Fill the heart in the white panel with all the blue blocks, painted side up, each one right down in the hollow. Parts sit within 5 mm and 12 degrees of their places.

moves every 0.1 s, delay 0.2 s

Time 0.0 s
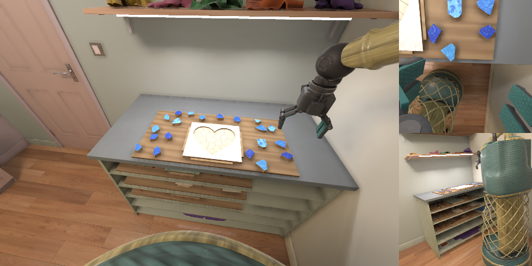C542 R589592355500600500592500461112e616473255 E523542

hold
B501500504
B502500514
B503500529
R498500502 B505500542
B507500553
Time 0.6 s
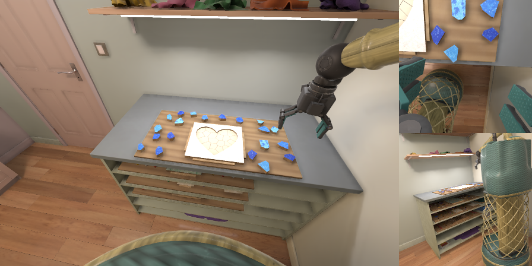C542 R589592355500600501592501461112e616473254 E523542

B508500562
R499500501 B509501569
B510501573
R498500501 B510501572
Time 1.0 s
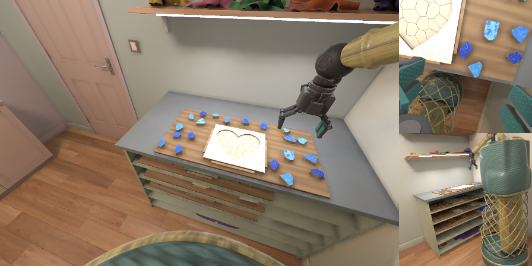C542 R589592355500600500592501461112e617473251 E523542

B509501569
B508501563
B507500555
B506500545
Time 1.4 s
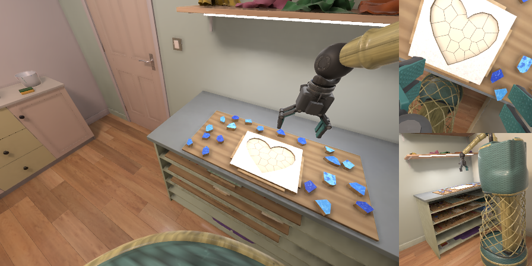C542 R589592355500600500592500461112e616473252 E523542

R501500499 B505500532
B503500518
R501499498
R501499497
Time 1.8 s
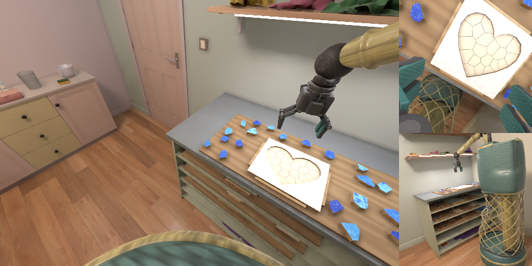C542 R589592355500600500592500461112e616473254 E523542

hold
hold
hold
hold
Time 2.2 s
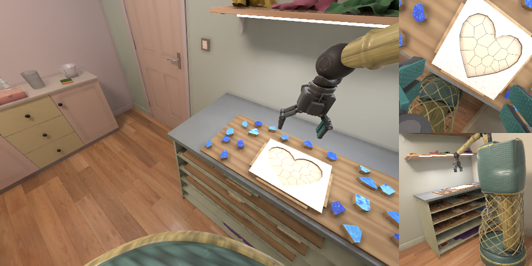C542 R589592355500600500592500461112e616473255 E523542

hold
E493501
E471502
E438505
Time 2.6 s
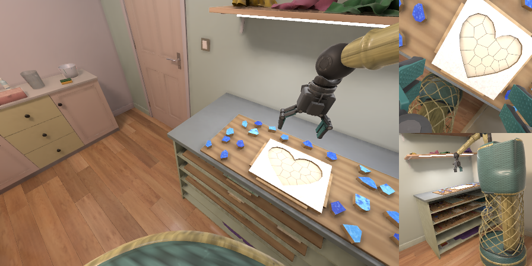C542 R589592355500600500592500462112e616473255 E523542

E407507
E390509
E391509
E413507
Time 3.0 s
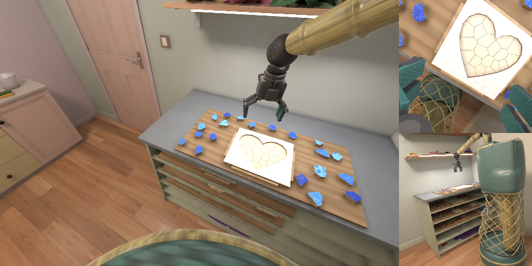C543 R551592374500600500599500488112e604473285 E507543

E446504
hold
hold
hold
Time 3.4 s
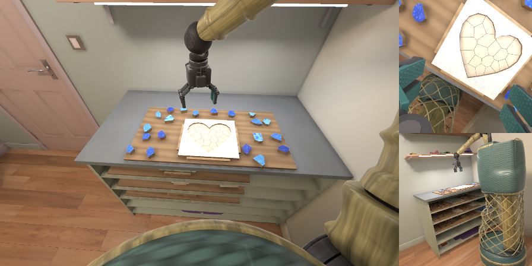C545 R497591383500600500597500523112e578472318 E487545

hold
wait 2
R497502502500500500460
R491506507500500500460
R480515516500499500460
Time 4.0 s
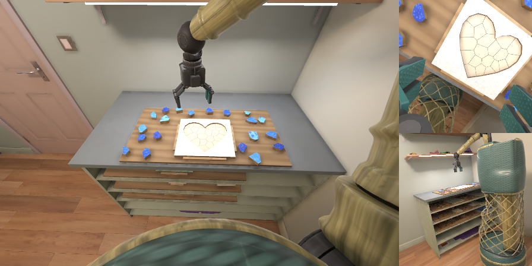C545 R494591383500600500597500525112e576472319 E486545

R470524525500499500460
R462529532500499500474e462522534
R459531534e459527536
R458532535501499500500e458530535
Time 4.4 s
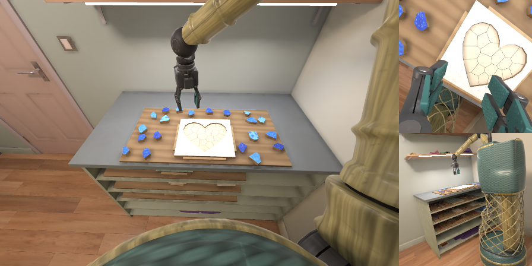C545 R486597389500600500597500526055e567476327 E486545

R458532535501498500500
R458532535
R458532535501499501500
R458535535501498501500
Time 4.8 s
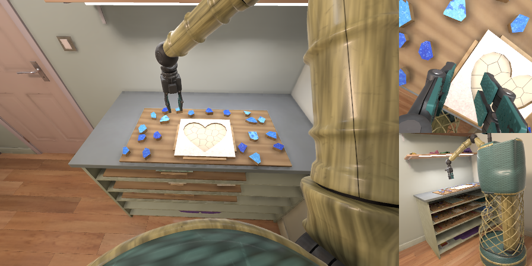C545 R468611405500600499596500528041e549490343 E486545

R458539535e460548526
R457542535501499501500e460553524
R458541535502499501500e460554521
R461533532502499500500
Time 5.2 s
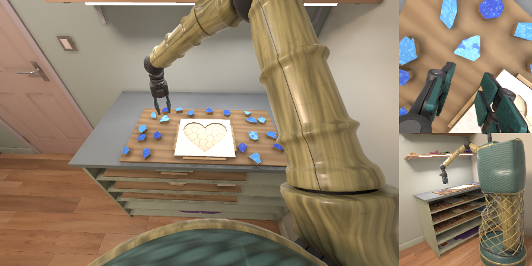C545 R450626420500600499595500530041e530508355 E486545

R466523528
R477512519501499501500
R488505510
R496500505
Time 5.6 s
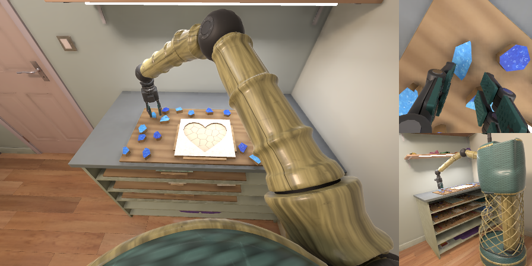C545 R433641434501600499595500531041e513531362 E486545

hold
hold
R500500500
R500501500
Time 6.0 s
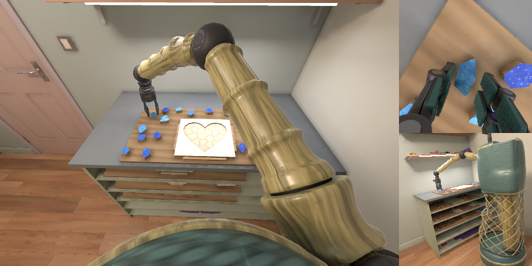C545 R430643437500600500595500532041e510535363 E486545

R500505499
R500510499
R500512500
R500510500
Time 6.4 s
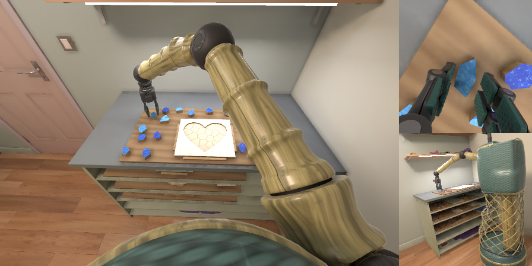C545 R430644437500600500595501532041e510536363 E486545

R500505500
R500501499500500500484
R500500499
R500500500
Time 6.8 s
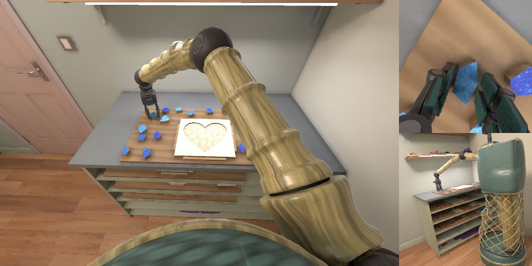C545 R430648437500600500595500532041e509538363 E486545

hold
R500499500
R500492500
R501485500
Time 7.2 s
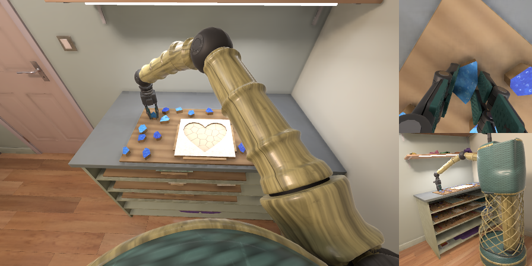C545 R430648437500600500595500532030e509538363 E486545

R505481498500498500500
R512482495500496500500e516483499
R528485491500492500500e530476500
R546490486500488500500e543471501
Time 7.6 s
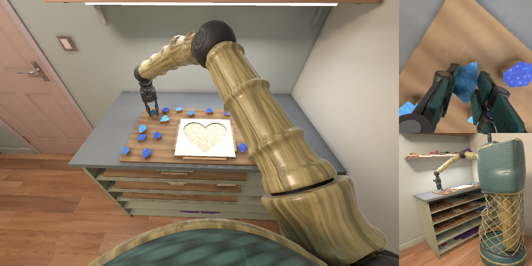C545 R432642436500600500594500534030e511534362 E486545

R557493483500485500500e553470500
R562496481499483500500
R563499480499482499500
R563502480499482499500
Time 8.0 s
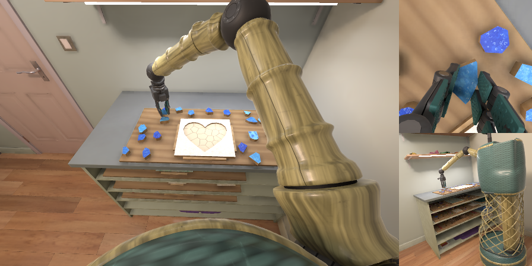C545 R452637430499600501586500551030e528522362 E486545

R563504480499483499500e558487496
R562506480499483500500
R559507481499484500500
R551508484499486499500
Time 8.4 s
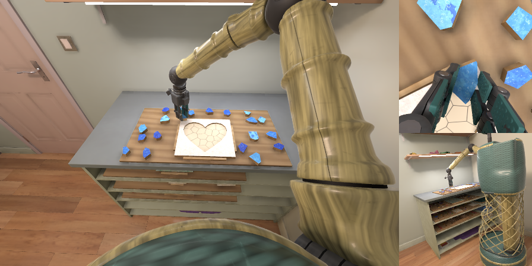C545 R479639421499600501569500572030e554513360 E486545

R533506489499490499500
R517504494499495499500
R507502498500498499500e507502500
hold
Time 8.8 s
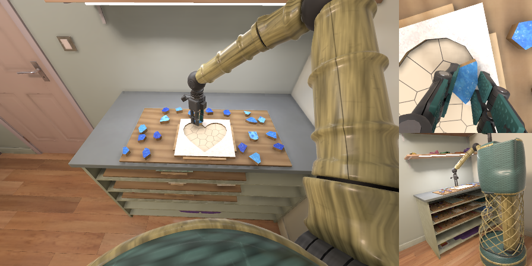C545 R498642415499600500555501583030e572511357 E486545

hold
hold
hold
hold
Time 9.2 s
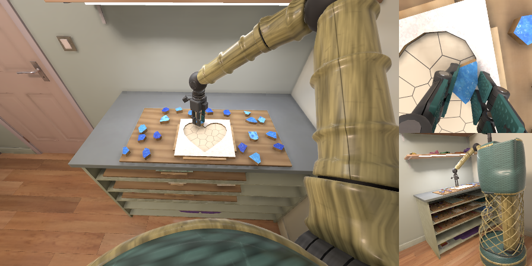C545 R499642415500600500554500584030e574511357 E486545

R499499500
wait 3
R500501500
R499502499
R499504499
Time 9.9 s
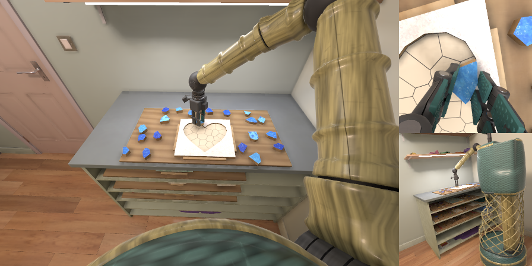C545 R499642415500600500554500584030e574511357 E486545

R500506499
R500506500
R500505500
hold
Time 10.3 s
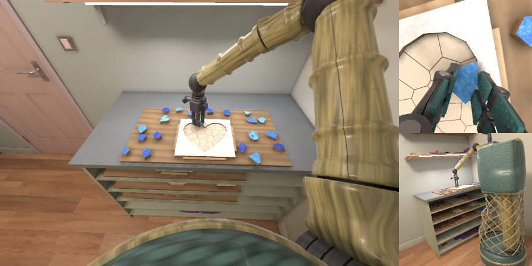C545 R499644415500600500554500584030e574512358 E486545

R500501499500500500510
R500500500500500500506
hold
R499500500
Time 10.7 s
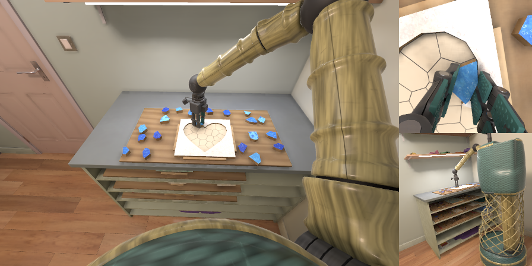C545 R499645415500600500554500584031e573512358 E486545

R499499499
R500494499
R501489499500501500500
R504488498500504500500
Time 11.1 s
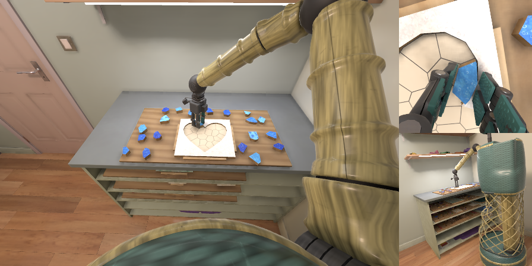C545 R499645415500600500554500584036e573512358 E486545

R510490496500510500516
R525493490500523500500e512484487
R540495485500536500500e515477480
R550496481500545500500e514471476
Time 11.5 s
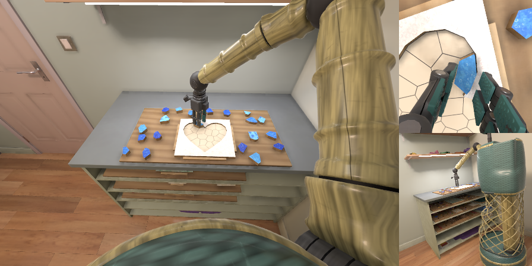C545 R501641414499600500561500580036e575509355 E486545

R555497479500549500500e511470474
R556499478500551499500e507470473
R556499478500551499500
R556499478499551499500
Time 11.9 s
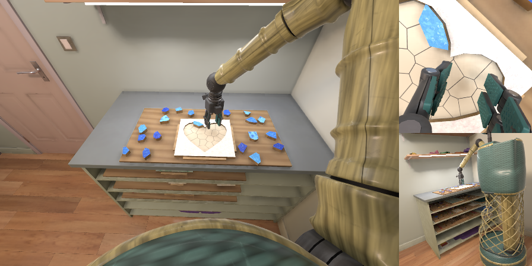C545 R521639406499600501596501527052e581497345 E486545

R556499478499551499500
R556499479500551499500e497479479
R556499479500551499500
R556501479500551499500
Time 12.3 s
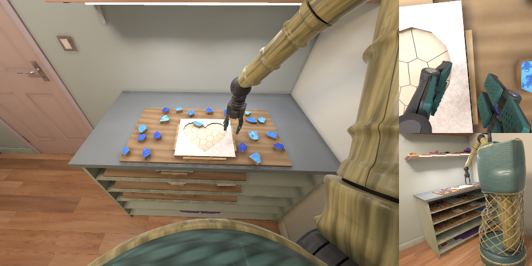C545 R546639397499600500587501451052e582485334 E486545

R556502479500551499500
R556504478500551499500e500493491
R555506479500550499500
R552508480499547499500
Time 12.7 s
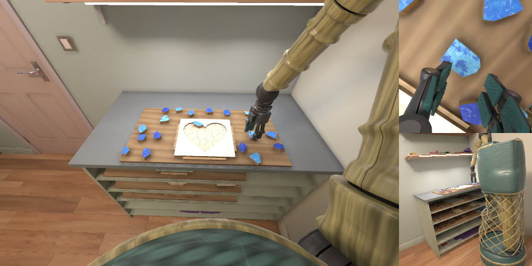C545 R571640387499600501527501404052e581479327 E486545

R545508483499541499500
R530506488500528499500
R516504493500515499500
hold
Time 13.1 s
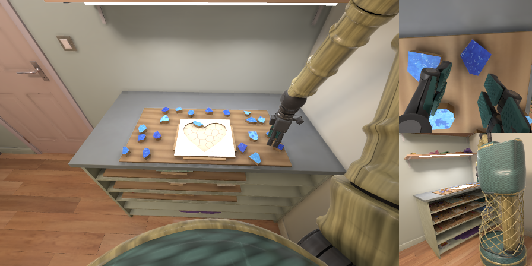C545 R594643379500600500457500410052e583478325 E486545

R500500500500501499500
hold
R500500500
hold
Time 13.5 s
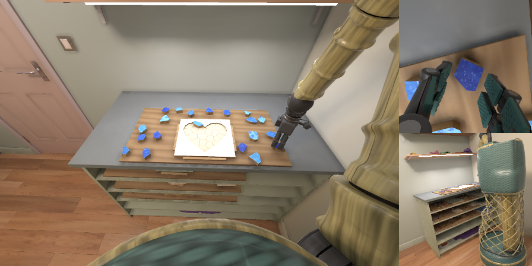C545 R598644377500600500445500416052e583479326 E486545

hold
R499504500
R499508499
R500509499
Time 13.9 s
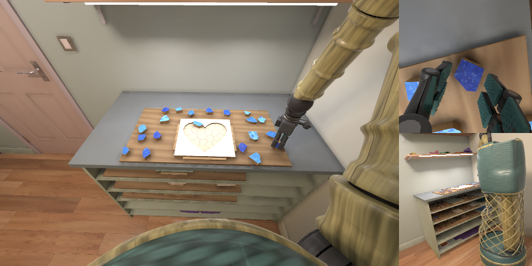C545 R598645377501600500445501416052e583479326 E486545

R500507500
R499504500
R499501500500500500484
hold
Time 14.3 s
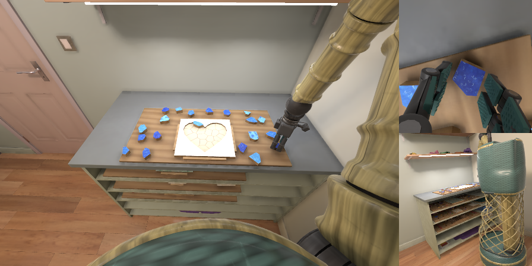C545 R598648377501600500445500416052e583481329 E486545

hold
R500500499
R500499499
R500492500e503495493
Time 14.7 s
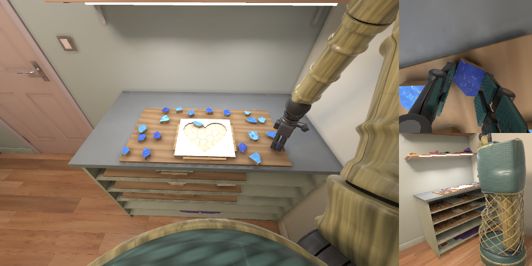C545 R598648377501600500445500416040e583481329 E486545

R499484500500499500500
R494479500500498500500
R487478503500495500500
R472482508500487500500
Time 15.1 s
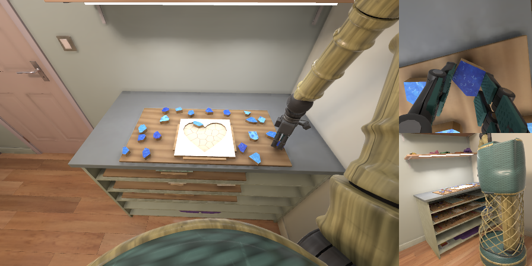C545 R598644377500600500446500416040e584479326 E486545

R457487512499480500500
R447492514499476500500
R441495516500473500500e482500505
R439498517500472501500
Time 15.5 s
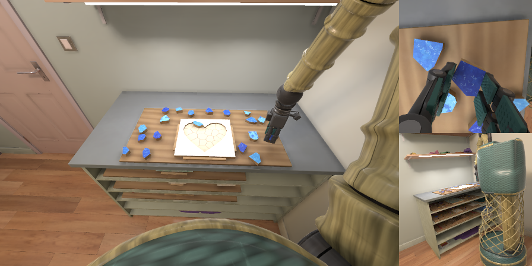C545 R584637381501600500467500406040e577474323 E486545

R440500516500472501500
R440501516500472501500
R439500517500472501500
R439500517500472501500e488509513
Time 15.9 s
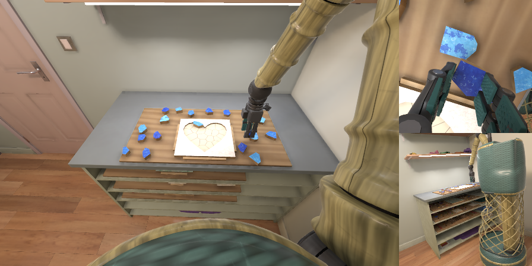C545 R557636388501600500509500400040e567475326 E486545

R439500516500472501500
R440501516500472501500
R440502517500472501500
R439504517500472501500
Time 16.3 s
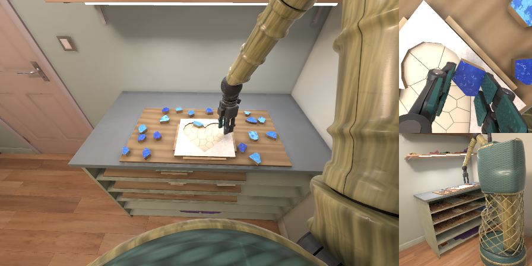C545 R530636395501600500550499413040e558479332 E486545

R441505516500473501500e487520520
R445505515500475501500
R452505514500477502500
R467505509501484501500
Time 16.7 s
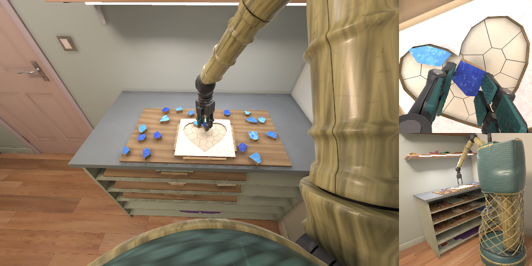C545 R504638402501600500581499441040e550486340 E486545

R483504504501492501500
R494501502
hold
R500500500500500500500
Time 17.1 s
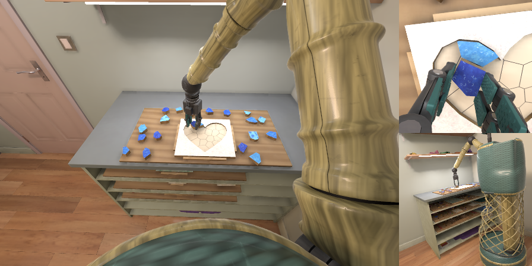C545 R492640405500600501591500459040e545492345 E486545

hold
hold
R501501499
R501503499
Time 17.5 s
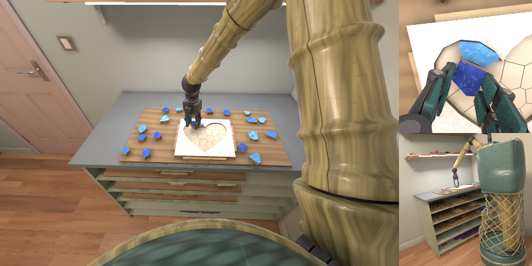C545 R492640406500600501591500459040e545492345 E486545

R500505499
R499507499
R500509499
R500509500
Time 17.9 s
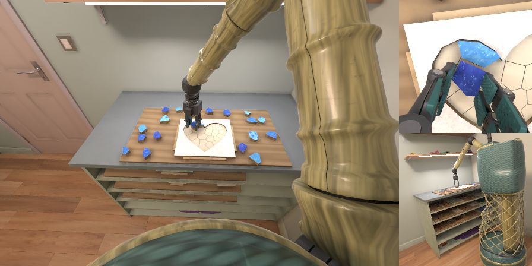C545 R492641405500600501591500459040e544493346 E486545

R500507500
R500505500
hold
R500501500500500500510
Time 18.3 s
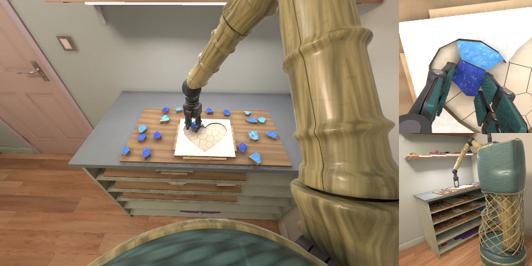C545 R492645405500600501591501459040e543495347 E486545

R500501500500500500506
hold
hold
R500498499
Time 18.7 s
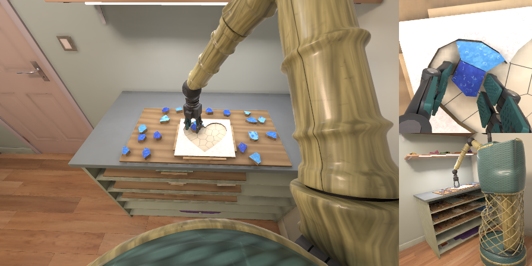C545 R492646405500600501591501459046e543496347 E486545

R500494499
R500489500
R505488499
R513489498500502500520e514493495
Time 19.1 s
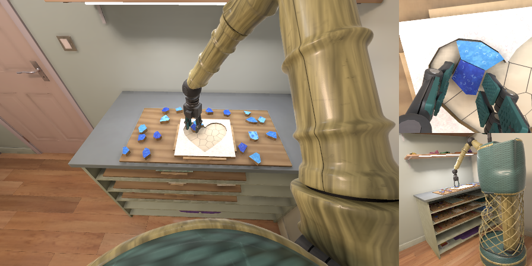C545 R492644405500600501591501459046e543495347 E486545

R530492496500505500500e524491494
R548495494500507500500
R559496493500508500500
R565498491499509500500
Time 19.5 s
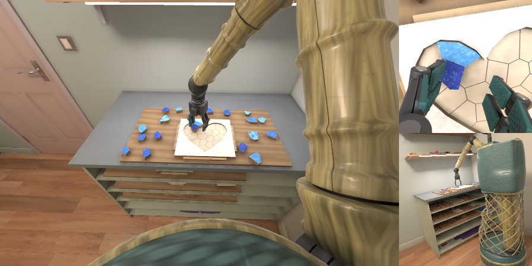C545 R502640404500600501589500454066e549491344 E486545

R566499491499510500500e541491488
R567500491500510499500e540493487
R567499492500510499500
R566499492500510499500
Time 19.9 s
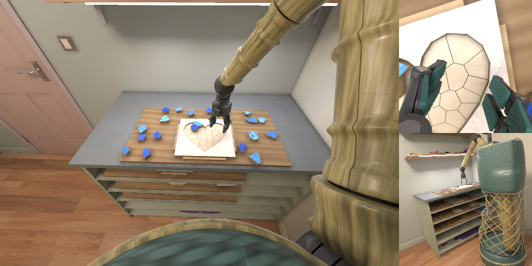C545 R530639401499600500581501442066e566487339 E486545

R566501491500510499500
R567503491500510499500e538499486
R567505492500510499500
R567507492500510499500
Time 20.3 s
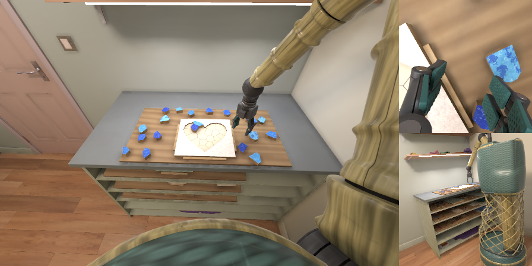C545 R560640397499600501572501430066e583484333 E486545

R562508493500509499500
R553508493500508499500e529508492
R536507495500506499500
R520505498
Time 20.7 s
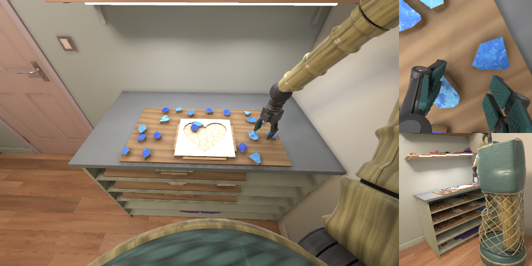C545 R588643394499600501561501421066e600486327 E486545

R507502500
hold
hold
hold
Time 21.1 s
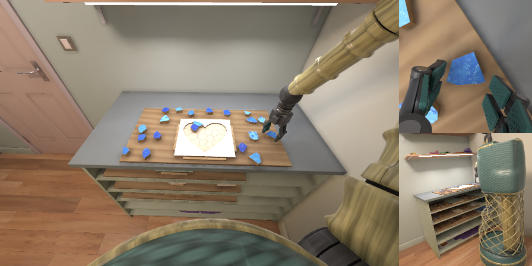C545 R596645393500600501558501419066e606488325 E486545

R499504500500501500500
R499507500
R499507500
R500505500
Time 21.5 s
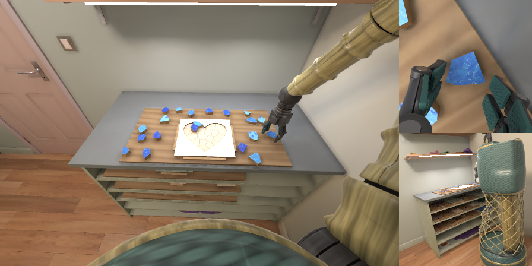C545 R595647393500600501557501418066e605488326 E486545

R500503500
R499501500500500500485
hold
hold
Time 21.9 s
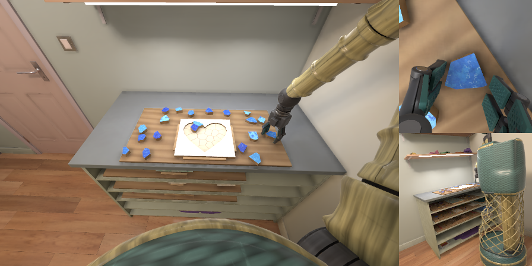C545 R595649393500600501557501418066e605490328 E486545

R500500499
R500499499
R500492499
R499484500
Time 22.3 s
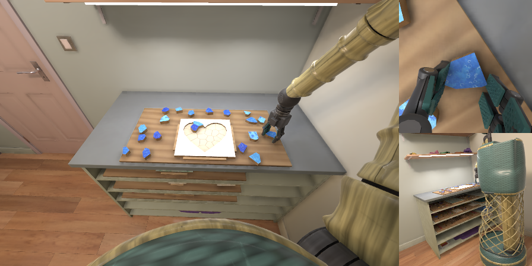C545 R595649393500600501557501418055e605490328 E486545

R494479500500501500500
R486478501500502500500
R469482503500505499500e478488498
R453487505500509499500e464488506
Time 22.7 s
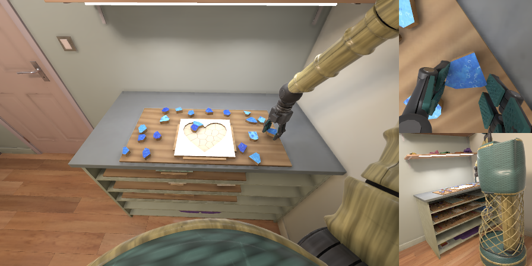C545 R594642393500600501556501417055e604487325 E486545

R441493505499511500500e452490512
R435496505500511501500e448492514
R434498505500512501500e448495513
R435499506500512500500e448497511
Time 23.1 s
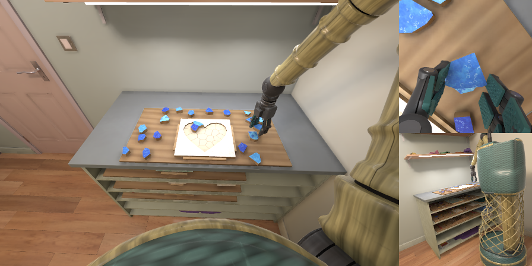C545 R572637395501600500545500411055e589481327 E486545

R435500506500512500500e448500510
R434500506501512501500e449500507
R433499505501512501500e449502505
R434499505500512501500
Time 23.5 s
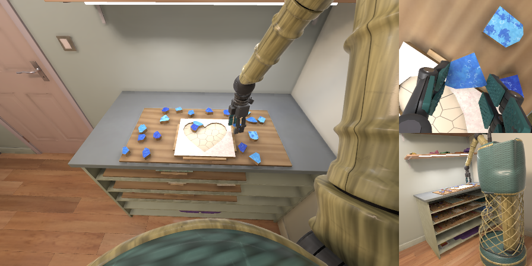C545 R544637397501600500527500404055e564480332 E486545

R434500506500512501500
R434502507500512501500
R434503506500512501500e450510501
R435504506501512501500e452512499
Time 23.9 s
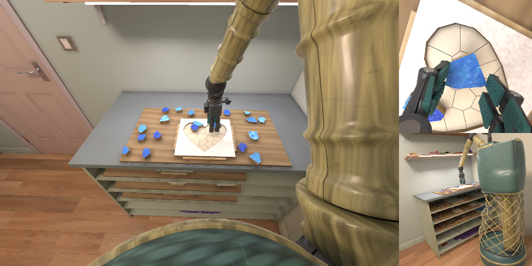C545 R514637399501600500509500400055e540481333 E486545

R440505505501511500500e455514498
R447505505501510500500
R464504503500507501500
R482503502500503501500
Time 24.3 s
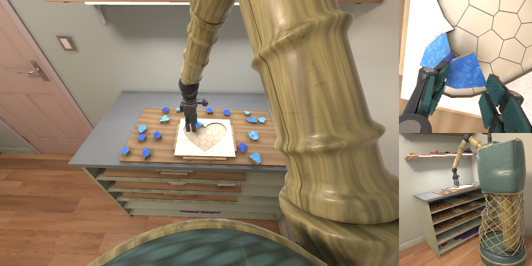C545 R487639402501600500491500400055e518486333 E486545

R495501501
hold
hold
hold
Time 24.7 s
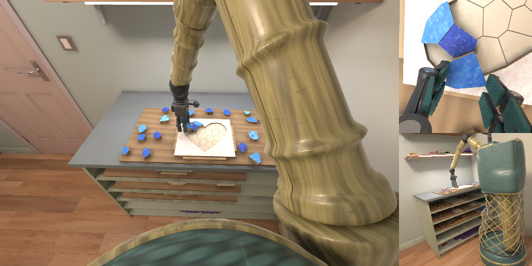C545 R479640402500600500487500401055e510490333 E486545

R500501500
R500502500
R500505500
R500507500
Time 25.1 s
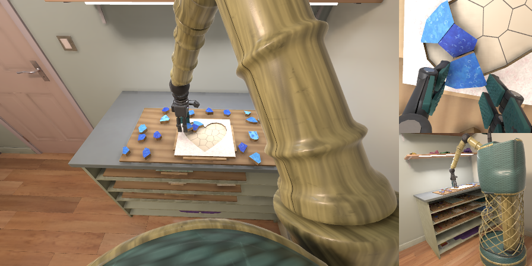C545 R479640402500600500487500401055e510490333 E486545

R500508500
R500508500
R500507500
R500505499
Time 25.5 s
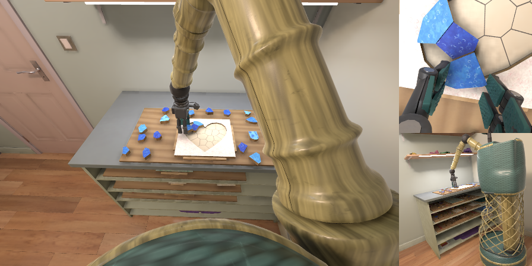C545 R479644402500600500487500401055e510491334 E486545

R500503499
R500501500500501500510
R500500500500501500506
hold
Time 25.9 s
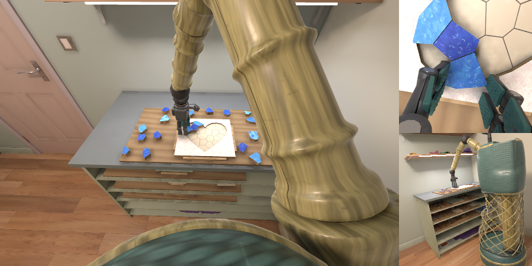C545 R479646402500600500487500401055e509493335 E486545

hold
R500499500
R500495500
R499490499500499500500
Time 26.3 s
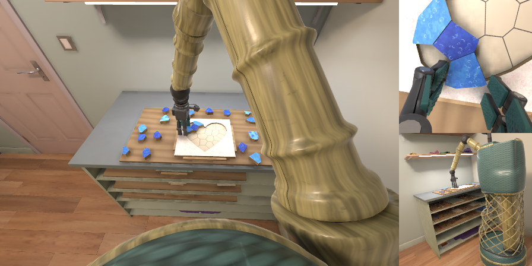C545 R479646402500600500486500401061e509493335 E486545

R497487497500496500500
R492487493500490500500
R482490485500476500500e507491495
R472494476500463500484e508492497
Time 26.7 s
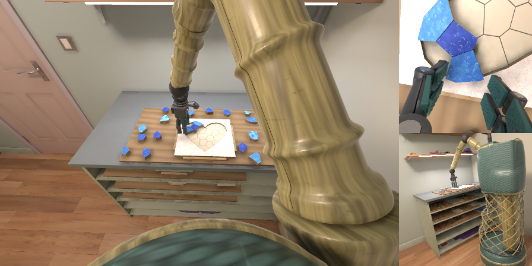C545 R479641401500600500491500400061e510491333 E486545

R465496470500455500500e507495498
R462498467500450500500e506498500
R461500466499448500500e505501504
R461502465499448500500e504504507
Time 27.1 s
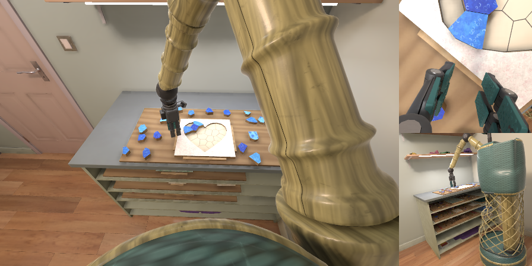C545 R466639390500600501548501412046e512488331 E486545

R461505466499448500500e502508509
R461506467499449500500e500511511
R464507469499453501500
R469508472499459501500
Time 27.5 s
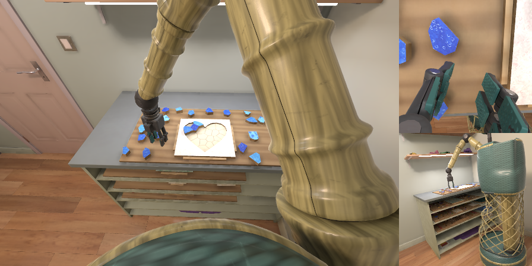C545 R449640375500600501596500473045e513489333 E486545

R479507481499472500500
R488504490500485500500
R496501497500494501500
R499500499
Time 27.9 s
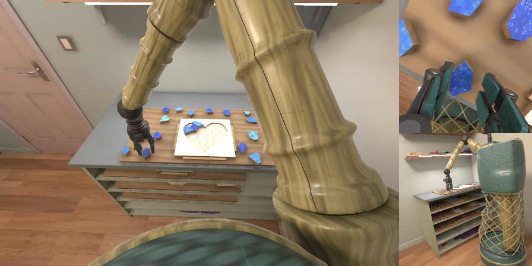C545 R437643365500600500597500526045e510494337 E486545

R500500500
hold
R500501499
R500503500
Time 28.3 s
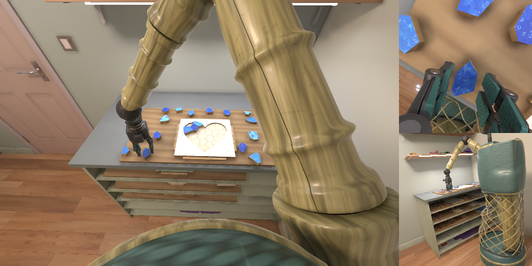C545 R436643364499600500596500529045e510495338 E486545

R500506500
R500507500
R500506500
hold
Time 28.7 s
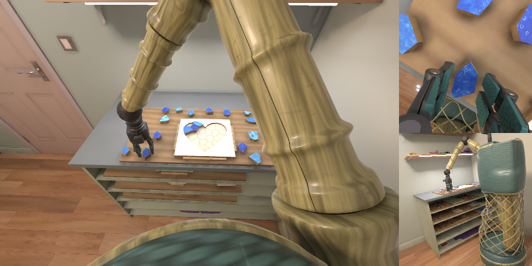C545 R436645364499600500596501529045e510496338 E486545

R500501500500500500485
hold
hold
hold
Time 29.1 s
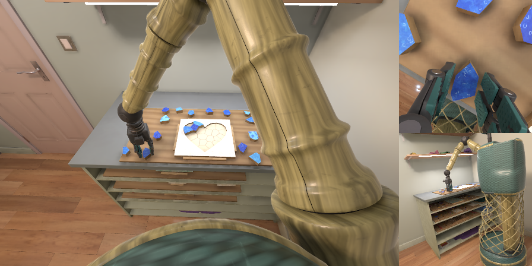C545 R436647365499600500596501529035e509497339 E486545

R500498500
R500492500e506497500
R501485500e510493498
R504480503500502500500e512490496
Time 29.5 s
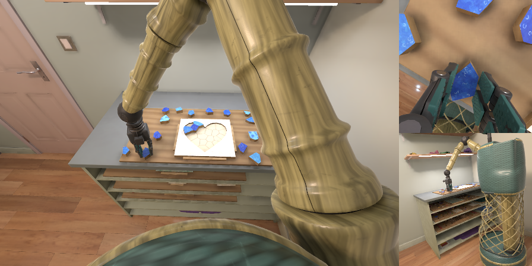C545 R436646365499600500596501529034e509496338 E486545

R509479508500505500500e515489497
R520483520500512500500e519490500
R532488532500519500500e523492502
R540493540500523500500e525496505
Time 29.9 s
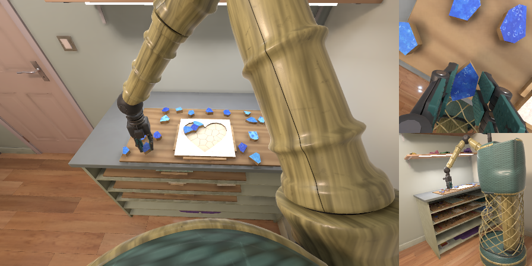C545 R439638367499600500597501523034e514492337 E486545

R544496543500525500500
R545499544500525499500
R545501544500526499500
R544503544501526499500e517505508
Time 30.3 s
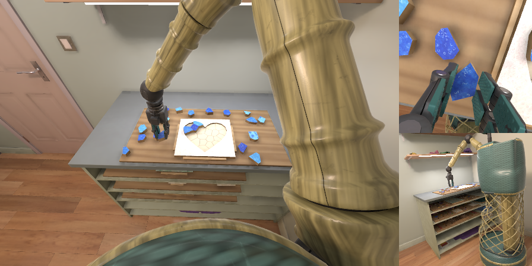C545 R457635385499600500599501487034e525490339 E486545

R544504544501525499500e516507510
R542506541501524500500e513508510
R536506535501521500500e510508509
R523504523501514499500
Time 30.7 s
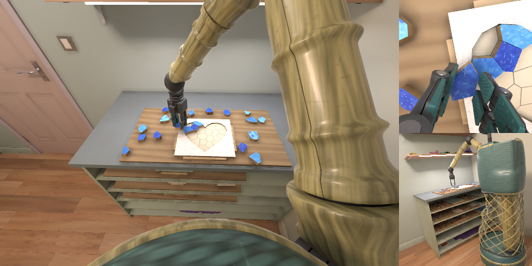C545 R477636405500600500587500450034e533492343 E486545

R512502513501507499500
R504501504500503499500
R501500500500501500500
hold
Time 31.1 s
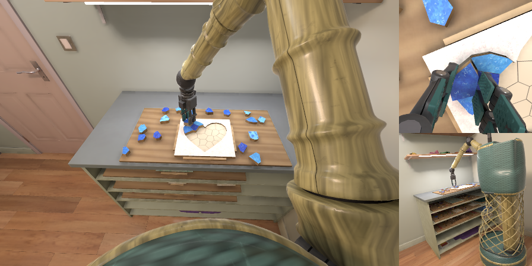C545 R486638414500600500576500435034e537495346 E486545

hold
R499501500500499500500
R499503500
R500505499500499500500
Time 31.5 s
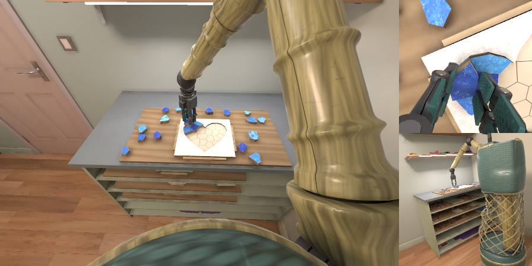C545 R486638414500600500576500435034e537495346 E486545

R500506499
R500507500
R499508500
R499506500
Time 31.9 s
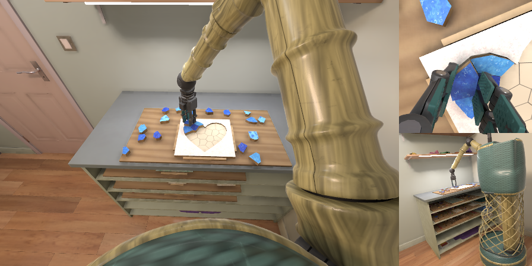C545 R486641414500600500577500436034e536496347 E486545

R500504500
hold
R500501499500500500510
R500500499500500500506
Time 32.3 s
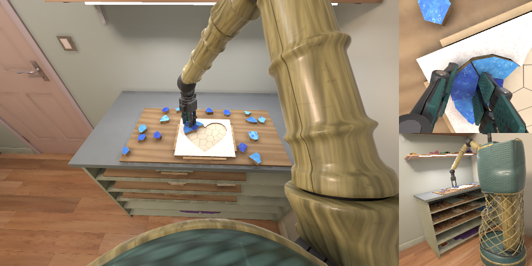C545 R486643414500600500577500436034e535498348 E486545

hold
R500500500
R500499500
R499495500
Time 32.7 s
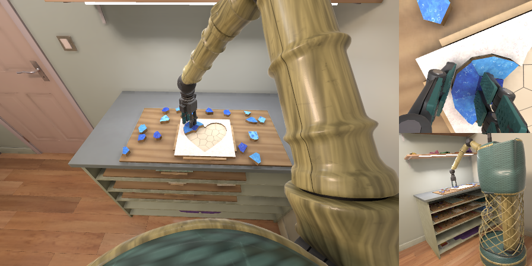C545 R486643414500600500577500436040e535498348 E486545

R500491499
R505490498500501500500
R512492497500504500531
R528495493500509500500e516489493
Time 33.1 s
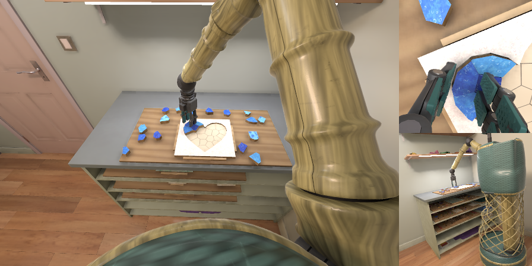C545 R486641414500600500576500436040e536497347 E486545

R545497489500513500500e523485491
R556497486500516500500e526483488
R561498485500518500500e527484487
R562499485500519500500e527485487
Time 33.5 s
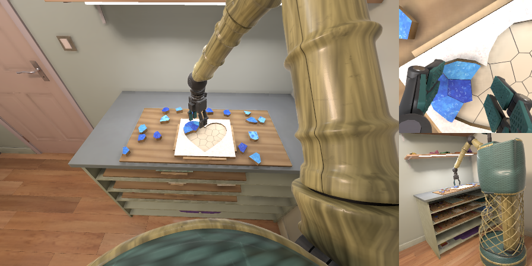C545 R501639410500600501566501425071e542492344 E486545

R562499485500519499500e526487487
R562501484499519499500
R562503484499519499500
R562505485500519499500
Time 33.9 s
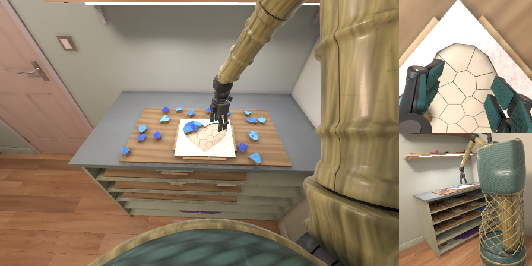C545 R529639404500600501541501409071e555485338 E486545

R561508484500518499500
R557510485500517499500e526500497
R550510488500515499500e524502499
R534508492500510499500e513503500
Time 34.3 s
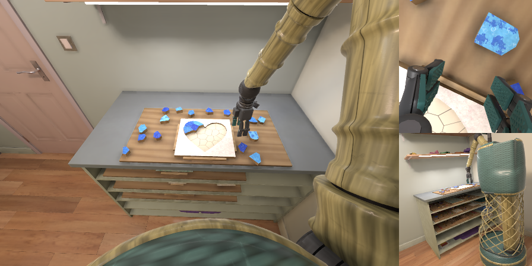C545 R556642397500600500514501401071e566482334 E486545

R517505496500505499500e504502501
R505502498500502499500e499501502
Re497500501
R500500500
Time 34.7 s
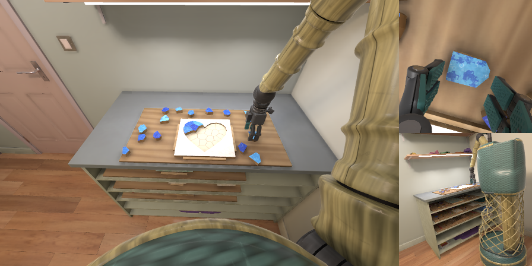C545 R569645394500600501501501400071e574483334 E486545

hold
hold
hold
R499504500
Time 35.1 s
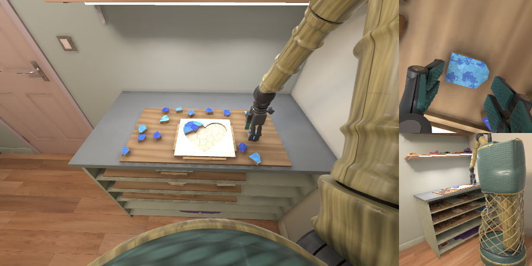C545 R569645394500600500501500400071e574483334 E486545

R500508500
R500508500
R500505500
R499502500
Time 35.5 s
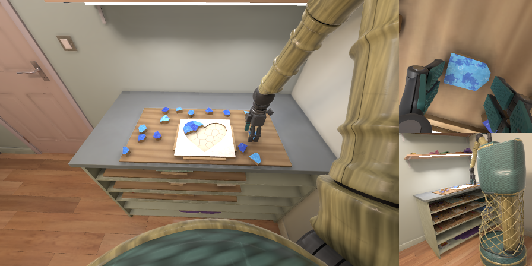C545 R569648394501600500501500400071e574484336 E486545

R499501500500501500485
hold
hold
hold
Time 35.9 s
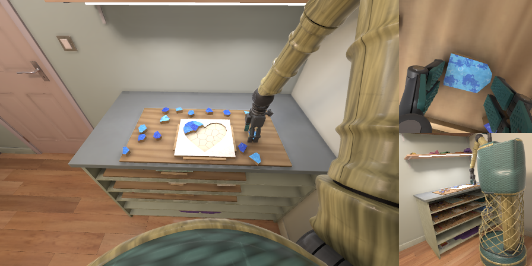C545 R569649394501600500500500400067e573485337 E486545

R500499500
R500492500
R499484500500499500500
R495478499500496500500
R488477499500491500500
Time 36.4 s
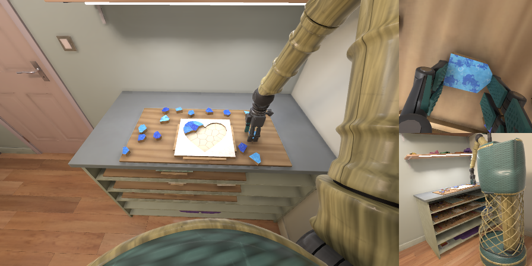C545 R569648394500600500500500400060e573485336 E486545

R473481499500479500500
R459486498499467500500e500494493
R449492498499460500500e500499499
R444496498500456501500e499503504
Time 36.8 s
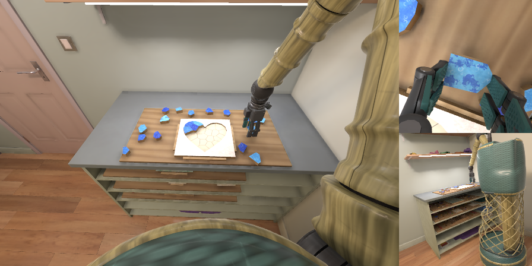C545 R563639394500600501517501401060e573479330 E486545

R442499498500454501500e499507508
R442500498499453501500e500510512
R442501498499453501500e499513515
R442502498500454501500e498515517
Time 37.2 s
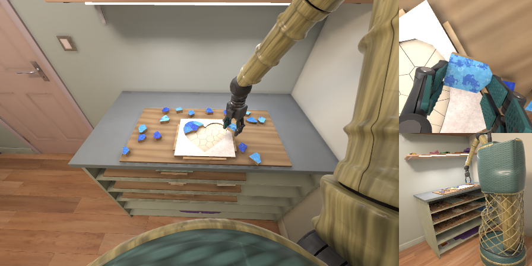C545 R539636393501600501574500433060e571480331 E486545

R443504497500455501500e495518519
R443504498500455501500e493520521
R446506498500457501500e492521521
R453506498500463501500e491520520
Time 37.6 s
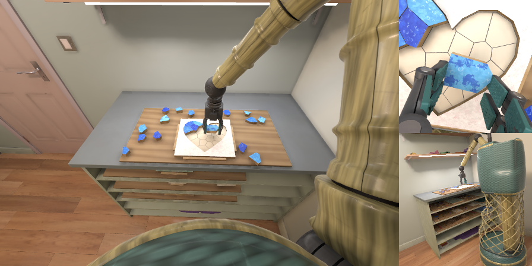C545 R514637392500600500600500497060e568486339 E486545

R469505498500475501500
R484503499500487501500
R494501499500495501500
hold
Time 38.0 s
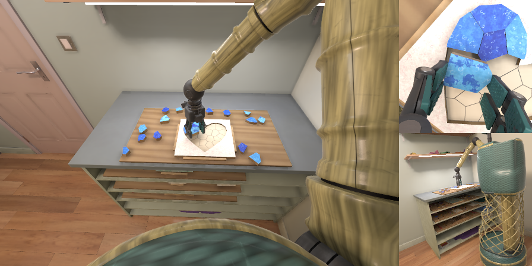C545 R494639391500600500587500550060e564494346 E486545

hold
R501501499
R501503499
R500506500
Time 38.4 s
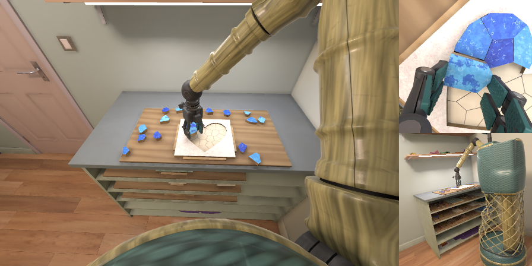C545 R493640391499600500584500554060e564495347 E486545

R500508500
R500509500
R500509499
R500508499
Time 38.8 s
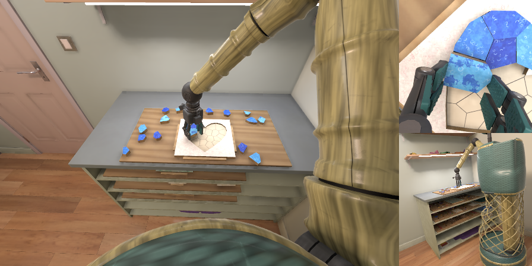C545 R493642391499600500584501554060e563496348 E486545

R500506500
R500503500
R500501500500500500510
R499500499500500500506
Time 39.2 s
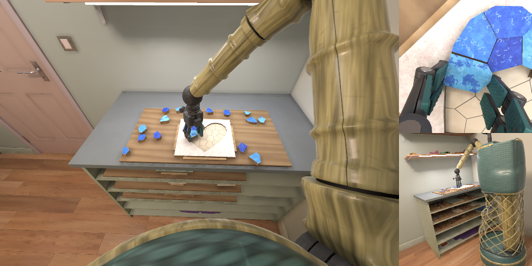C545 R493646391499600500584500554060e561498350 E486545

R499500499
hold
R500499500
R500494500
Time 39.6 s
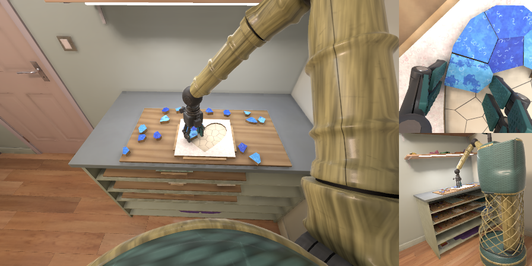C545 R493646391499600500584500554066e561498350 E486545

R500489500
R503488498500504500500e507494494
R508489496500510500500e507491491
R520490492500522500500e504483485
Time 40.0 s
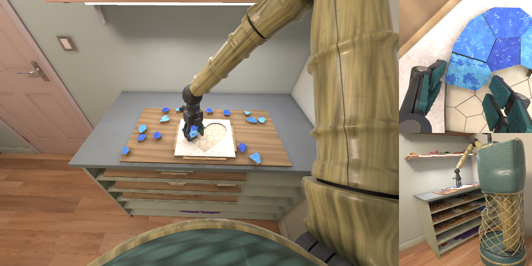C545 R493644391499600500584501554066e562497349 E486545

R531492486500534500493e500476479
R538495482500542500500e495473475
R541497481500547499500e491473473
R543498481500548499500
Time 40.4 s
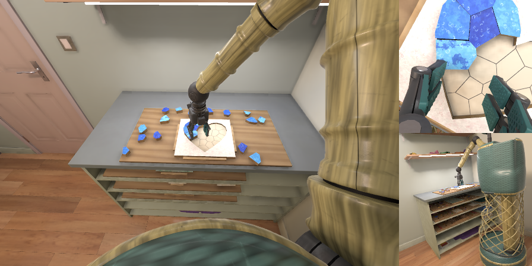C545 R501640387499600500597501524065e564489342 E486545

R543499481500548499500
R543499480500549500500
R543499480500549500500e492484481
R543499481499548499500e494487484
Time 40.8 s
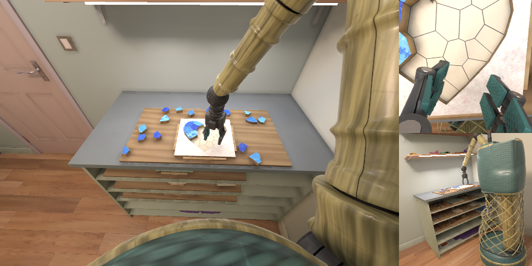C545 R520639379499600501588501453059e559478331 E486545

R543500481499548499500e493489486
R542501481500548499500e494492488
R542503480500548499500
R543506480500548499500
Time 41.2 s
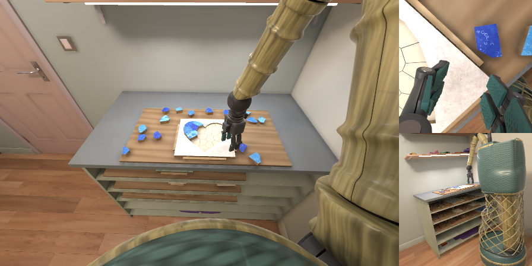C545 R539639370499600500532501405059e557472323 E486545

R542508481500547499500
R539510482500544499500
R534510484500539499500
R523508489500526499500
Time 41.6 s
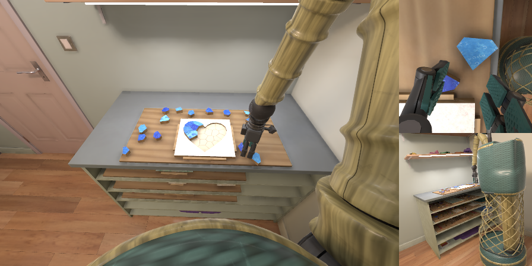C545 R558641362500600500460500408059e558471321 E486545

R512505495500513500500
R504503498500505500500
hold
hold
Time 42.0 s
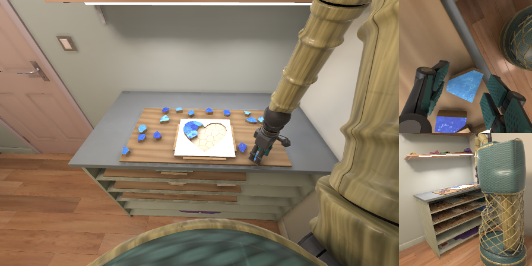C545 R569645357500600500426500433059e561472323 E486545

hold
R499504500
R500508500
R500508501
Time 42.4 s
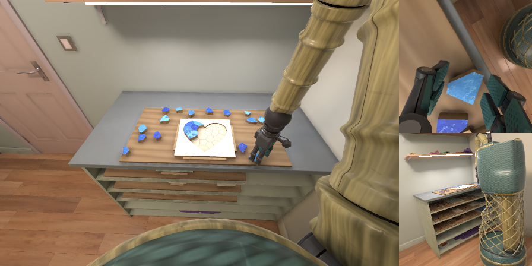C545 R569645357500600500425500434059e561472323 E486545

R500506501
hold
R499501499500500500484
hold
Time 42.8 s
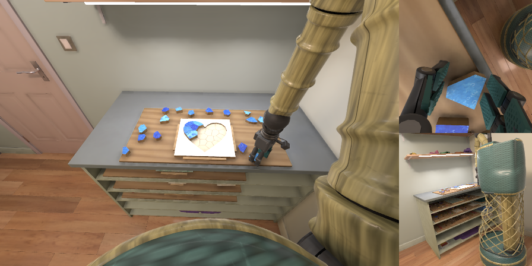C545 R569649357500600500425500434059e561475326 E486545

hold
hold
R500499500
R500492500
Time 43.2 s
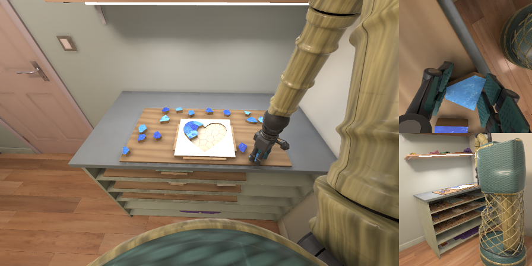C545 R569649357500600500425500434048e562475327 E486545

R499484500e497489486
R494479501e492486482
R487478504e485486481
R471482511e473491486
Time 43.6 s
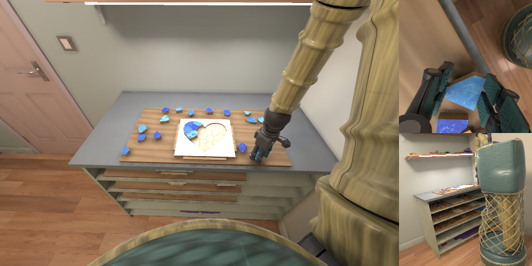C545 R569645357500600500425500434048e561473324 E486545

R454487518499499500500e462496493
R442492521e455501498
R437496523500499500500e455504500
R436499523e457508502
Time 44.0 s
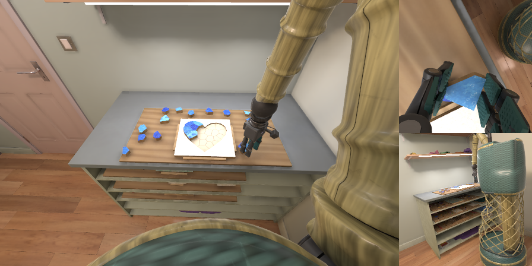C545 R554637363501600500425500433048e549468318 E486545

R435501524501499501500
R435504524501498501500
R436506523
R440506522500499501500
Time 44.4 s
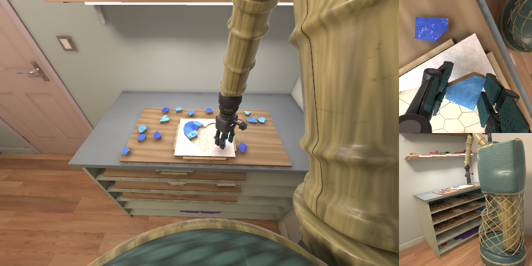C545 R525637373502600500427501432048e527472318 E486545

R447506519e472515506
R464505513e485510506
R482504508e493506504
R493502503e499503503
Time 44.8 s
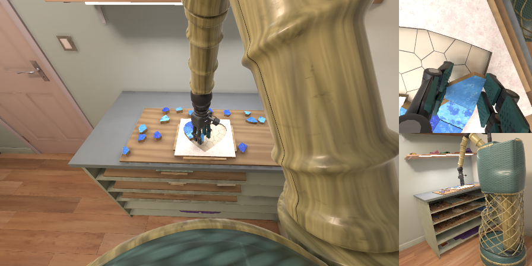C545 R501640381502600499427501431048e509479319 E486545

Re501500501
hold
hold
hold
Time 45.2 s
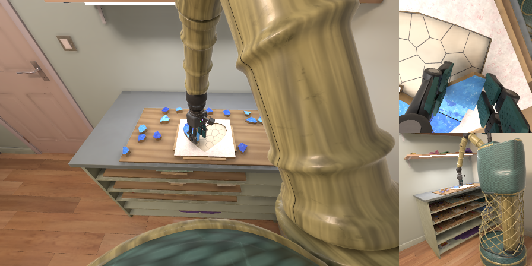C545 R498641382501600500427500431048e507481320 E486545

hold
R501500500
hold
R501500500
hold
R500499500
hold
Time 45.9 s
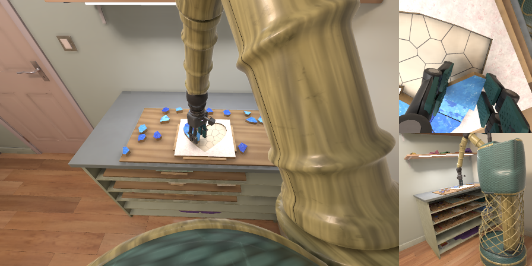C545 R498641383501600500427500431048e507481320 E486545

R500501500500499500500
R500503499
R499505499
R499507500
R500509500
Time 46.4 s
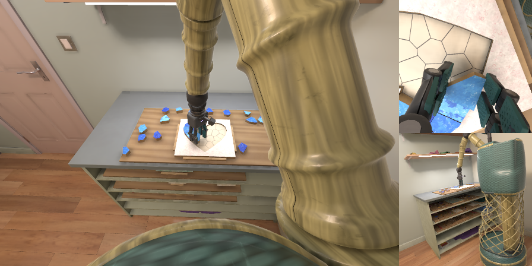C545 R499641382501600500428500431048e507481321 E486545

R500509500
R500507500
R500505500
R500503500
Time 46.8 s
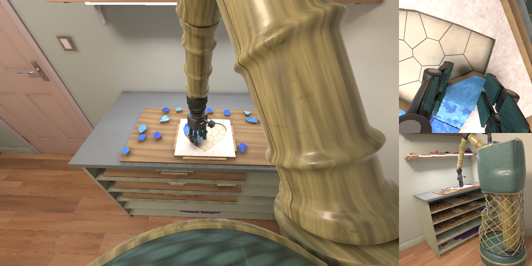C545 R498645382501600500428500431048e507483323 E486545

R500501500500500500510
R500500500500500500506
hold
hold
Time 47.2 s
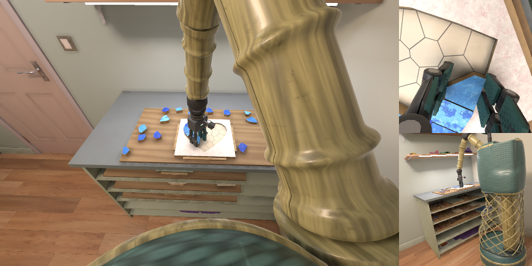C545 R498647383501600500428500431050e507484324 E486545

R500499499
R500493499
R500487500
R504486499500496500500
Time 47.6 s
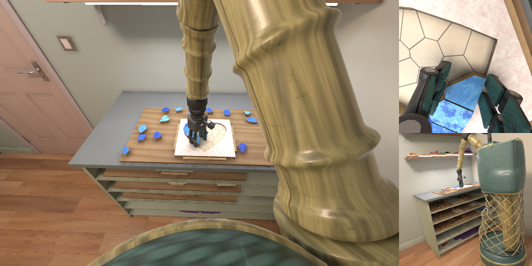C545 R499647382501600500428500431054e506484324 E486545

R510488498500491500500
R524490498500479500500
R537493497500467500494
R547496495499460500500
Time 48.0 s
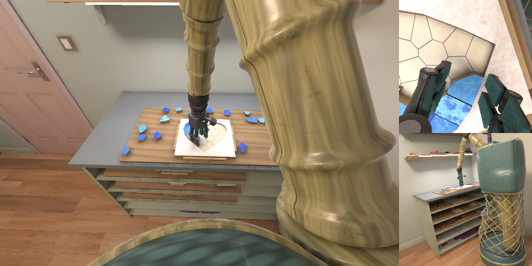C545 R501641382501600500433501426054e510480321 E486545

R551498495499456500500e567492511
R551500495500454500500e569495510
R551503494500453500500e566499508
R551506494499453499500e564503506
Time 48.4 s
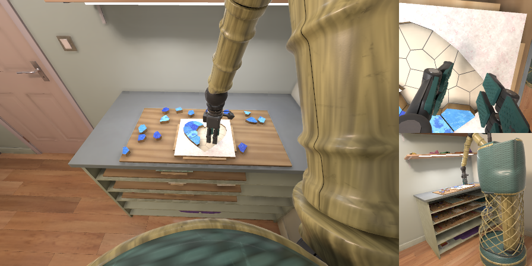C545 R520639380500600500485500401048e534475325 E486545

R551508495499454499500
R548509495500458500500
R542509495500463500500
R528508496500475499500
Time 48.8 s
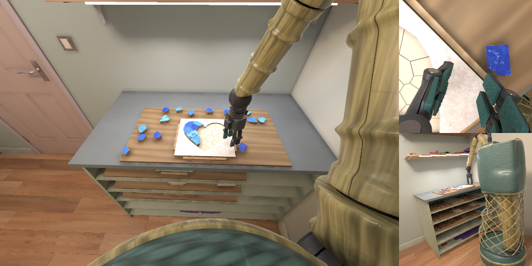C545 R542641378500600500554500416048e564476328 E486545

R514505498500486499500
R504502499
R500500500500499499500
hold
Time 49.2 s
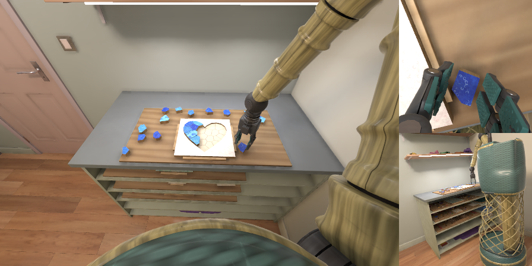C545 R555645377499600501583501444048e581480328 E486545

hold
hold
hold
hold
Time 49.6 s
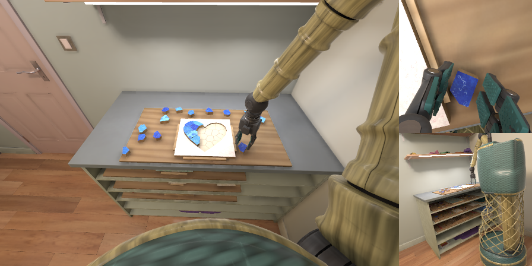C545 R556645377500600501583500445048e580480328 E486545

R499500499
hold
R499499500
hold
hold
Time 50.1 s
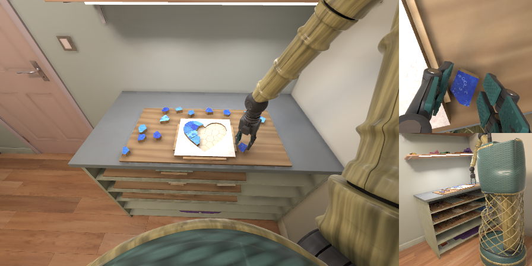C545 R556645377500600501583500445048e580480328 E486545

R500504500
R499508500
R499508500
R500506500e501504505
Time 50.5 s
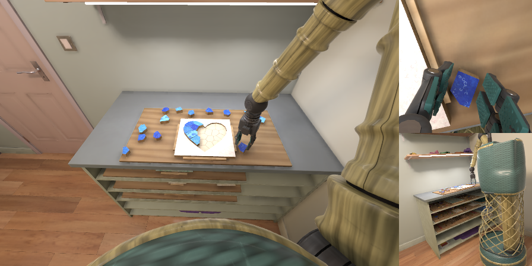C545 R556646377500600500583500445048e580480329 E486545

R500503500
R500501500500500500485
hold
R499500500
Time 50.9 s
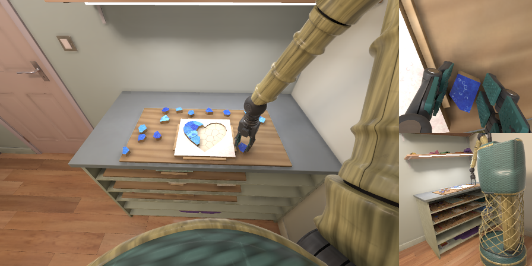C545 R555648377500600500583500445048e579482331 E486545

hold
R500499500
R500492500
R499484499500501500500
R496479499500504500500
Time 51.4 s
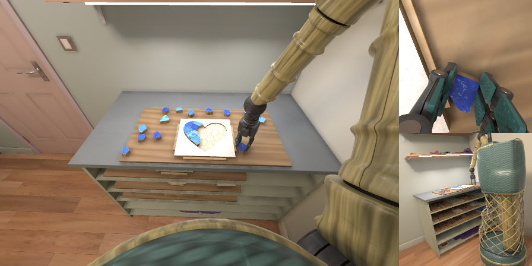C545 R555648377500600500583500445037e579482331 E486545

R491479498500509500500
R480482498500520500500
R469487496500531500500e459487493
R461492495500539500500e447489496
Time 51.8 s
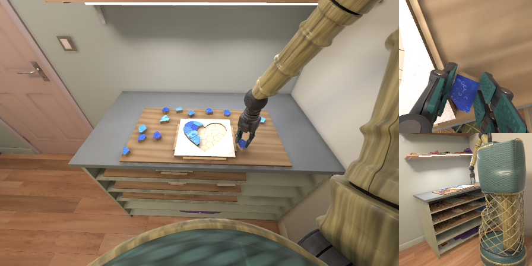C545 R554640377500600501579501439037e579477325 E486545

R458496495500543500500e441492497
R457499495500545500500e439496496
R457501495500545500500e441499495
R457504495501545500500
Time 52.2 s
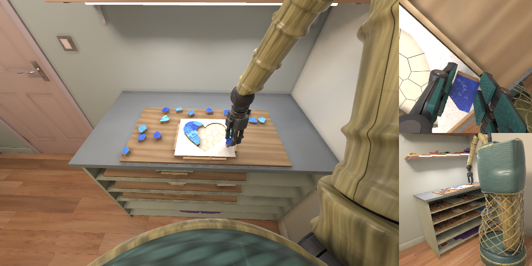C545 R538636375501600500534500406037e556472323 E486545

R458505495501544501500
R461506495500541501500
R466507495500536501500
R477506497500524501500
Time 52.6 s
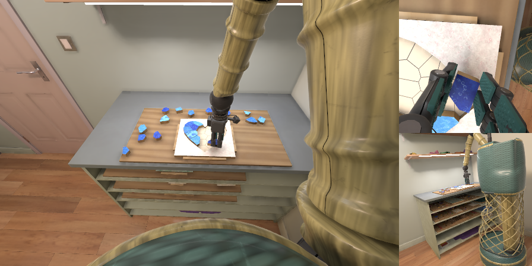C545 R519638373501600500467501406037e529473320 E486545

R488503498500513500500
R496501499
hold
hold
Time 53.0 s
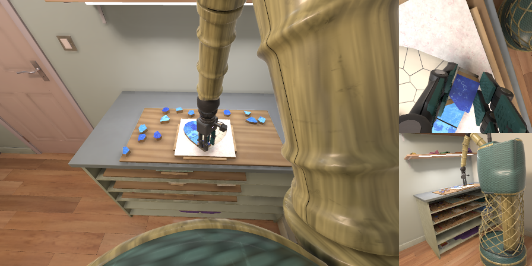C545 R509641371501600500433500426037e514476317 E486545

R500501500
R500502499
R500505499e505502505
R501507500e504503507
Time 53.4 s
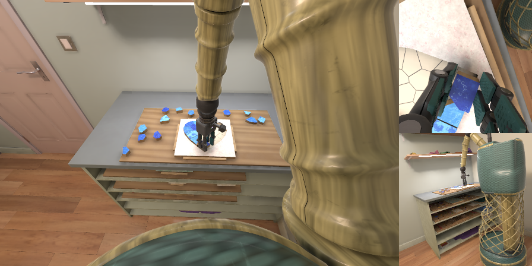C545 R508641371501600500432500426037e513476317 E486545

R501508501
R500508500
R499506499501501500500
R500504499
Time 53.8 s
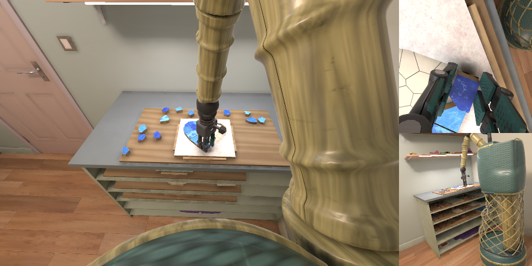C545 R508644371501600499433500426037e514477320 E486545

R500502500
R500501501500499500510
R500501500500499500506
R500500499500500500500
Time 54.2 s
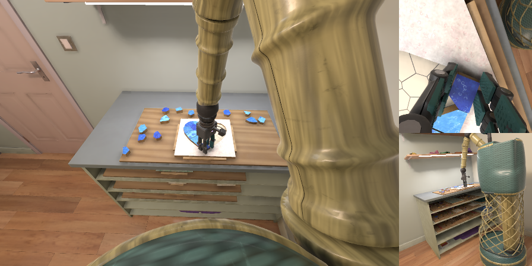C545 R508646371501600500432501427037e514479322 E486545

hold
R500499500
R500495500
R500490501
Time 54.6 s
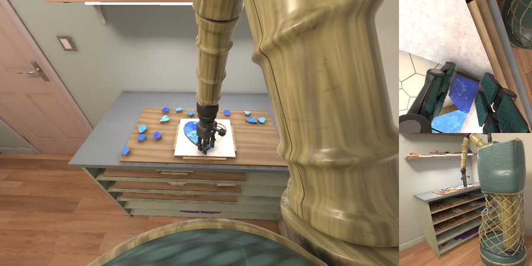C545 R508646371501600500432501426043e514479322 E486545

R502486503500496500500
R504486508500491500510
R510489521499479500500
R516493533499466500500
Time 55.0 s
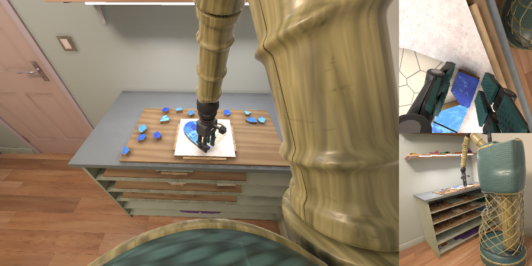C545 R509642371501600500434501425043e515476319 E486545

R521496541500458500500e547506526
R523498545500454500500e554511529
R523499546500453500500e555515529
R522501545500453500500
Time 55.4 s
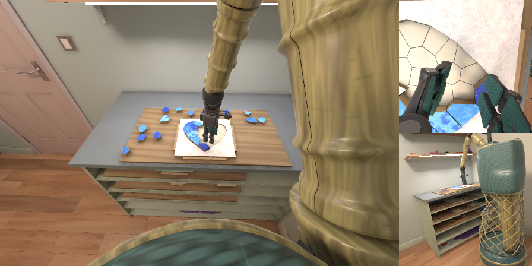C545 R515639384500600500475500403053e529477326 E486545

R522500546500452500500
R523501545500452500500
R523502545500453500500e555529524
R522503545501453500500e554533523
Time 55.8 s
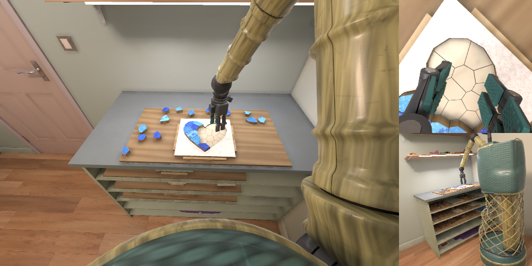C545 R525638405500600500546500411053e554485338 E486545

R522506546501452501500
R522509545500453500500
R520511541500456500500
R517510536501462500500
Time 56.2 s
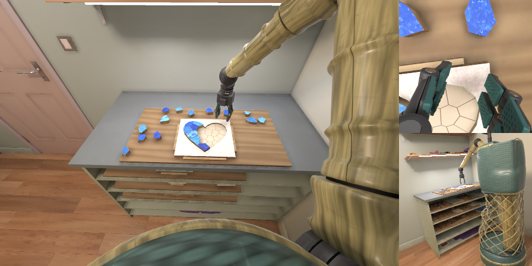C545 R535640425500600500594500465053e578500349 E486545

R511508524501474500500
R505505512501486500500e510516506
R500502504501494500500e505507502
hold
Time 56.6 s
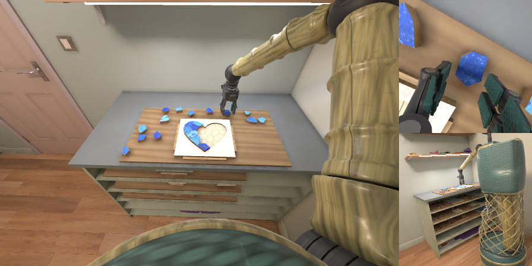C545 R544644441500600500598500520053e589515355 E486545

hold
hold
hold
hold
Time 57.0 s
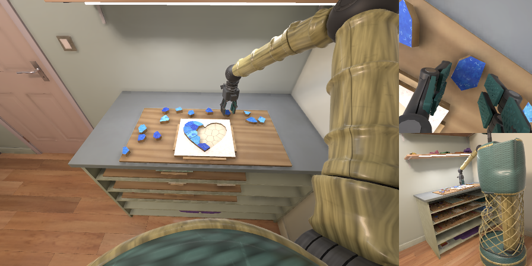C545 R544645442500600500597500525053e590517356 E486545

R499503499
R499507499
R499509500
R500507500
hold
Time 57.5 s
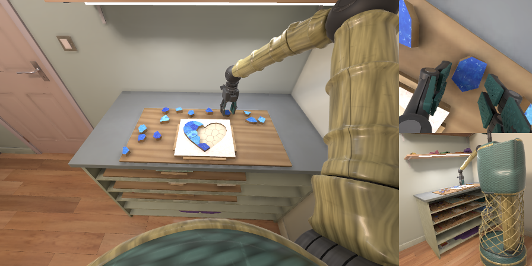C545 R544646442500600501597500525053e590517357 E486545

R500501499500500500484
hold
hold
hold
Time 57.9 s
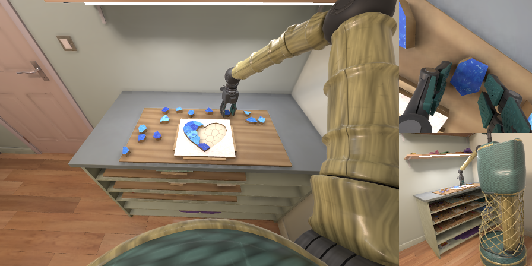C545 R544648442500600500597500525051e589518357 E486545

R499498500
R499492500
R499484499
R497479495500496500500
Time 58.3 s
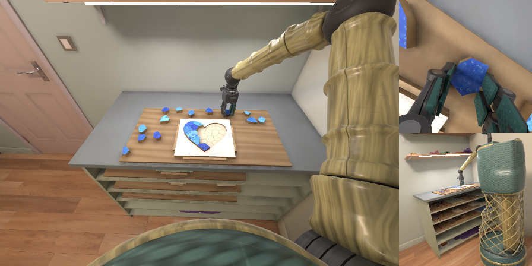C545 R544648442500600500597500525041e589518357 E486545

R492477489500490500500
R480481476499478500500e509487489
R470487462499466500500e511489489
R463493452500458500500e509490490
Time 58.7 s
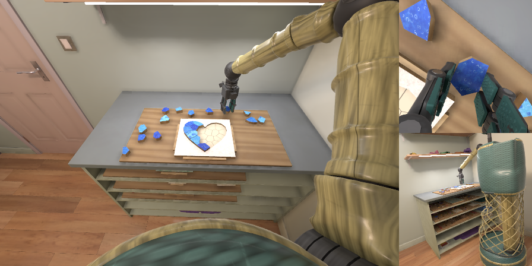C545 R541639439500600501593500536041e591513354 E486545

R459497447499453500500e507493493
R458501446499451500500e504497497
R458505447499452501500e501500500
R461506450499455501500e497503502
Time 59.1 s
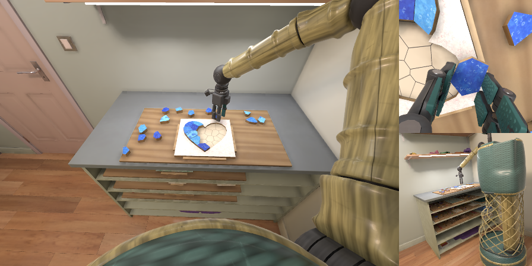C545 R525637418500600501552499586041e594509350 E486545

R466506457499460500500e495504504
R477505470499473500500
R488504484499486501500
R495502494
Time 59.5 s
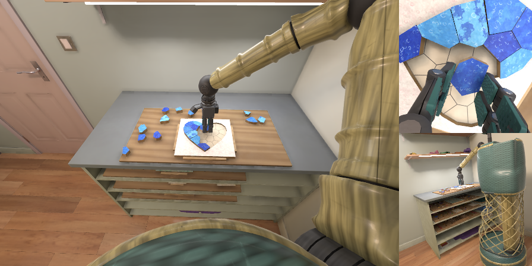C545 R509639397500600501490500599041e593508350 E486545

R499501499499499500500
hold
R499500500500500500500
hold
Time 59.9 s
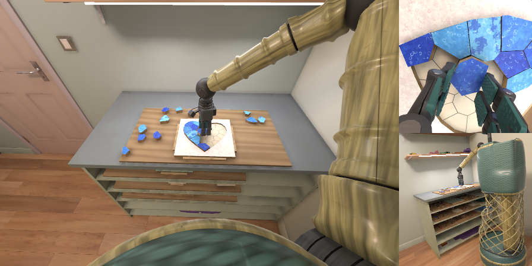C545 R507640395500600499482501598041e592509351 E486545

R501501500
R501502500
R500505499
R499507499
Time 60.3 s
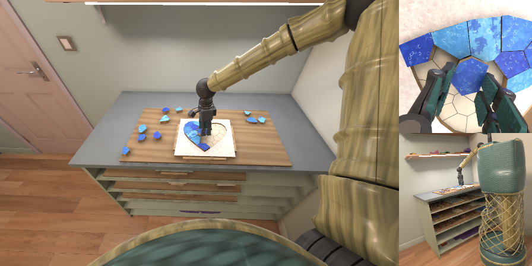C545 R508640395500600499482500598041e592509351 E486545

R500509500
R500509500
R500508500
R499505500
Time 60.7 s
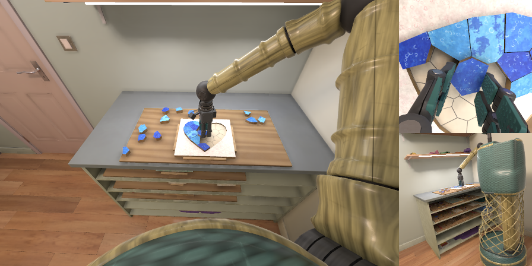C545 R508643395500600499482501598041e591510352 E486545

R499503500
R500501499500500500510
R500500499500500500506
hold
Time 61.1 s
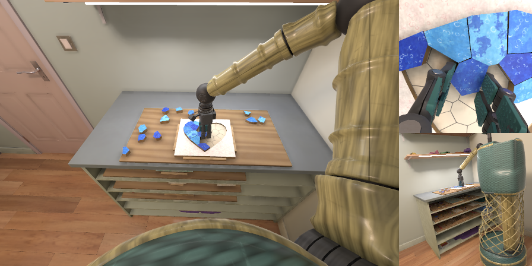C545 R508646395500600499482501598041e590512353 E486545

hold
R500499500
R500493500
R499487500500501500500
R494486499500503500500
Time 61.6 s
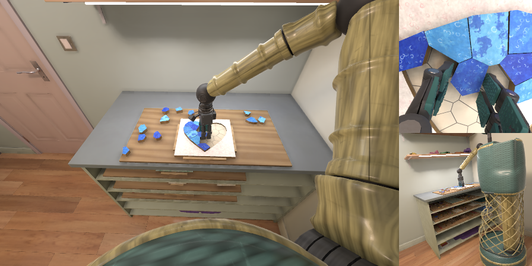C545 R508646395500600499482501598047e590511353 E486545

R487488499500507500500e493494499
R471491499500515500500e475491503
R455493498500524500500e454488505
R443496497500530499500e440487505
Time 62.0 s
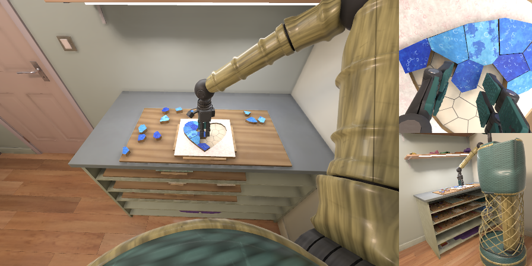C545 R505640395499600499488500599047e589509352 E486545

R437497496501534500500e434489503
R437499496501535500500
R438500497500534500500
R437501497500534500500e433497495
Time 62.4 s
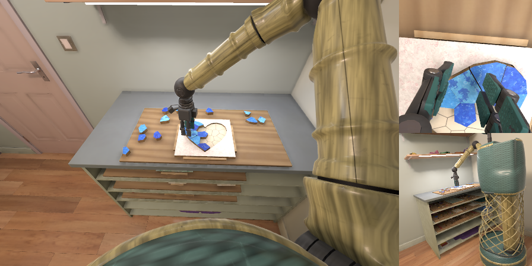C545 R482638393500600500531500595047e565503354 E486545

R437502496501535501500e435500492
R437505496501535501500e435503490
R438506497501534501500e435507488
R442508498501532500500e440510487
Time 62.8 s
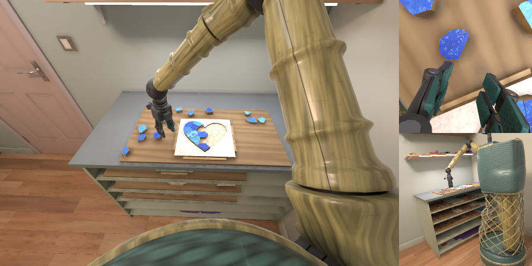C545 R454639392500600500575500567047e535502351 E486545

R450508498500528500500
R466506498500519501500
R483504499501510501500
R495502500
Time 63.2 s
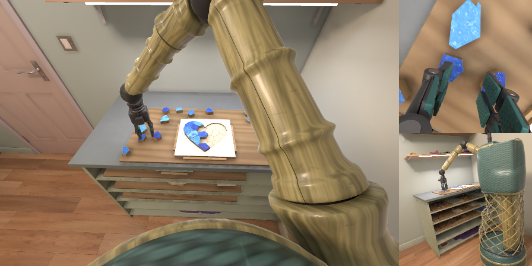C545 R429642390501600500597500524047e508506346 E486545

hold
hold
R500499500
hold
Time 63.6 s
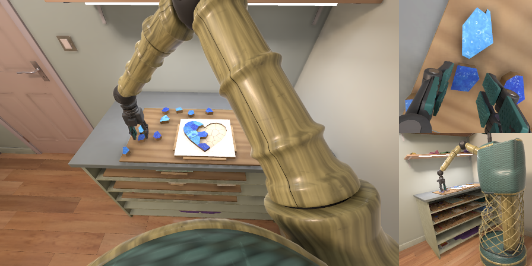C545 R424644390500600500599500515047e503508345 E486545

R501499500
hold
hold
hold
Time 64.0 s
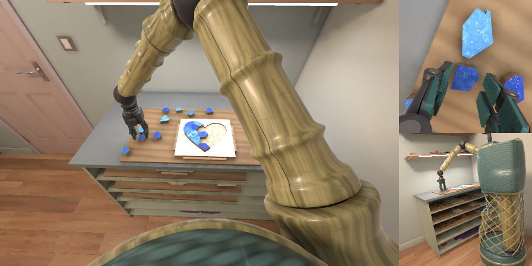C545 R424643390500600500599500515047e503507345 E486545

R500504500
R500507500
R500508500
R500506500
R500503499
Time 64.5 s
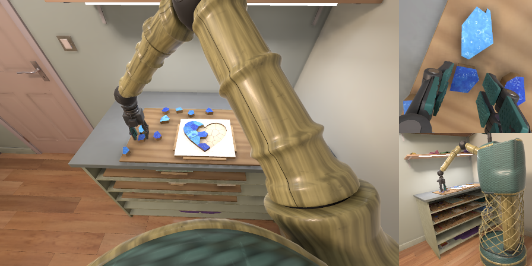C545 R424645390500600500599500515047e503508345 E486545

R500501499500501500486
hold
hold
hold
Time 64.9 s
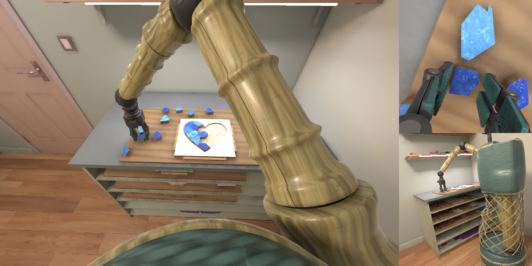C545 R424647390500600500599500515043e502509345 E486545

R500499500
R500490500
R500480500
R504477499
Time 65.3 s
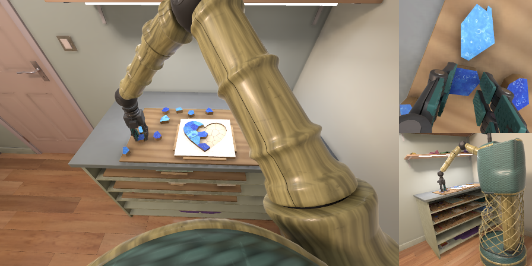C545 R424646390500600500599500514037e502509345 E486545

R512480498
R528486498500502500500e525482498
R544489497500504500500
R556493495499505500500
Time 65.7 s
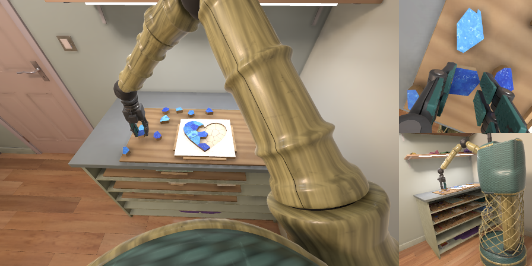C545 R428637389500600501599500514038e506503343 E486545

R560496495499505500500
R561498495500504499500e539481496
R561499495500504499500e539483495
R562500495499505500500
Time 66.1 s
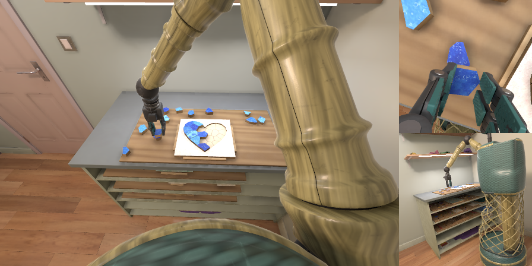C545 R453635388499600501600501507038e521493341 E486545

R562502494499505499500
R561504494500505499500
R560505495500505499500e534490494
R556505495500504499500e534493496
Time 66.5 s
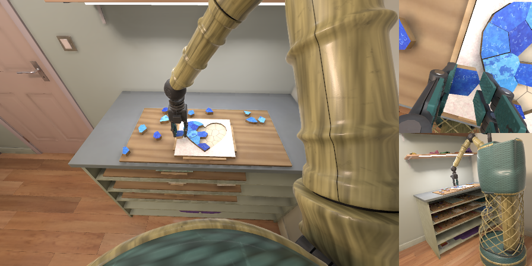C545 R480635385499600500600501500037e539486338 E486545

R550506496500504499500
R533505497
R516503498500501499500
R505501499
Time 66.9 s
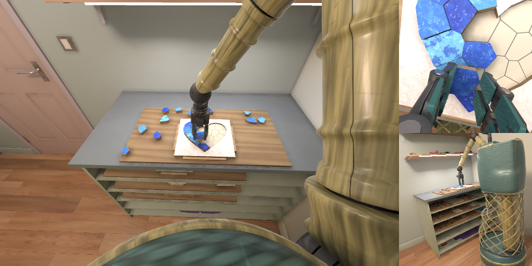C545 R503638383499600501600501494037e553483336 E486545

hold
R500500500
hold
hold
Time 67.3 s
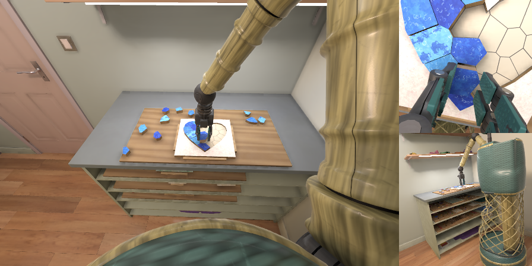C545 R506639383500600501600500493037e555482336 E486545

hold
R500500500
hold
R499500500
R499500500
hold
R500500500
R500501500500501500500
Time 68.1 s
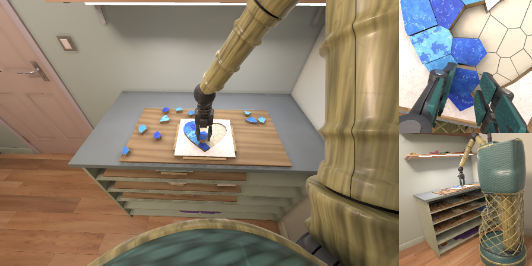C545 R506639383500600501600500493037e555482336 E486545

R500502500
R500503500500501500500
R500505500
R500507499
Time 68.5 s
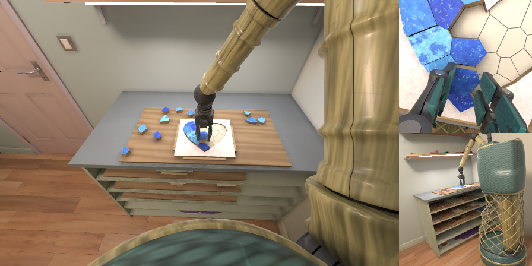C545 R506640383500600501600500492037e554483336 E486545

R500508499
R499507500
R499505500
R500503500
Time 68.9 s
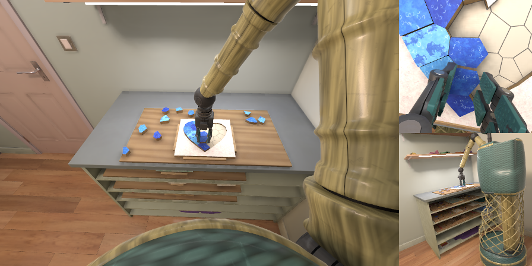C545 R506643383500600500600500492037e553484337 E486545

hold
R500501500500500500510
R500500500500500500506
hold
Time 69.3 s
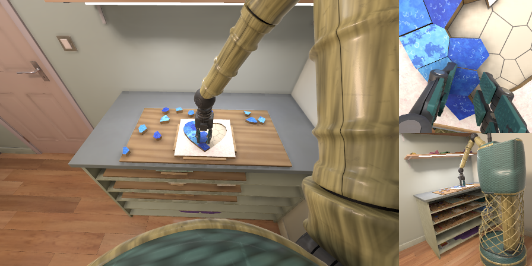C545 R506644383500600501600500492037e552485338 E486545

hold
R499497499
R499493499
R499490502500499500500
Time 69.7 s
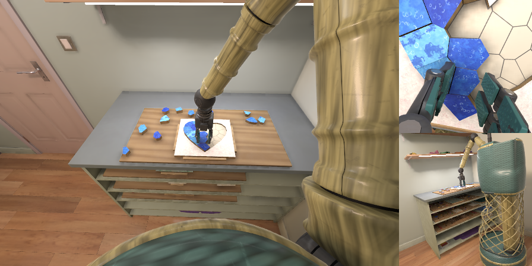C545 R506644383500600500600500492044e552485338 E486545

R498489506500497500500
R494491518500492500516e514507506
R489494533500485500500
R485497546499479500500
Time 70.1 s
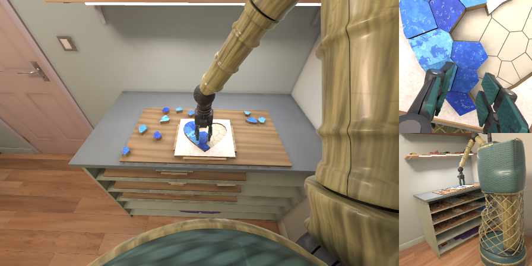C545 R505640386500600501600500496044e554484337 E486545

R482499553500475500500
R481501556500474500500e510537530
R481502556500474500500e507540530
R481504556501474500500e501541529
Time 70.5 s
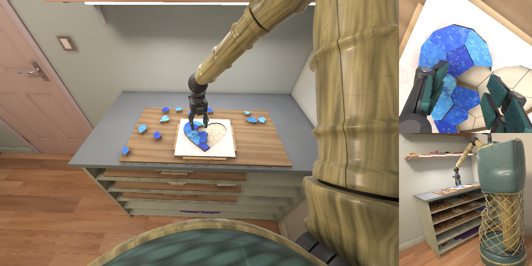C545 R498638406500600500596500528060e560494346 E486545

R481506556501474501500
R481508554501475501500
R482509549501476500500
R486508538501482500500
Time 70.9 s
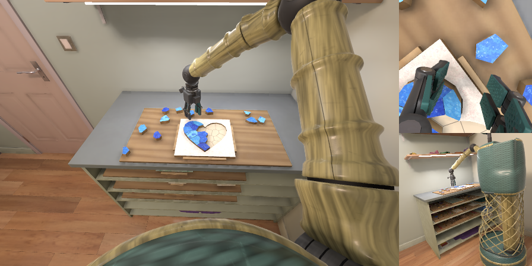C545 R490640431500600499578501563060e561513360 E486545

R491506523501489501500
R496503509501495501500
R498501502
hold
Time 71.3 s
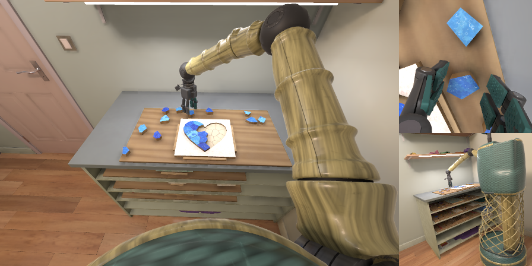C545 R485643445499600499561501579060e556527367 E486545

R499500500501500500500
hold
R499501499
R499505499
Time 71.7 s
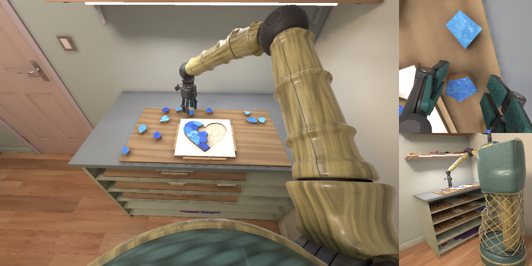C545 R485643445499600500560501580060e556528367 E486545

R499507499
R500507500
R500504500
Re502503501
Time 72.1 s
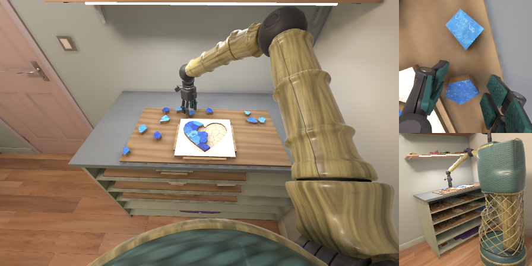C545 R485646445499600500561501580060e555528368 E486545

R499500499500500500485
hold
R500500500
hold
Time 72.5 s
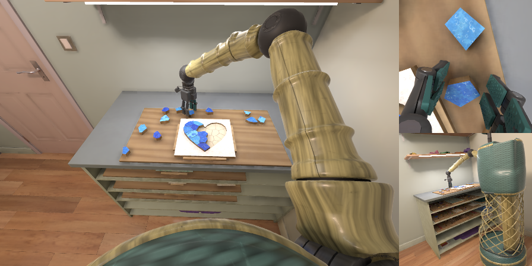C545 R485646445499600500561501580052e555529368 E486545

R500495500
R500488500500500500496
R501482498500502500500
R502479494500505500500
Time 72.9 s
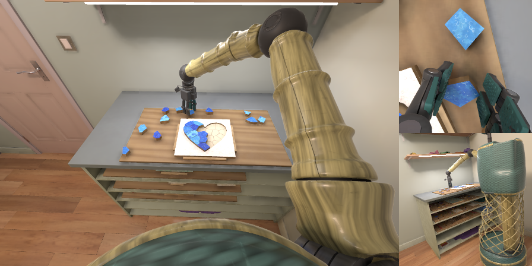C545 R485645445499600500561501580048e555529368 E486545

R506481486500515500500
R512485474500529499500e507468484
R517489464500540499500
R519493458500546500500
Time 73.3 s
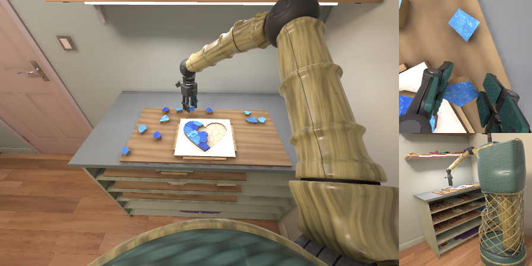C545 R487637441499600500574500568048e557521364 E486545

R520496456499549500500
R520498456499549500500e490460472
R521499457499549499500e486462471
R521499456499550499500e480464470
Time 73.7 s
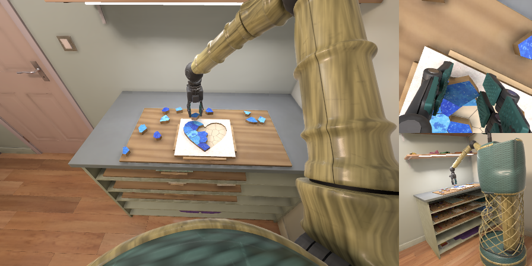C545 R495635423499600501600501504048e557503354 E486545

R520499456500550500500e475466469
R520500456500549500500e472470469
R521502456499549499500e471475470
R520504456499550499500e470479472
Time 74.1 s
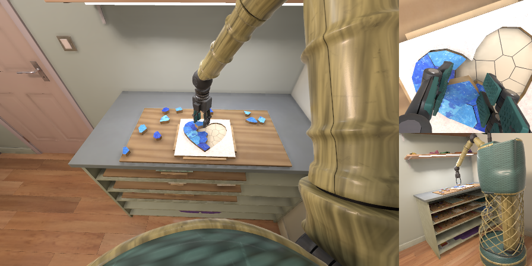C545 R505635403499600501575501434048e549487340 E486545

R519505458500548500500
R518505462500543500500
R514505470499533500500
R508504483499520500500
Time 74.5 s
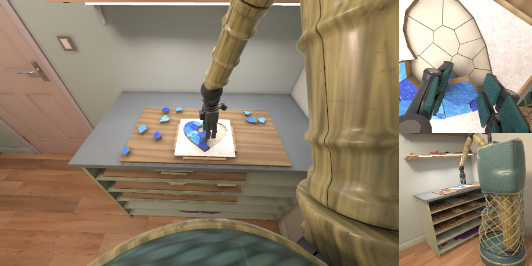C545 R513637384500600501511501401048e537477328 E486545

R503503493500510499500
R501502497
hold
hold
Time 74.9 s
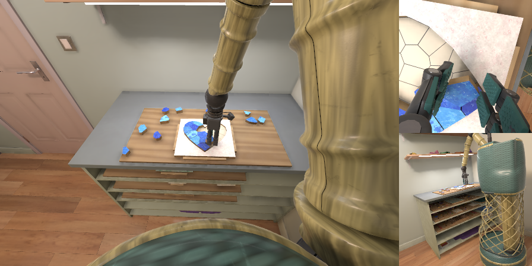C545 R517639378501600501483501401048e530475323 E486545

hold
R499501500
R500502500500501500500
R500504500
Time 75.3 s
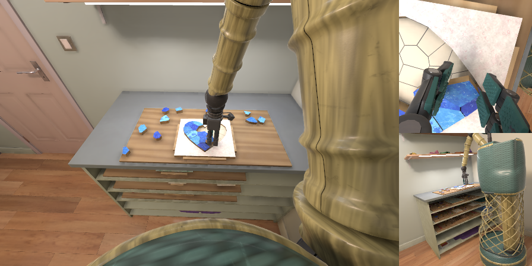C545 R517639377501600501484501401048e530475323 E486545

R500507499
R500509499
R500509500
R500506500
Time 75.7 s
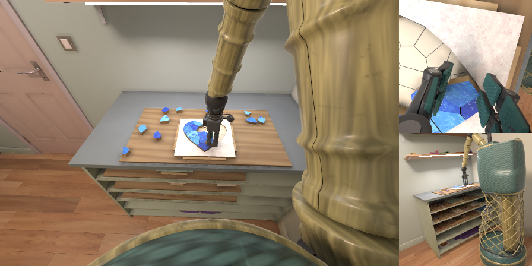C545 R517641377501600500483500402048e529476325 E486545

R500504500
R499503500
R499502500500500500510
R500500500500500500506
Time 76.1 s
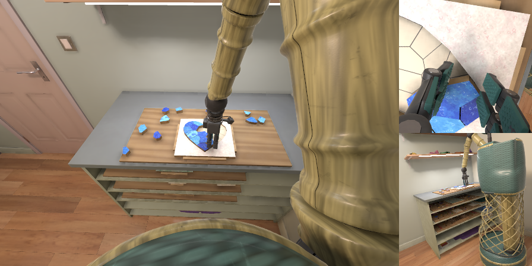C545 R517644378501600501483501402048e529478327 E486545

hold
R500500499
R500499499
R500495500
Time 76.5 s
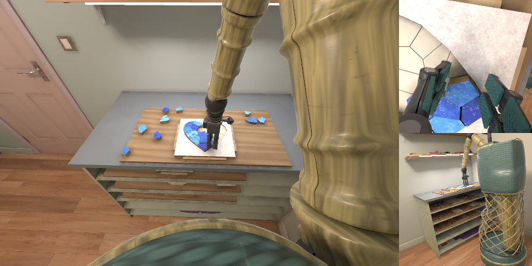C545 R517644378501600501483501402054e528478327 E486545

R500491501
R503489503
R507489509e513496498
R518492523500502500500e520501506
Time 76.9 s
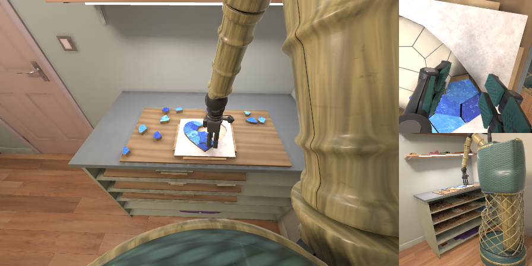C545 R517642378501600500483501402054e529477326 E486545

R530495536500503500485e523507514
R537497545500503500500
R539498549500504500500
R540500549500504500500
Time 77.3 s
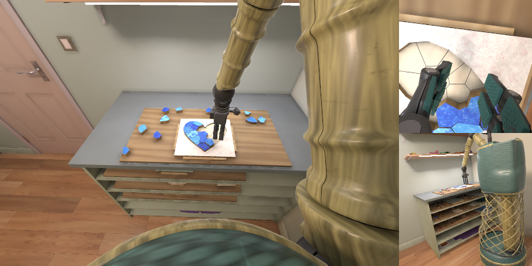C545 R527639390500600500480500402044e537477328 E486545

R540500550500504500500
R541501550501504499500e526521522
R541503550501504499500e525523523
R540505549501504500500
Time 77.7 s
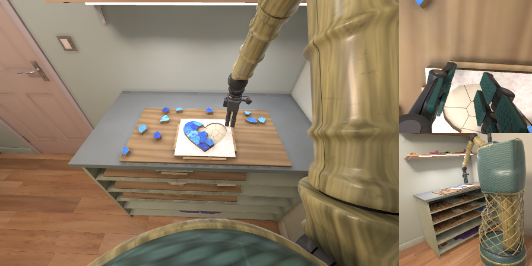C545 R545638412500600499474499404039e548484338 E486545

R539507549501504500500
R536509546501503499500
R532509540501503499500
R521507527
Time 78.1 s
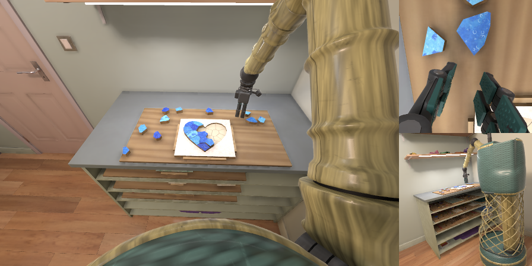C545 R562641434500600500468500405039e559496348 E486545

R510505514501501500500
R503501505
hold
hold
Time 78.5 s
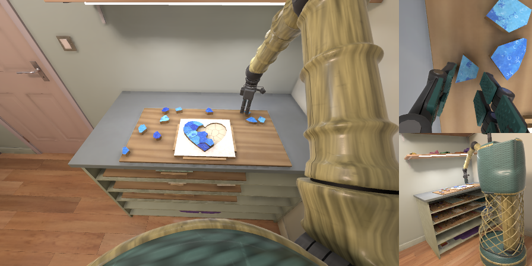C545 R571644444500600500465500406039e564505355 E486545

hold
R499504500
R499508500e503505503
R499509499
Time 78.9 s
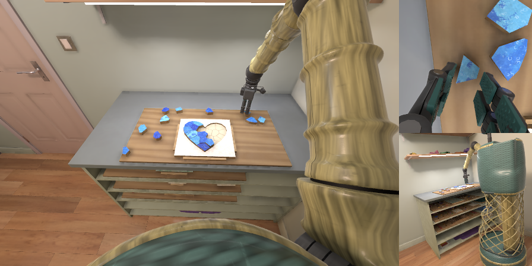C545 R571644444500600500465500406039e564505355 E486545

R500506499
R500503500
R499501500500500500485
hold
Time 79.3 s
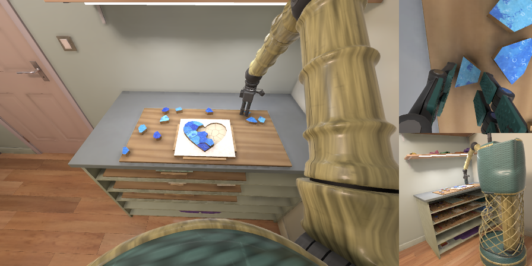C545 R571648444500600500465500406039e565507356 E486545

hold
hold
R500498499
R500492499
R499484500500499500500
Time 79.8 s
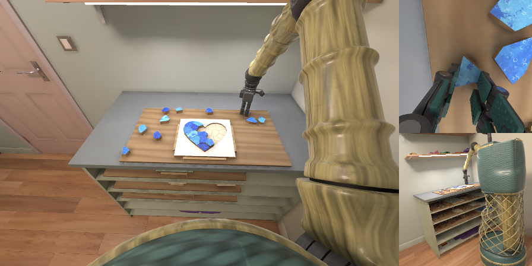C545 R571648444500600500465500406028e565508356 E486545

R498478498500496500500
R496476495500491500500
R491480489500478500500
R486485483499464500500e518484485
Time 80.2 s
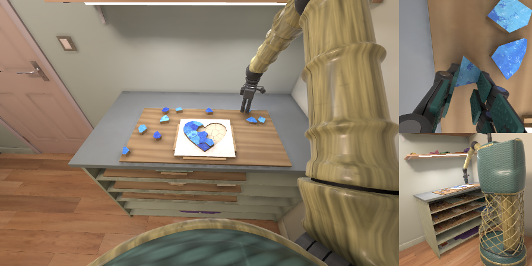C545 R570642444500600500468500405028e565504354 E486545

R482491478499456500500e524486485
R481495477499452500500e526489486
R480498476500450500500e526493488
R480499476499450500500e527496489
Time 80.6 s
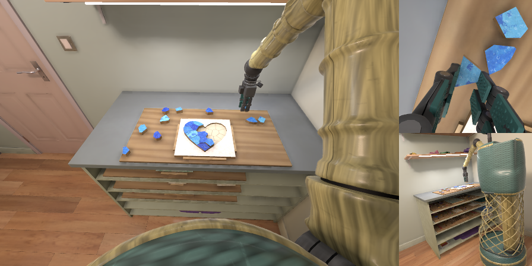C545 R565635437500600500516500401028e572497348 E486545

R480500476499450500500
R481500477499451501500
R480500476499450501500
R480500476499450501500e528504494
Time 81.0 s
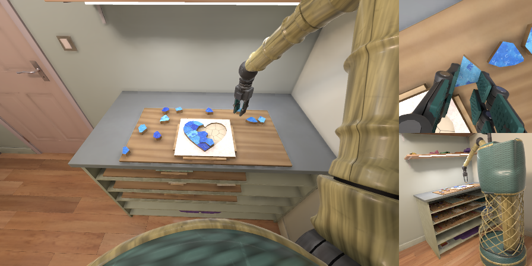C545 R556634427501600501580500441028e583494343 E486545

R480499476499450500500e528506495
R480500476500450500500e526508496
R481500476499451501500e524509497
R481500476499451501500e522510498
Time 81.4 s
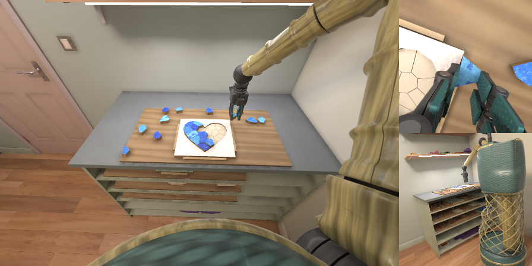C545 R548635416500600500599500513028e594496340 E486545

R480500476499450500500e520512499
R480501476500450500500e518513500
R480501476500450501500e517513501
R481501476499450501500e515513503
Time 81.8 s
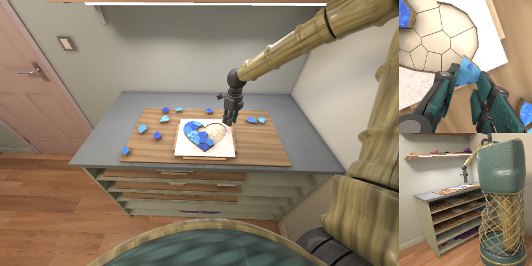C545 R539634405500600500562500578028e603500339 E486545

R481503476499450500500e511514504
R481505476499451500500e509514505
R481505478500454500500e507513506
R484505481500459501500
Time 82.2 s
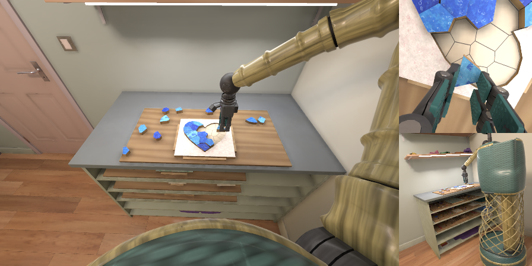C545 R531635395500600500490500600028e609505340 E486545

R490505486499472501500
R494503493499486500500
R497501497500495500500
hold
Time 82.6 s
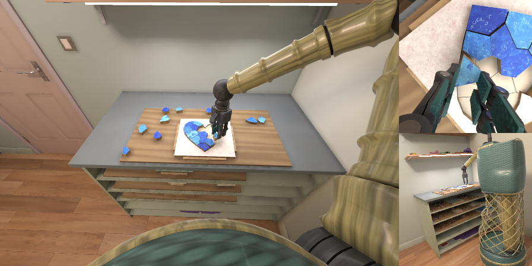C545 R525638387500600500436500577028e611510342 E486545

hold
R500500500500500500500
hold
R500501500
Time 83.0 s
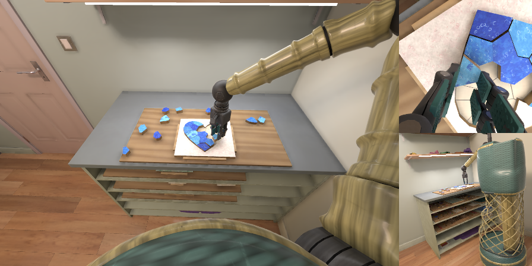C545 R524638386500600500433500574028e611510343 E486545

R500502500500499500500
R500506500
R500509499
R500510499
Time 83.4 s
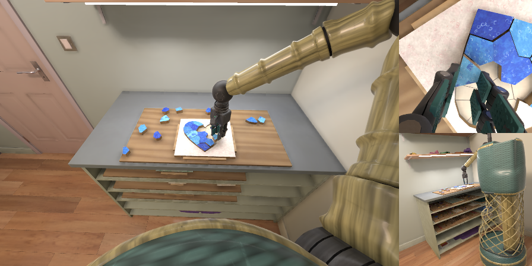C545 R524638386500600500432500573028e611510343 E486545

R500510500
R500508500
R500506500
R500504499
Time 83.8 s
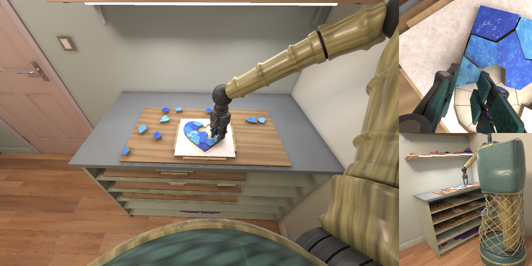C545 R524643386500600500432500573028e609512345 E486545

R499502499500500500510
R499500500500500500506
hold
hold
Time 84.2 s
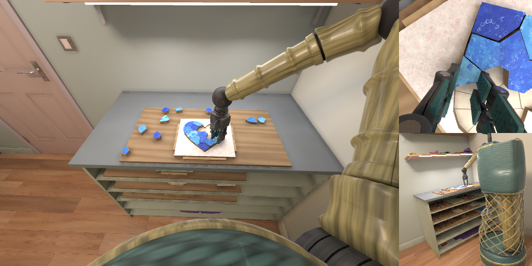C545 R524645386500600500432500573031e609512345 E486545

R500498499
R500493499e505500497
R499488500
R494487499500501500500
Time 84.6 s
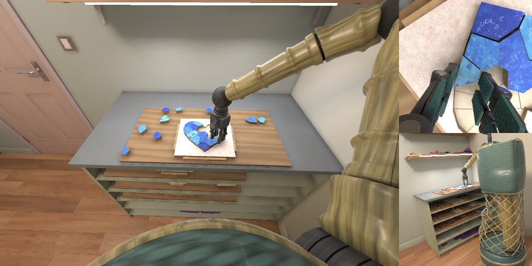C545 R524645386500600500432500573034e609512345 E486545

R486488498500501500527
R469491495500502500500
R452494492500503500500e460491514
R440497489500503499500e448492518
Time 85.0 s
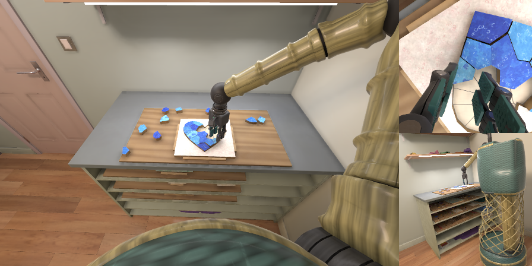C545 R521640386500600500433500574039e608510344 E486545

R434498488500504500500e442493517
R432499489500504501500e439495515
R433500488500504501500e439497513
R433500489500504500500e440499510
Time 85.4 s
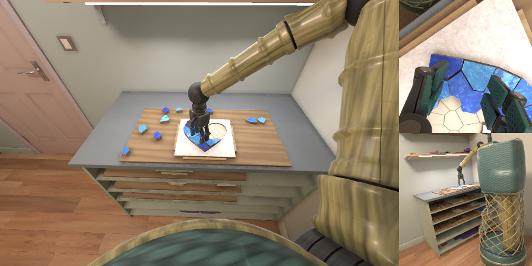C545 R497638381501600500437501577061e586506351 E486545

R433500488500504500500e441502507
R433499488500504501500e442504504
R433500489501505501500e442505503
R433501489501505501500
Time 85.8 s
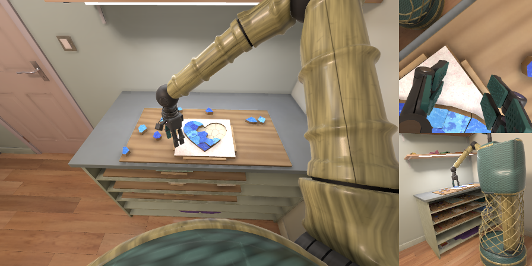C545 R467638376501600499441501581061e559506355 E486545

R432503489500504501500
R432506489500504501500e443515497
R434508489501504501500e444518496
R438509490501504501500
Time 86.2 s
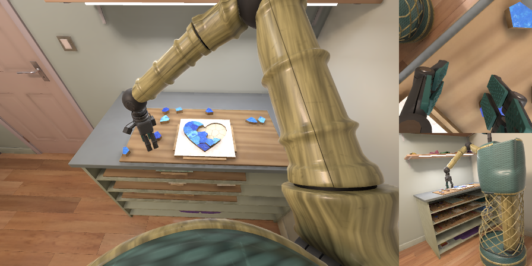C545 R438639371501600499447501585061e532509356 E486545

R445509492500503501500
R463508494500502501500
R482505498
R494501501
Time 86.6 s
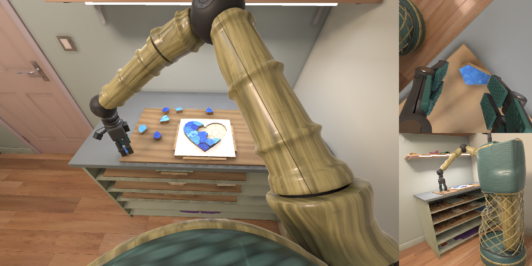C545 R411642366501600499452501588061e509517353 E486545

R499500501
hold
hold
hold
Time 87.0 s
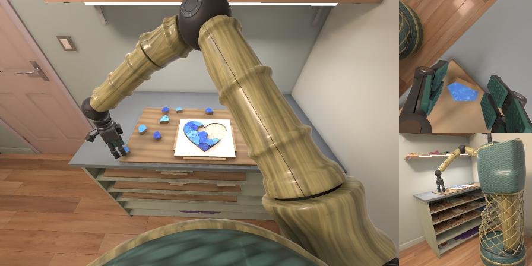C545 R405644365500600499453501588061e504519352 E486545

hold
R501499500
hold
R501500500
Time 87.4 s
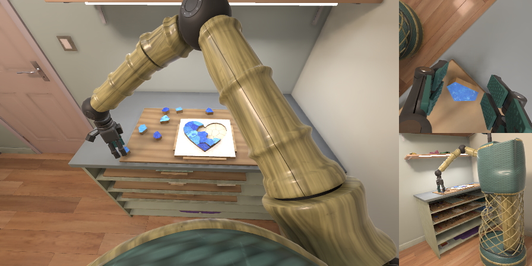C545 R406644365500600499453501588061e504519352 E486545

R501500500
hold
hold
R500504500
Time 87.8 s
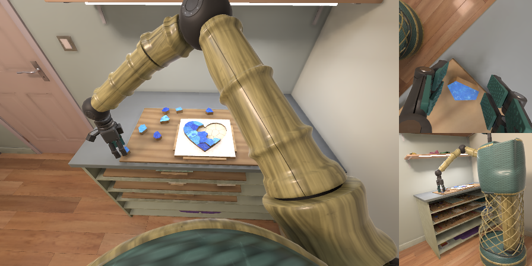C545 R406644365500600499453501588061e505519352 E486545

R500508500500501500500
R500508500
R499506499e499505502
R500504499e500504502
R500502500500500500485e500502501
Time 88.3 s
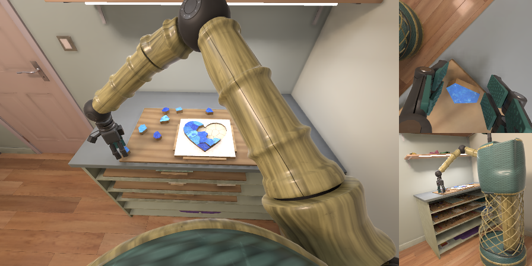C545 R406646365500600499454501589061e504520353 E486545

hold
hold
hold
R500499499
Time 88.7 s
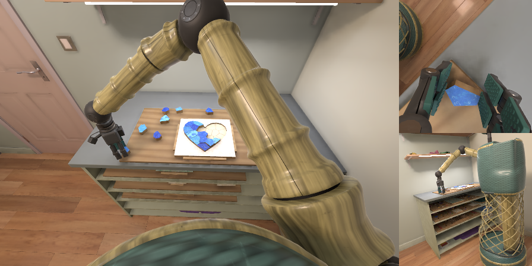C545 R406647365500600499453501589050e504521353 E486545

R500492499500500500496
R501484500
R505479501500503500500
R512478503500508500500
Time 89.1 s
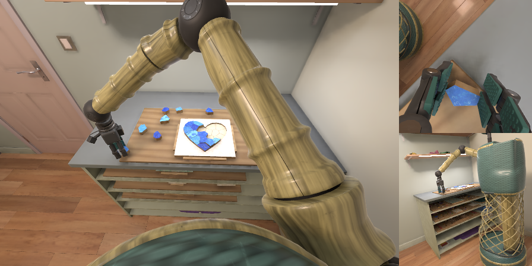C545 R406645365500600499453501589050e504520353 E486545

R528482507500517500500e522478496
R543487511500527500500e530473495
R554491513500534500500e533470493
R559495514500537499500e532470490
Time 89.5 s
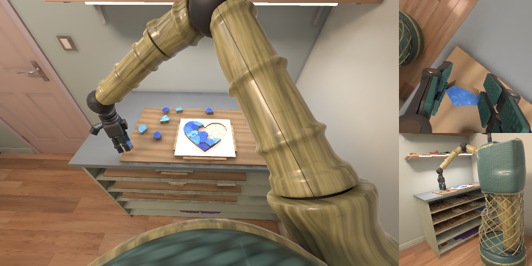C545 R415637367499600500471500596050e511512351 E486545

R560498514500538499500e530472488
R561499514500539499500
R561499514500539499500
R561499514500538499500
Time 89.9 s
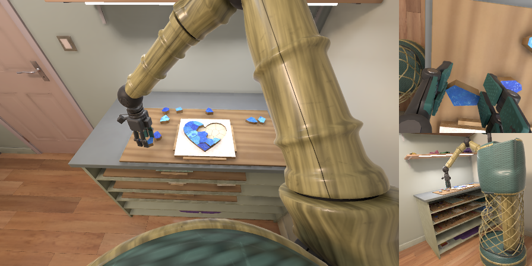C545 R441635374499600500528500596050e525499347 E486545

R561500515500538499500e523480487
R560500514500539500500e522483488
R560499514500539500500e519483486
R560499514500538499500e516485487
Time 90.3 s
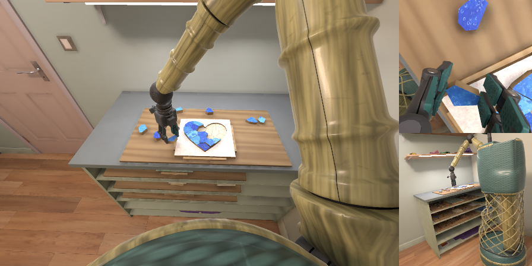C545 R468635380499600500577501564050e536489341 E486545

R560500514500538499500e514488489
R560501515500538499500e513490490
R561503514500538499500e512493492
R560504514500538499500e510495495
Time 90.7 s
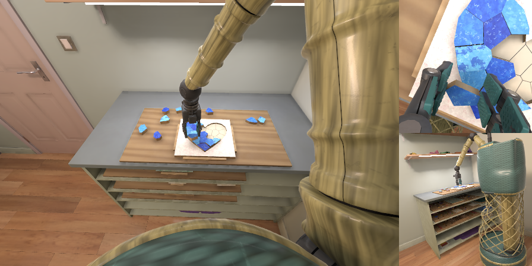C545 R494635386499600500600501510050e545482335 E486545

R555505513500536499500e509497498
R548505511500531499500e507499500
R533504508500520499500e503500500
R517503504501510499500e499501500
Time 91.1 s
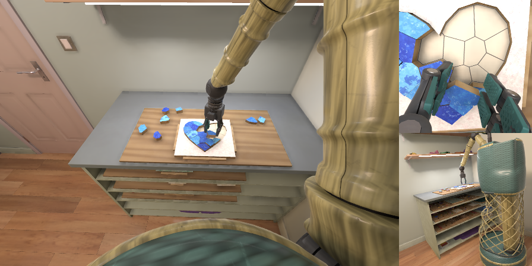C545 R520638392499600500589501455050e551480333 E486545

R505501501501504499500e497500500
R500500500500501499500e498500500
hold
R500500500
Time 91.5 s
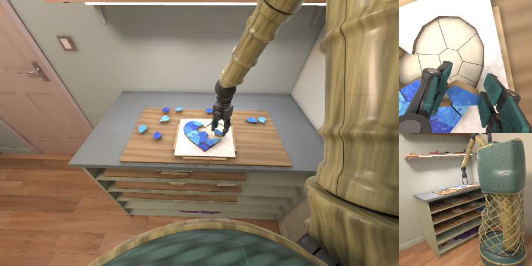C545 R527639394500600501581501442050e552480333 E486545

hold
R499501499
R499503498
R499506498
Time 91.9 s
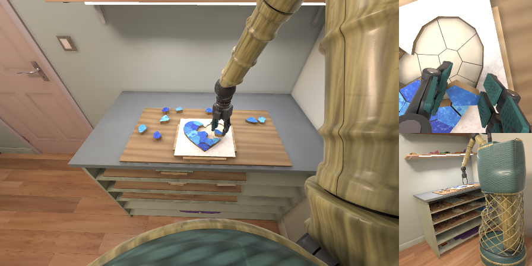C545 R527639394500600500581500442050e552480333 E486545

R500508499
R500510500
R500510500
R499509500
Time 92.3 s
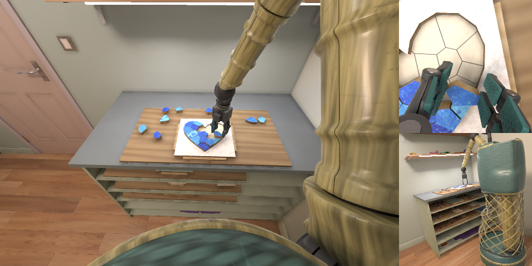C545 R527642394500600500581500442050e551481335 E486545

R499506500
R500503500
R500501500500500500510
R500500499500500500506
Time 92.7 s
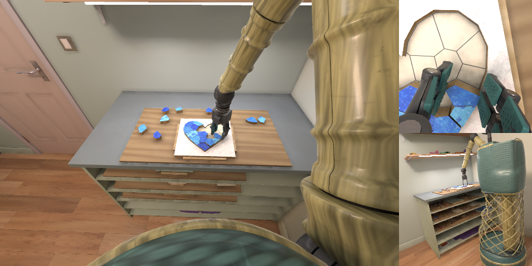C545 R526645394500600500581500442050e550484337 E486545

hold
hold
R500499500
R500494500
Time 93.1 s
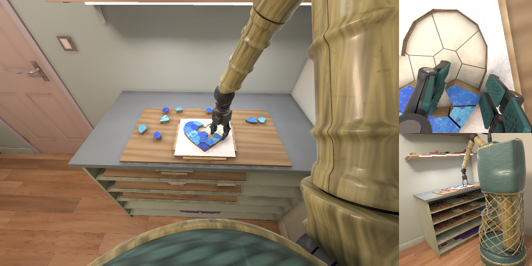C545 R527645394500600500581500442056e550484337 E486545

R500488500
R503486502
R510487505
R524491513
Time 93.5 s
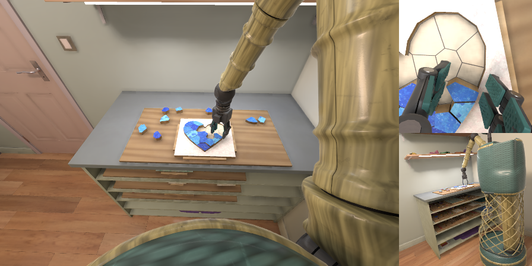C545 R527642394500600500582500442056e551482336 E486545

R537494520500500500492
R547497525500501500500e538507506
R551498527e541510507
R553499528
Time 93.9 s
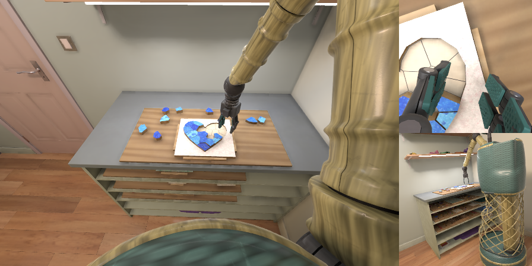C545 R539638401500600501581500442050e559482335 E486545

R552500528
R552502528
R552504528
R552506527e534521508
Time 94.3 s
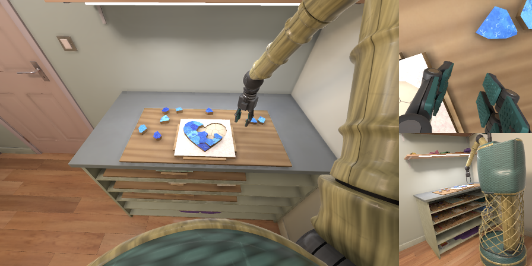C545 R562638413499600500581501441048e577487338 E486545

R551508527e533523508
R548510525e528524509
R541510522e522522509
R527508515e514516507
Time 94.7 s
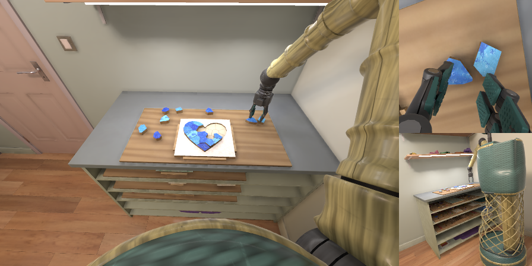C545 R585641425499600500581500441048e592496341 E486545

R514505508
R504502503
hold
hold
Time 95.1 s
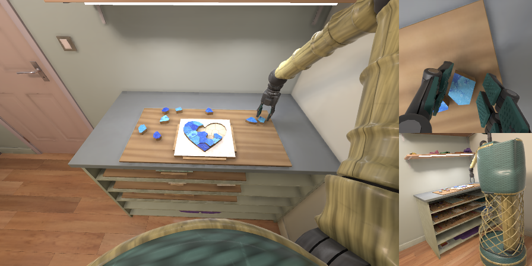C545 R596645431499600500581501441048e599504344 E486545

hold
R499499499500501500500
hold
R499502500
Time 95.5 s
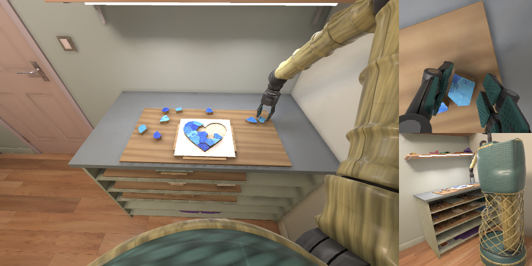C545 R596645431500600501581500441048e599504344 E486545

R499506500
R499508500
R499507500
R499504499
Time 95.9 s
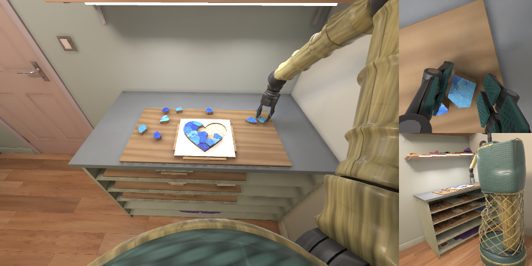C545 R596647431500600500580500441048e599505345 E486545

R499502499
R500501499500500500485
hold
hold
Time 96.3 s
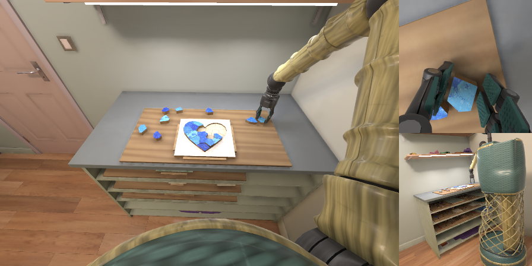C545 R596649431500600500580500441048e599506346 E486545

hold
R499495499
R499487500500500500495
R497480499500499500500
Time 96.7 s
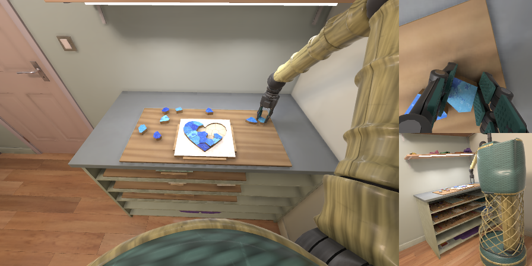C545 R596649431500600500580500441036e599506346 E486545

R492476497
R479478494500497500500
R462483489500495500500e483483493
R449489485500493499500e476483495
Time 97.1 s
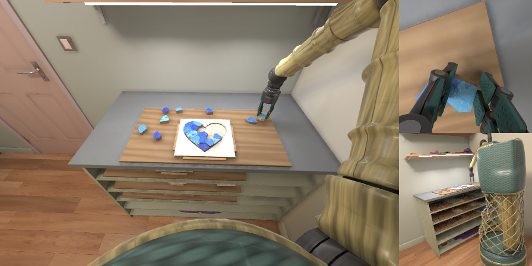C545 R594640430499600501581501442036e598501343 E486545

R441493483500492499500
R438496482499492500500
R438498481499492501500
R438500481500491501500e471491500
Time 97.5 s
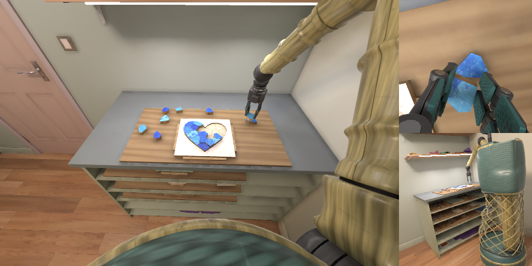C545 R571636424501600501587500451036e588493340 E486545

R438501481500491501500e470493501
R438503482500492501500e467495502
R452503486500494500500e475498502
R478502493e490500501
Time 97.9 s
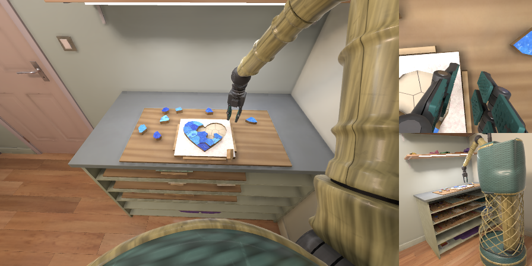C545 R543636415500600501593500463032e572489340 E486545

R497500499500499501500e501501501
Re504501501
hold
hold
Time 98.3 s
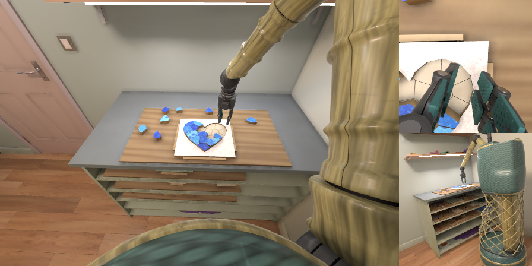C545 R534637413500600501594500467032e565488341 E486545

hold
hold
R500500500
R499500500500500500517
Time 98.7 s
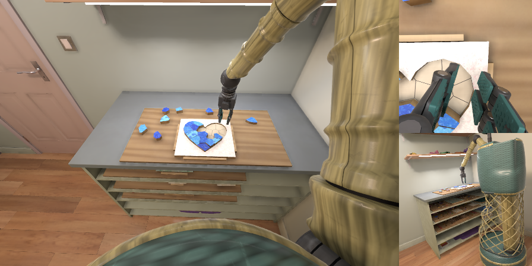C545 R535637413500600501594500467032e566488341 E486545

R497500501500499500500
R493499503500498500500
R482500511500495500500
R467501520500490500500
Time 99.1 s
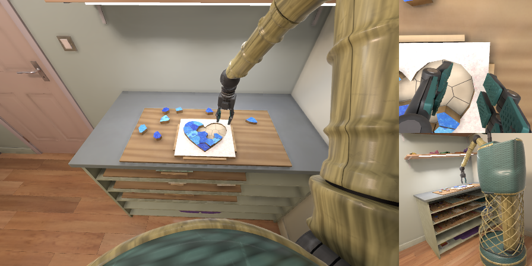C545 R534637413500600501595500468048e566488341 E486545

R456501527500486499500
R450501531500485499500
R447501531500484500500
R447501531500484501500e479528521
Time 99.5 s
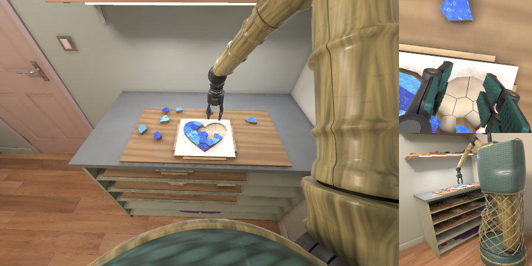C545 R519637423501600501599499484049e559493346 E486545

R448502532500484501500e479530521
R448503533500484500500e475533520
R447505532501484500500
R447507532501484501500
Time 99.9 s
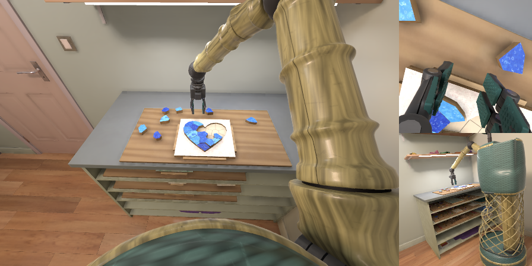C545 R495638437501600500600500508049e548506355 E486545

R449508531501485501500
R454510528501486500500
R465509521501489500500
R480506512501494501500
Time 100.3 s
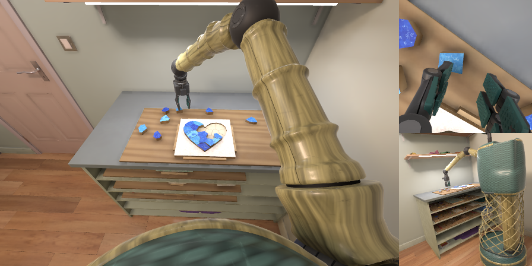C545 R473641450500600500595500531049e534522363 E486545

R492502505501497501500
R498500502
hold
hold
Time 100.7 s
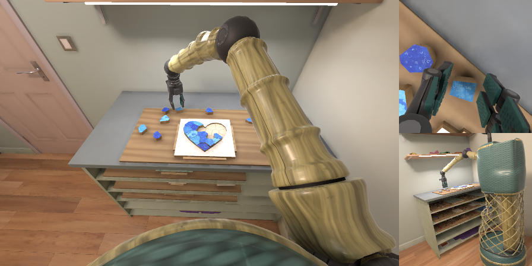C545 R465643455500600500592500540049e526533366 E486545

hold
R501504499
R501508499
R500509500
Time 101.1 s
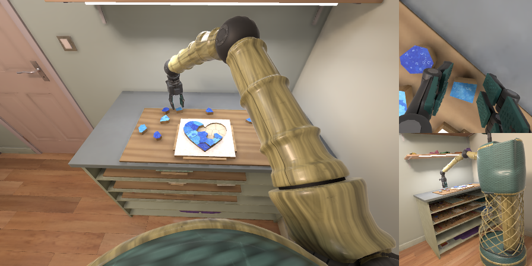C545 R465643455500600500592500539049e526533366 E486545

R500506500
R500503500
R500501500500500500485
hold
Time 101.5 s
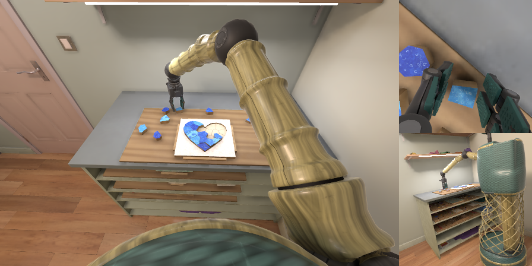C545 R465647455500600500592500539049e526535367 E486545

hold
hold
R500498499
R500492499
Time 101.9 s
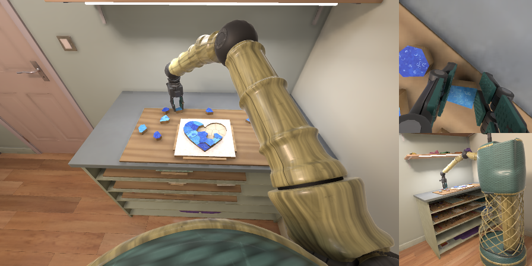C545 R465647455500600500592500539038e526535367 E486545

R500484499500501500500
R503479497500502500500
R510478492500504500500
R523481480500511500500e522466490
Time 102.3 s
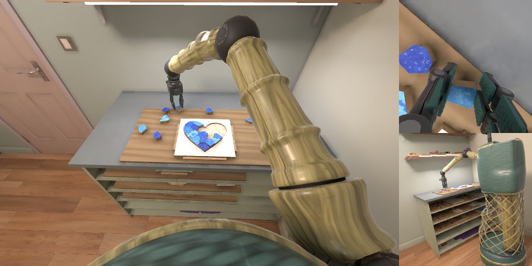C545 R465642455500600500592500538038e526533366 E486545

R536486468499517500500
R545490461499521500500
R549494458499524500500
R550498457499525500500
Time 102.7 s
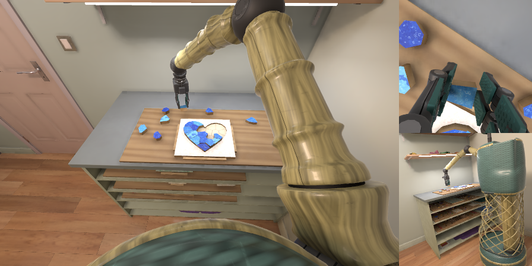C545 R477635445500600501598500520038e535518362 E486545

R551499456499524499500
R551500456499524499500e519465475
R551501456500524499500e518469475
R551503456499524499500
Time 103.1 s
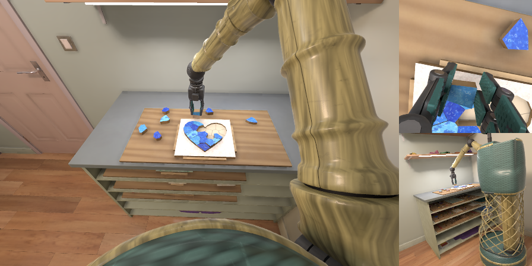C545 R499635426500600501599500484038e545499351 E486545

R550505457499524500500
R546506460499523500500
R541506464499520499500
R528505476499514499500
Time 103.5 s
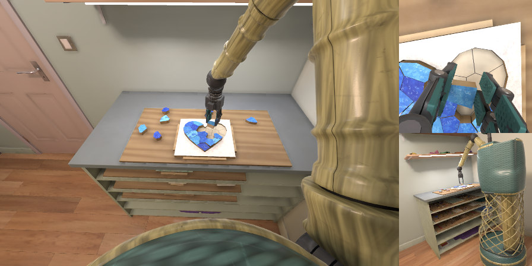C545 R521636407499600501586501449038e553486340 E486545

R514503488500507499500
R505502496500503499500
hold
hold
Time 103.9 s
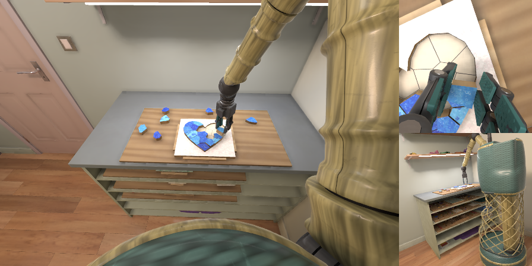C545 R531638398500600500576500435038e555481335 E486545

hold
R500501500501499498500
R500502499503498497500
R499503499502499497500
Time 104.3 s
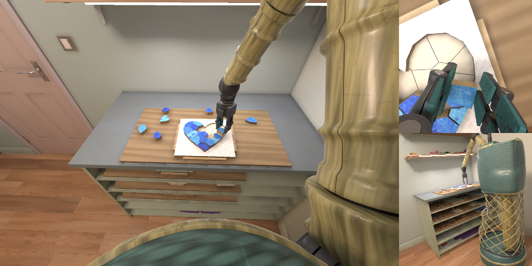C545 R532639398501600500576500435038e554481334 E486545

R500504500
R500506500
R500506500
R499505500
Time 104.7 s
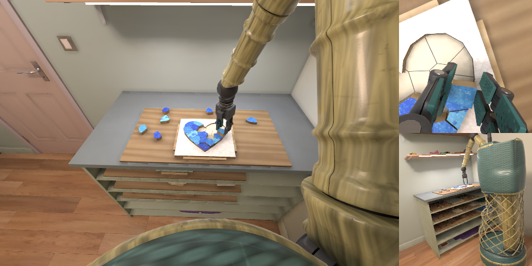C545 R532640398504600502576499435038e549481335 E486545

R499505500
R500505500
R500505500
R500503500
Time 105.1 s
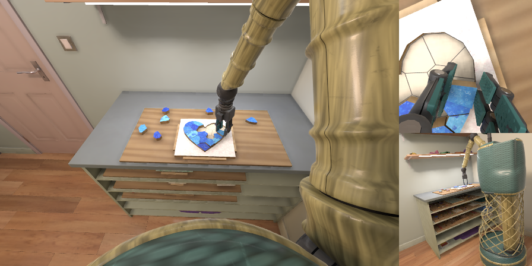C545 R532643398504600502576499436038e548483336 E486545

R500502499
R500501499500500500510
R500500500500500500506
hold
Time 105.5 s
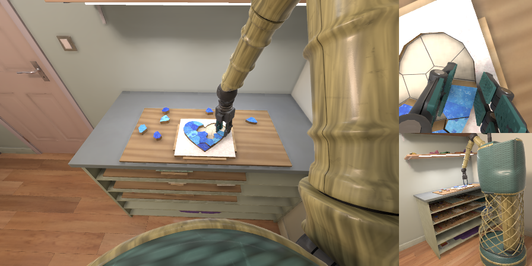C545 R532644398504600502576499436038e548484337 E486545

hold
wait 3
R499500499
hold
hold
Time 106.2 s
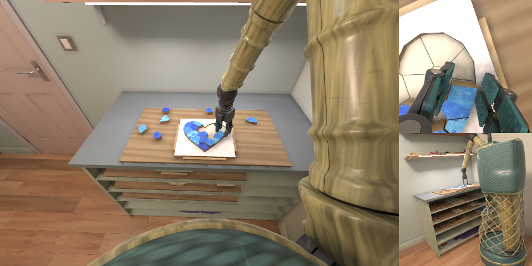C545 R532644398504600502576499436044e548484337 E486545

hold
R500495499
R499490500
R498488504500497500500e509495496
R496489512500493500510
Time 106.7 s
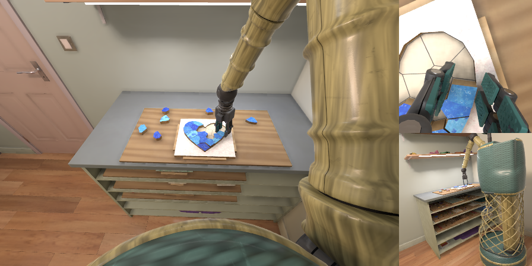C545 R532644397504600502576499436044e548483336 E486545

R491492528499484500500
R485495543498475500500
R481498554498469501500
R480502558498466501500
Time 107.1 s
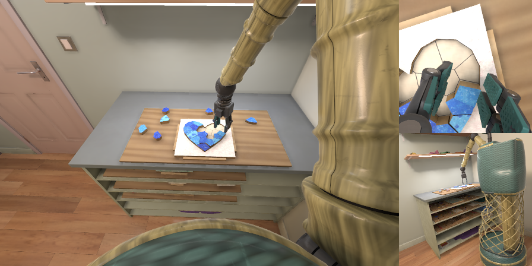C545 R530639404504600503584498446055e552484338 E486545

R479505560499466501500e519543534
R479507559499466501500
R480509555499467501500
R483510549500471502500
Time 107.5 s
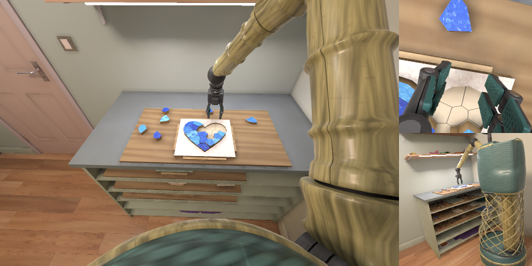C545 R521639429502600500600498493054e560499351 E486545

R488508533501481502500
R493505516501490501500
R496501505
R498500501501499500500
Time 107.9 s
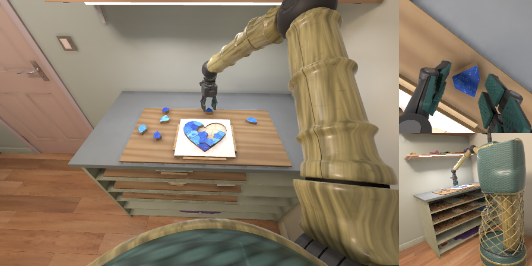C545 R514643449500600499594500533054e562518362 E486545

hold
hold
R500504500
R500507499
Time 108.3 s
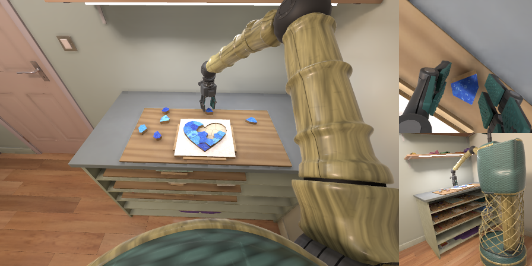C545 R513643451500600500593500537054e562519363 E486545

R499508499
R499506500
R500504500
R500502500500500500484
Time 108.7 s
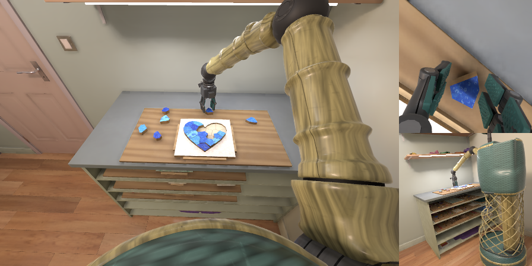C545 R513646451500600500593500537054e561520364 E486545

hold
hold
hold
R500498499
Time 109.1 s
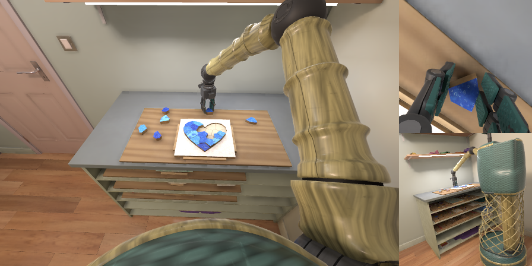C545 R513647451500600500593500537043e561521364 E486545

R500492499
R500484499e505493496
R501479496500501500500e507487493
R504477490500504500500e507481490
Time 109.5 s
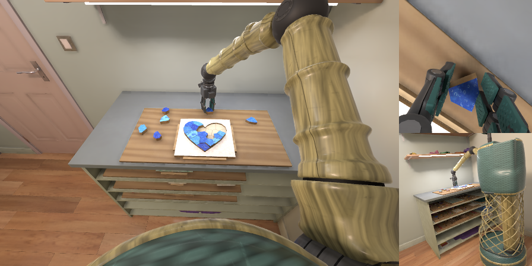C545 R513645451500600500593500537042e561520364 E486545

R510481477500510500500e509473484
R515486464500516500500e510466478
R519491455500519500500e509464475
R521495450499521500500e507465474
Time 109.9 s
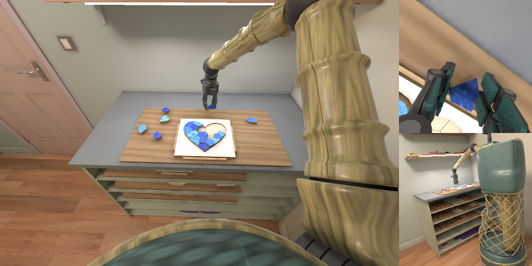C545 R517637443500600501596500526042e565512359 E486545

R522501449499522500500e504467475
R522504450499522499500e500471476
R520505453499520499500
R518505458499518500500
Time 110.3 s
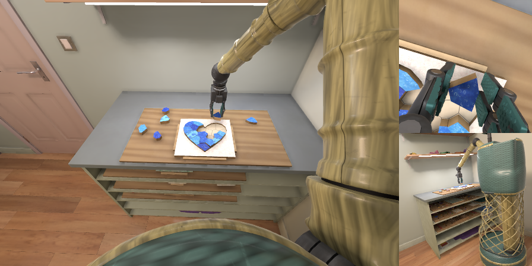C545 R526636422500600501600501494042e568496348 E486545

R512503472499513500500
R506503486499506499500
R502502495499502499500
R500501499
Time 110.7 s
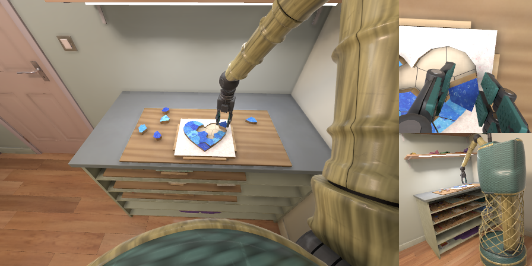C545 R533637407500600500596500472042e567487340 E486545

hold
hold
R500500500
R500502500
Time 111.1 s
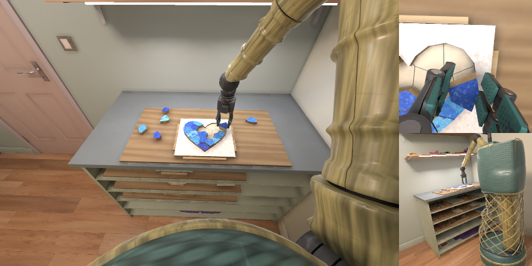C545 R533638406500600500596500471042e566486339 E486545

R500503499
R500504499
R500505500
R500506500
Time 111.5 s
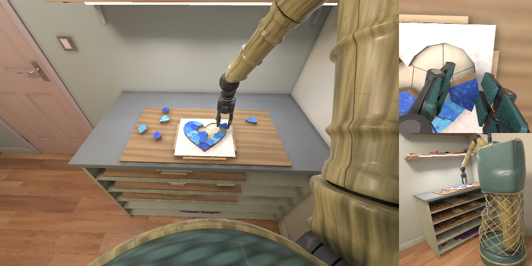C545 R533639406500600500596500471042e566487339 E486545

R500506500
R500505500
R500504500
R500505499
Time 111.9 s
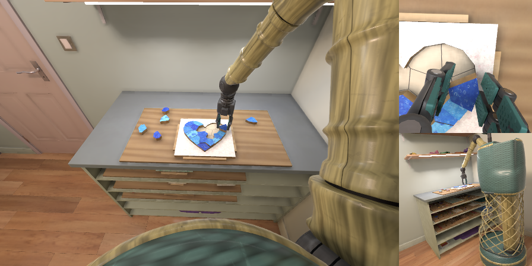C545 R533642406500600500596500471042e565488341 E486545

R499506499
R499505500
R500503500
R500501500500501500510
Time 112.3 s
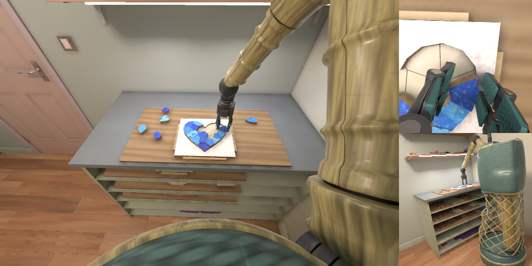C545 R533644406500600500596499471042e564489342 E486545

R500500500500501500506
hold
hold
hold
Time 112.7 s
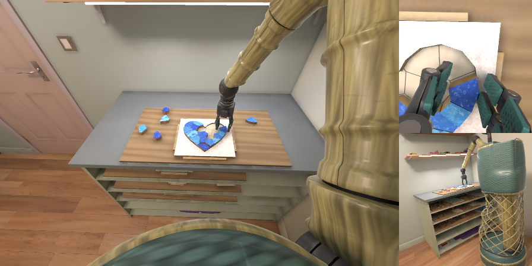C545 R533645406500600500595500470048e564490343 E486545

hold
R499491499
R499481499e509490490
R499474495e511486486
R497472487498500500540e508483482
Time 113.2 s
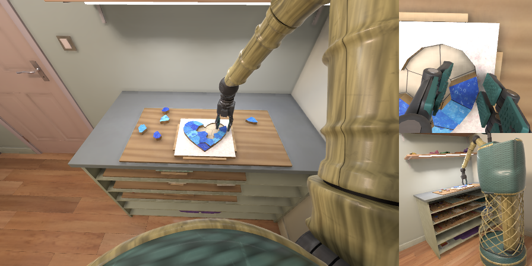C545 R533642406500600500595499470049e564489342 E486545

R492475471495500501540e505482480
R488480455492500501540e504481479
R486485444490501500540e503483480
R485490439489501500522e503486482
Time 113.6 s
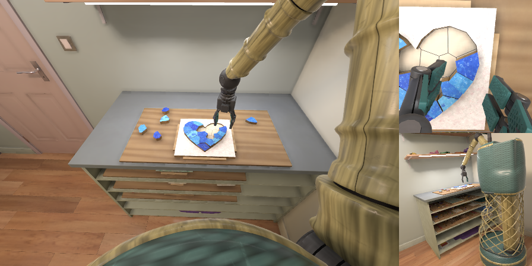C545 R531631397500600495595499470079e568482334 E486545

R484494437489500500500e503489485
R484495436488500500500
R484494436488501500500
R484494436488501501500
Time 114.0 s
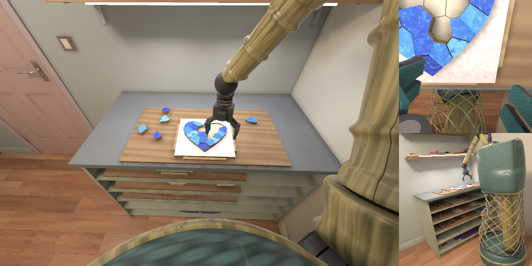C545 R524627370500598480595494470112e568475326 E486545

R484494436488501501500e506495492
R484495437488501500500e506497494
R486496442489501500500e503498497
R487496449490501501500e502499499
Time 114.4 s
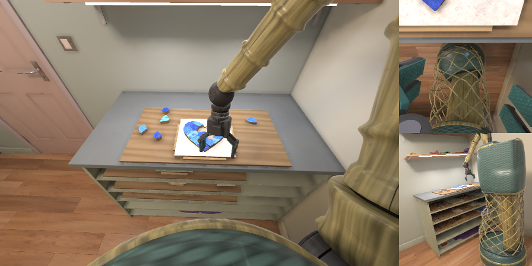C545 R518625342499594465595490470112e569471320 E486545

R491498465493500501500e502501502
R495500481496500500500e503503503
R498500493e503503503
R499500498e502501502
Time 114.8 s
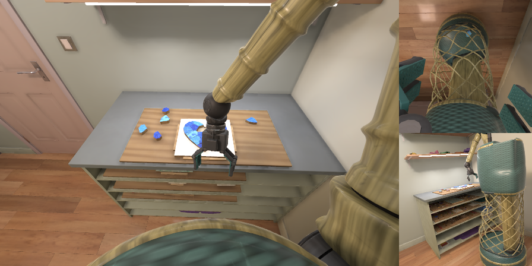C545 R513624324499589454595486471112e569470319 E486545

Re501501501
hold
hold
R500497500e500497501
R500491500e500491501
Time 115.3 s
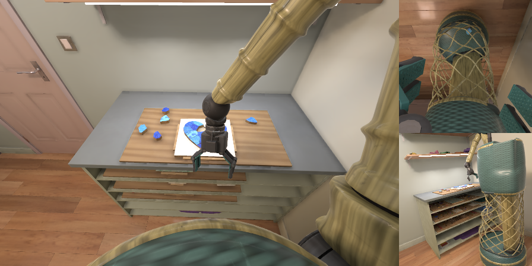C545 R513623323499588453595486471112e569470319 E486545

R500485500e500485500
R500480499e500481499
R500476499e501478497
R500475500e501477497
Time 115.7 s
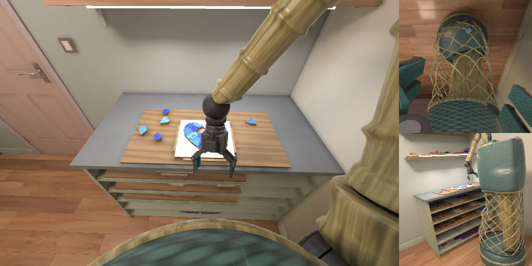C545 R513623323499588453595486471112e569470319 E486545

R499476500e501478498
R499478500e500479500
R500480500e499480501
R500480500e499480501
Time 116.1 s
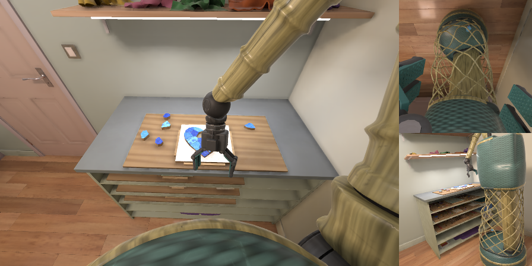C545 R513622323499588453595486471112e570470318 E486545

R500479500e500480500
R499479500e500480500
R499480499e500480501
R500480500e500479500
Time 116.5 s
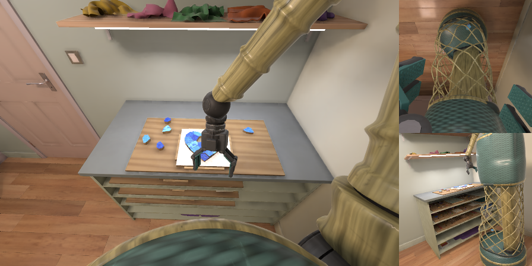C545 R513622323499588453595486471112e570469317 E486545

R500480500e499480501
R500480500e499480501
R500479500e500479500
R499480500e500480501
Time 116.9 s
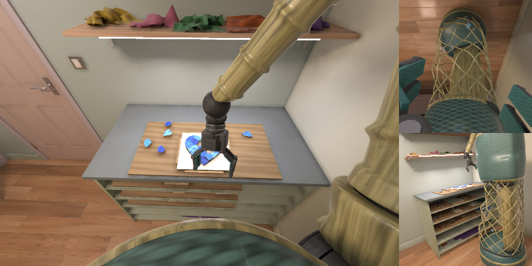C545 R513622323499588453595486471112e570470318 E486545

R499483499e498482504
R500489499e497486506
Re498494503
hold
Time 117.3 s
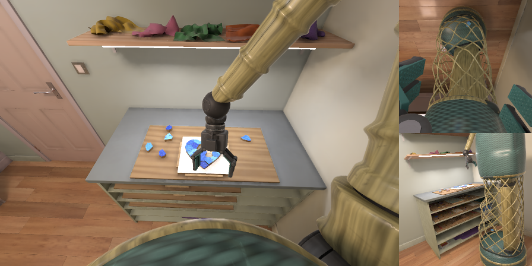C545 R513622323499588453595486471112e570470318 E486545

R500499500
hold
hold
hold
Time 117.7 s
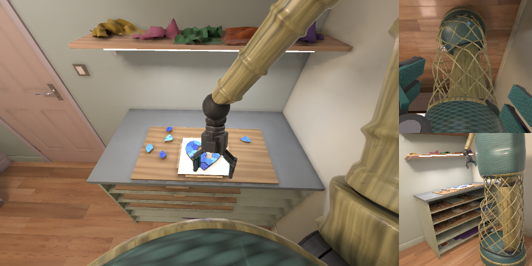C545 R513624322499588453595486471112e569470319 E486545

R499504500e500504500
R500512500e500513500
R500520500e500520501
R500523500e499522502
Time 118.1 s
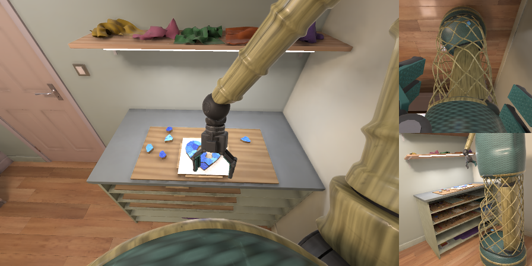C545 R513624323499588453595486471112e569471319 E486545

R500522500e499521502
R499518500e501519499
R499510499e502513496
Re502505496
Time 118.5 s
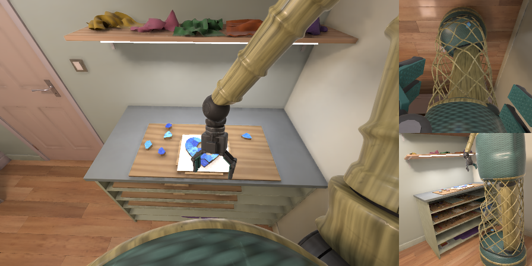C545 R513625323499588453595486471112e569471320 E486545

hold
R500500500
hold
hold
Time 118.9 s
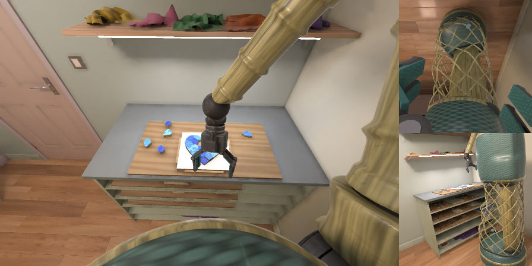C545 R513623323499588453595486471112e569470319 E486545

B500500501
B500500506
B500500514
B500500521
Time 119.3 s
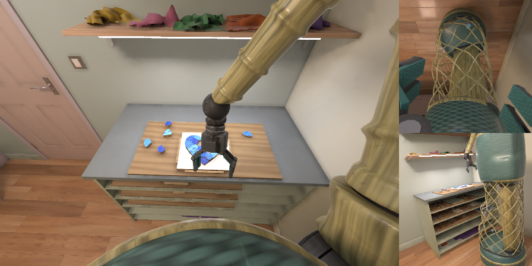C545 R513623323499588453595486471112e569470319 E486545

R498500500 B500500528
B500500534
B500500541
B500500547
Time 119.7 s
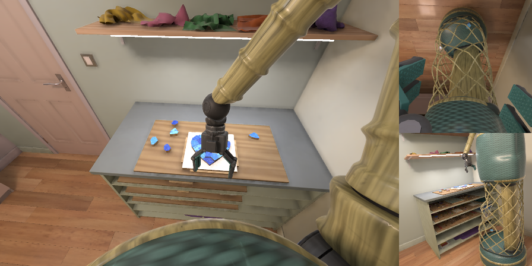C545 R513623323499588453595486471112e569470319 E486545

B500500553
R499500500 B500500558
B500500562
B500500567
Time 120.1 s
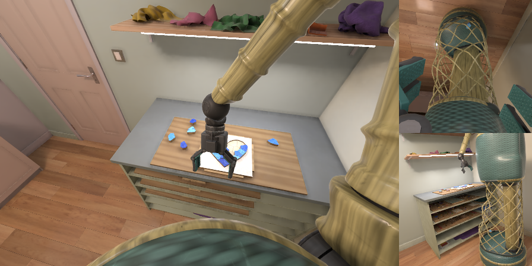C545 R513623323499588453595486471112e569470319 E486545

B500500571
B500500575
B500500578
B500500580
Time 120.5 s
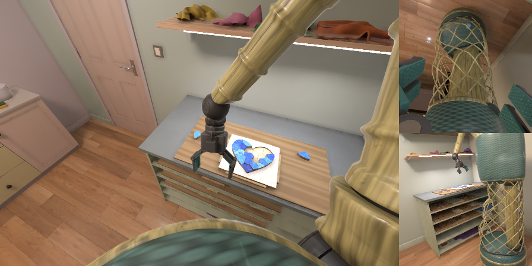C545 R513624323499588453595486471112e569471319 E486545

B500500581
B500500582
B500500583
B500500583
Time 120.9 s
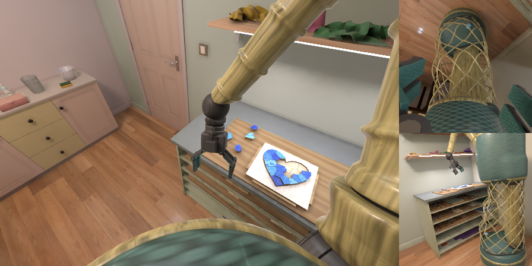C545 R513624323499588453595486471112e569471319 E486545

B500500582
B500500581
B500500579
B500500576
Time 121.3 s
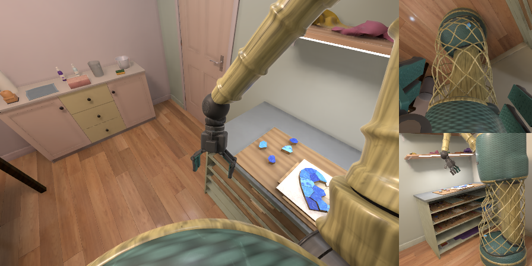C545 R513624323499588453595486471112e569471319 E486545

B500500573
B500500569
B500500565
B500500560
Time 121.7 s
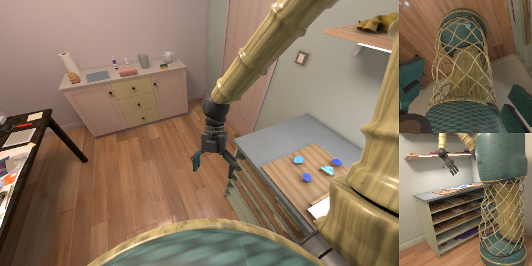C545 R513624323499588453595486471112e569471319 E486545

B500500555
B500500549
B500500544
B500500538
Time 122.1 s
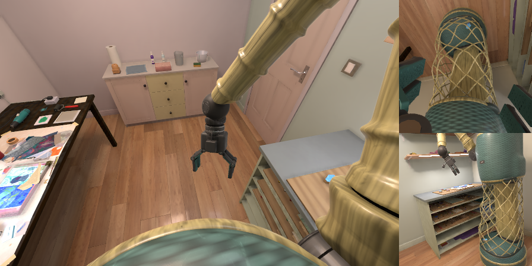C545 R513624323499588453595486471112e569471319 E486545

B500500531
B501500523
B501500517
R501500500 B500500510
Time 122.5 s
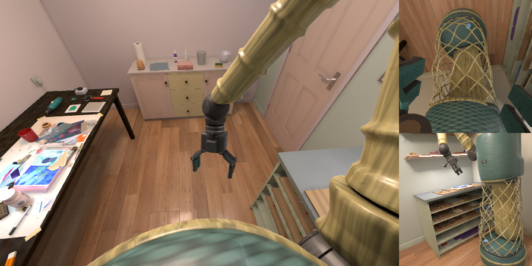C545 R513624323499588453595486471112e569471319 E486545

hold
hold
hold
hold
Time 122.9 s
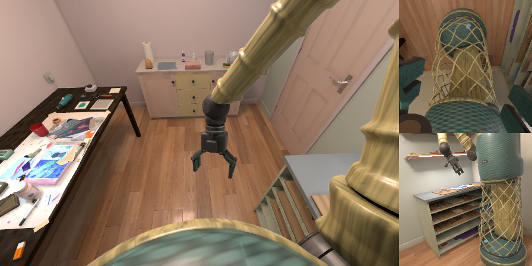C545 R513624323499588453595486471112e569471319 E486545

R500505500
R501512498499500501500
R503529496497500502500
R506545496495501502500
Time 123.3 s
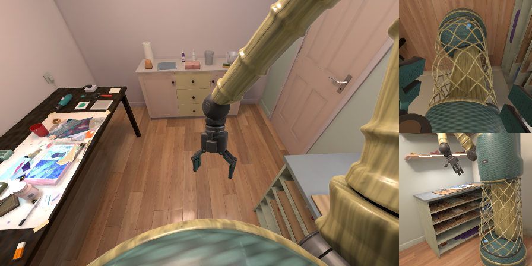C545 R513624323499588453595486471112e569471320 E486545

R507556496494501503500e499547554
R506561494494501504500e502556556
R507562493494501504500e502561553
R508561493494501503500e503564548
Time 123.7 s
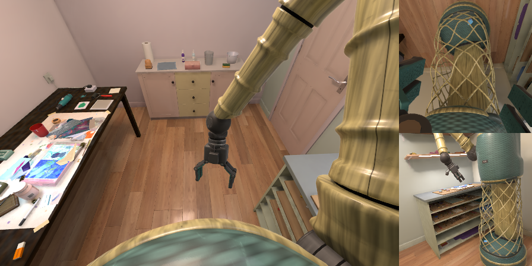C545 R515642321496585447595487471112e568485338 E486545

R507562493494501503500e505567543
R507562493494501504500
R508561493494501504500
R508561493494501504500
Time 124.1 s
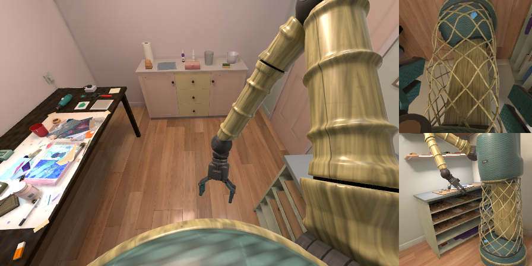C545 R518670318490578438595489471112e569514360 E486545

R507562493494501503500
R507562493494501503500e514574516
R507562494494501504500
R508562493495501504500
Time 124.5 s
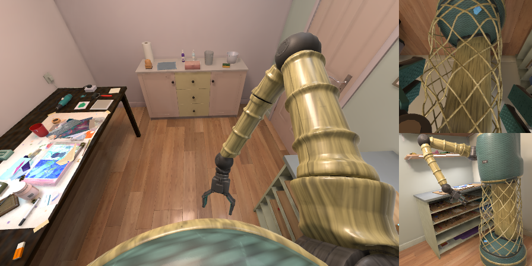C545 R522698315485570430595491471112e573546372 E486545

R507562493495501504500
R507561493494502503500
R507562493494502503500e513572491
R507562494494501504500e512570487
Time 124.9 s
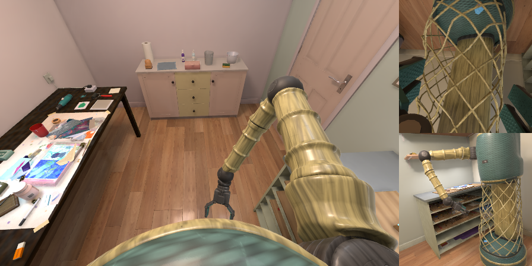C545 R525726312481562424596494471112e579580375 E486545

R508562494495501504500e507568484
R507562493495501503500e502566481
R506562493494501503500
R506562493494502504500
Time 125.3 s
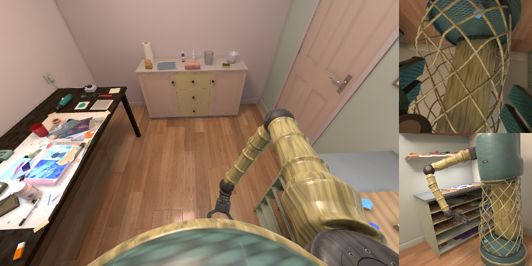C545 R528754310477553418595496470112e583611370 E486545

R507562494495502504500
R507561494495501503500
R505557494495501503500
R504550494496501503500
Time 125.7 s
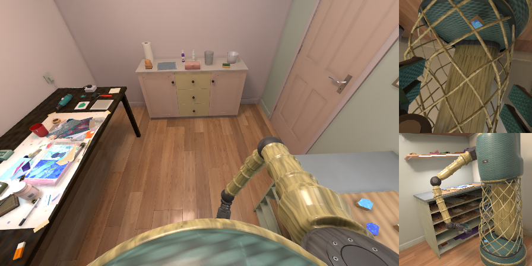C545 R531781307472542414595498469112e581642358 E486545

R503533497498501502500
R501517499499500501500
R499507501
hold
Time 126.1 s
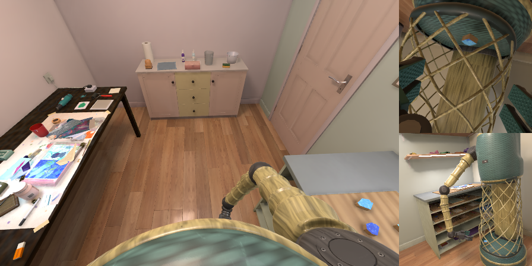C545 R534802304470534411595500468112e573665342 E486545

hold
hold
hold
hold
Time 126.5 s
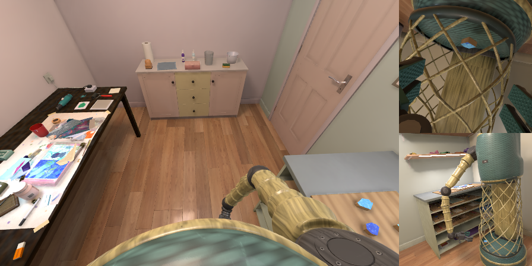C545 R534804305470534411595500468112e572667340 E486545

R499500501
hold
hold
hold
R500499500
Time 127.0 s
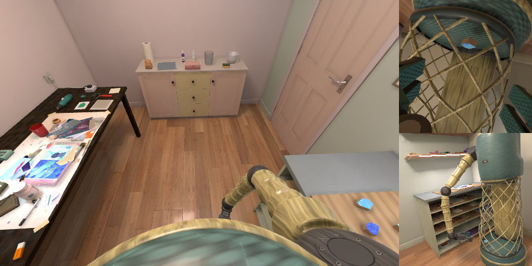C545 R534804305470534411595500468112e572667340 E486545

Re506499503
Re508500506
Re508500509
Re507499511
Re508500512
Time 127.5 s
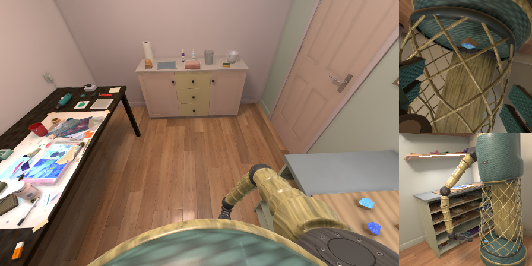C545 R534802305470534411595500468112e574665342 E486545

Re509500513
Re509500513
Re509501512
Re509501511
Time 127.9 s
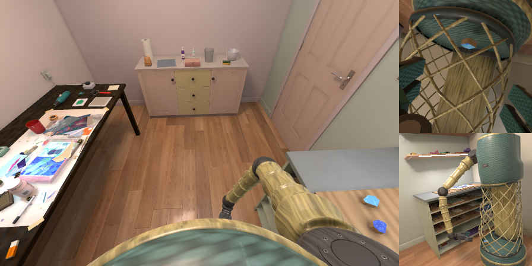C545 R534794305470534411595500468112e577657347 E486545

Re508502510
Re506502508
Re505502507
Re504502505
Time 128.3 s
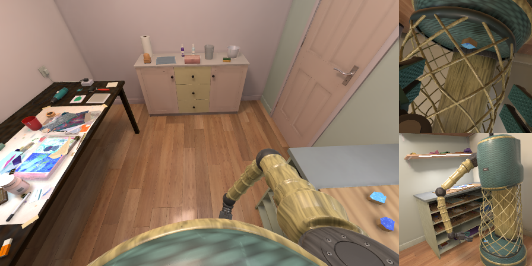C545 R534786305470534411595500468112e581650352 E486545

R500501500e503502503
hold
hold
hold
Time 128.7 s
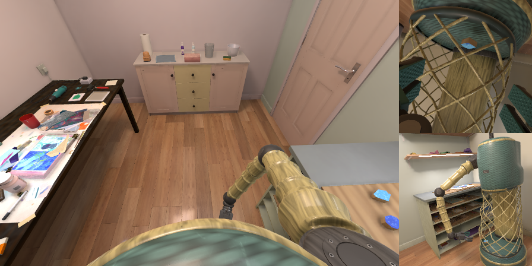C545 R534781305470534411595500468112e583646354 E486545

hold
R500502499499501497460
R499504498497502493460
R497510495492505486460
R496516493488508479460
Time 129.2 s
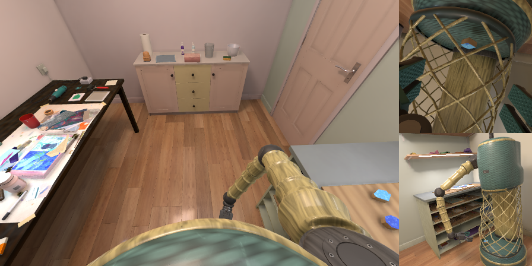C545 R534782305470534411595498468108e583646354 E486545

R497520490486509473460
R496521490485510471468
R495522489484510470500
R495522489484510469500
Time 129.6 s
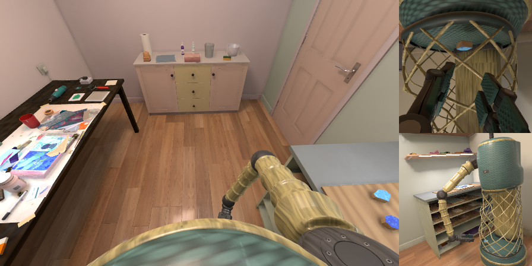C545 R533788302470528409585465461030e574654351 E486545

R494522489484510469500
R495522489484510470500
R495522489484510470500
R496522490485510470500
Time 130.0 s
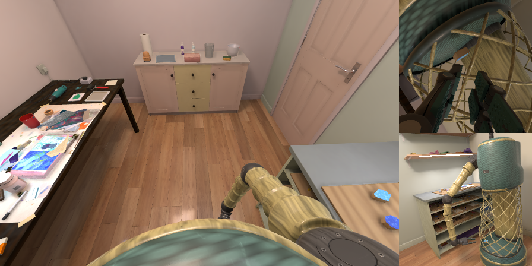C545 R531798297467519408552422465023e564668341 E486545

R495520490486510472500
R496518491487509475500
R497512494491506483500
R499507497496503491500
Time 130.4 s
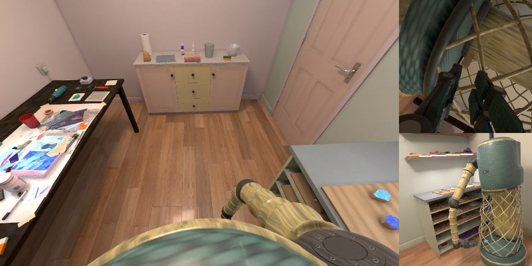C545 R529807293460513409508402482023e558681327 E486545

R500503499499501496500
hold
hold
hold
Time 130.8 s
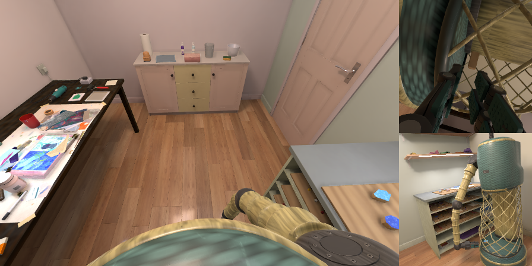C545 R528811291457512410490401491023e557686321 E486545

hold
R497502491496499504500
R494503483492498507500
R493502479493499505500
R494500484496500502500
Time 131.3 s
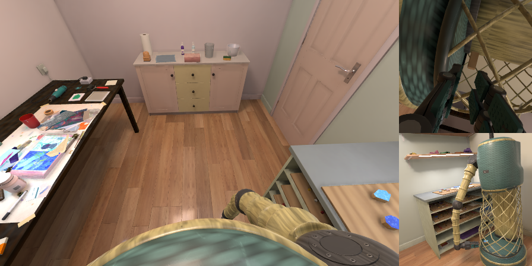C545 R528811290458509410492401493023e556688317 E486545

R495500487498500501500
R495500489499500501500
R496500490499500501500
R497500491
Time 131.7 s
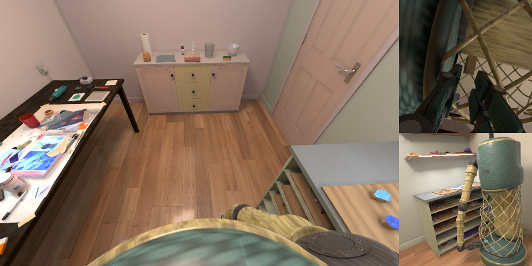C545 R525812283458501409497400501023e553695305 E486545

R497500492
R497500494
R498500496
hold
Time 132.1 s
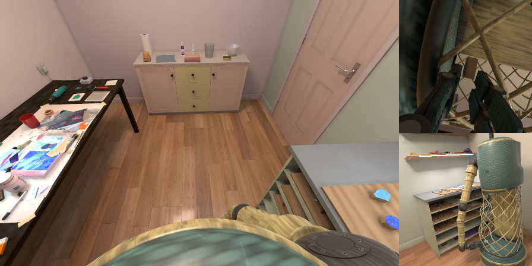C545 R523812279458499409498400502023e553695306 E486545

hold
R501500499
R501499498
R501498498499500501500
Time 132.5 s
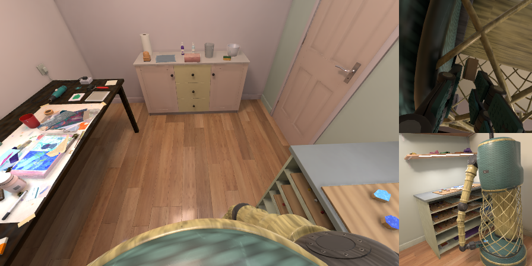C545 R523812278458500409498400501023e553694306 E486545

R500498498498501501500
R498499496498501501500
R497499497
R497499497499500500500
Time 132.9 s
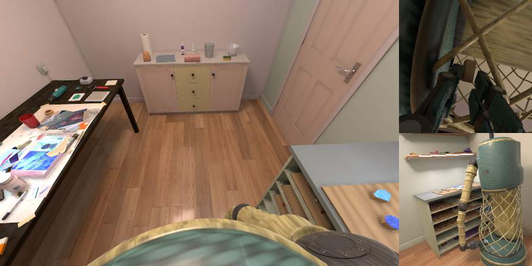C545 R523811277458497409499400503023e553695306 E486545

R498499497
R498500496499500500500
R497500496
R496500495499500501500
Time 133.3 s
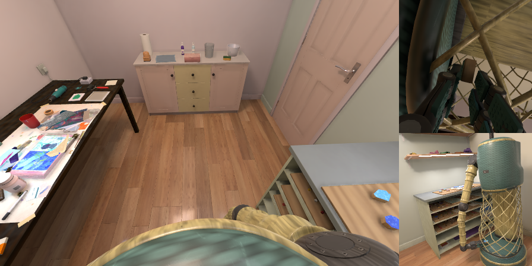C545 R522811276458496410499400504023e552695305 E486545

R496500496
hold
R499500500
hold
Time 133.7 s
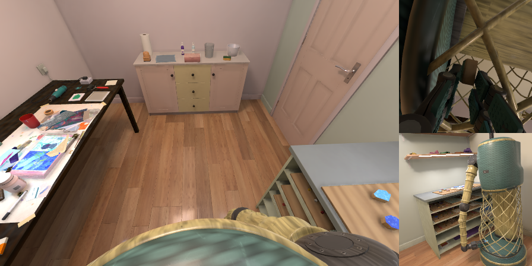C545 R520811274458495410500400506023e551696302 E486545

hold
R500500501500500500490
hold
hold
hold
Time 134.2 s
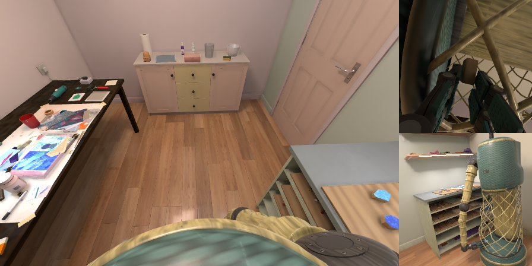C545 R520811274458495410500400506023e551696302 E486545

hold
R500499499
hold
hold
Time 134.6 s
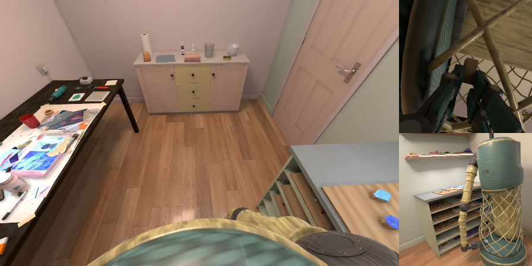C545 R520811274458495410500400506017e551696302 E486545

hold
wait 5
R502499501
R504499503
R506500507
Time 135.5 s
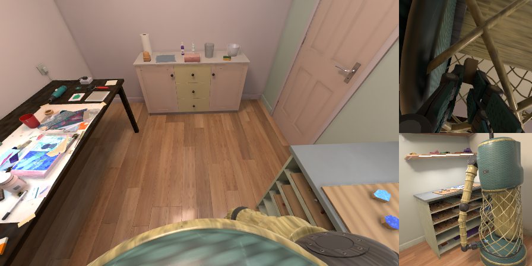C545 R520811274458495410500400506017e551696303 E486545

R506500509501500499500
R506499511
R507499514502500499500
R507500515503500499500
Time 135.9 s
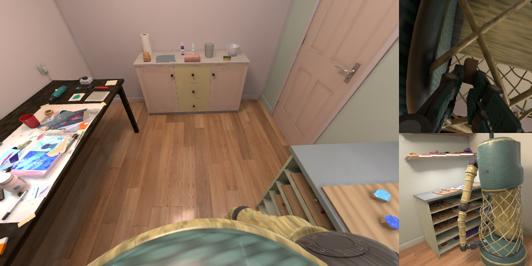C545 R523811277457496410499400505017e553696304 E486545

R507501519504500498500
R509500522504500498500
R511499523503500498500
R511499524504500498500
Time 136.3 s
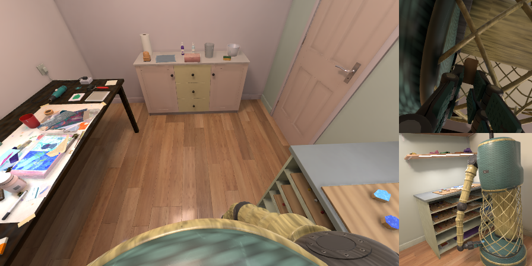C545 R526811284457501410497400500017e554693308 E486545

R511498525504500498500
R512498527504499498500
R512498524504499498500
R509495522503500499500
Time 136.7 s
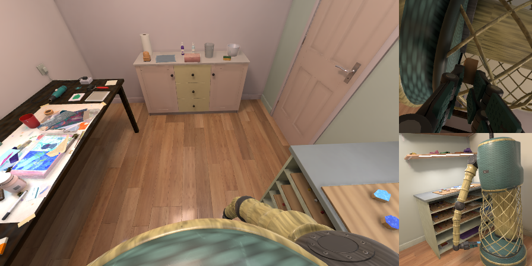C545 R531810295458508410494400494017e557690313 E486545

R506491519
R503482514
R502473512501500500500e515461551
R502467511501501499500e517455553
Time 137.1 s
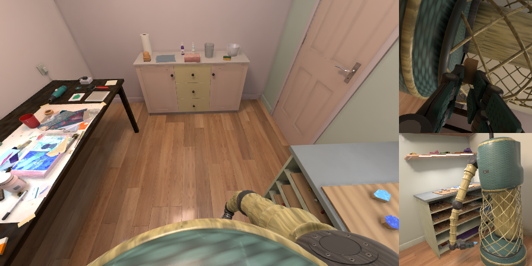C545 R535807304458511410493401491017e559687319 E486545

R501460510501501499500e516450551
R500453509
R499448507501500500500
R499446505501500500500
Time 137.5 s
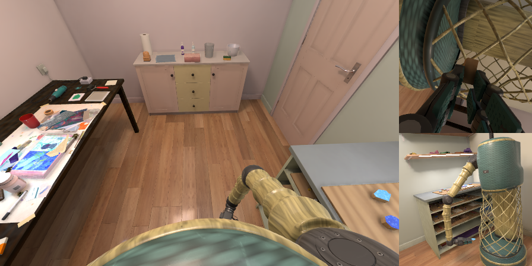C545 R535791309457514411492401489017e565668341 E486545

R498445504501501499500
R497445502501501499500
R497445501e516446524
R497445501501500500500
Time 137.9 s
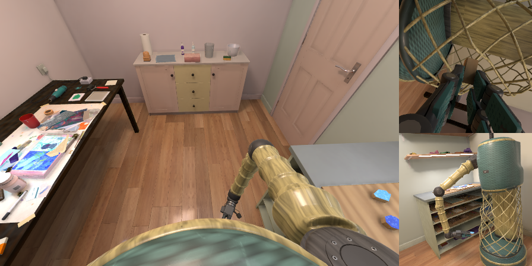C545 R534768311456517412491401486017e572642359 E486545

R497445504501501500500
R499445507
R499446509500500499500
R499446510501500499500e512446509
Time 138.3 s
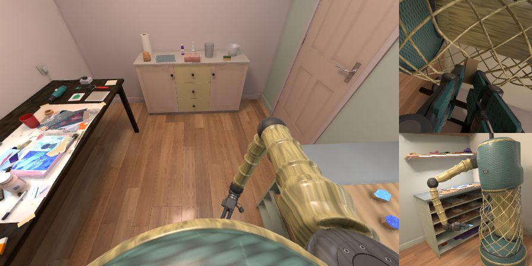C545 R533744312455519413490402484017e578617369 E486545

R499445510501501500500e516447505
R500446509501501500500e514445503
R499446509501500500500e511447501
R498445510501500499500
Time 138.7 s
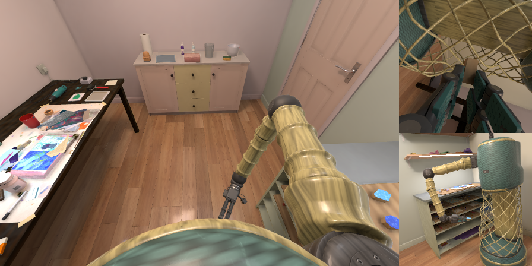C545 R533720316454522414489402481017e584594373 E486545

R499445510
R499446510501501500500
R499447510501501500500e512448490
R499446510e510448488
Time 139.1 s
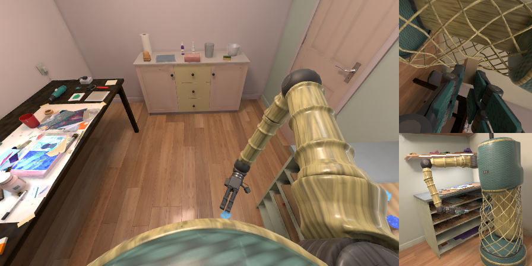C545 R533696320454525415487403479017e588568372 E486545

R499446510500500499500e507447486
R498446510501501499500
R499445510
R499445510501501500500e507450477
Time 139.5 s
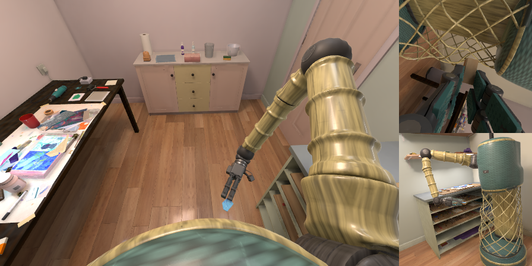C545 R532673324453527416486404477017e593545367 E486545

R499446510e508451475
R499447509501500500500e506453473
R499450509501500499500e504457473
R498454508e504463475
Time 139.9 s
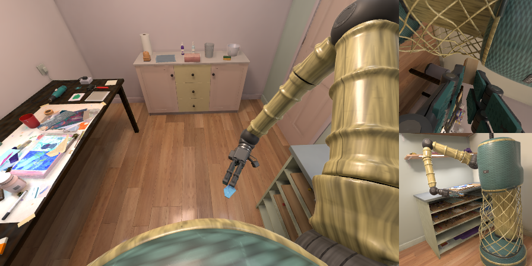C545 R532649328452529418485404475017e596522357 E486545

R499468506500500500500e503475483
R500484504e501488491
R500494502
hold
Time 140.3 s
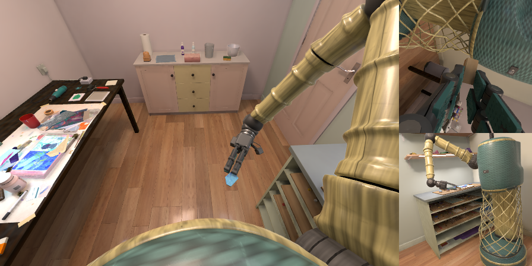C545 R532632331452531418484405473017e598506346 E486545

R499499500
hold
hold
hold
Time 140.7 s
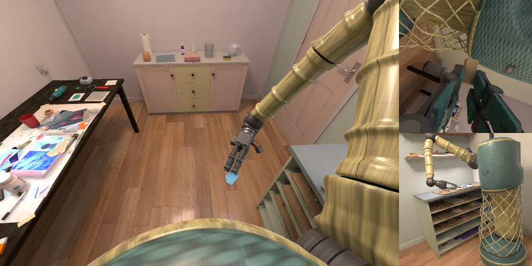C545 R532631332452531418484405474017e598504345 E486545

B500500499
B500500495
B500500488
B500500480
R501500499500501500500 B500500472
B500500466
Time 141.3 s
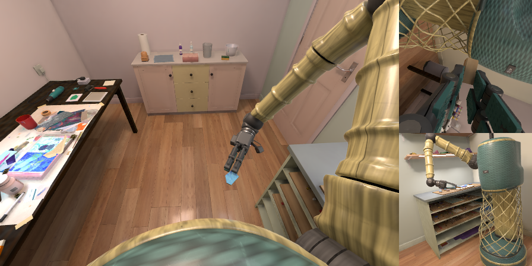C545 R532631332452531418484405474017e598504345 E486545

B500500460
B500500453
B500500447
B500500442
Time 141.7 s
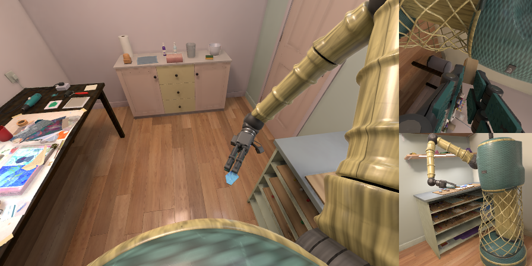C545 R532631331451531418484405474017e598504345 E486545

B500500438
B500500433
B500500429
R501500499 B500500426
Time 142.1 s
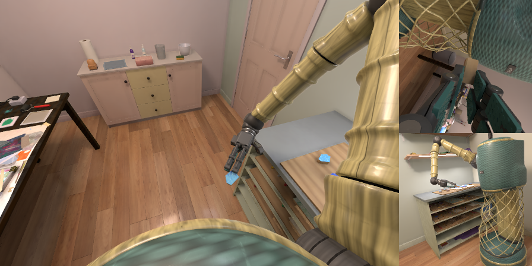C545 R532631331451531418484405474017e598504345 E486545

B500500422
B500500420
B500500419
B500500418
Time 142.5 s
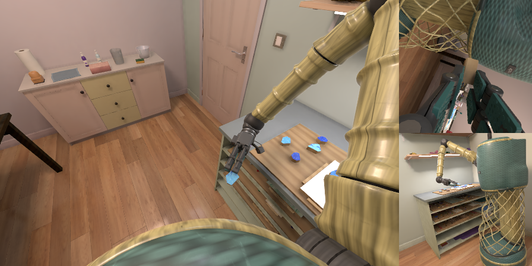C545 R532631331451531418484405474017e598505345 E486545

B500500417
B500500417
B500500418
B500500420
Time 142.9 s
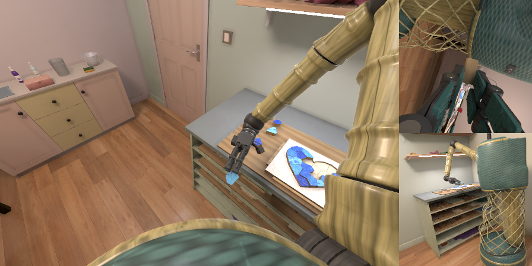C545 R532631331451531418484405474017e598505345 E486545

B500500422
B500500425
B500500428
R499499500 B500500432
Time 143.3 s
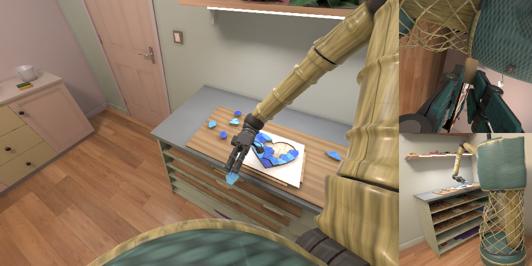C545 R532631331451531418484405474017e598505345 E486545

B500500436
B500500441
B500500446
B500500452
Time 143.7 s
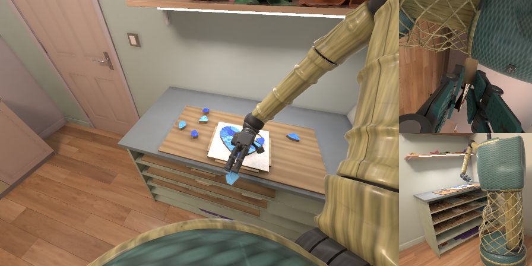C545 R532631331451531418484405474017e598504345 E486545

B500500458
R498500500 B500500464
B500500471
B500500478
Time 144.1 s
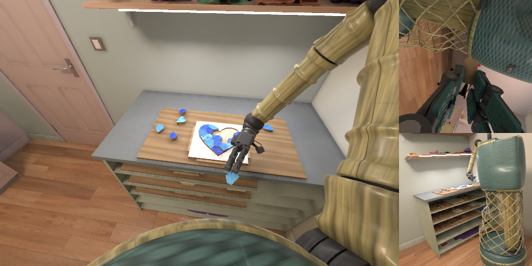C545 R532631331451531418484405474017e598504345 E486545

B500500485
B500500492
hold
hold
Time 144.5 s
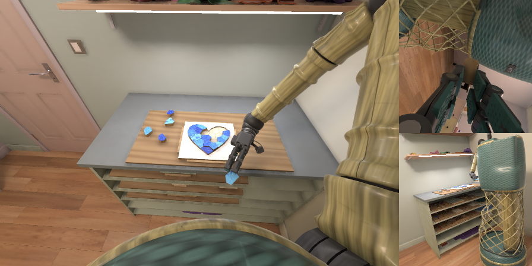C545 R532631332451531418484405474017e598504345 E486545

hold
hold
R503500503
R508500508
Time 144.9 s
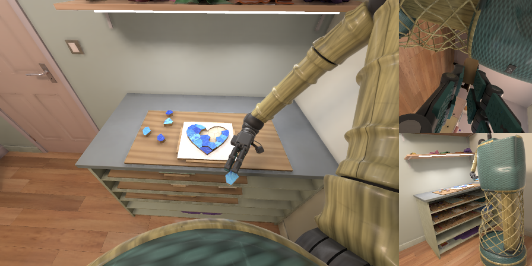C545 R532631332451531418484405474017e598504345 E486545

R518501519501501500500
R528503531501501499500
R535506538501501499500e512509501
R538509541502501499500e514513503
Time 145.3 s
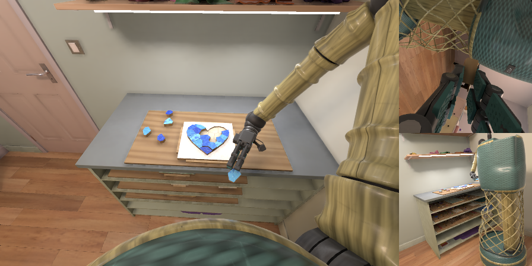C545 R536631336451531419484405473017e600505345 E486545

R540512542502501499500e512517506
R541515542502501499500e509521509
R540520542502501498500e508525512
R539523542501501498500e508529514
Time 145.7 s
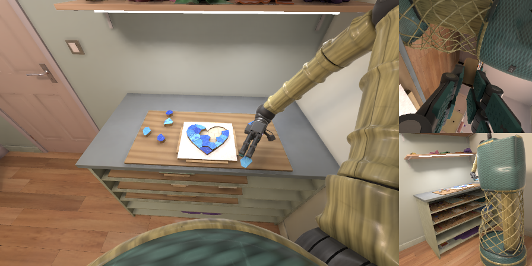C545 R553635354449534421482406471017e605510346 E486545

R537524539501502499500
R533524534502502499500
R522521522502501499500
R510516511502501499500
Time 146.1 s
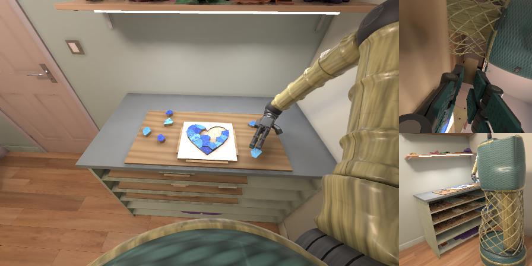C545 R570644372448536422480407470017e608523352 E486545

R503510504
R500505500501500499500
hold
hold
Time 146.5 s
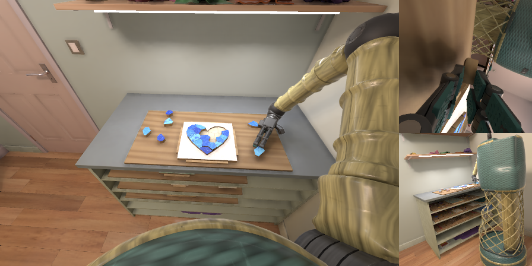C545 R577652379447538424478408468017e609530355 E486545

R499500500
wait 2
R500502500
R500504499
R500504499
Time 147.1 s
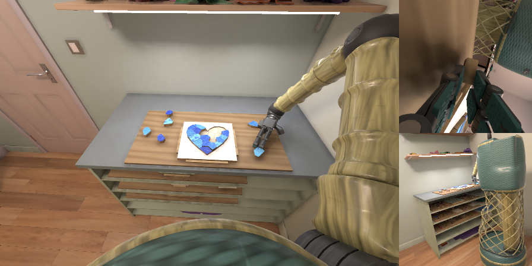C545 R576652379447539424478408468017e609530355 E486545

R499503500
hold
R499500500500500500510
R499499499500500500506
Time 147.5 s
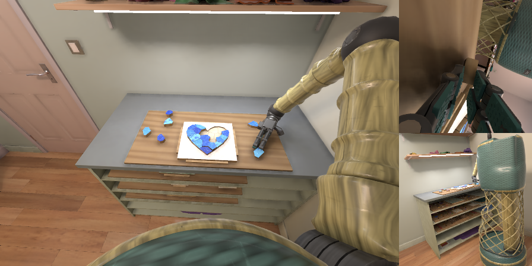C545 R576654379447539424478408468017e608532356 E486545

R499499498501500499504
R499498498506500496500
R498497497511500493504e499474488
R497496496514500490500
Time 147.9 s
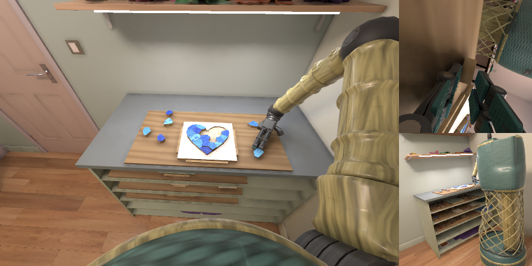C545 R576654379448539424477408468024e608531356 E486545

R497497497515500489504
R499498499515500489500
R500499501515500490504
R502499502515500490500e489470485
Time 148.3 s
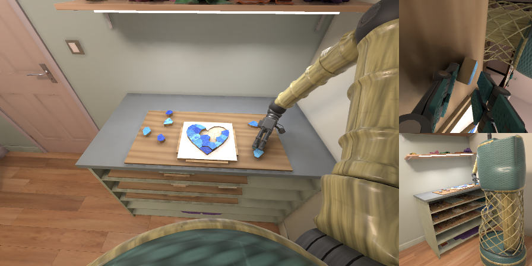C545 R575653378454560434466420451032e606518350 E486545

R502498503515500489505
R502496503515500489500
R502494503515499489503
R501492502515499489500e479470484
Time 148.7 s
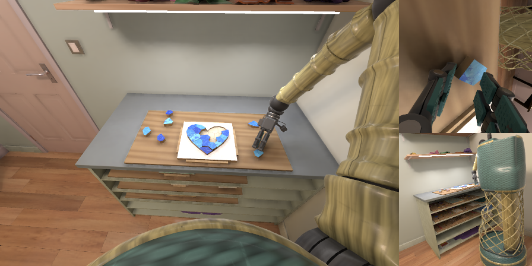C545 R576653378465579450454439435041e600505344 E486545

R500490501515500489500
R499488500515500490500
R499488499515500490500
R498489498514500490500
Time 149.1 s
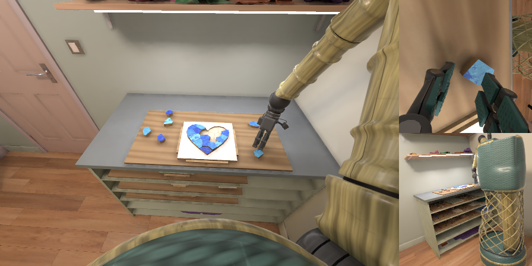C545 R577650379479593470447464424044e591492337 E486545

R498492497513500490503
R499495498512500491500
R498498499509500493500
R499500499505499496500
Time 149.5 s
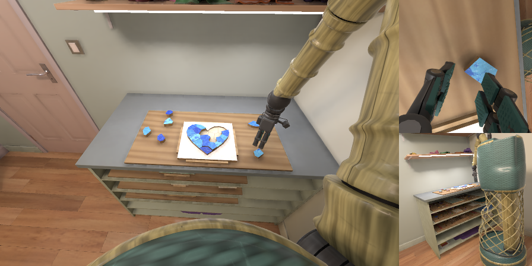C545 R576646379493599491443489419045e577481331 E486545

hold
R500500500
hold
hold
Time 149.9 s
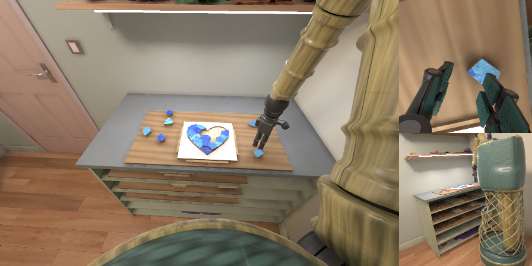C545 R576646378500600500443500418047e569478330 E486545

hold
hold
hold
R500500499500497500500
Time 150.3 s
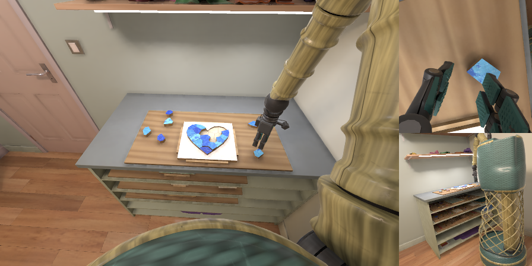C545 R576645378500600500443500418047e569478330 E486545

R500501498500490500500
R501503495500477500500
R503506493500464501500e527503497
R503507492500455501500e534505497
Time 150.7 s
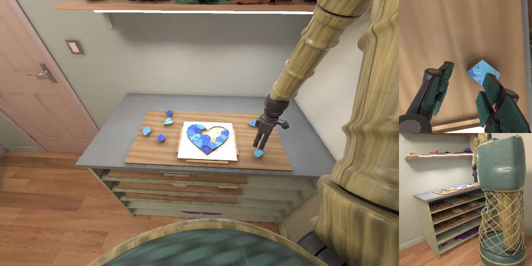C545 R576646378500600500449500414047e570478329 E486545

R503507491500452500500e533506497
R503507491500454500500
R502506493500459500500
R501503495500472500500
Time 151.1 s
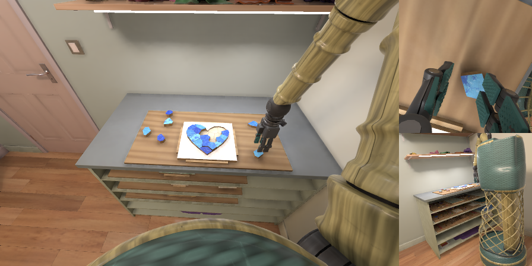C545 R577649375499600500511500401047e583480328 E486545

R500501497500486500500
R500500499500495500500
hold
R500500500
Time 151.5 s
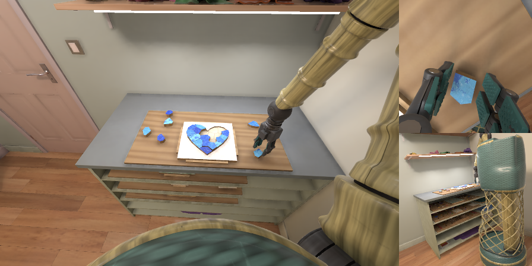C545 R578651372499600500553501415047e590482327 E486545

hold
hold
R499505499500499500500
R499510499
R499510500500499500500
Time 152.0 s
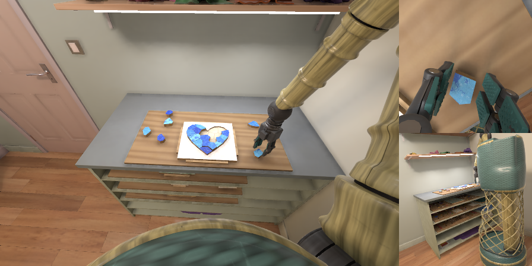C545 R578651372499600500553501415047e591482327 E486545

R500508500
R500504499
hold
R499500500
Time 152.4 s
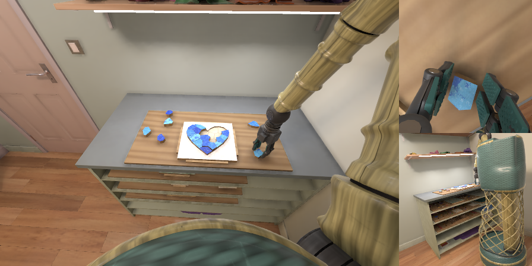C545 R578655372499600500555501416047e590485331 E486545

R499501500500500499486
R500500500
hold
hold
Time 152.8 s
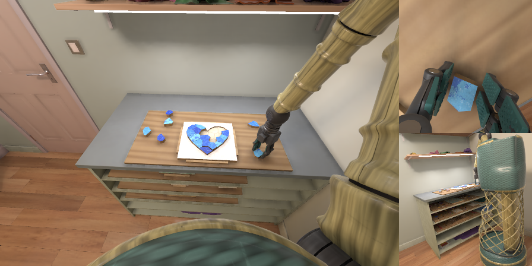C545 R578655372500600500555500416045e588485332 E486545

hold
R499500500500500500495
hold
hold
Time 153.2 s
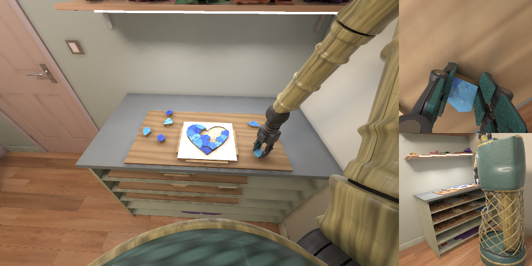C545 R578655372500600500555500416037e588485332 E486545

hold
R500492500
R499484500
R495478502500499500500e510488482
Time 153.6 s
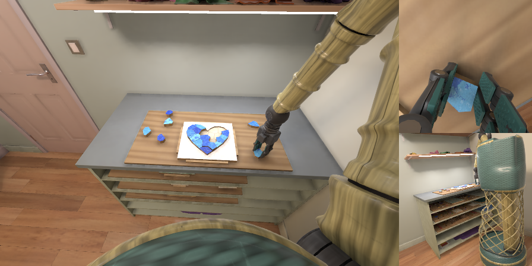C545 R578655372500600500555500416036e588485332 E486545

R489476505500496500500e508489483
R475480514499491500500e497493492
R461486523499486500500
R451492528500483500500
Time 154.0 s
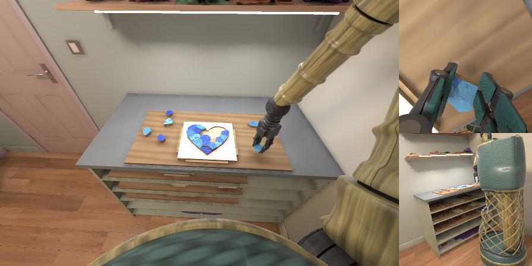C545 R575646374500600500558500419036e591480325 E486545

R447496530500482501500
R446499530500481501500e485514522
R445501531500481501500e484516524
R444504531501481501500e481519526
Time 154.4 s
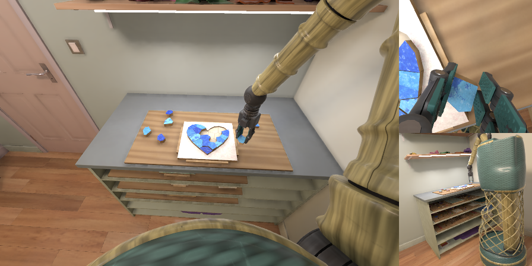C545 R553642387500600499577499437036e583482330 E486545

R444506531501481501500
R449506528500482501500
R456506525500484501500
R470505517501489501500
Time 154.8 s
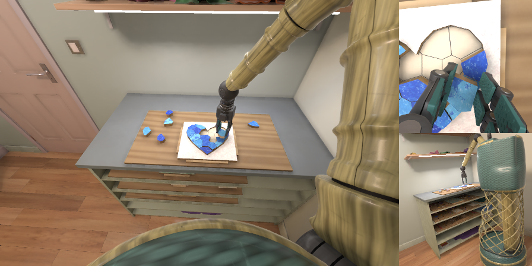C545 R529644400500600499592499461036e574490341 E486545

R484503509501495501500
R494501503
R499500500500499500500
hold
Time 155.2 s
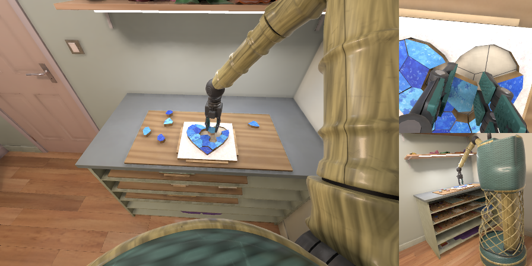C545 R518646406500600500597500474036e568496347 E486545

R500500500500500500500
hold
hold
hold
R501500500
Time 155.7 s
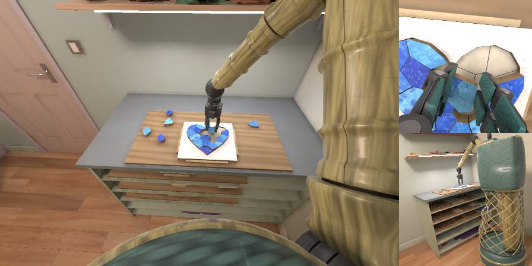C545 R518646406500600500597500475036e568496348 E486545

R502500499
R500499499
R499499500
hold
R499501500
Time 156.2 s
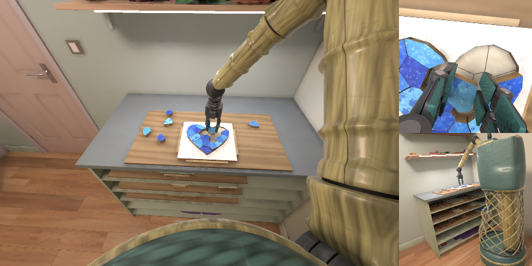C545 R518646406500600500597500475036e568496347 E486545

R499502500
R499504500e502503502
R500507500
R500509499
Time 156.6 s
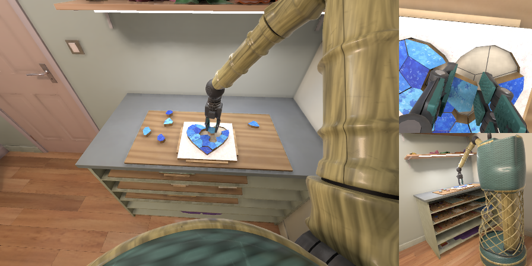C545 R518646406500600499597500475036e568496348 E486545

R500510499
R499510500
R499508500
R500505500
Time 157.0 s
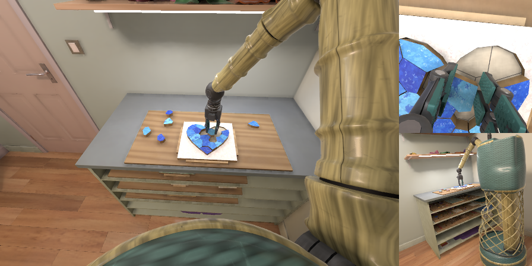C545 R518650406500600499597500475036e567499350 E486545

hold
R500500499500500500510
R500500499500500500506
hold
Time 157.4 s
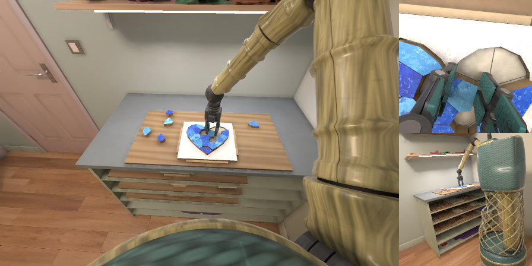C545 R518652406500600499597500475036e566500351 E486545

hold
R500495500
R499487500
R502483500500502500500
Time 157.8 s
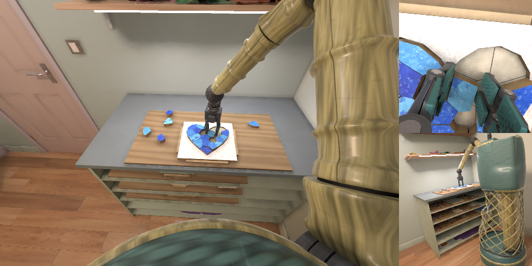C545 R518653406500600499597500475043e566500351 E486545

R506486501500505500500
R517490506500513500515e509494494
R533494512500525500500e512495494
R545496516500535500500e512495494
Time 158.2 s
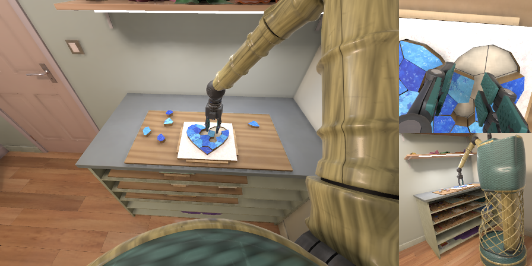C545 R519647407500600500596500471043e568496348 E486545

R552497518500540500500e510496495
R555499519500542499500e509498497
R556502519500542499500e507501499
R556505519501542499500e505504502
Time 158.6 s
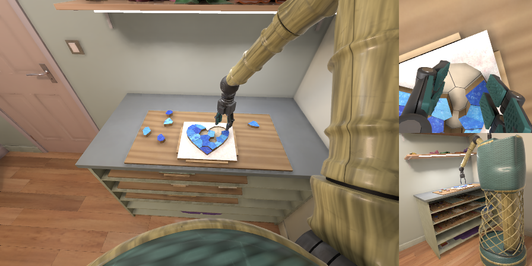C545 R537645413499600500571501430058e573495345 E486545

R555508518501542499500e504508505
R552510518500541499500e503511508
R549511517500538499500
R538509513501529499500
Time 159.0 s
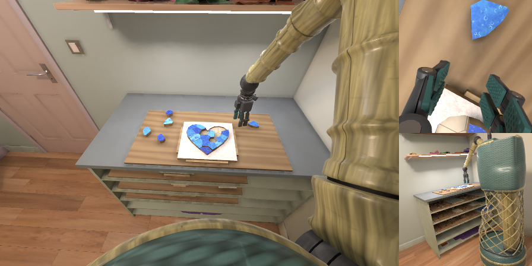C545 R562647422499600500514500401058e577497346 E486545

R522507507501517499500
R509503503501508499500
hold
hold
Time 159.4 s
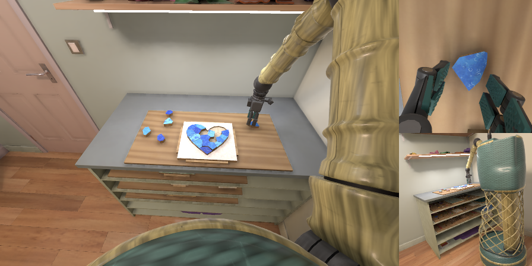C545 R579651427499600500470500405058e578501350 E486545

hold
hold
R500504499
R499507499
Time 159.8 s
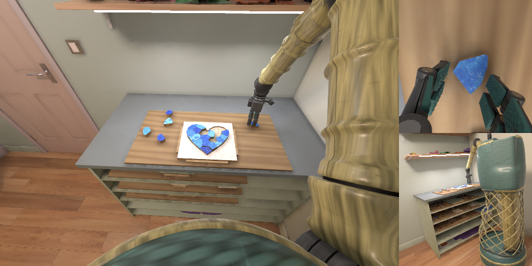C545 R579652428500600501468501405058e577502350 E486545

R499508500
R500506500
R500503500
R499501499500500500485
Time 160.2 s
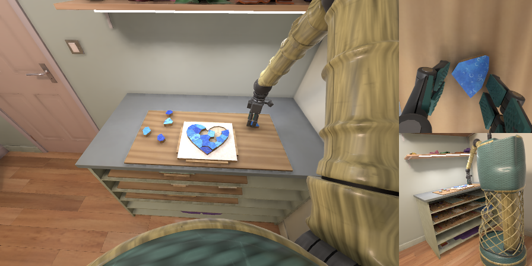C545 R579655428500600501468501405058e577503351 E486545

hold
hold
R500499500
R500498500
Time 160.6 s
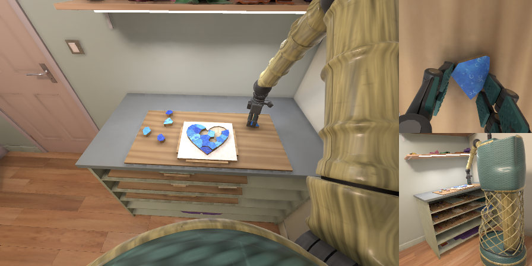C545 R579655427500600501468501405046e577504352 E486545

R500492500500500500496
R499484500500499500500
R497477499500495500500e506487489
R495475498500490500500
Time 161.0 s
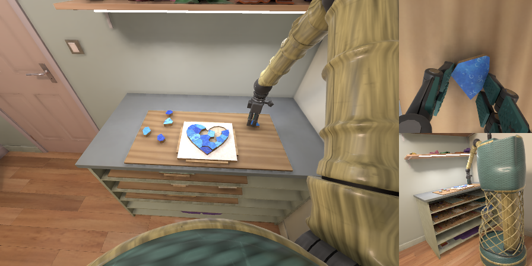C545 R579653427500600501468500405046e577503351 E486545

R489480496499477500500
R482486495499463500500
R478492495499453500500e522498492
R476495495499449501500e526503495
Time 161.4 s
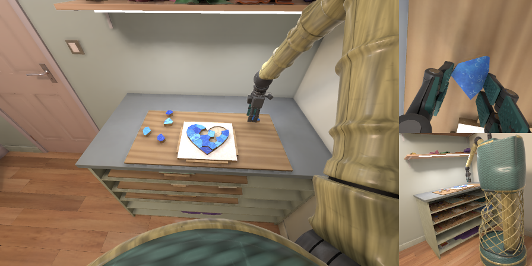C545 R576644427500600500494500400046e580498346 E486545

R476498494499448501500e525506497
R476500494500448501500e524509498
R475500493500447500500e523511499
R475499493500447500500
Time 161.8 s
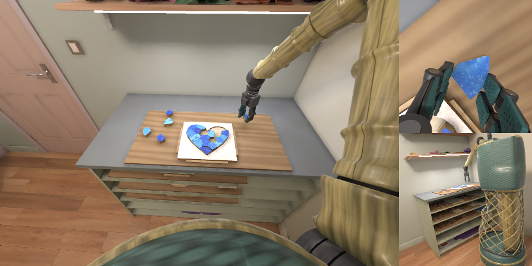C545 R566642424500600500566500425046e589498344 E486545

R475500494500448501500
R475501494499448501500e519515503
R476500494499447500500e518517504
R476500494500447501500e515516504
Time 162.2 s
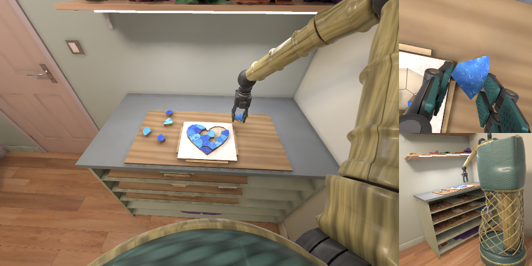C545 R555642422500600500600500496046e598503344 E486545

R475500493500448501500e513516505
R475500493500448500500e511517506
R475500494500447500500e508516506
R476502494499447501500e506517507
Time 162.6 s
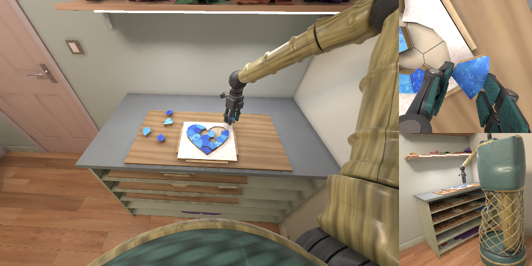C545 R544642419500600500572500570046e605510346 E486545

R476503494499447501500e504517508
R475505493500448501500e502517509
R477505494500451501500e501516509
R480505495500457500500e499514508
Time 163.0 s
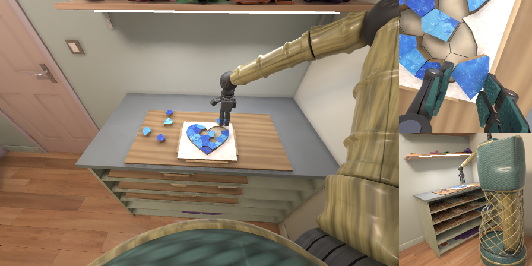C545 R534643416500600499498501600046e607517349 E486545

R487504496500471500500
R493503498500485501500
R497501499500494501500
hold
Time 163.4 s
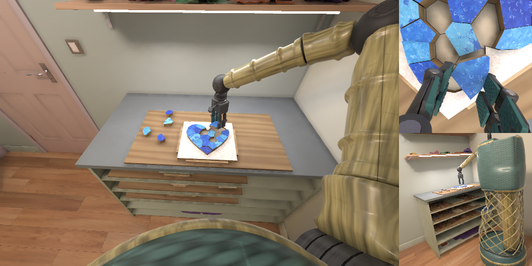C545 R527645414501600500447500585046e607523352 E486545

hold
hold
R499501499
R499502499
R499505499
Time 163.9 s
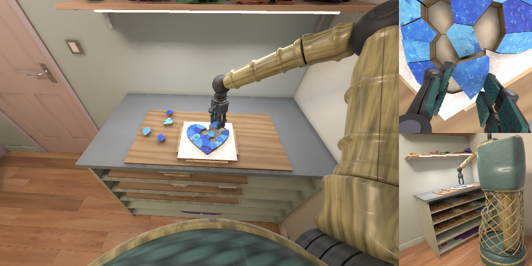C545 R526645414500600500444500583046e607523353 E486545

R500508499500501500500
R500511499
R499511500
R499509500
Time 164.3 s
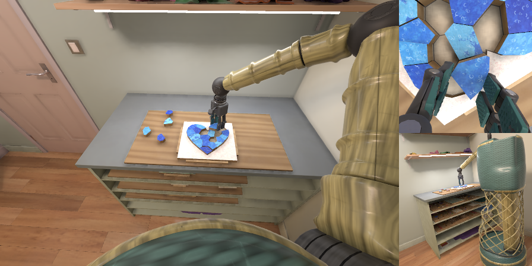C545 R526648414500600500445500583046e606524354 E486545

R500506500
R500503499
R500501499500500500510
R499500500500500499506
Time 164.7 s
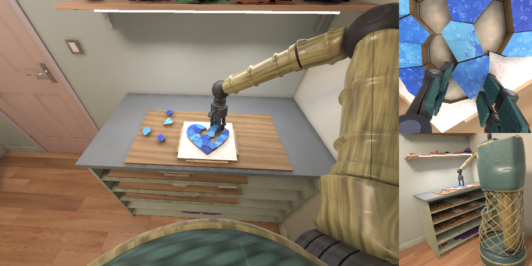C545 R526652414500600500445500583046e605526355 E486545

hold
hold
R500498499
R500491499e506499497
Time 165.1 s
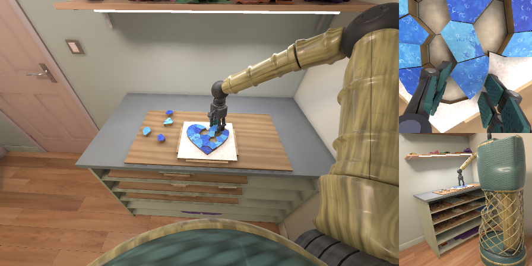C545 R526652414501600500445501583052e604526355 E486545

R499484499e507496495
R497484499500504500500e502491495
R493489498500510500512
R482493496500522500500
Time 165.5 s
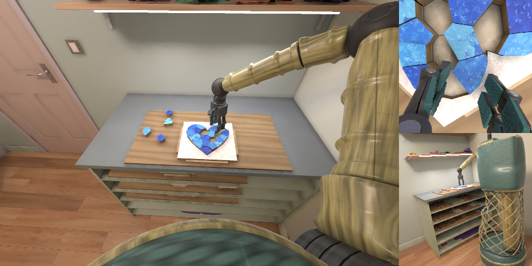C545 R526648414501600500446500584052e606525354 E486545

R473494494500535500500
R467496493500543500500e463481505
R466498492500547500500e460482504
R465498492501549500500e455480502
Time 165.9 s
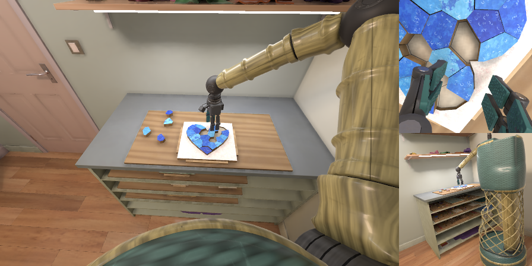C545 R517645412500600500483500599064e598519354 E486545

R464499492501550499500e450479501
R461499491500551500500
R462499491500551500500
R463499491500550500500e444481493
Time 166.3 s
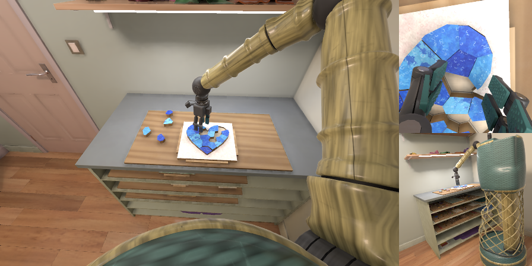C545 R501645408501600500555500583064e578510356 E486545

R463499491500550500500e445484491
R463500491501551500500e443486489
R463500492501551500500
R463500492500550500500
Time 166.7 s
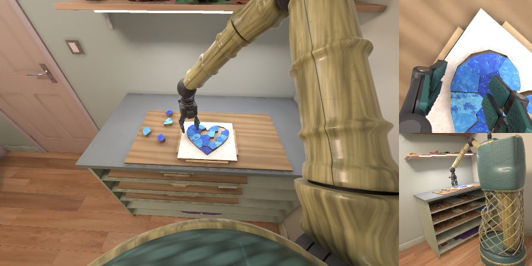C545 R485645404500600499598500521064e553502353 E486545

R463502491500550500500
R464505491501550500500e442497481
R464507492501549500500
R465509492501547501500
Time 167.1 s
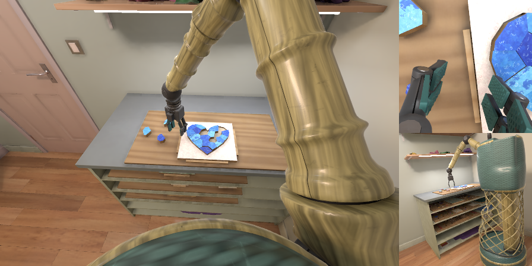C545 R468646400500600500584500446064e526497346 E486545

R469509493501542501500
R479507495500529500500
R489505497500515500500
R496503499500506500500
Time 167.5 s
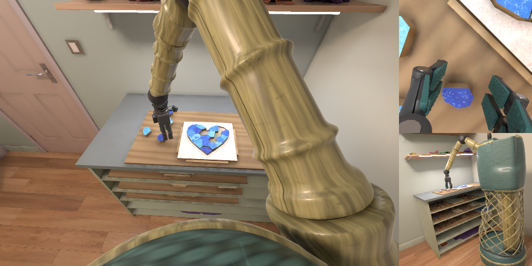C545 R454650397500600500533500405064e503499337 E486545

hold
hold
R500503500
R501506500
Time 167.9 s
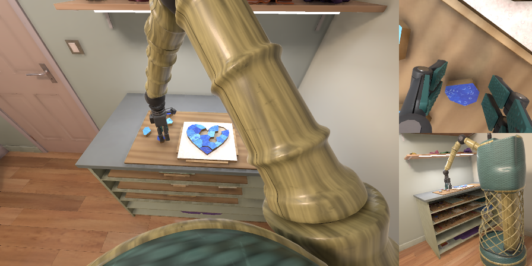C545 R452651397500600500524500403064e497500335 E486545

R501506500
R500504500
R500502500
R500501499500500500484
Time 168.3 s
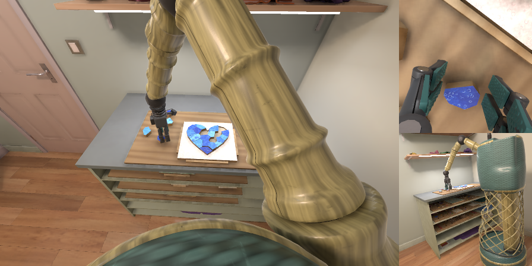C545 R452653397500600500524500403064e497501336 E486545

R500501499
hold
hold
R500499500
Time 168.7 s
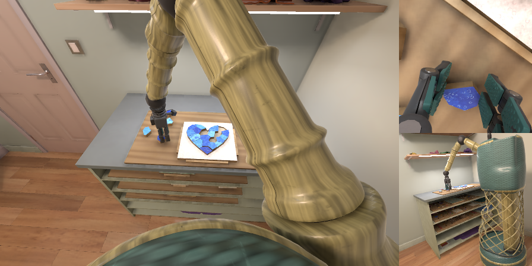C545 R452653397500600500524500403053e496502336 E486545

R500493500e506495500
R501485500e509490497
R504478500500496501500e512486495
R509476501500490500500e518484496
R523480503500478500500
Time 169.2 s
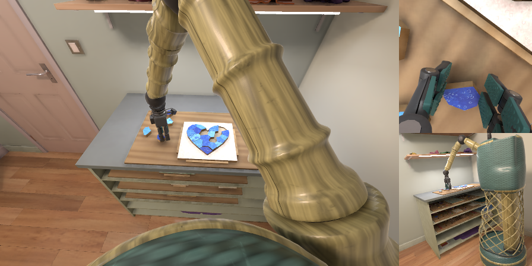C545 R453650397500600500524500403053e498500336 E486545

R537486504499465500500
R547491505499457500500
R551496504499453500500e567496520
R551499504499451500500e570501520
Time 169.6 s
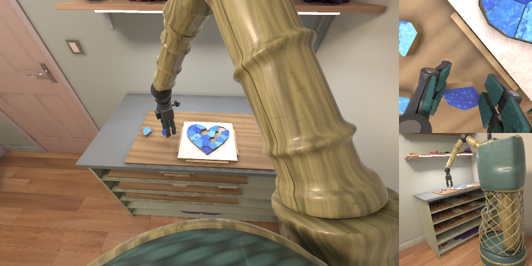C545 R463642398500600500554500416053e513493337 E486545

R551500505500450500500e570505517
R551501505500450500500e570508514
R552502504500451499500e570512511
R551503505500451499500
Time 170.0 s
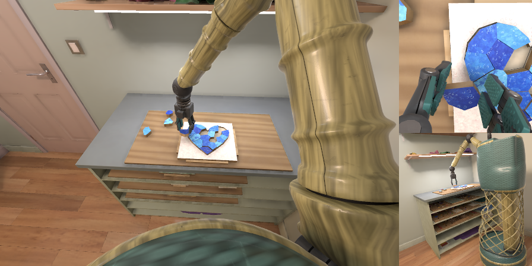C545 R485641400499600500597501475053e543493345 E486545

R551504505499451499500
R547505504499454500500
R541506503500460500500e554520500
R527505502500473500500
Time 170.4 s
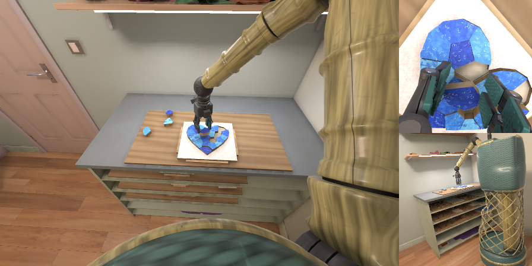C545 R508642402500600500587500549053e574499349 E486545

R513503501500486499500
R504501500500494499500
hold
R500499500
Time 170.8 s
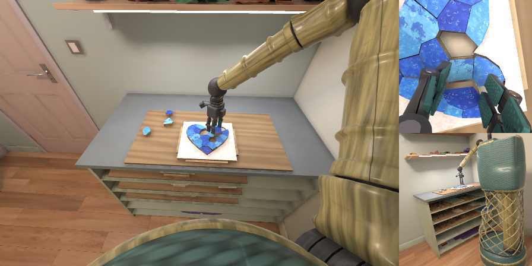C545 R520644404500600499559501581053e590506349 E486545

hold
hold
hold
R498499499
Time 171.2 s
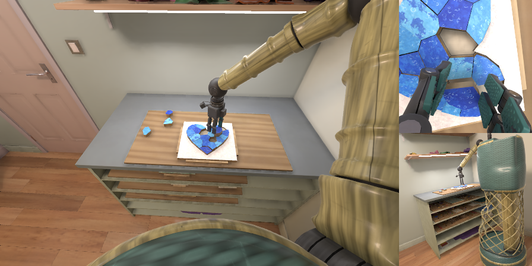C545 R521644404500600499557500582053e591506349 E486545

hold
R499500500
R499500500
hold
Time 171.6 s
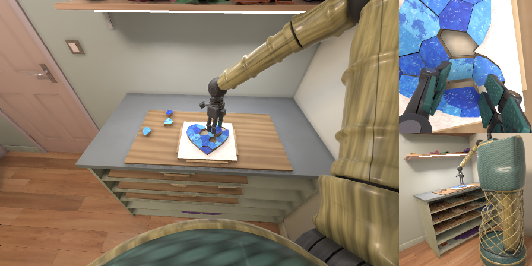C545 R521644404500600499558500582053e591506349 E486545

hold
R500501500
R501502499
R500505499
R500508500
R500510500
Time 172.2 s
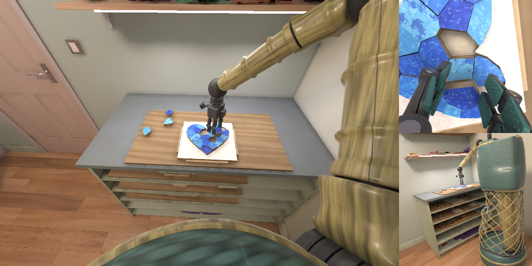C545 R521645404500600499558500582053e591506349 E486545

R499510500
R499508499
R500505499
R500503499
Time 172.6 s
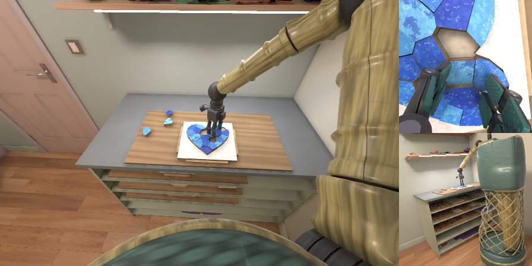C545 R521649404500600499558500582053e589508351 E486545

R500501500500500500510
R499500500500500500506
hold
hold
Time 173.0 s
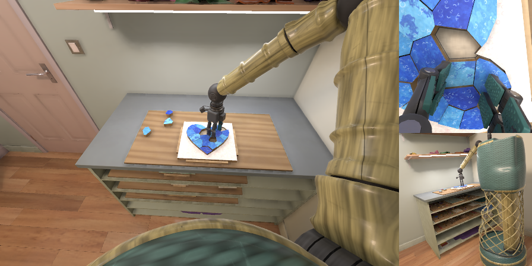C545 R521650404500600499558500582060e588508352 E486545

R500499500
R500495500
R499491500e505497497
R494489501500498500500e503498498
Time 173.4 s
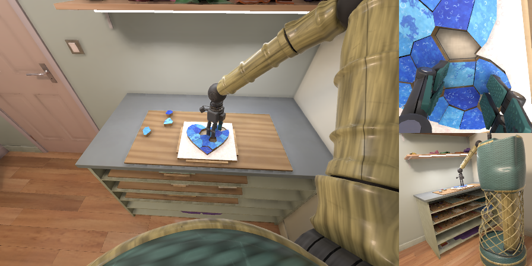C545 R521650404500600499558500582059e588508352 E486545

R487489504500496500506e496499501
R470491511500491500500e483504508
R452494517500485500500e471511516
R441497521500481499500e462517521
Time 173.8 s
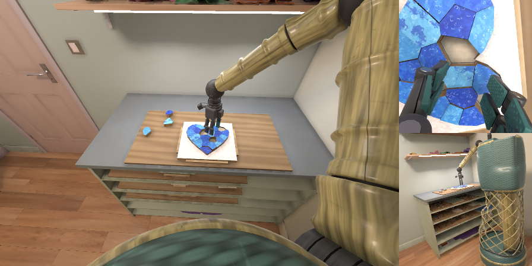C545 R516645405500600500554500584065e588508351 E486545

R436499523500480500500e458521522
R435501523500480501500e455524521
R434503523501479501500e454526519
R432505523501479501500e451530518
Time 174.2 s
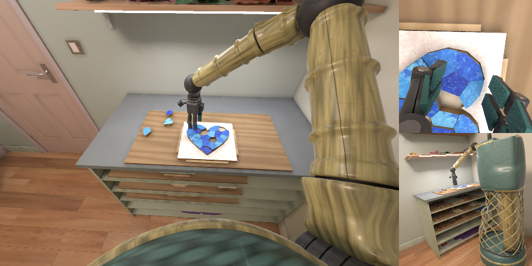C545 R491644414501600499528501596065e573515359 E486545

R433508523501480500500e449533516
R438510522501481500500
R446510519501483501500
R464507513501488501500
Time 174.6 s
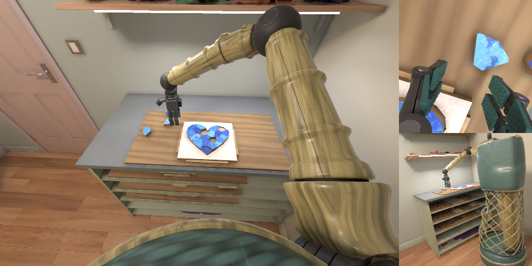C545 R462647424501600499497501600065e551528367 E486545

R482504507501494501500
R494502503501498501500
hold
hold
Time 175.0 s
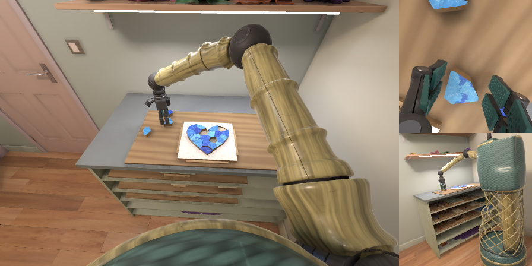C545 R448650429501600499482501598065e537538370 E486545

hold
hold
hold
R502499500
R503499501
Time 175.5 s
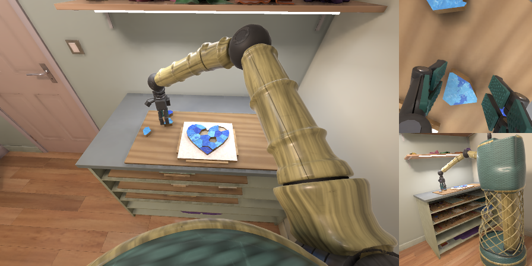C545 R448650429500600500482500598065e537538370 E486545

hold
R500500500
R498500499
R498501499
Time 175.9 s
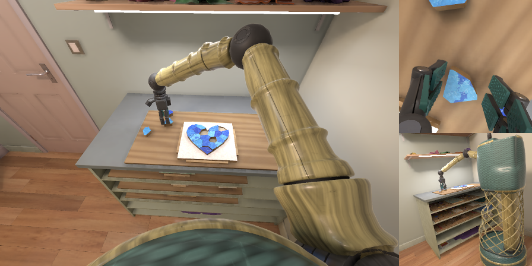C545 R449650430500600500482500598065e537537370 E486545

R500504499
R500506500
R500506500
R500505500
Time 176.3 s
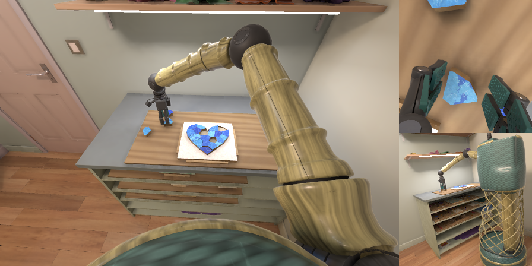C545 R448650430500600500482500598065e537538370 E486545

R500503499
R499502499500500500484
hold
R500500500
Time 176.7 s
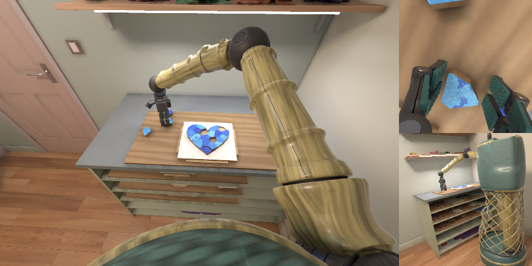C545 R449653429500600500482500598065e537539370 E486545

hold
R500498500
R500492500e503498500
R500484500e505494499
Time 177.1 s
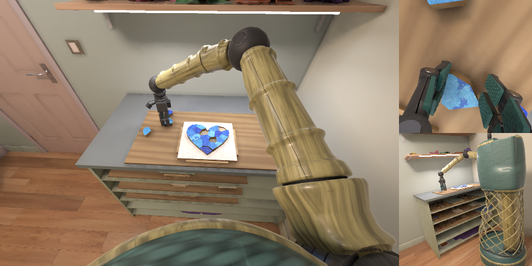C545 R448653429500600500482500598053e536539370 E486545

R505479499500503500500
R513477497500508500500
R530481495500518500500
R547486493500528500500e534471491
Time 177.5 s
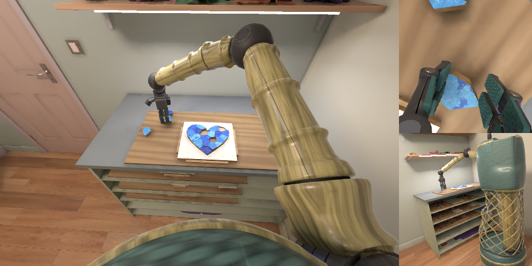C545 R449647429500600500483500599053e539536370 E486545

R558491491499535500500e541471489
R564495490499538500500e541472487
R565498490499539499500e538472485
R565499490499540499500e535473483
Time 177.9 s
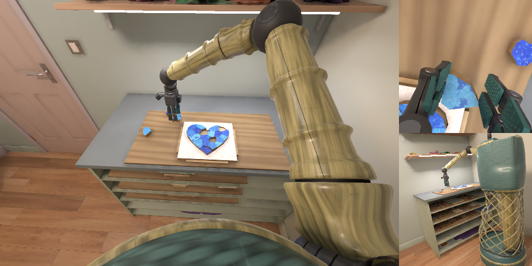C545 R468641427500600500522500597053e552524366 E486545

R565500490500540499500e532474482
R566501490500540499500e530476481
R567502490500540499500e528478481
R565504490499540499500e525481482
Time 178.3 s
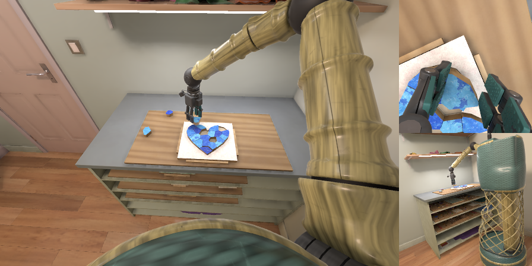C545 R496641422499600500574500567053e569511358 E486545

R560505491499537499500e520484484
R552505492500532499500e515486486
R535504495500522499500
R518502497500511499500
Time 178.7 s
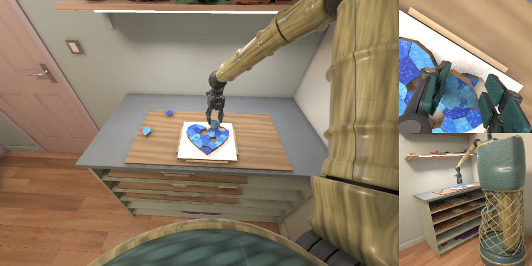C545 R524642418499600499599501514053e580503350 E486545

R506501499500504499500
R501500500
R500500500
R499500500
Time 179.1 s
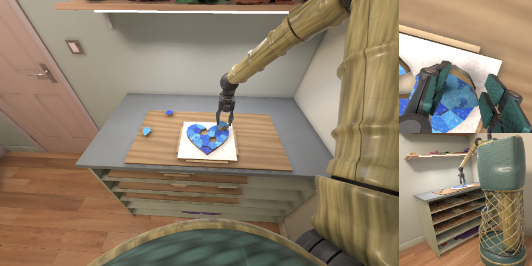C545 R535644416500600500600500492053e583500348 E486545

hold
hold
R498499499
hold
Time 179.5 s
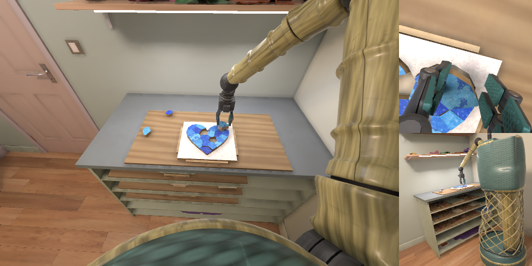C545 R535644417500600500600500492053e583500348 E486545

hold
R499500500
hold
hold
R500501499
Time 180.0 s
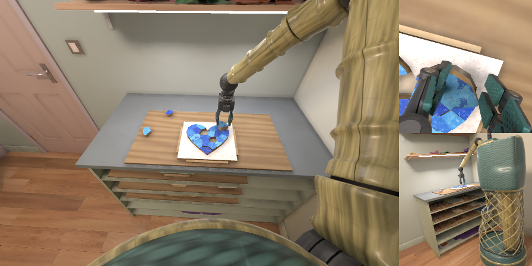C545 R534644416500600500600500492053e582500348 E486545

R501502499
R500505499
R500508499
R500510500
R499510500
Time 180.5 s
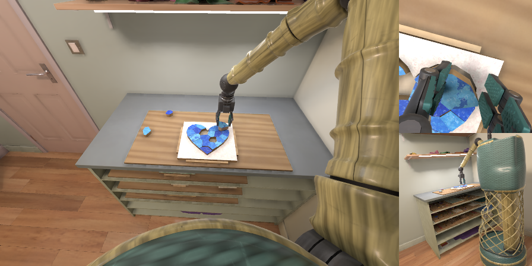C545 R535645416500600500600500492053e582501348 E486545

R499508500
R500506499
R500503499
R500501500500500500510
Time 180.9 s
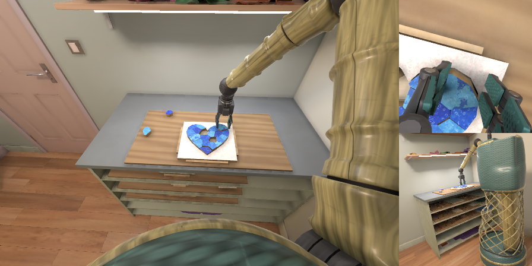C545 R534650416500600500600500492053e581503350 E486545

R500500500500500500506
hold
hold
R499498500
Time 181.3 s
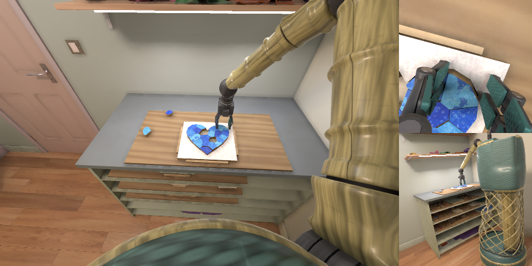C545 R535651416500600500600500492059e581504351 E486545

R499495500
R499491500
R496488501500496500500
R491488503500491500500e506500499
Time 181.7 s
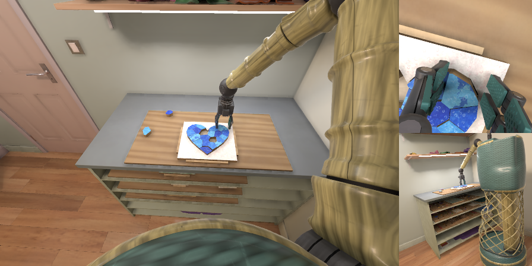C545 R534650416500600500600500492059e581503350 E486545

R478491508500479500500e504508505
R466494514500466500493e498516512
R457497517500458500500e494523517
R454498519500455500500
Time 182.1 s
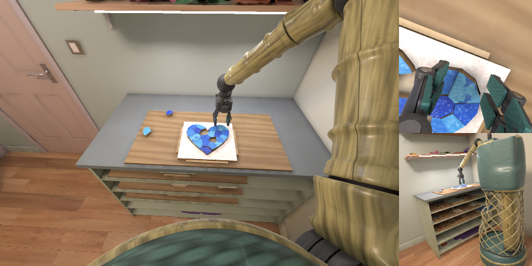C545 R530645418500600500600500509059e582504351 E486545

R454500519500453500500
R453500519500452501500
R452500519500453501500e483530519
R451500518500453500500e480531519
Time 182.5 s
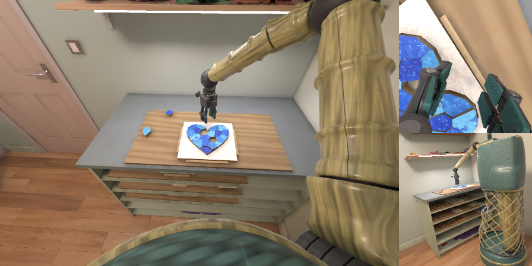C545 R510644426501600499572500570052e577514358 E486545

R451501518500453500500
R452501519500452501500
R452502519500452501500
R452503519501453501500e468530512
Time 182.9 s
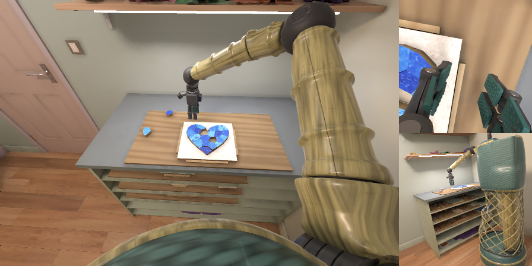C545 R489644434501600499508501600052e568528367 E486545

R452505519501453501500e466533511
R453507518500453501500e463534509
R456508517500456501500e463533507
R461509515501461501500e465528504
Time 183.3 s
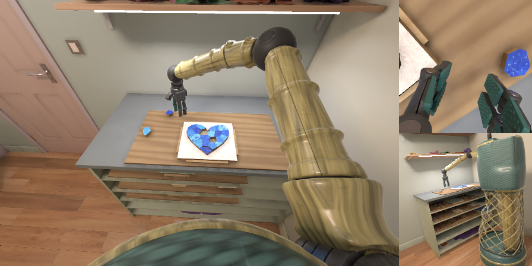C545 R468645443501600499439501579052e553541372 E486545

R474507510502474500500e476520502
R486505505501487500500e487511500
R495502502501494501500
hold
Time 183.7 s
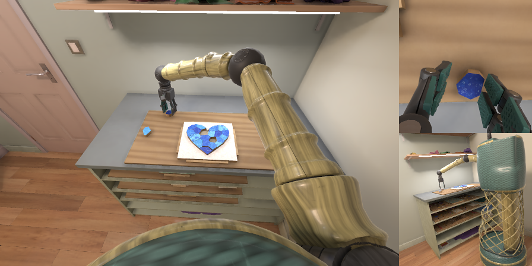C545 R453649449501600500406501535052e539554374 E486545

hold
hold
hold
hold
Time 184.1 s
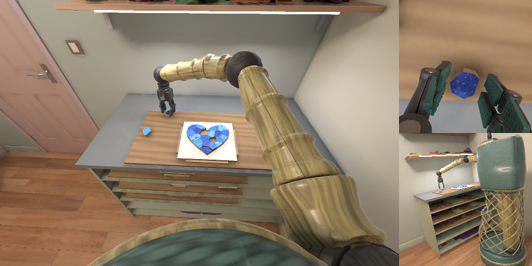C545 R451649450500600500405500530052e537555374 E486545

R501499500
hold
R501500500
hold
R500500500
hold
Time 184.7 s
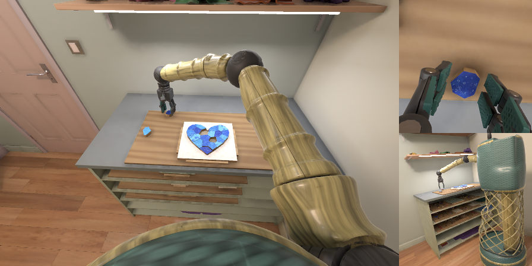C545 R451649450500600500405500530052e538555375 E486545

R500503500
R500506500
R500507500
R500505500
hold
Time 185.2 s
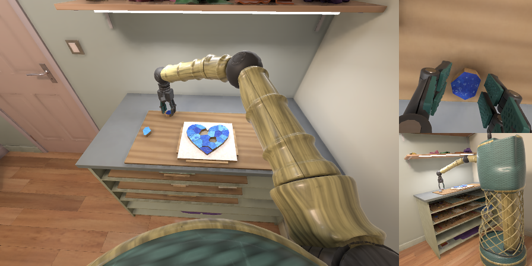C545 R451651450500600500405500530052e537556375 E486545

R500500499500500500485
hold
R500500500
hold
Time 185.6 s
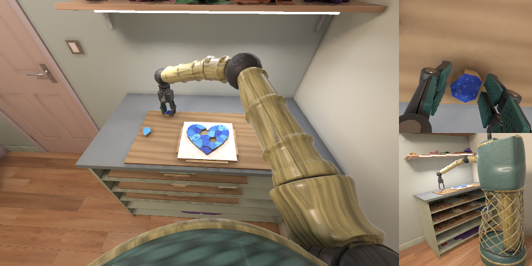C545 R452652450500600500405500530046e537556375 E486545

R500499500
R499492500500500500495
R500484499500501500500
R503478496500504500500
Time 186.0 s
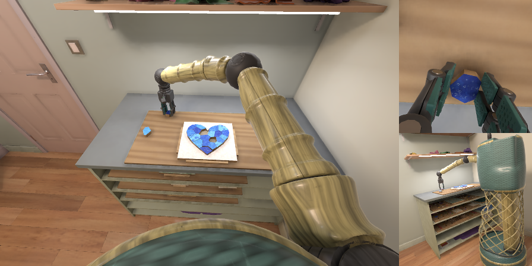C545 R452652450500600500405500530041e537556375 E486545

R509478492500510500500
R520481483500523500500e525474497
R530487474499536500500e536469494
R536491469499543500500e538465491
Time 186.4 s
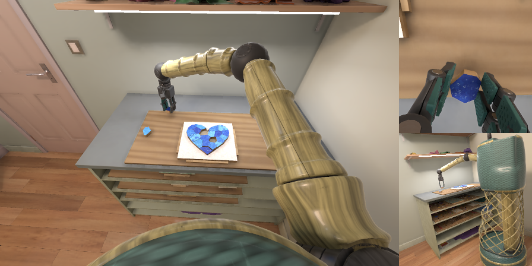C545 R454643447500600501409500542041e540549374 E486545

R537495467499545500500e535464489
R538498466499546499500e533466487
R539499465499546499500e530465484
R540499464499547500500e527464482
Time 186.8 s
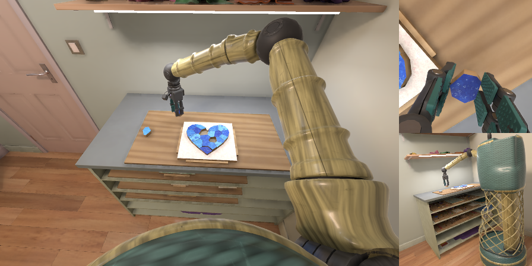C545 R470640434500600501453499588041e556534370 E486545

R541499464500549500500e524463480
R542499463499550499500e520463478
R542500462499551499500e516463476
R542502462499552499500
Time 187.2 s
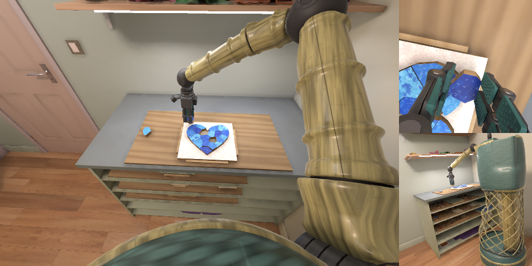C545 R487640418500600501523499597041e569518362 E486545

R543503462499552500500
R541504463500550500500e500464473
R538505466500547499500e494468476
R531504473499538499500
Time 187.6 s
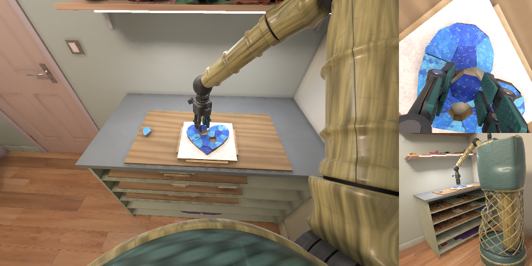C545 R506641402499600500585501552041e574501351 E486545

R519503484499523499500
R509503492499511499500
hold
hold
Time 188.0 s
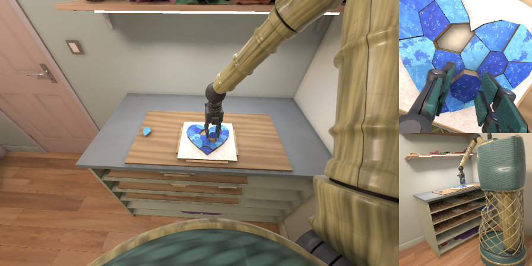C545 R517643392499600500600501508041e572491342 E486545

hold
hold
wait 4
R499501499
R499503499
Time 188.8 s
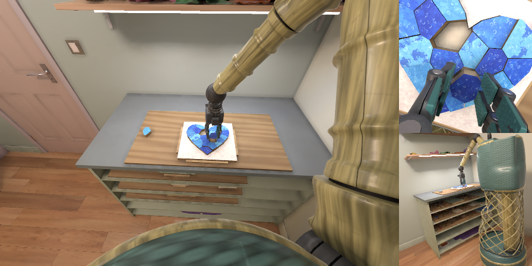C545 R518644391500600499600500506041e571490342 E486545

R500505499
R500507500
R500509500
R500509500
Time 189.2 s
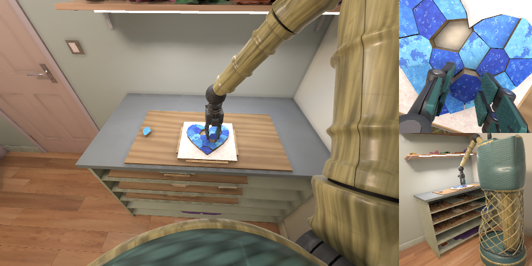C545 R518645391500600499600500506041e570491343 E486545

R499507500501500500500
R499505499
R500503499
R500502500500500500510
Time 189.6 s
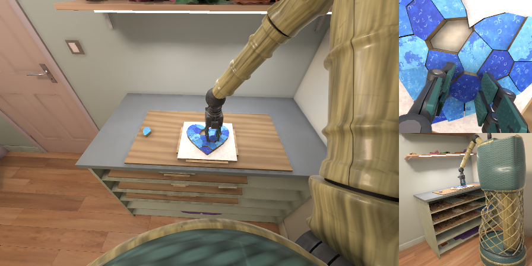C545 R517649391500600500600500506041e568493345 E486545

R500501500500500500506
hold
hold
R500499500
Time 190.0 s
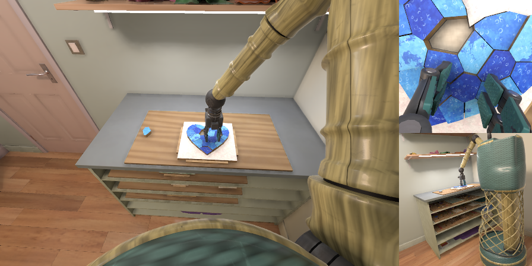C545 R517650391500600500600500506047e567493345 E486545

R500495500
R499490500
R495490500500501500500e504497496
R488491501500501500510
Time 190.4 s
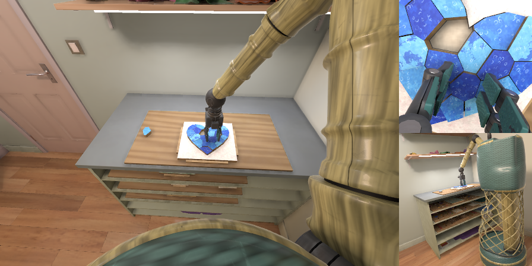C545 R517648391500600500600500506047e568493344 E486545

R472494505500503500500
R456496508500505500500
R445497509500505500500e461507509
R441498510500506500500e459509509
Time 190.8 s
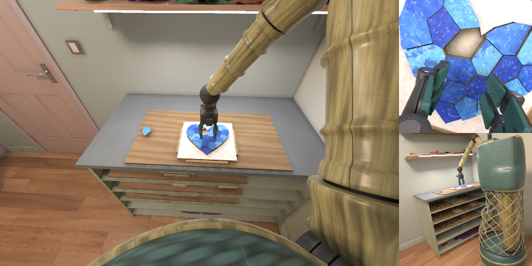C545 R508645393500600500600500502057e564491344 E486545

R441499511500506500500e456511508
R440501510500506500500e456513507
R438500510501506501500e456514505
R438500510501506501500e456515504
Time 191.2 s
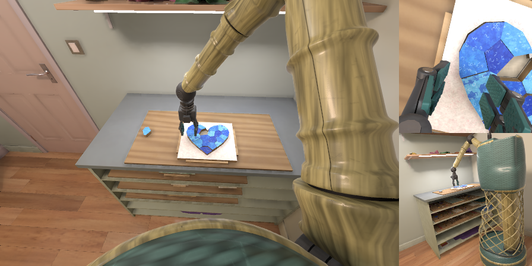C545 R483644397500600499600500493057e546495347 E486545

R439501510500506500500e456517504
R440503510500507501500e457520503
R440506510501507501500e457523502
R440508510501506501500
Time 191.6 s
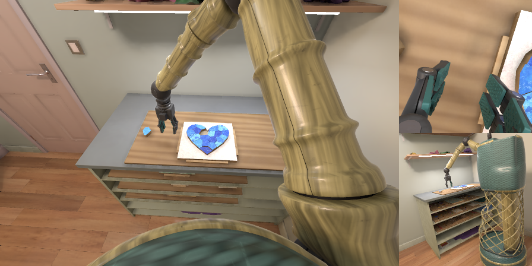C545 R456645401500600499599499484057e526502350 E486545

R444509509501505501500
R451510508501505500500
R468508506
R483505503501501501500
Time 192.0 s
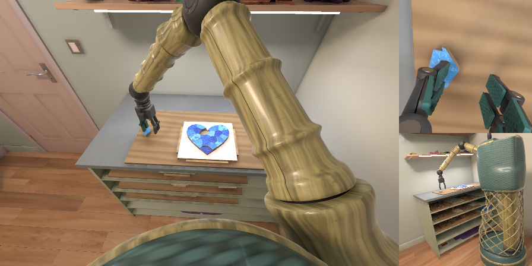C545 R431648405500600499597500475057e507513350 E486545

R495502502
hold
hold
hold
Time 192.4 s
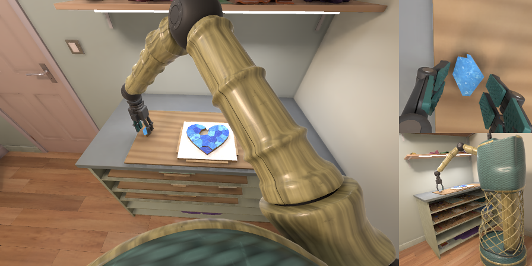C545 R423650407500600500596500473057e499519350 E486545

hold
hold
R501499500
R502499500
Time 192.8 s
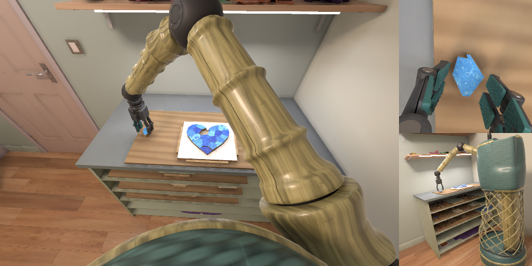C545 R424650407500600500596500473057e500519350 E486545

hold
R500500500
hold
hold
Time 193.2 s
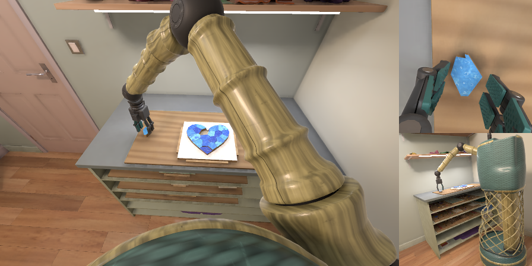C545 R424650407500600500596500473057e500518350 E486545

R500503500
R500506500
R499506500
R499505500e502505504
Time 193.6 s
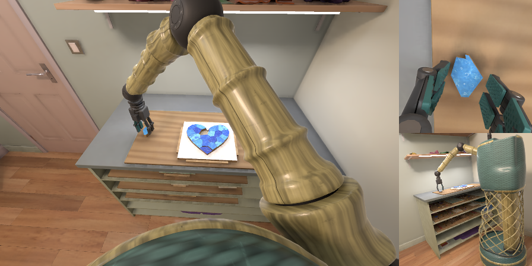C545 R424651407500600500596500473057e500519350 E486545

R500503500500501500500e502503503
R501501500500501500485
R500500500500500500500
hold
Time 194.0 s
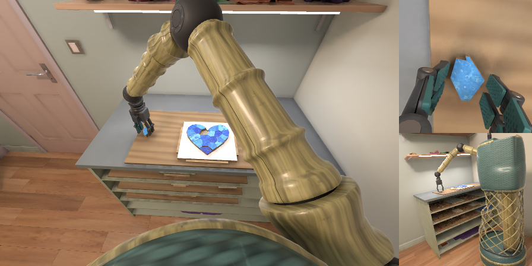C545 R424653407500600500596500472057e500521351 E486545

hold
R500499500
R500492500
R501484499
R505479499500501500500
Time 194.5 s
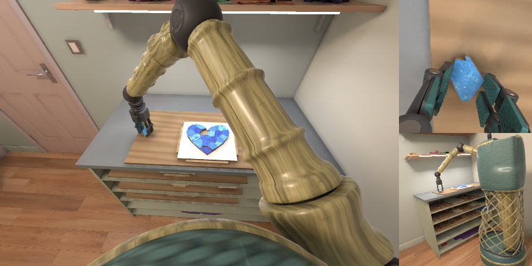C545 R424653407500600500596500472046e500521351 E486545

R512477499500504500500
R528480500500509500500
R544487498499513500500e527474496
R555492497499516500500e532474496
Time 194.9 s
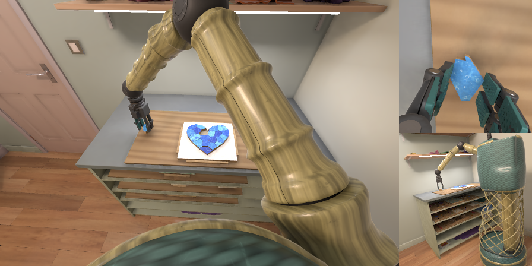C545 R427645407499600500595501470046e503514349 E486545

R561495498500518499500e531475494
R561497498500518499500e530477493
R560498497499518500500
R561500497499519500500
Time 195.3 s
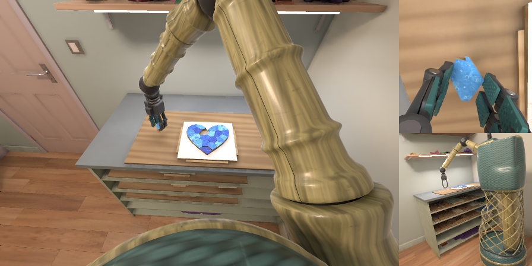C545 R449641406499600500586501448046e515502346 E486545

R562502498500519499500
R562503498500518499500e525486495
R561504497500518499500e527489497
R556505497500517499500
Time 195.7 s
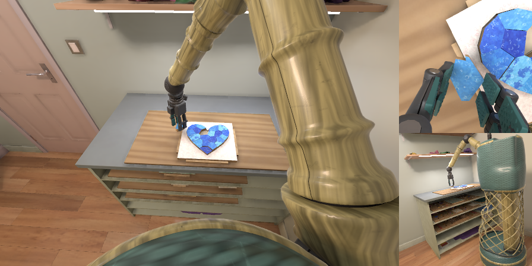C545 R476641405499600500567501426046e528494343 E486545

R549506497500515499500
R532504498500510499500
R516502499500505500500
R506501500
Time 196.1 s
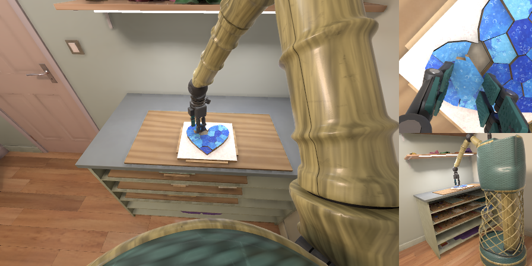C545 R501643404499600500546501411046e538490342 E486545

hold
R499500500500500499500
hold
hold
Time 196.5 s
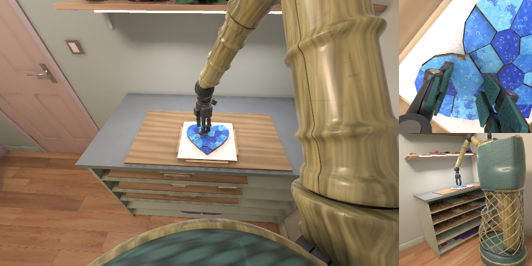C545 R505644404499600500542501409046e540489342 E486545

hold
hold
hold
R499500499
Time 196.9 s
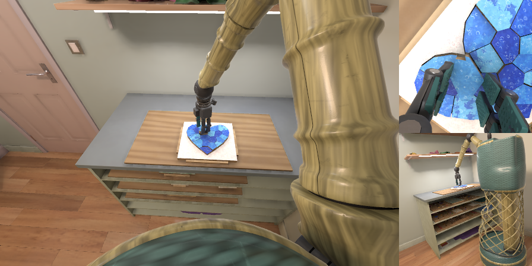C545 R505644404500600500542500409046e539489342 E486545

hold
hold
hold
R500500500
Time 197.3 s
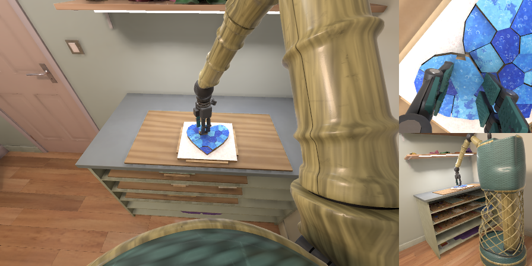C545 R505644404500600500542500409046e539489342 E486545

R501501500
R501503500
R500505500
R500505500
R500505500
R500505499
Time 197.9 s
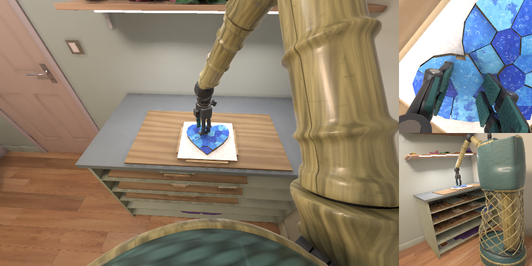C545 R505646404500600500542500409046e539490343 E486545

R500505500
R500505500
R499505500
R500505499
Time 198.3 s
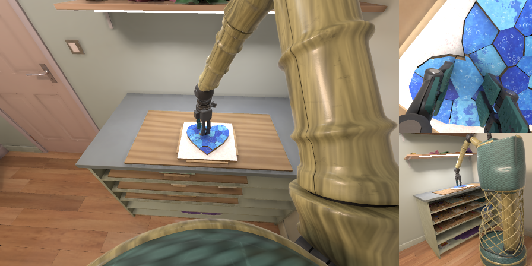C545 R506648404500600500542500409046e538492344 E486545

R500504499
R500502500500500500510
R500500500500500500506
hold
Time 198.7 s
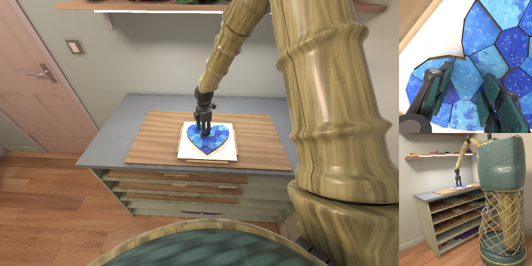C545 R506650404500600500542500409046e538493345 E486545

hold
hold
hold
R499491500
R500481500e509489492
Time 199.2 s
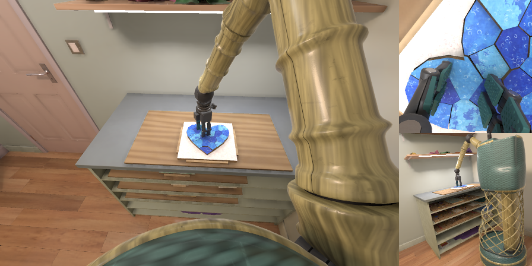C545 R506650404500600500542500409052e538493345 E486545

R504472499
R510467499500501500528
R523463498
R537461498
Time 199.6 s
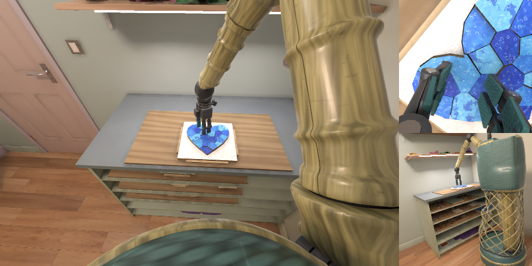C545 R506643404500600500542500409052e541489341 E486545

R547459496e546477474
R550459496e548479472
R548466497e541483475
R542476497e532488481
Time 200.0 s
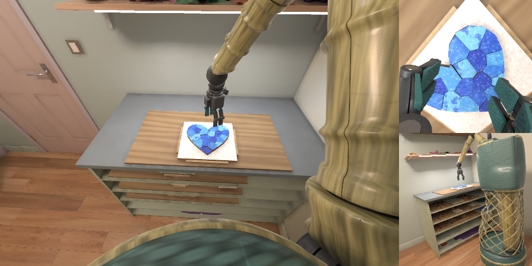C545 R521626403500600501542501409080e555478331 E486545

R528487498e520494488
R515495499e509498495
R506499500e502500499
Re499500500
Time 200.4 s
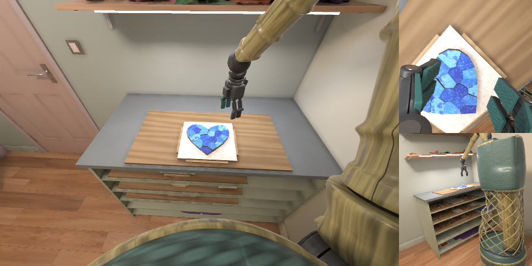C545 R539615402499600501542501409080e570473322 E486545

hold
hold
hold
R499500500
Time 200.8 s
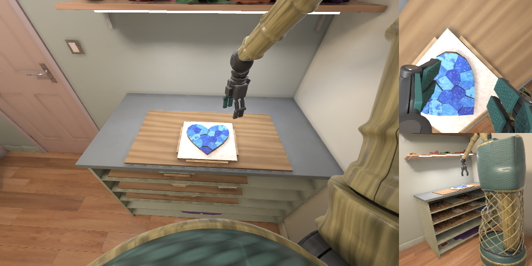C545 R540614402500600500542500409080e571472322 E486545

R498500500
hold
hold
hold
hold
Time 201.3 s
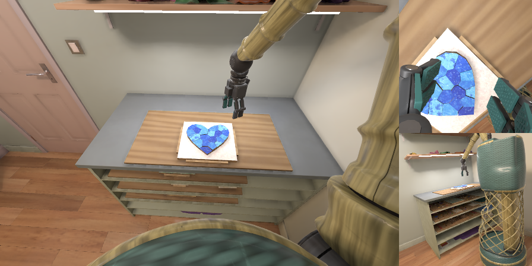C545 R540615402500600500542500409080e571472322 E486545

hold
hold
hold
hold
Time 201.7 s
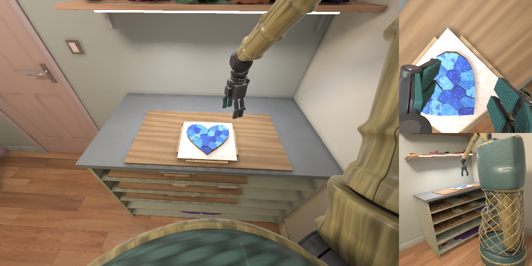C545 R540615402500600500542500409080e571472322 E486545

hold
hold
hold
hold
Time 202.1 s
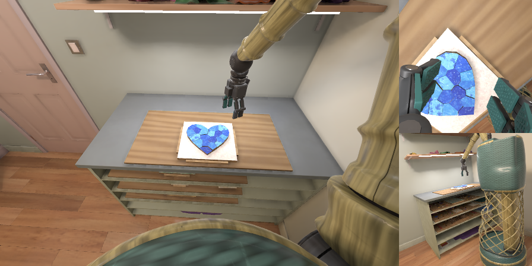C545 R540615402500600500542500409080e571472322 E486545

done
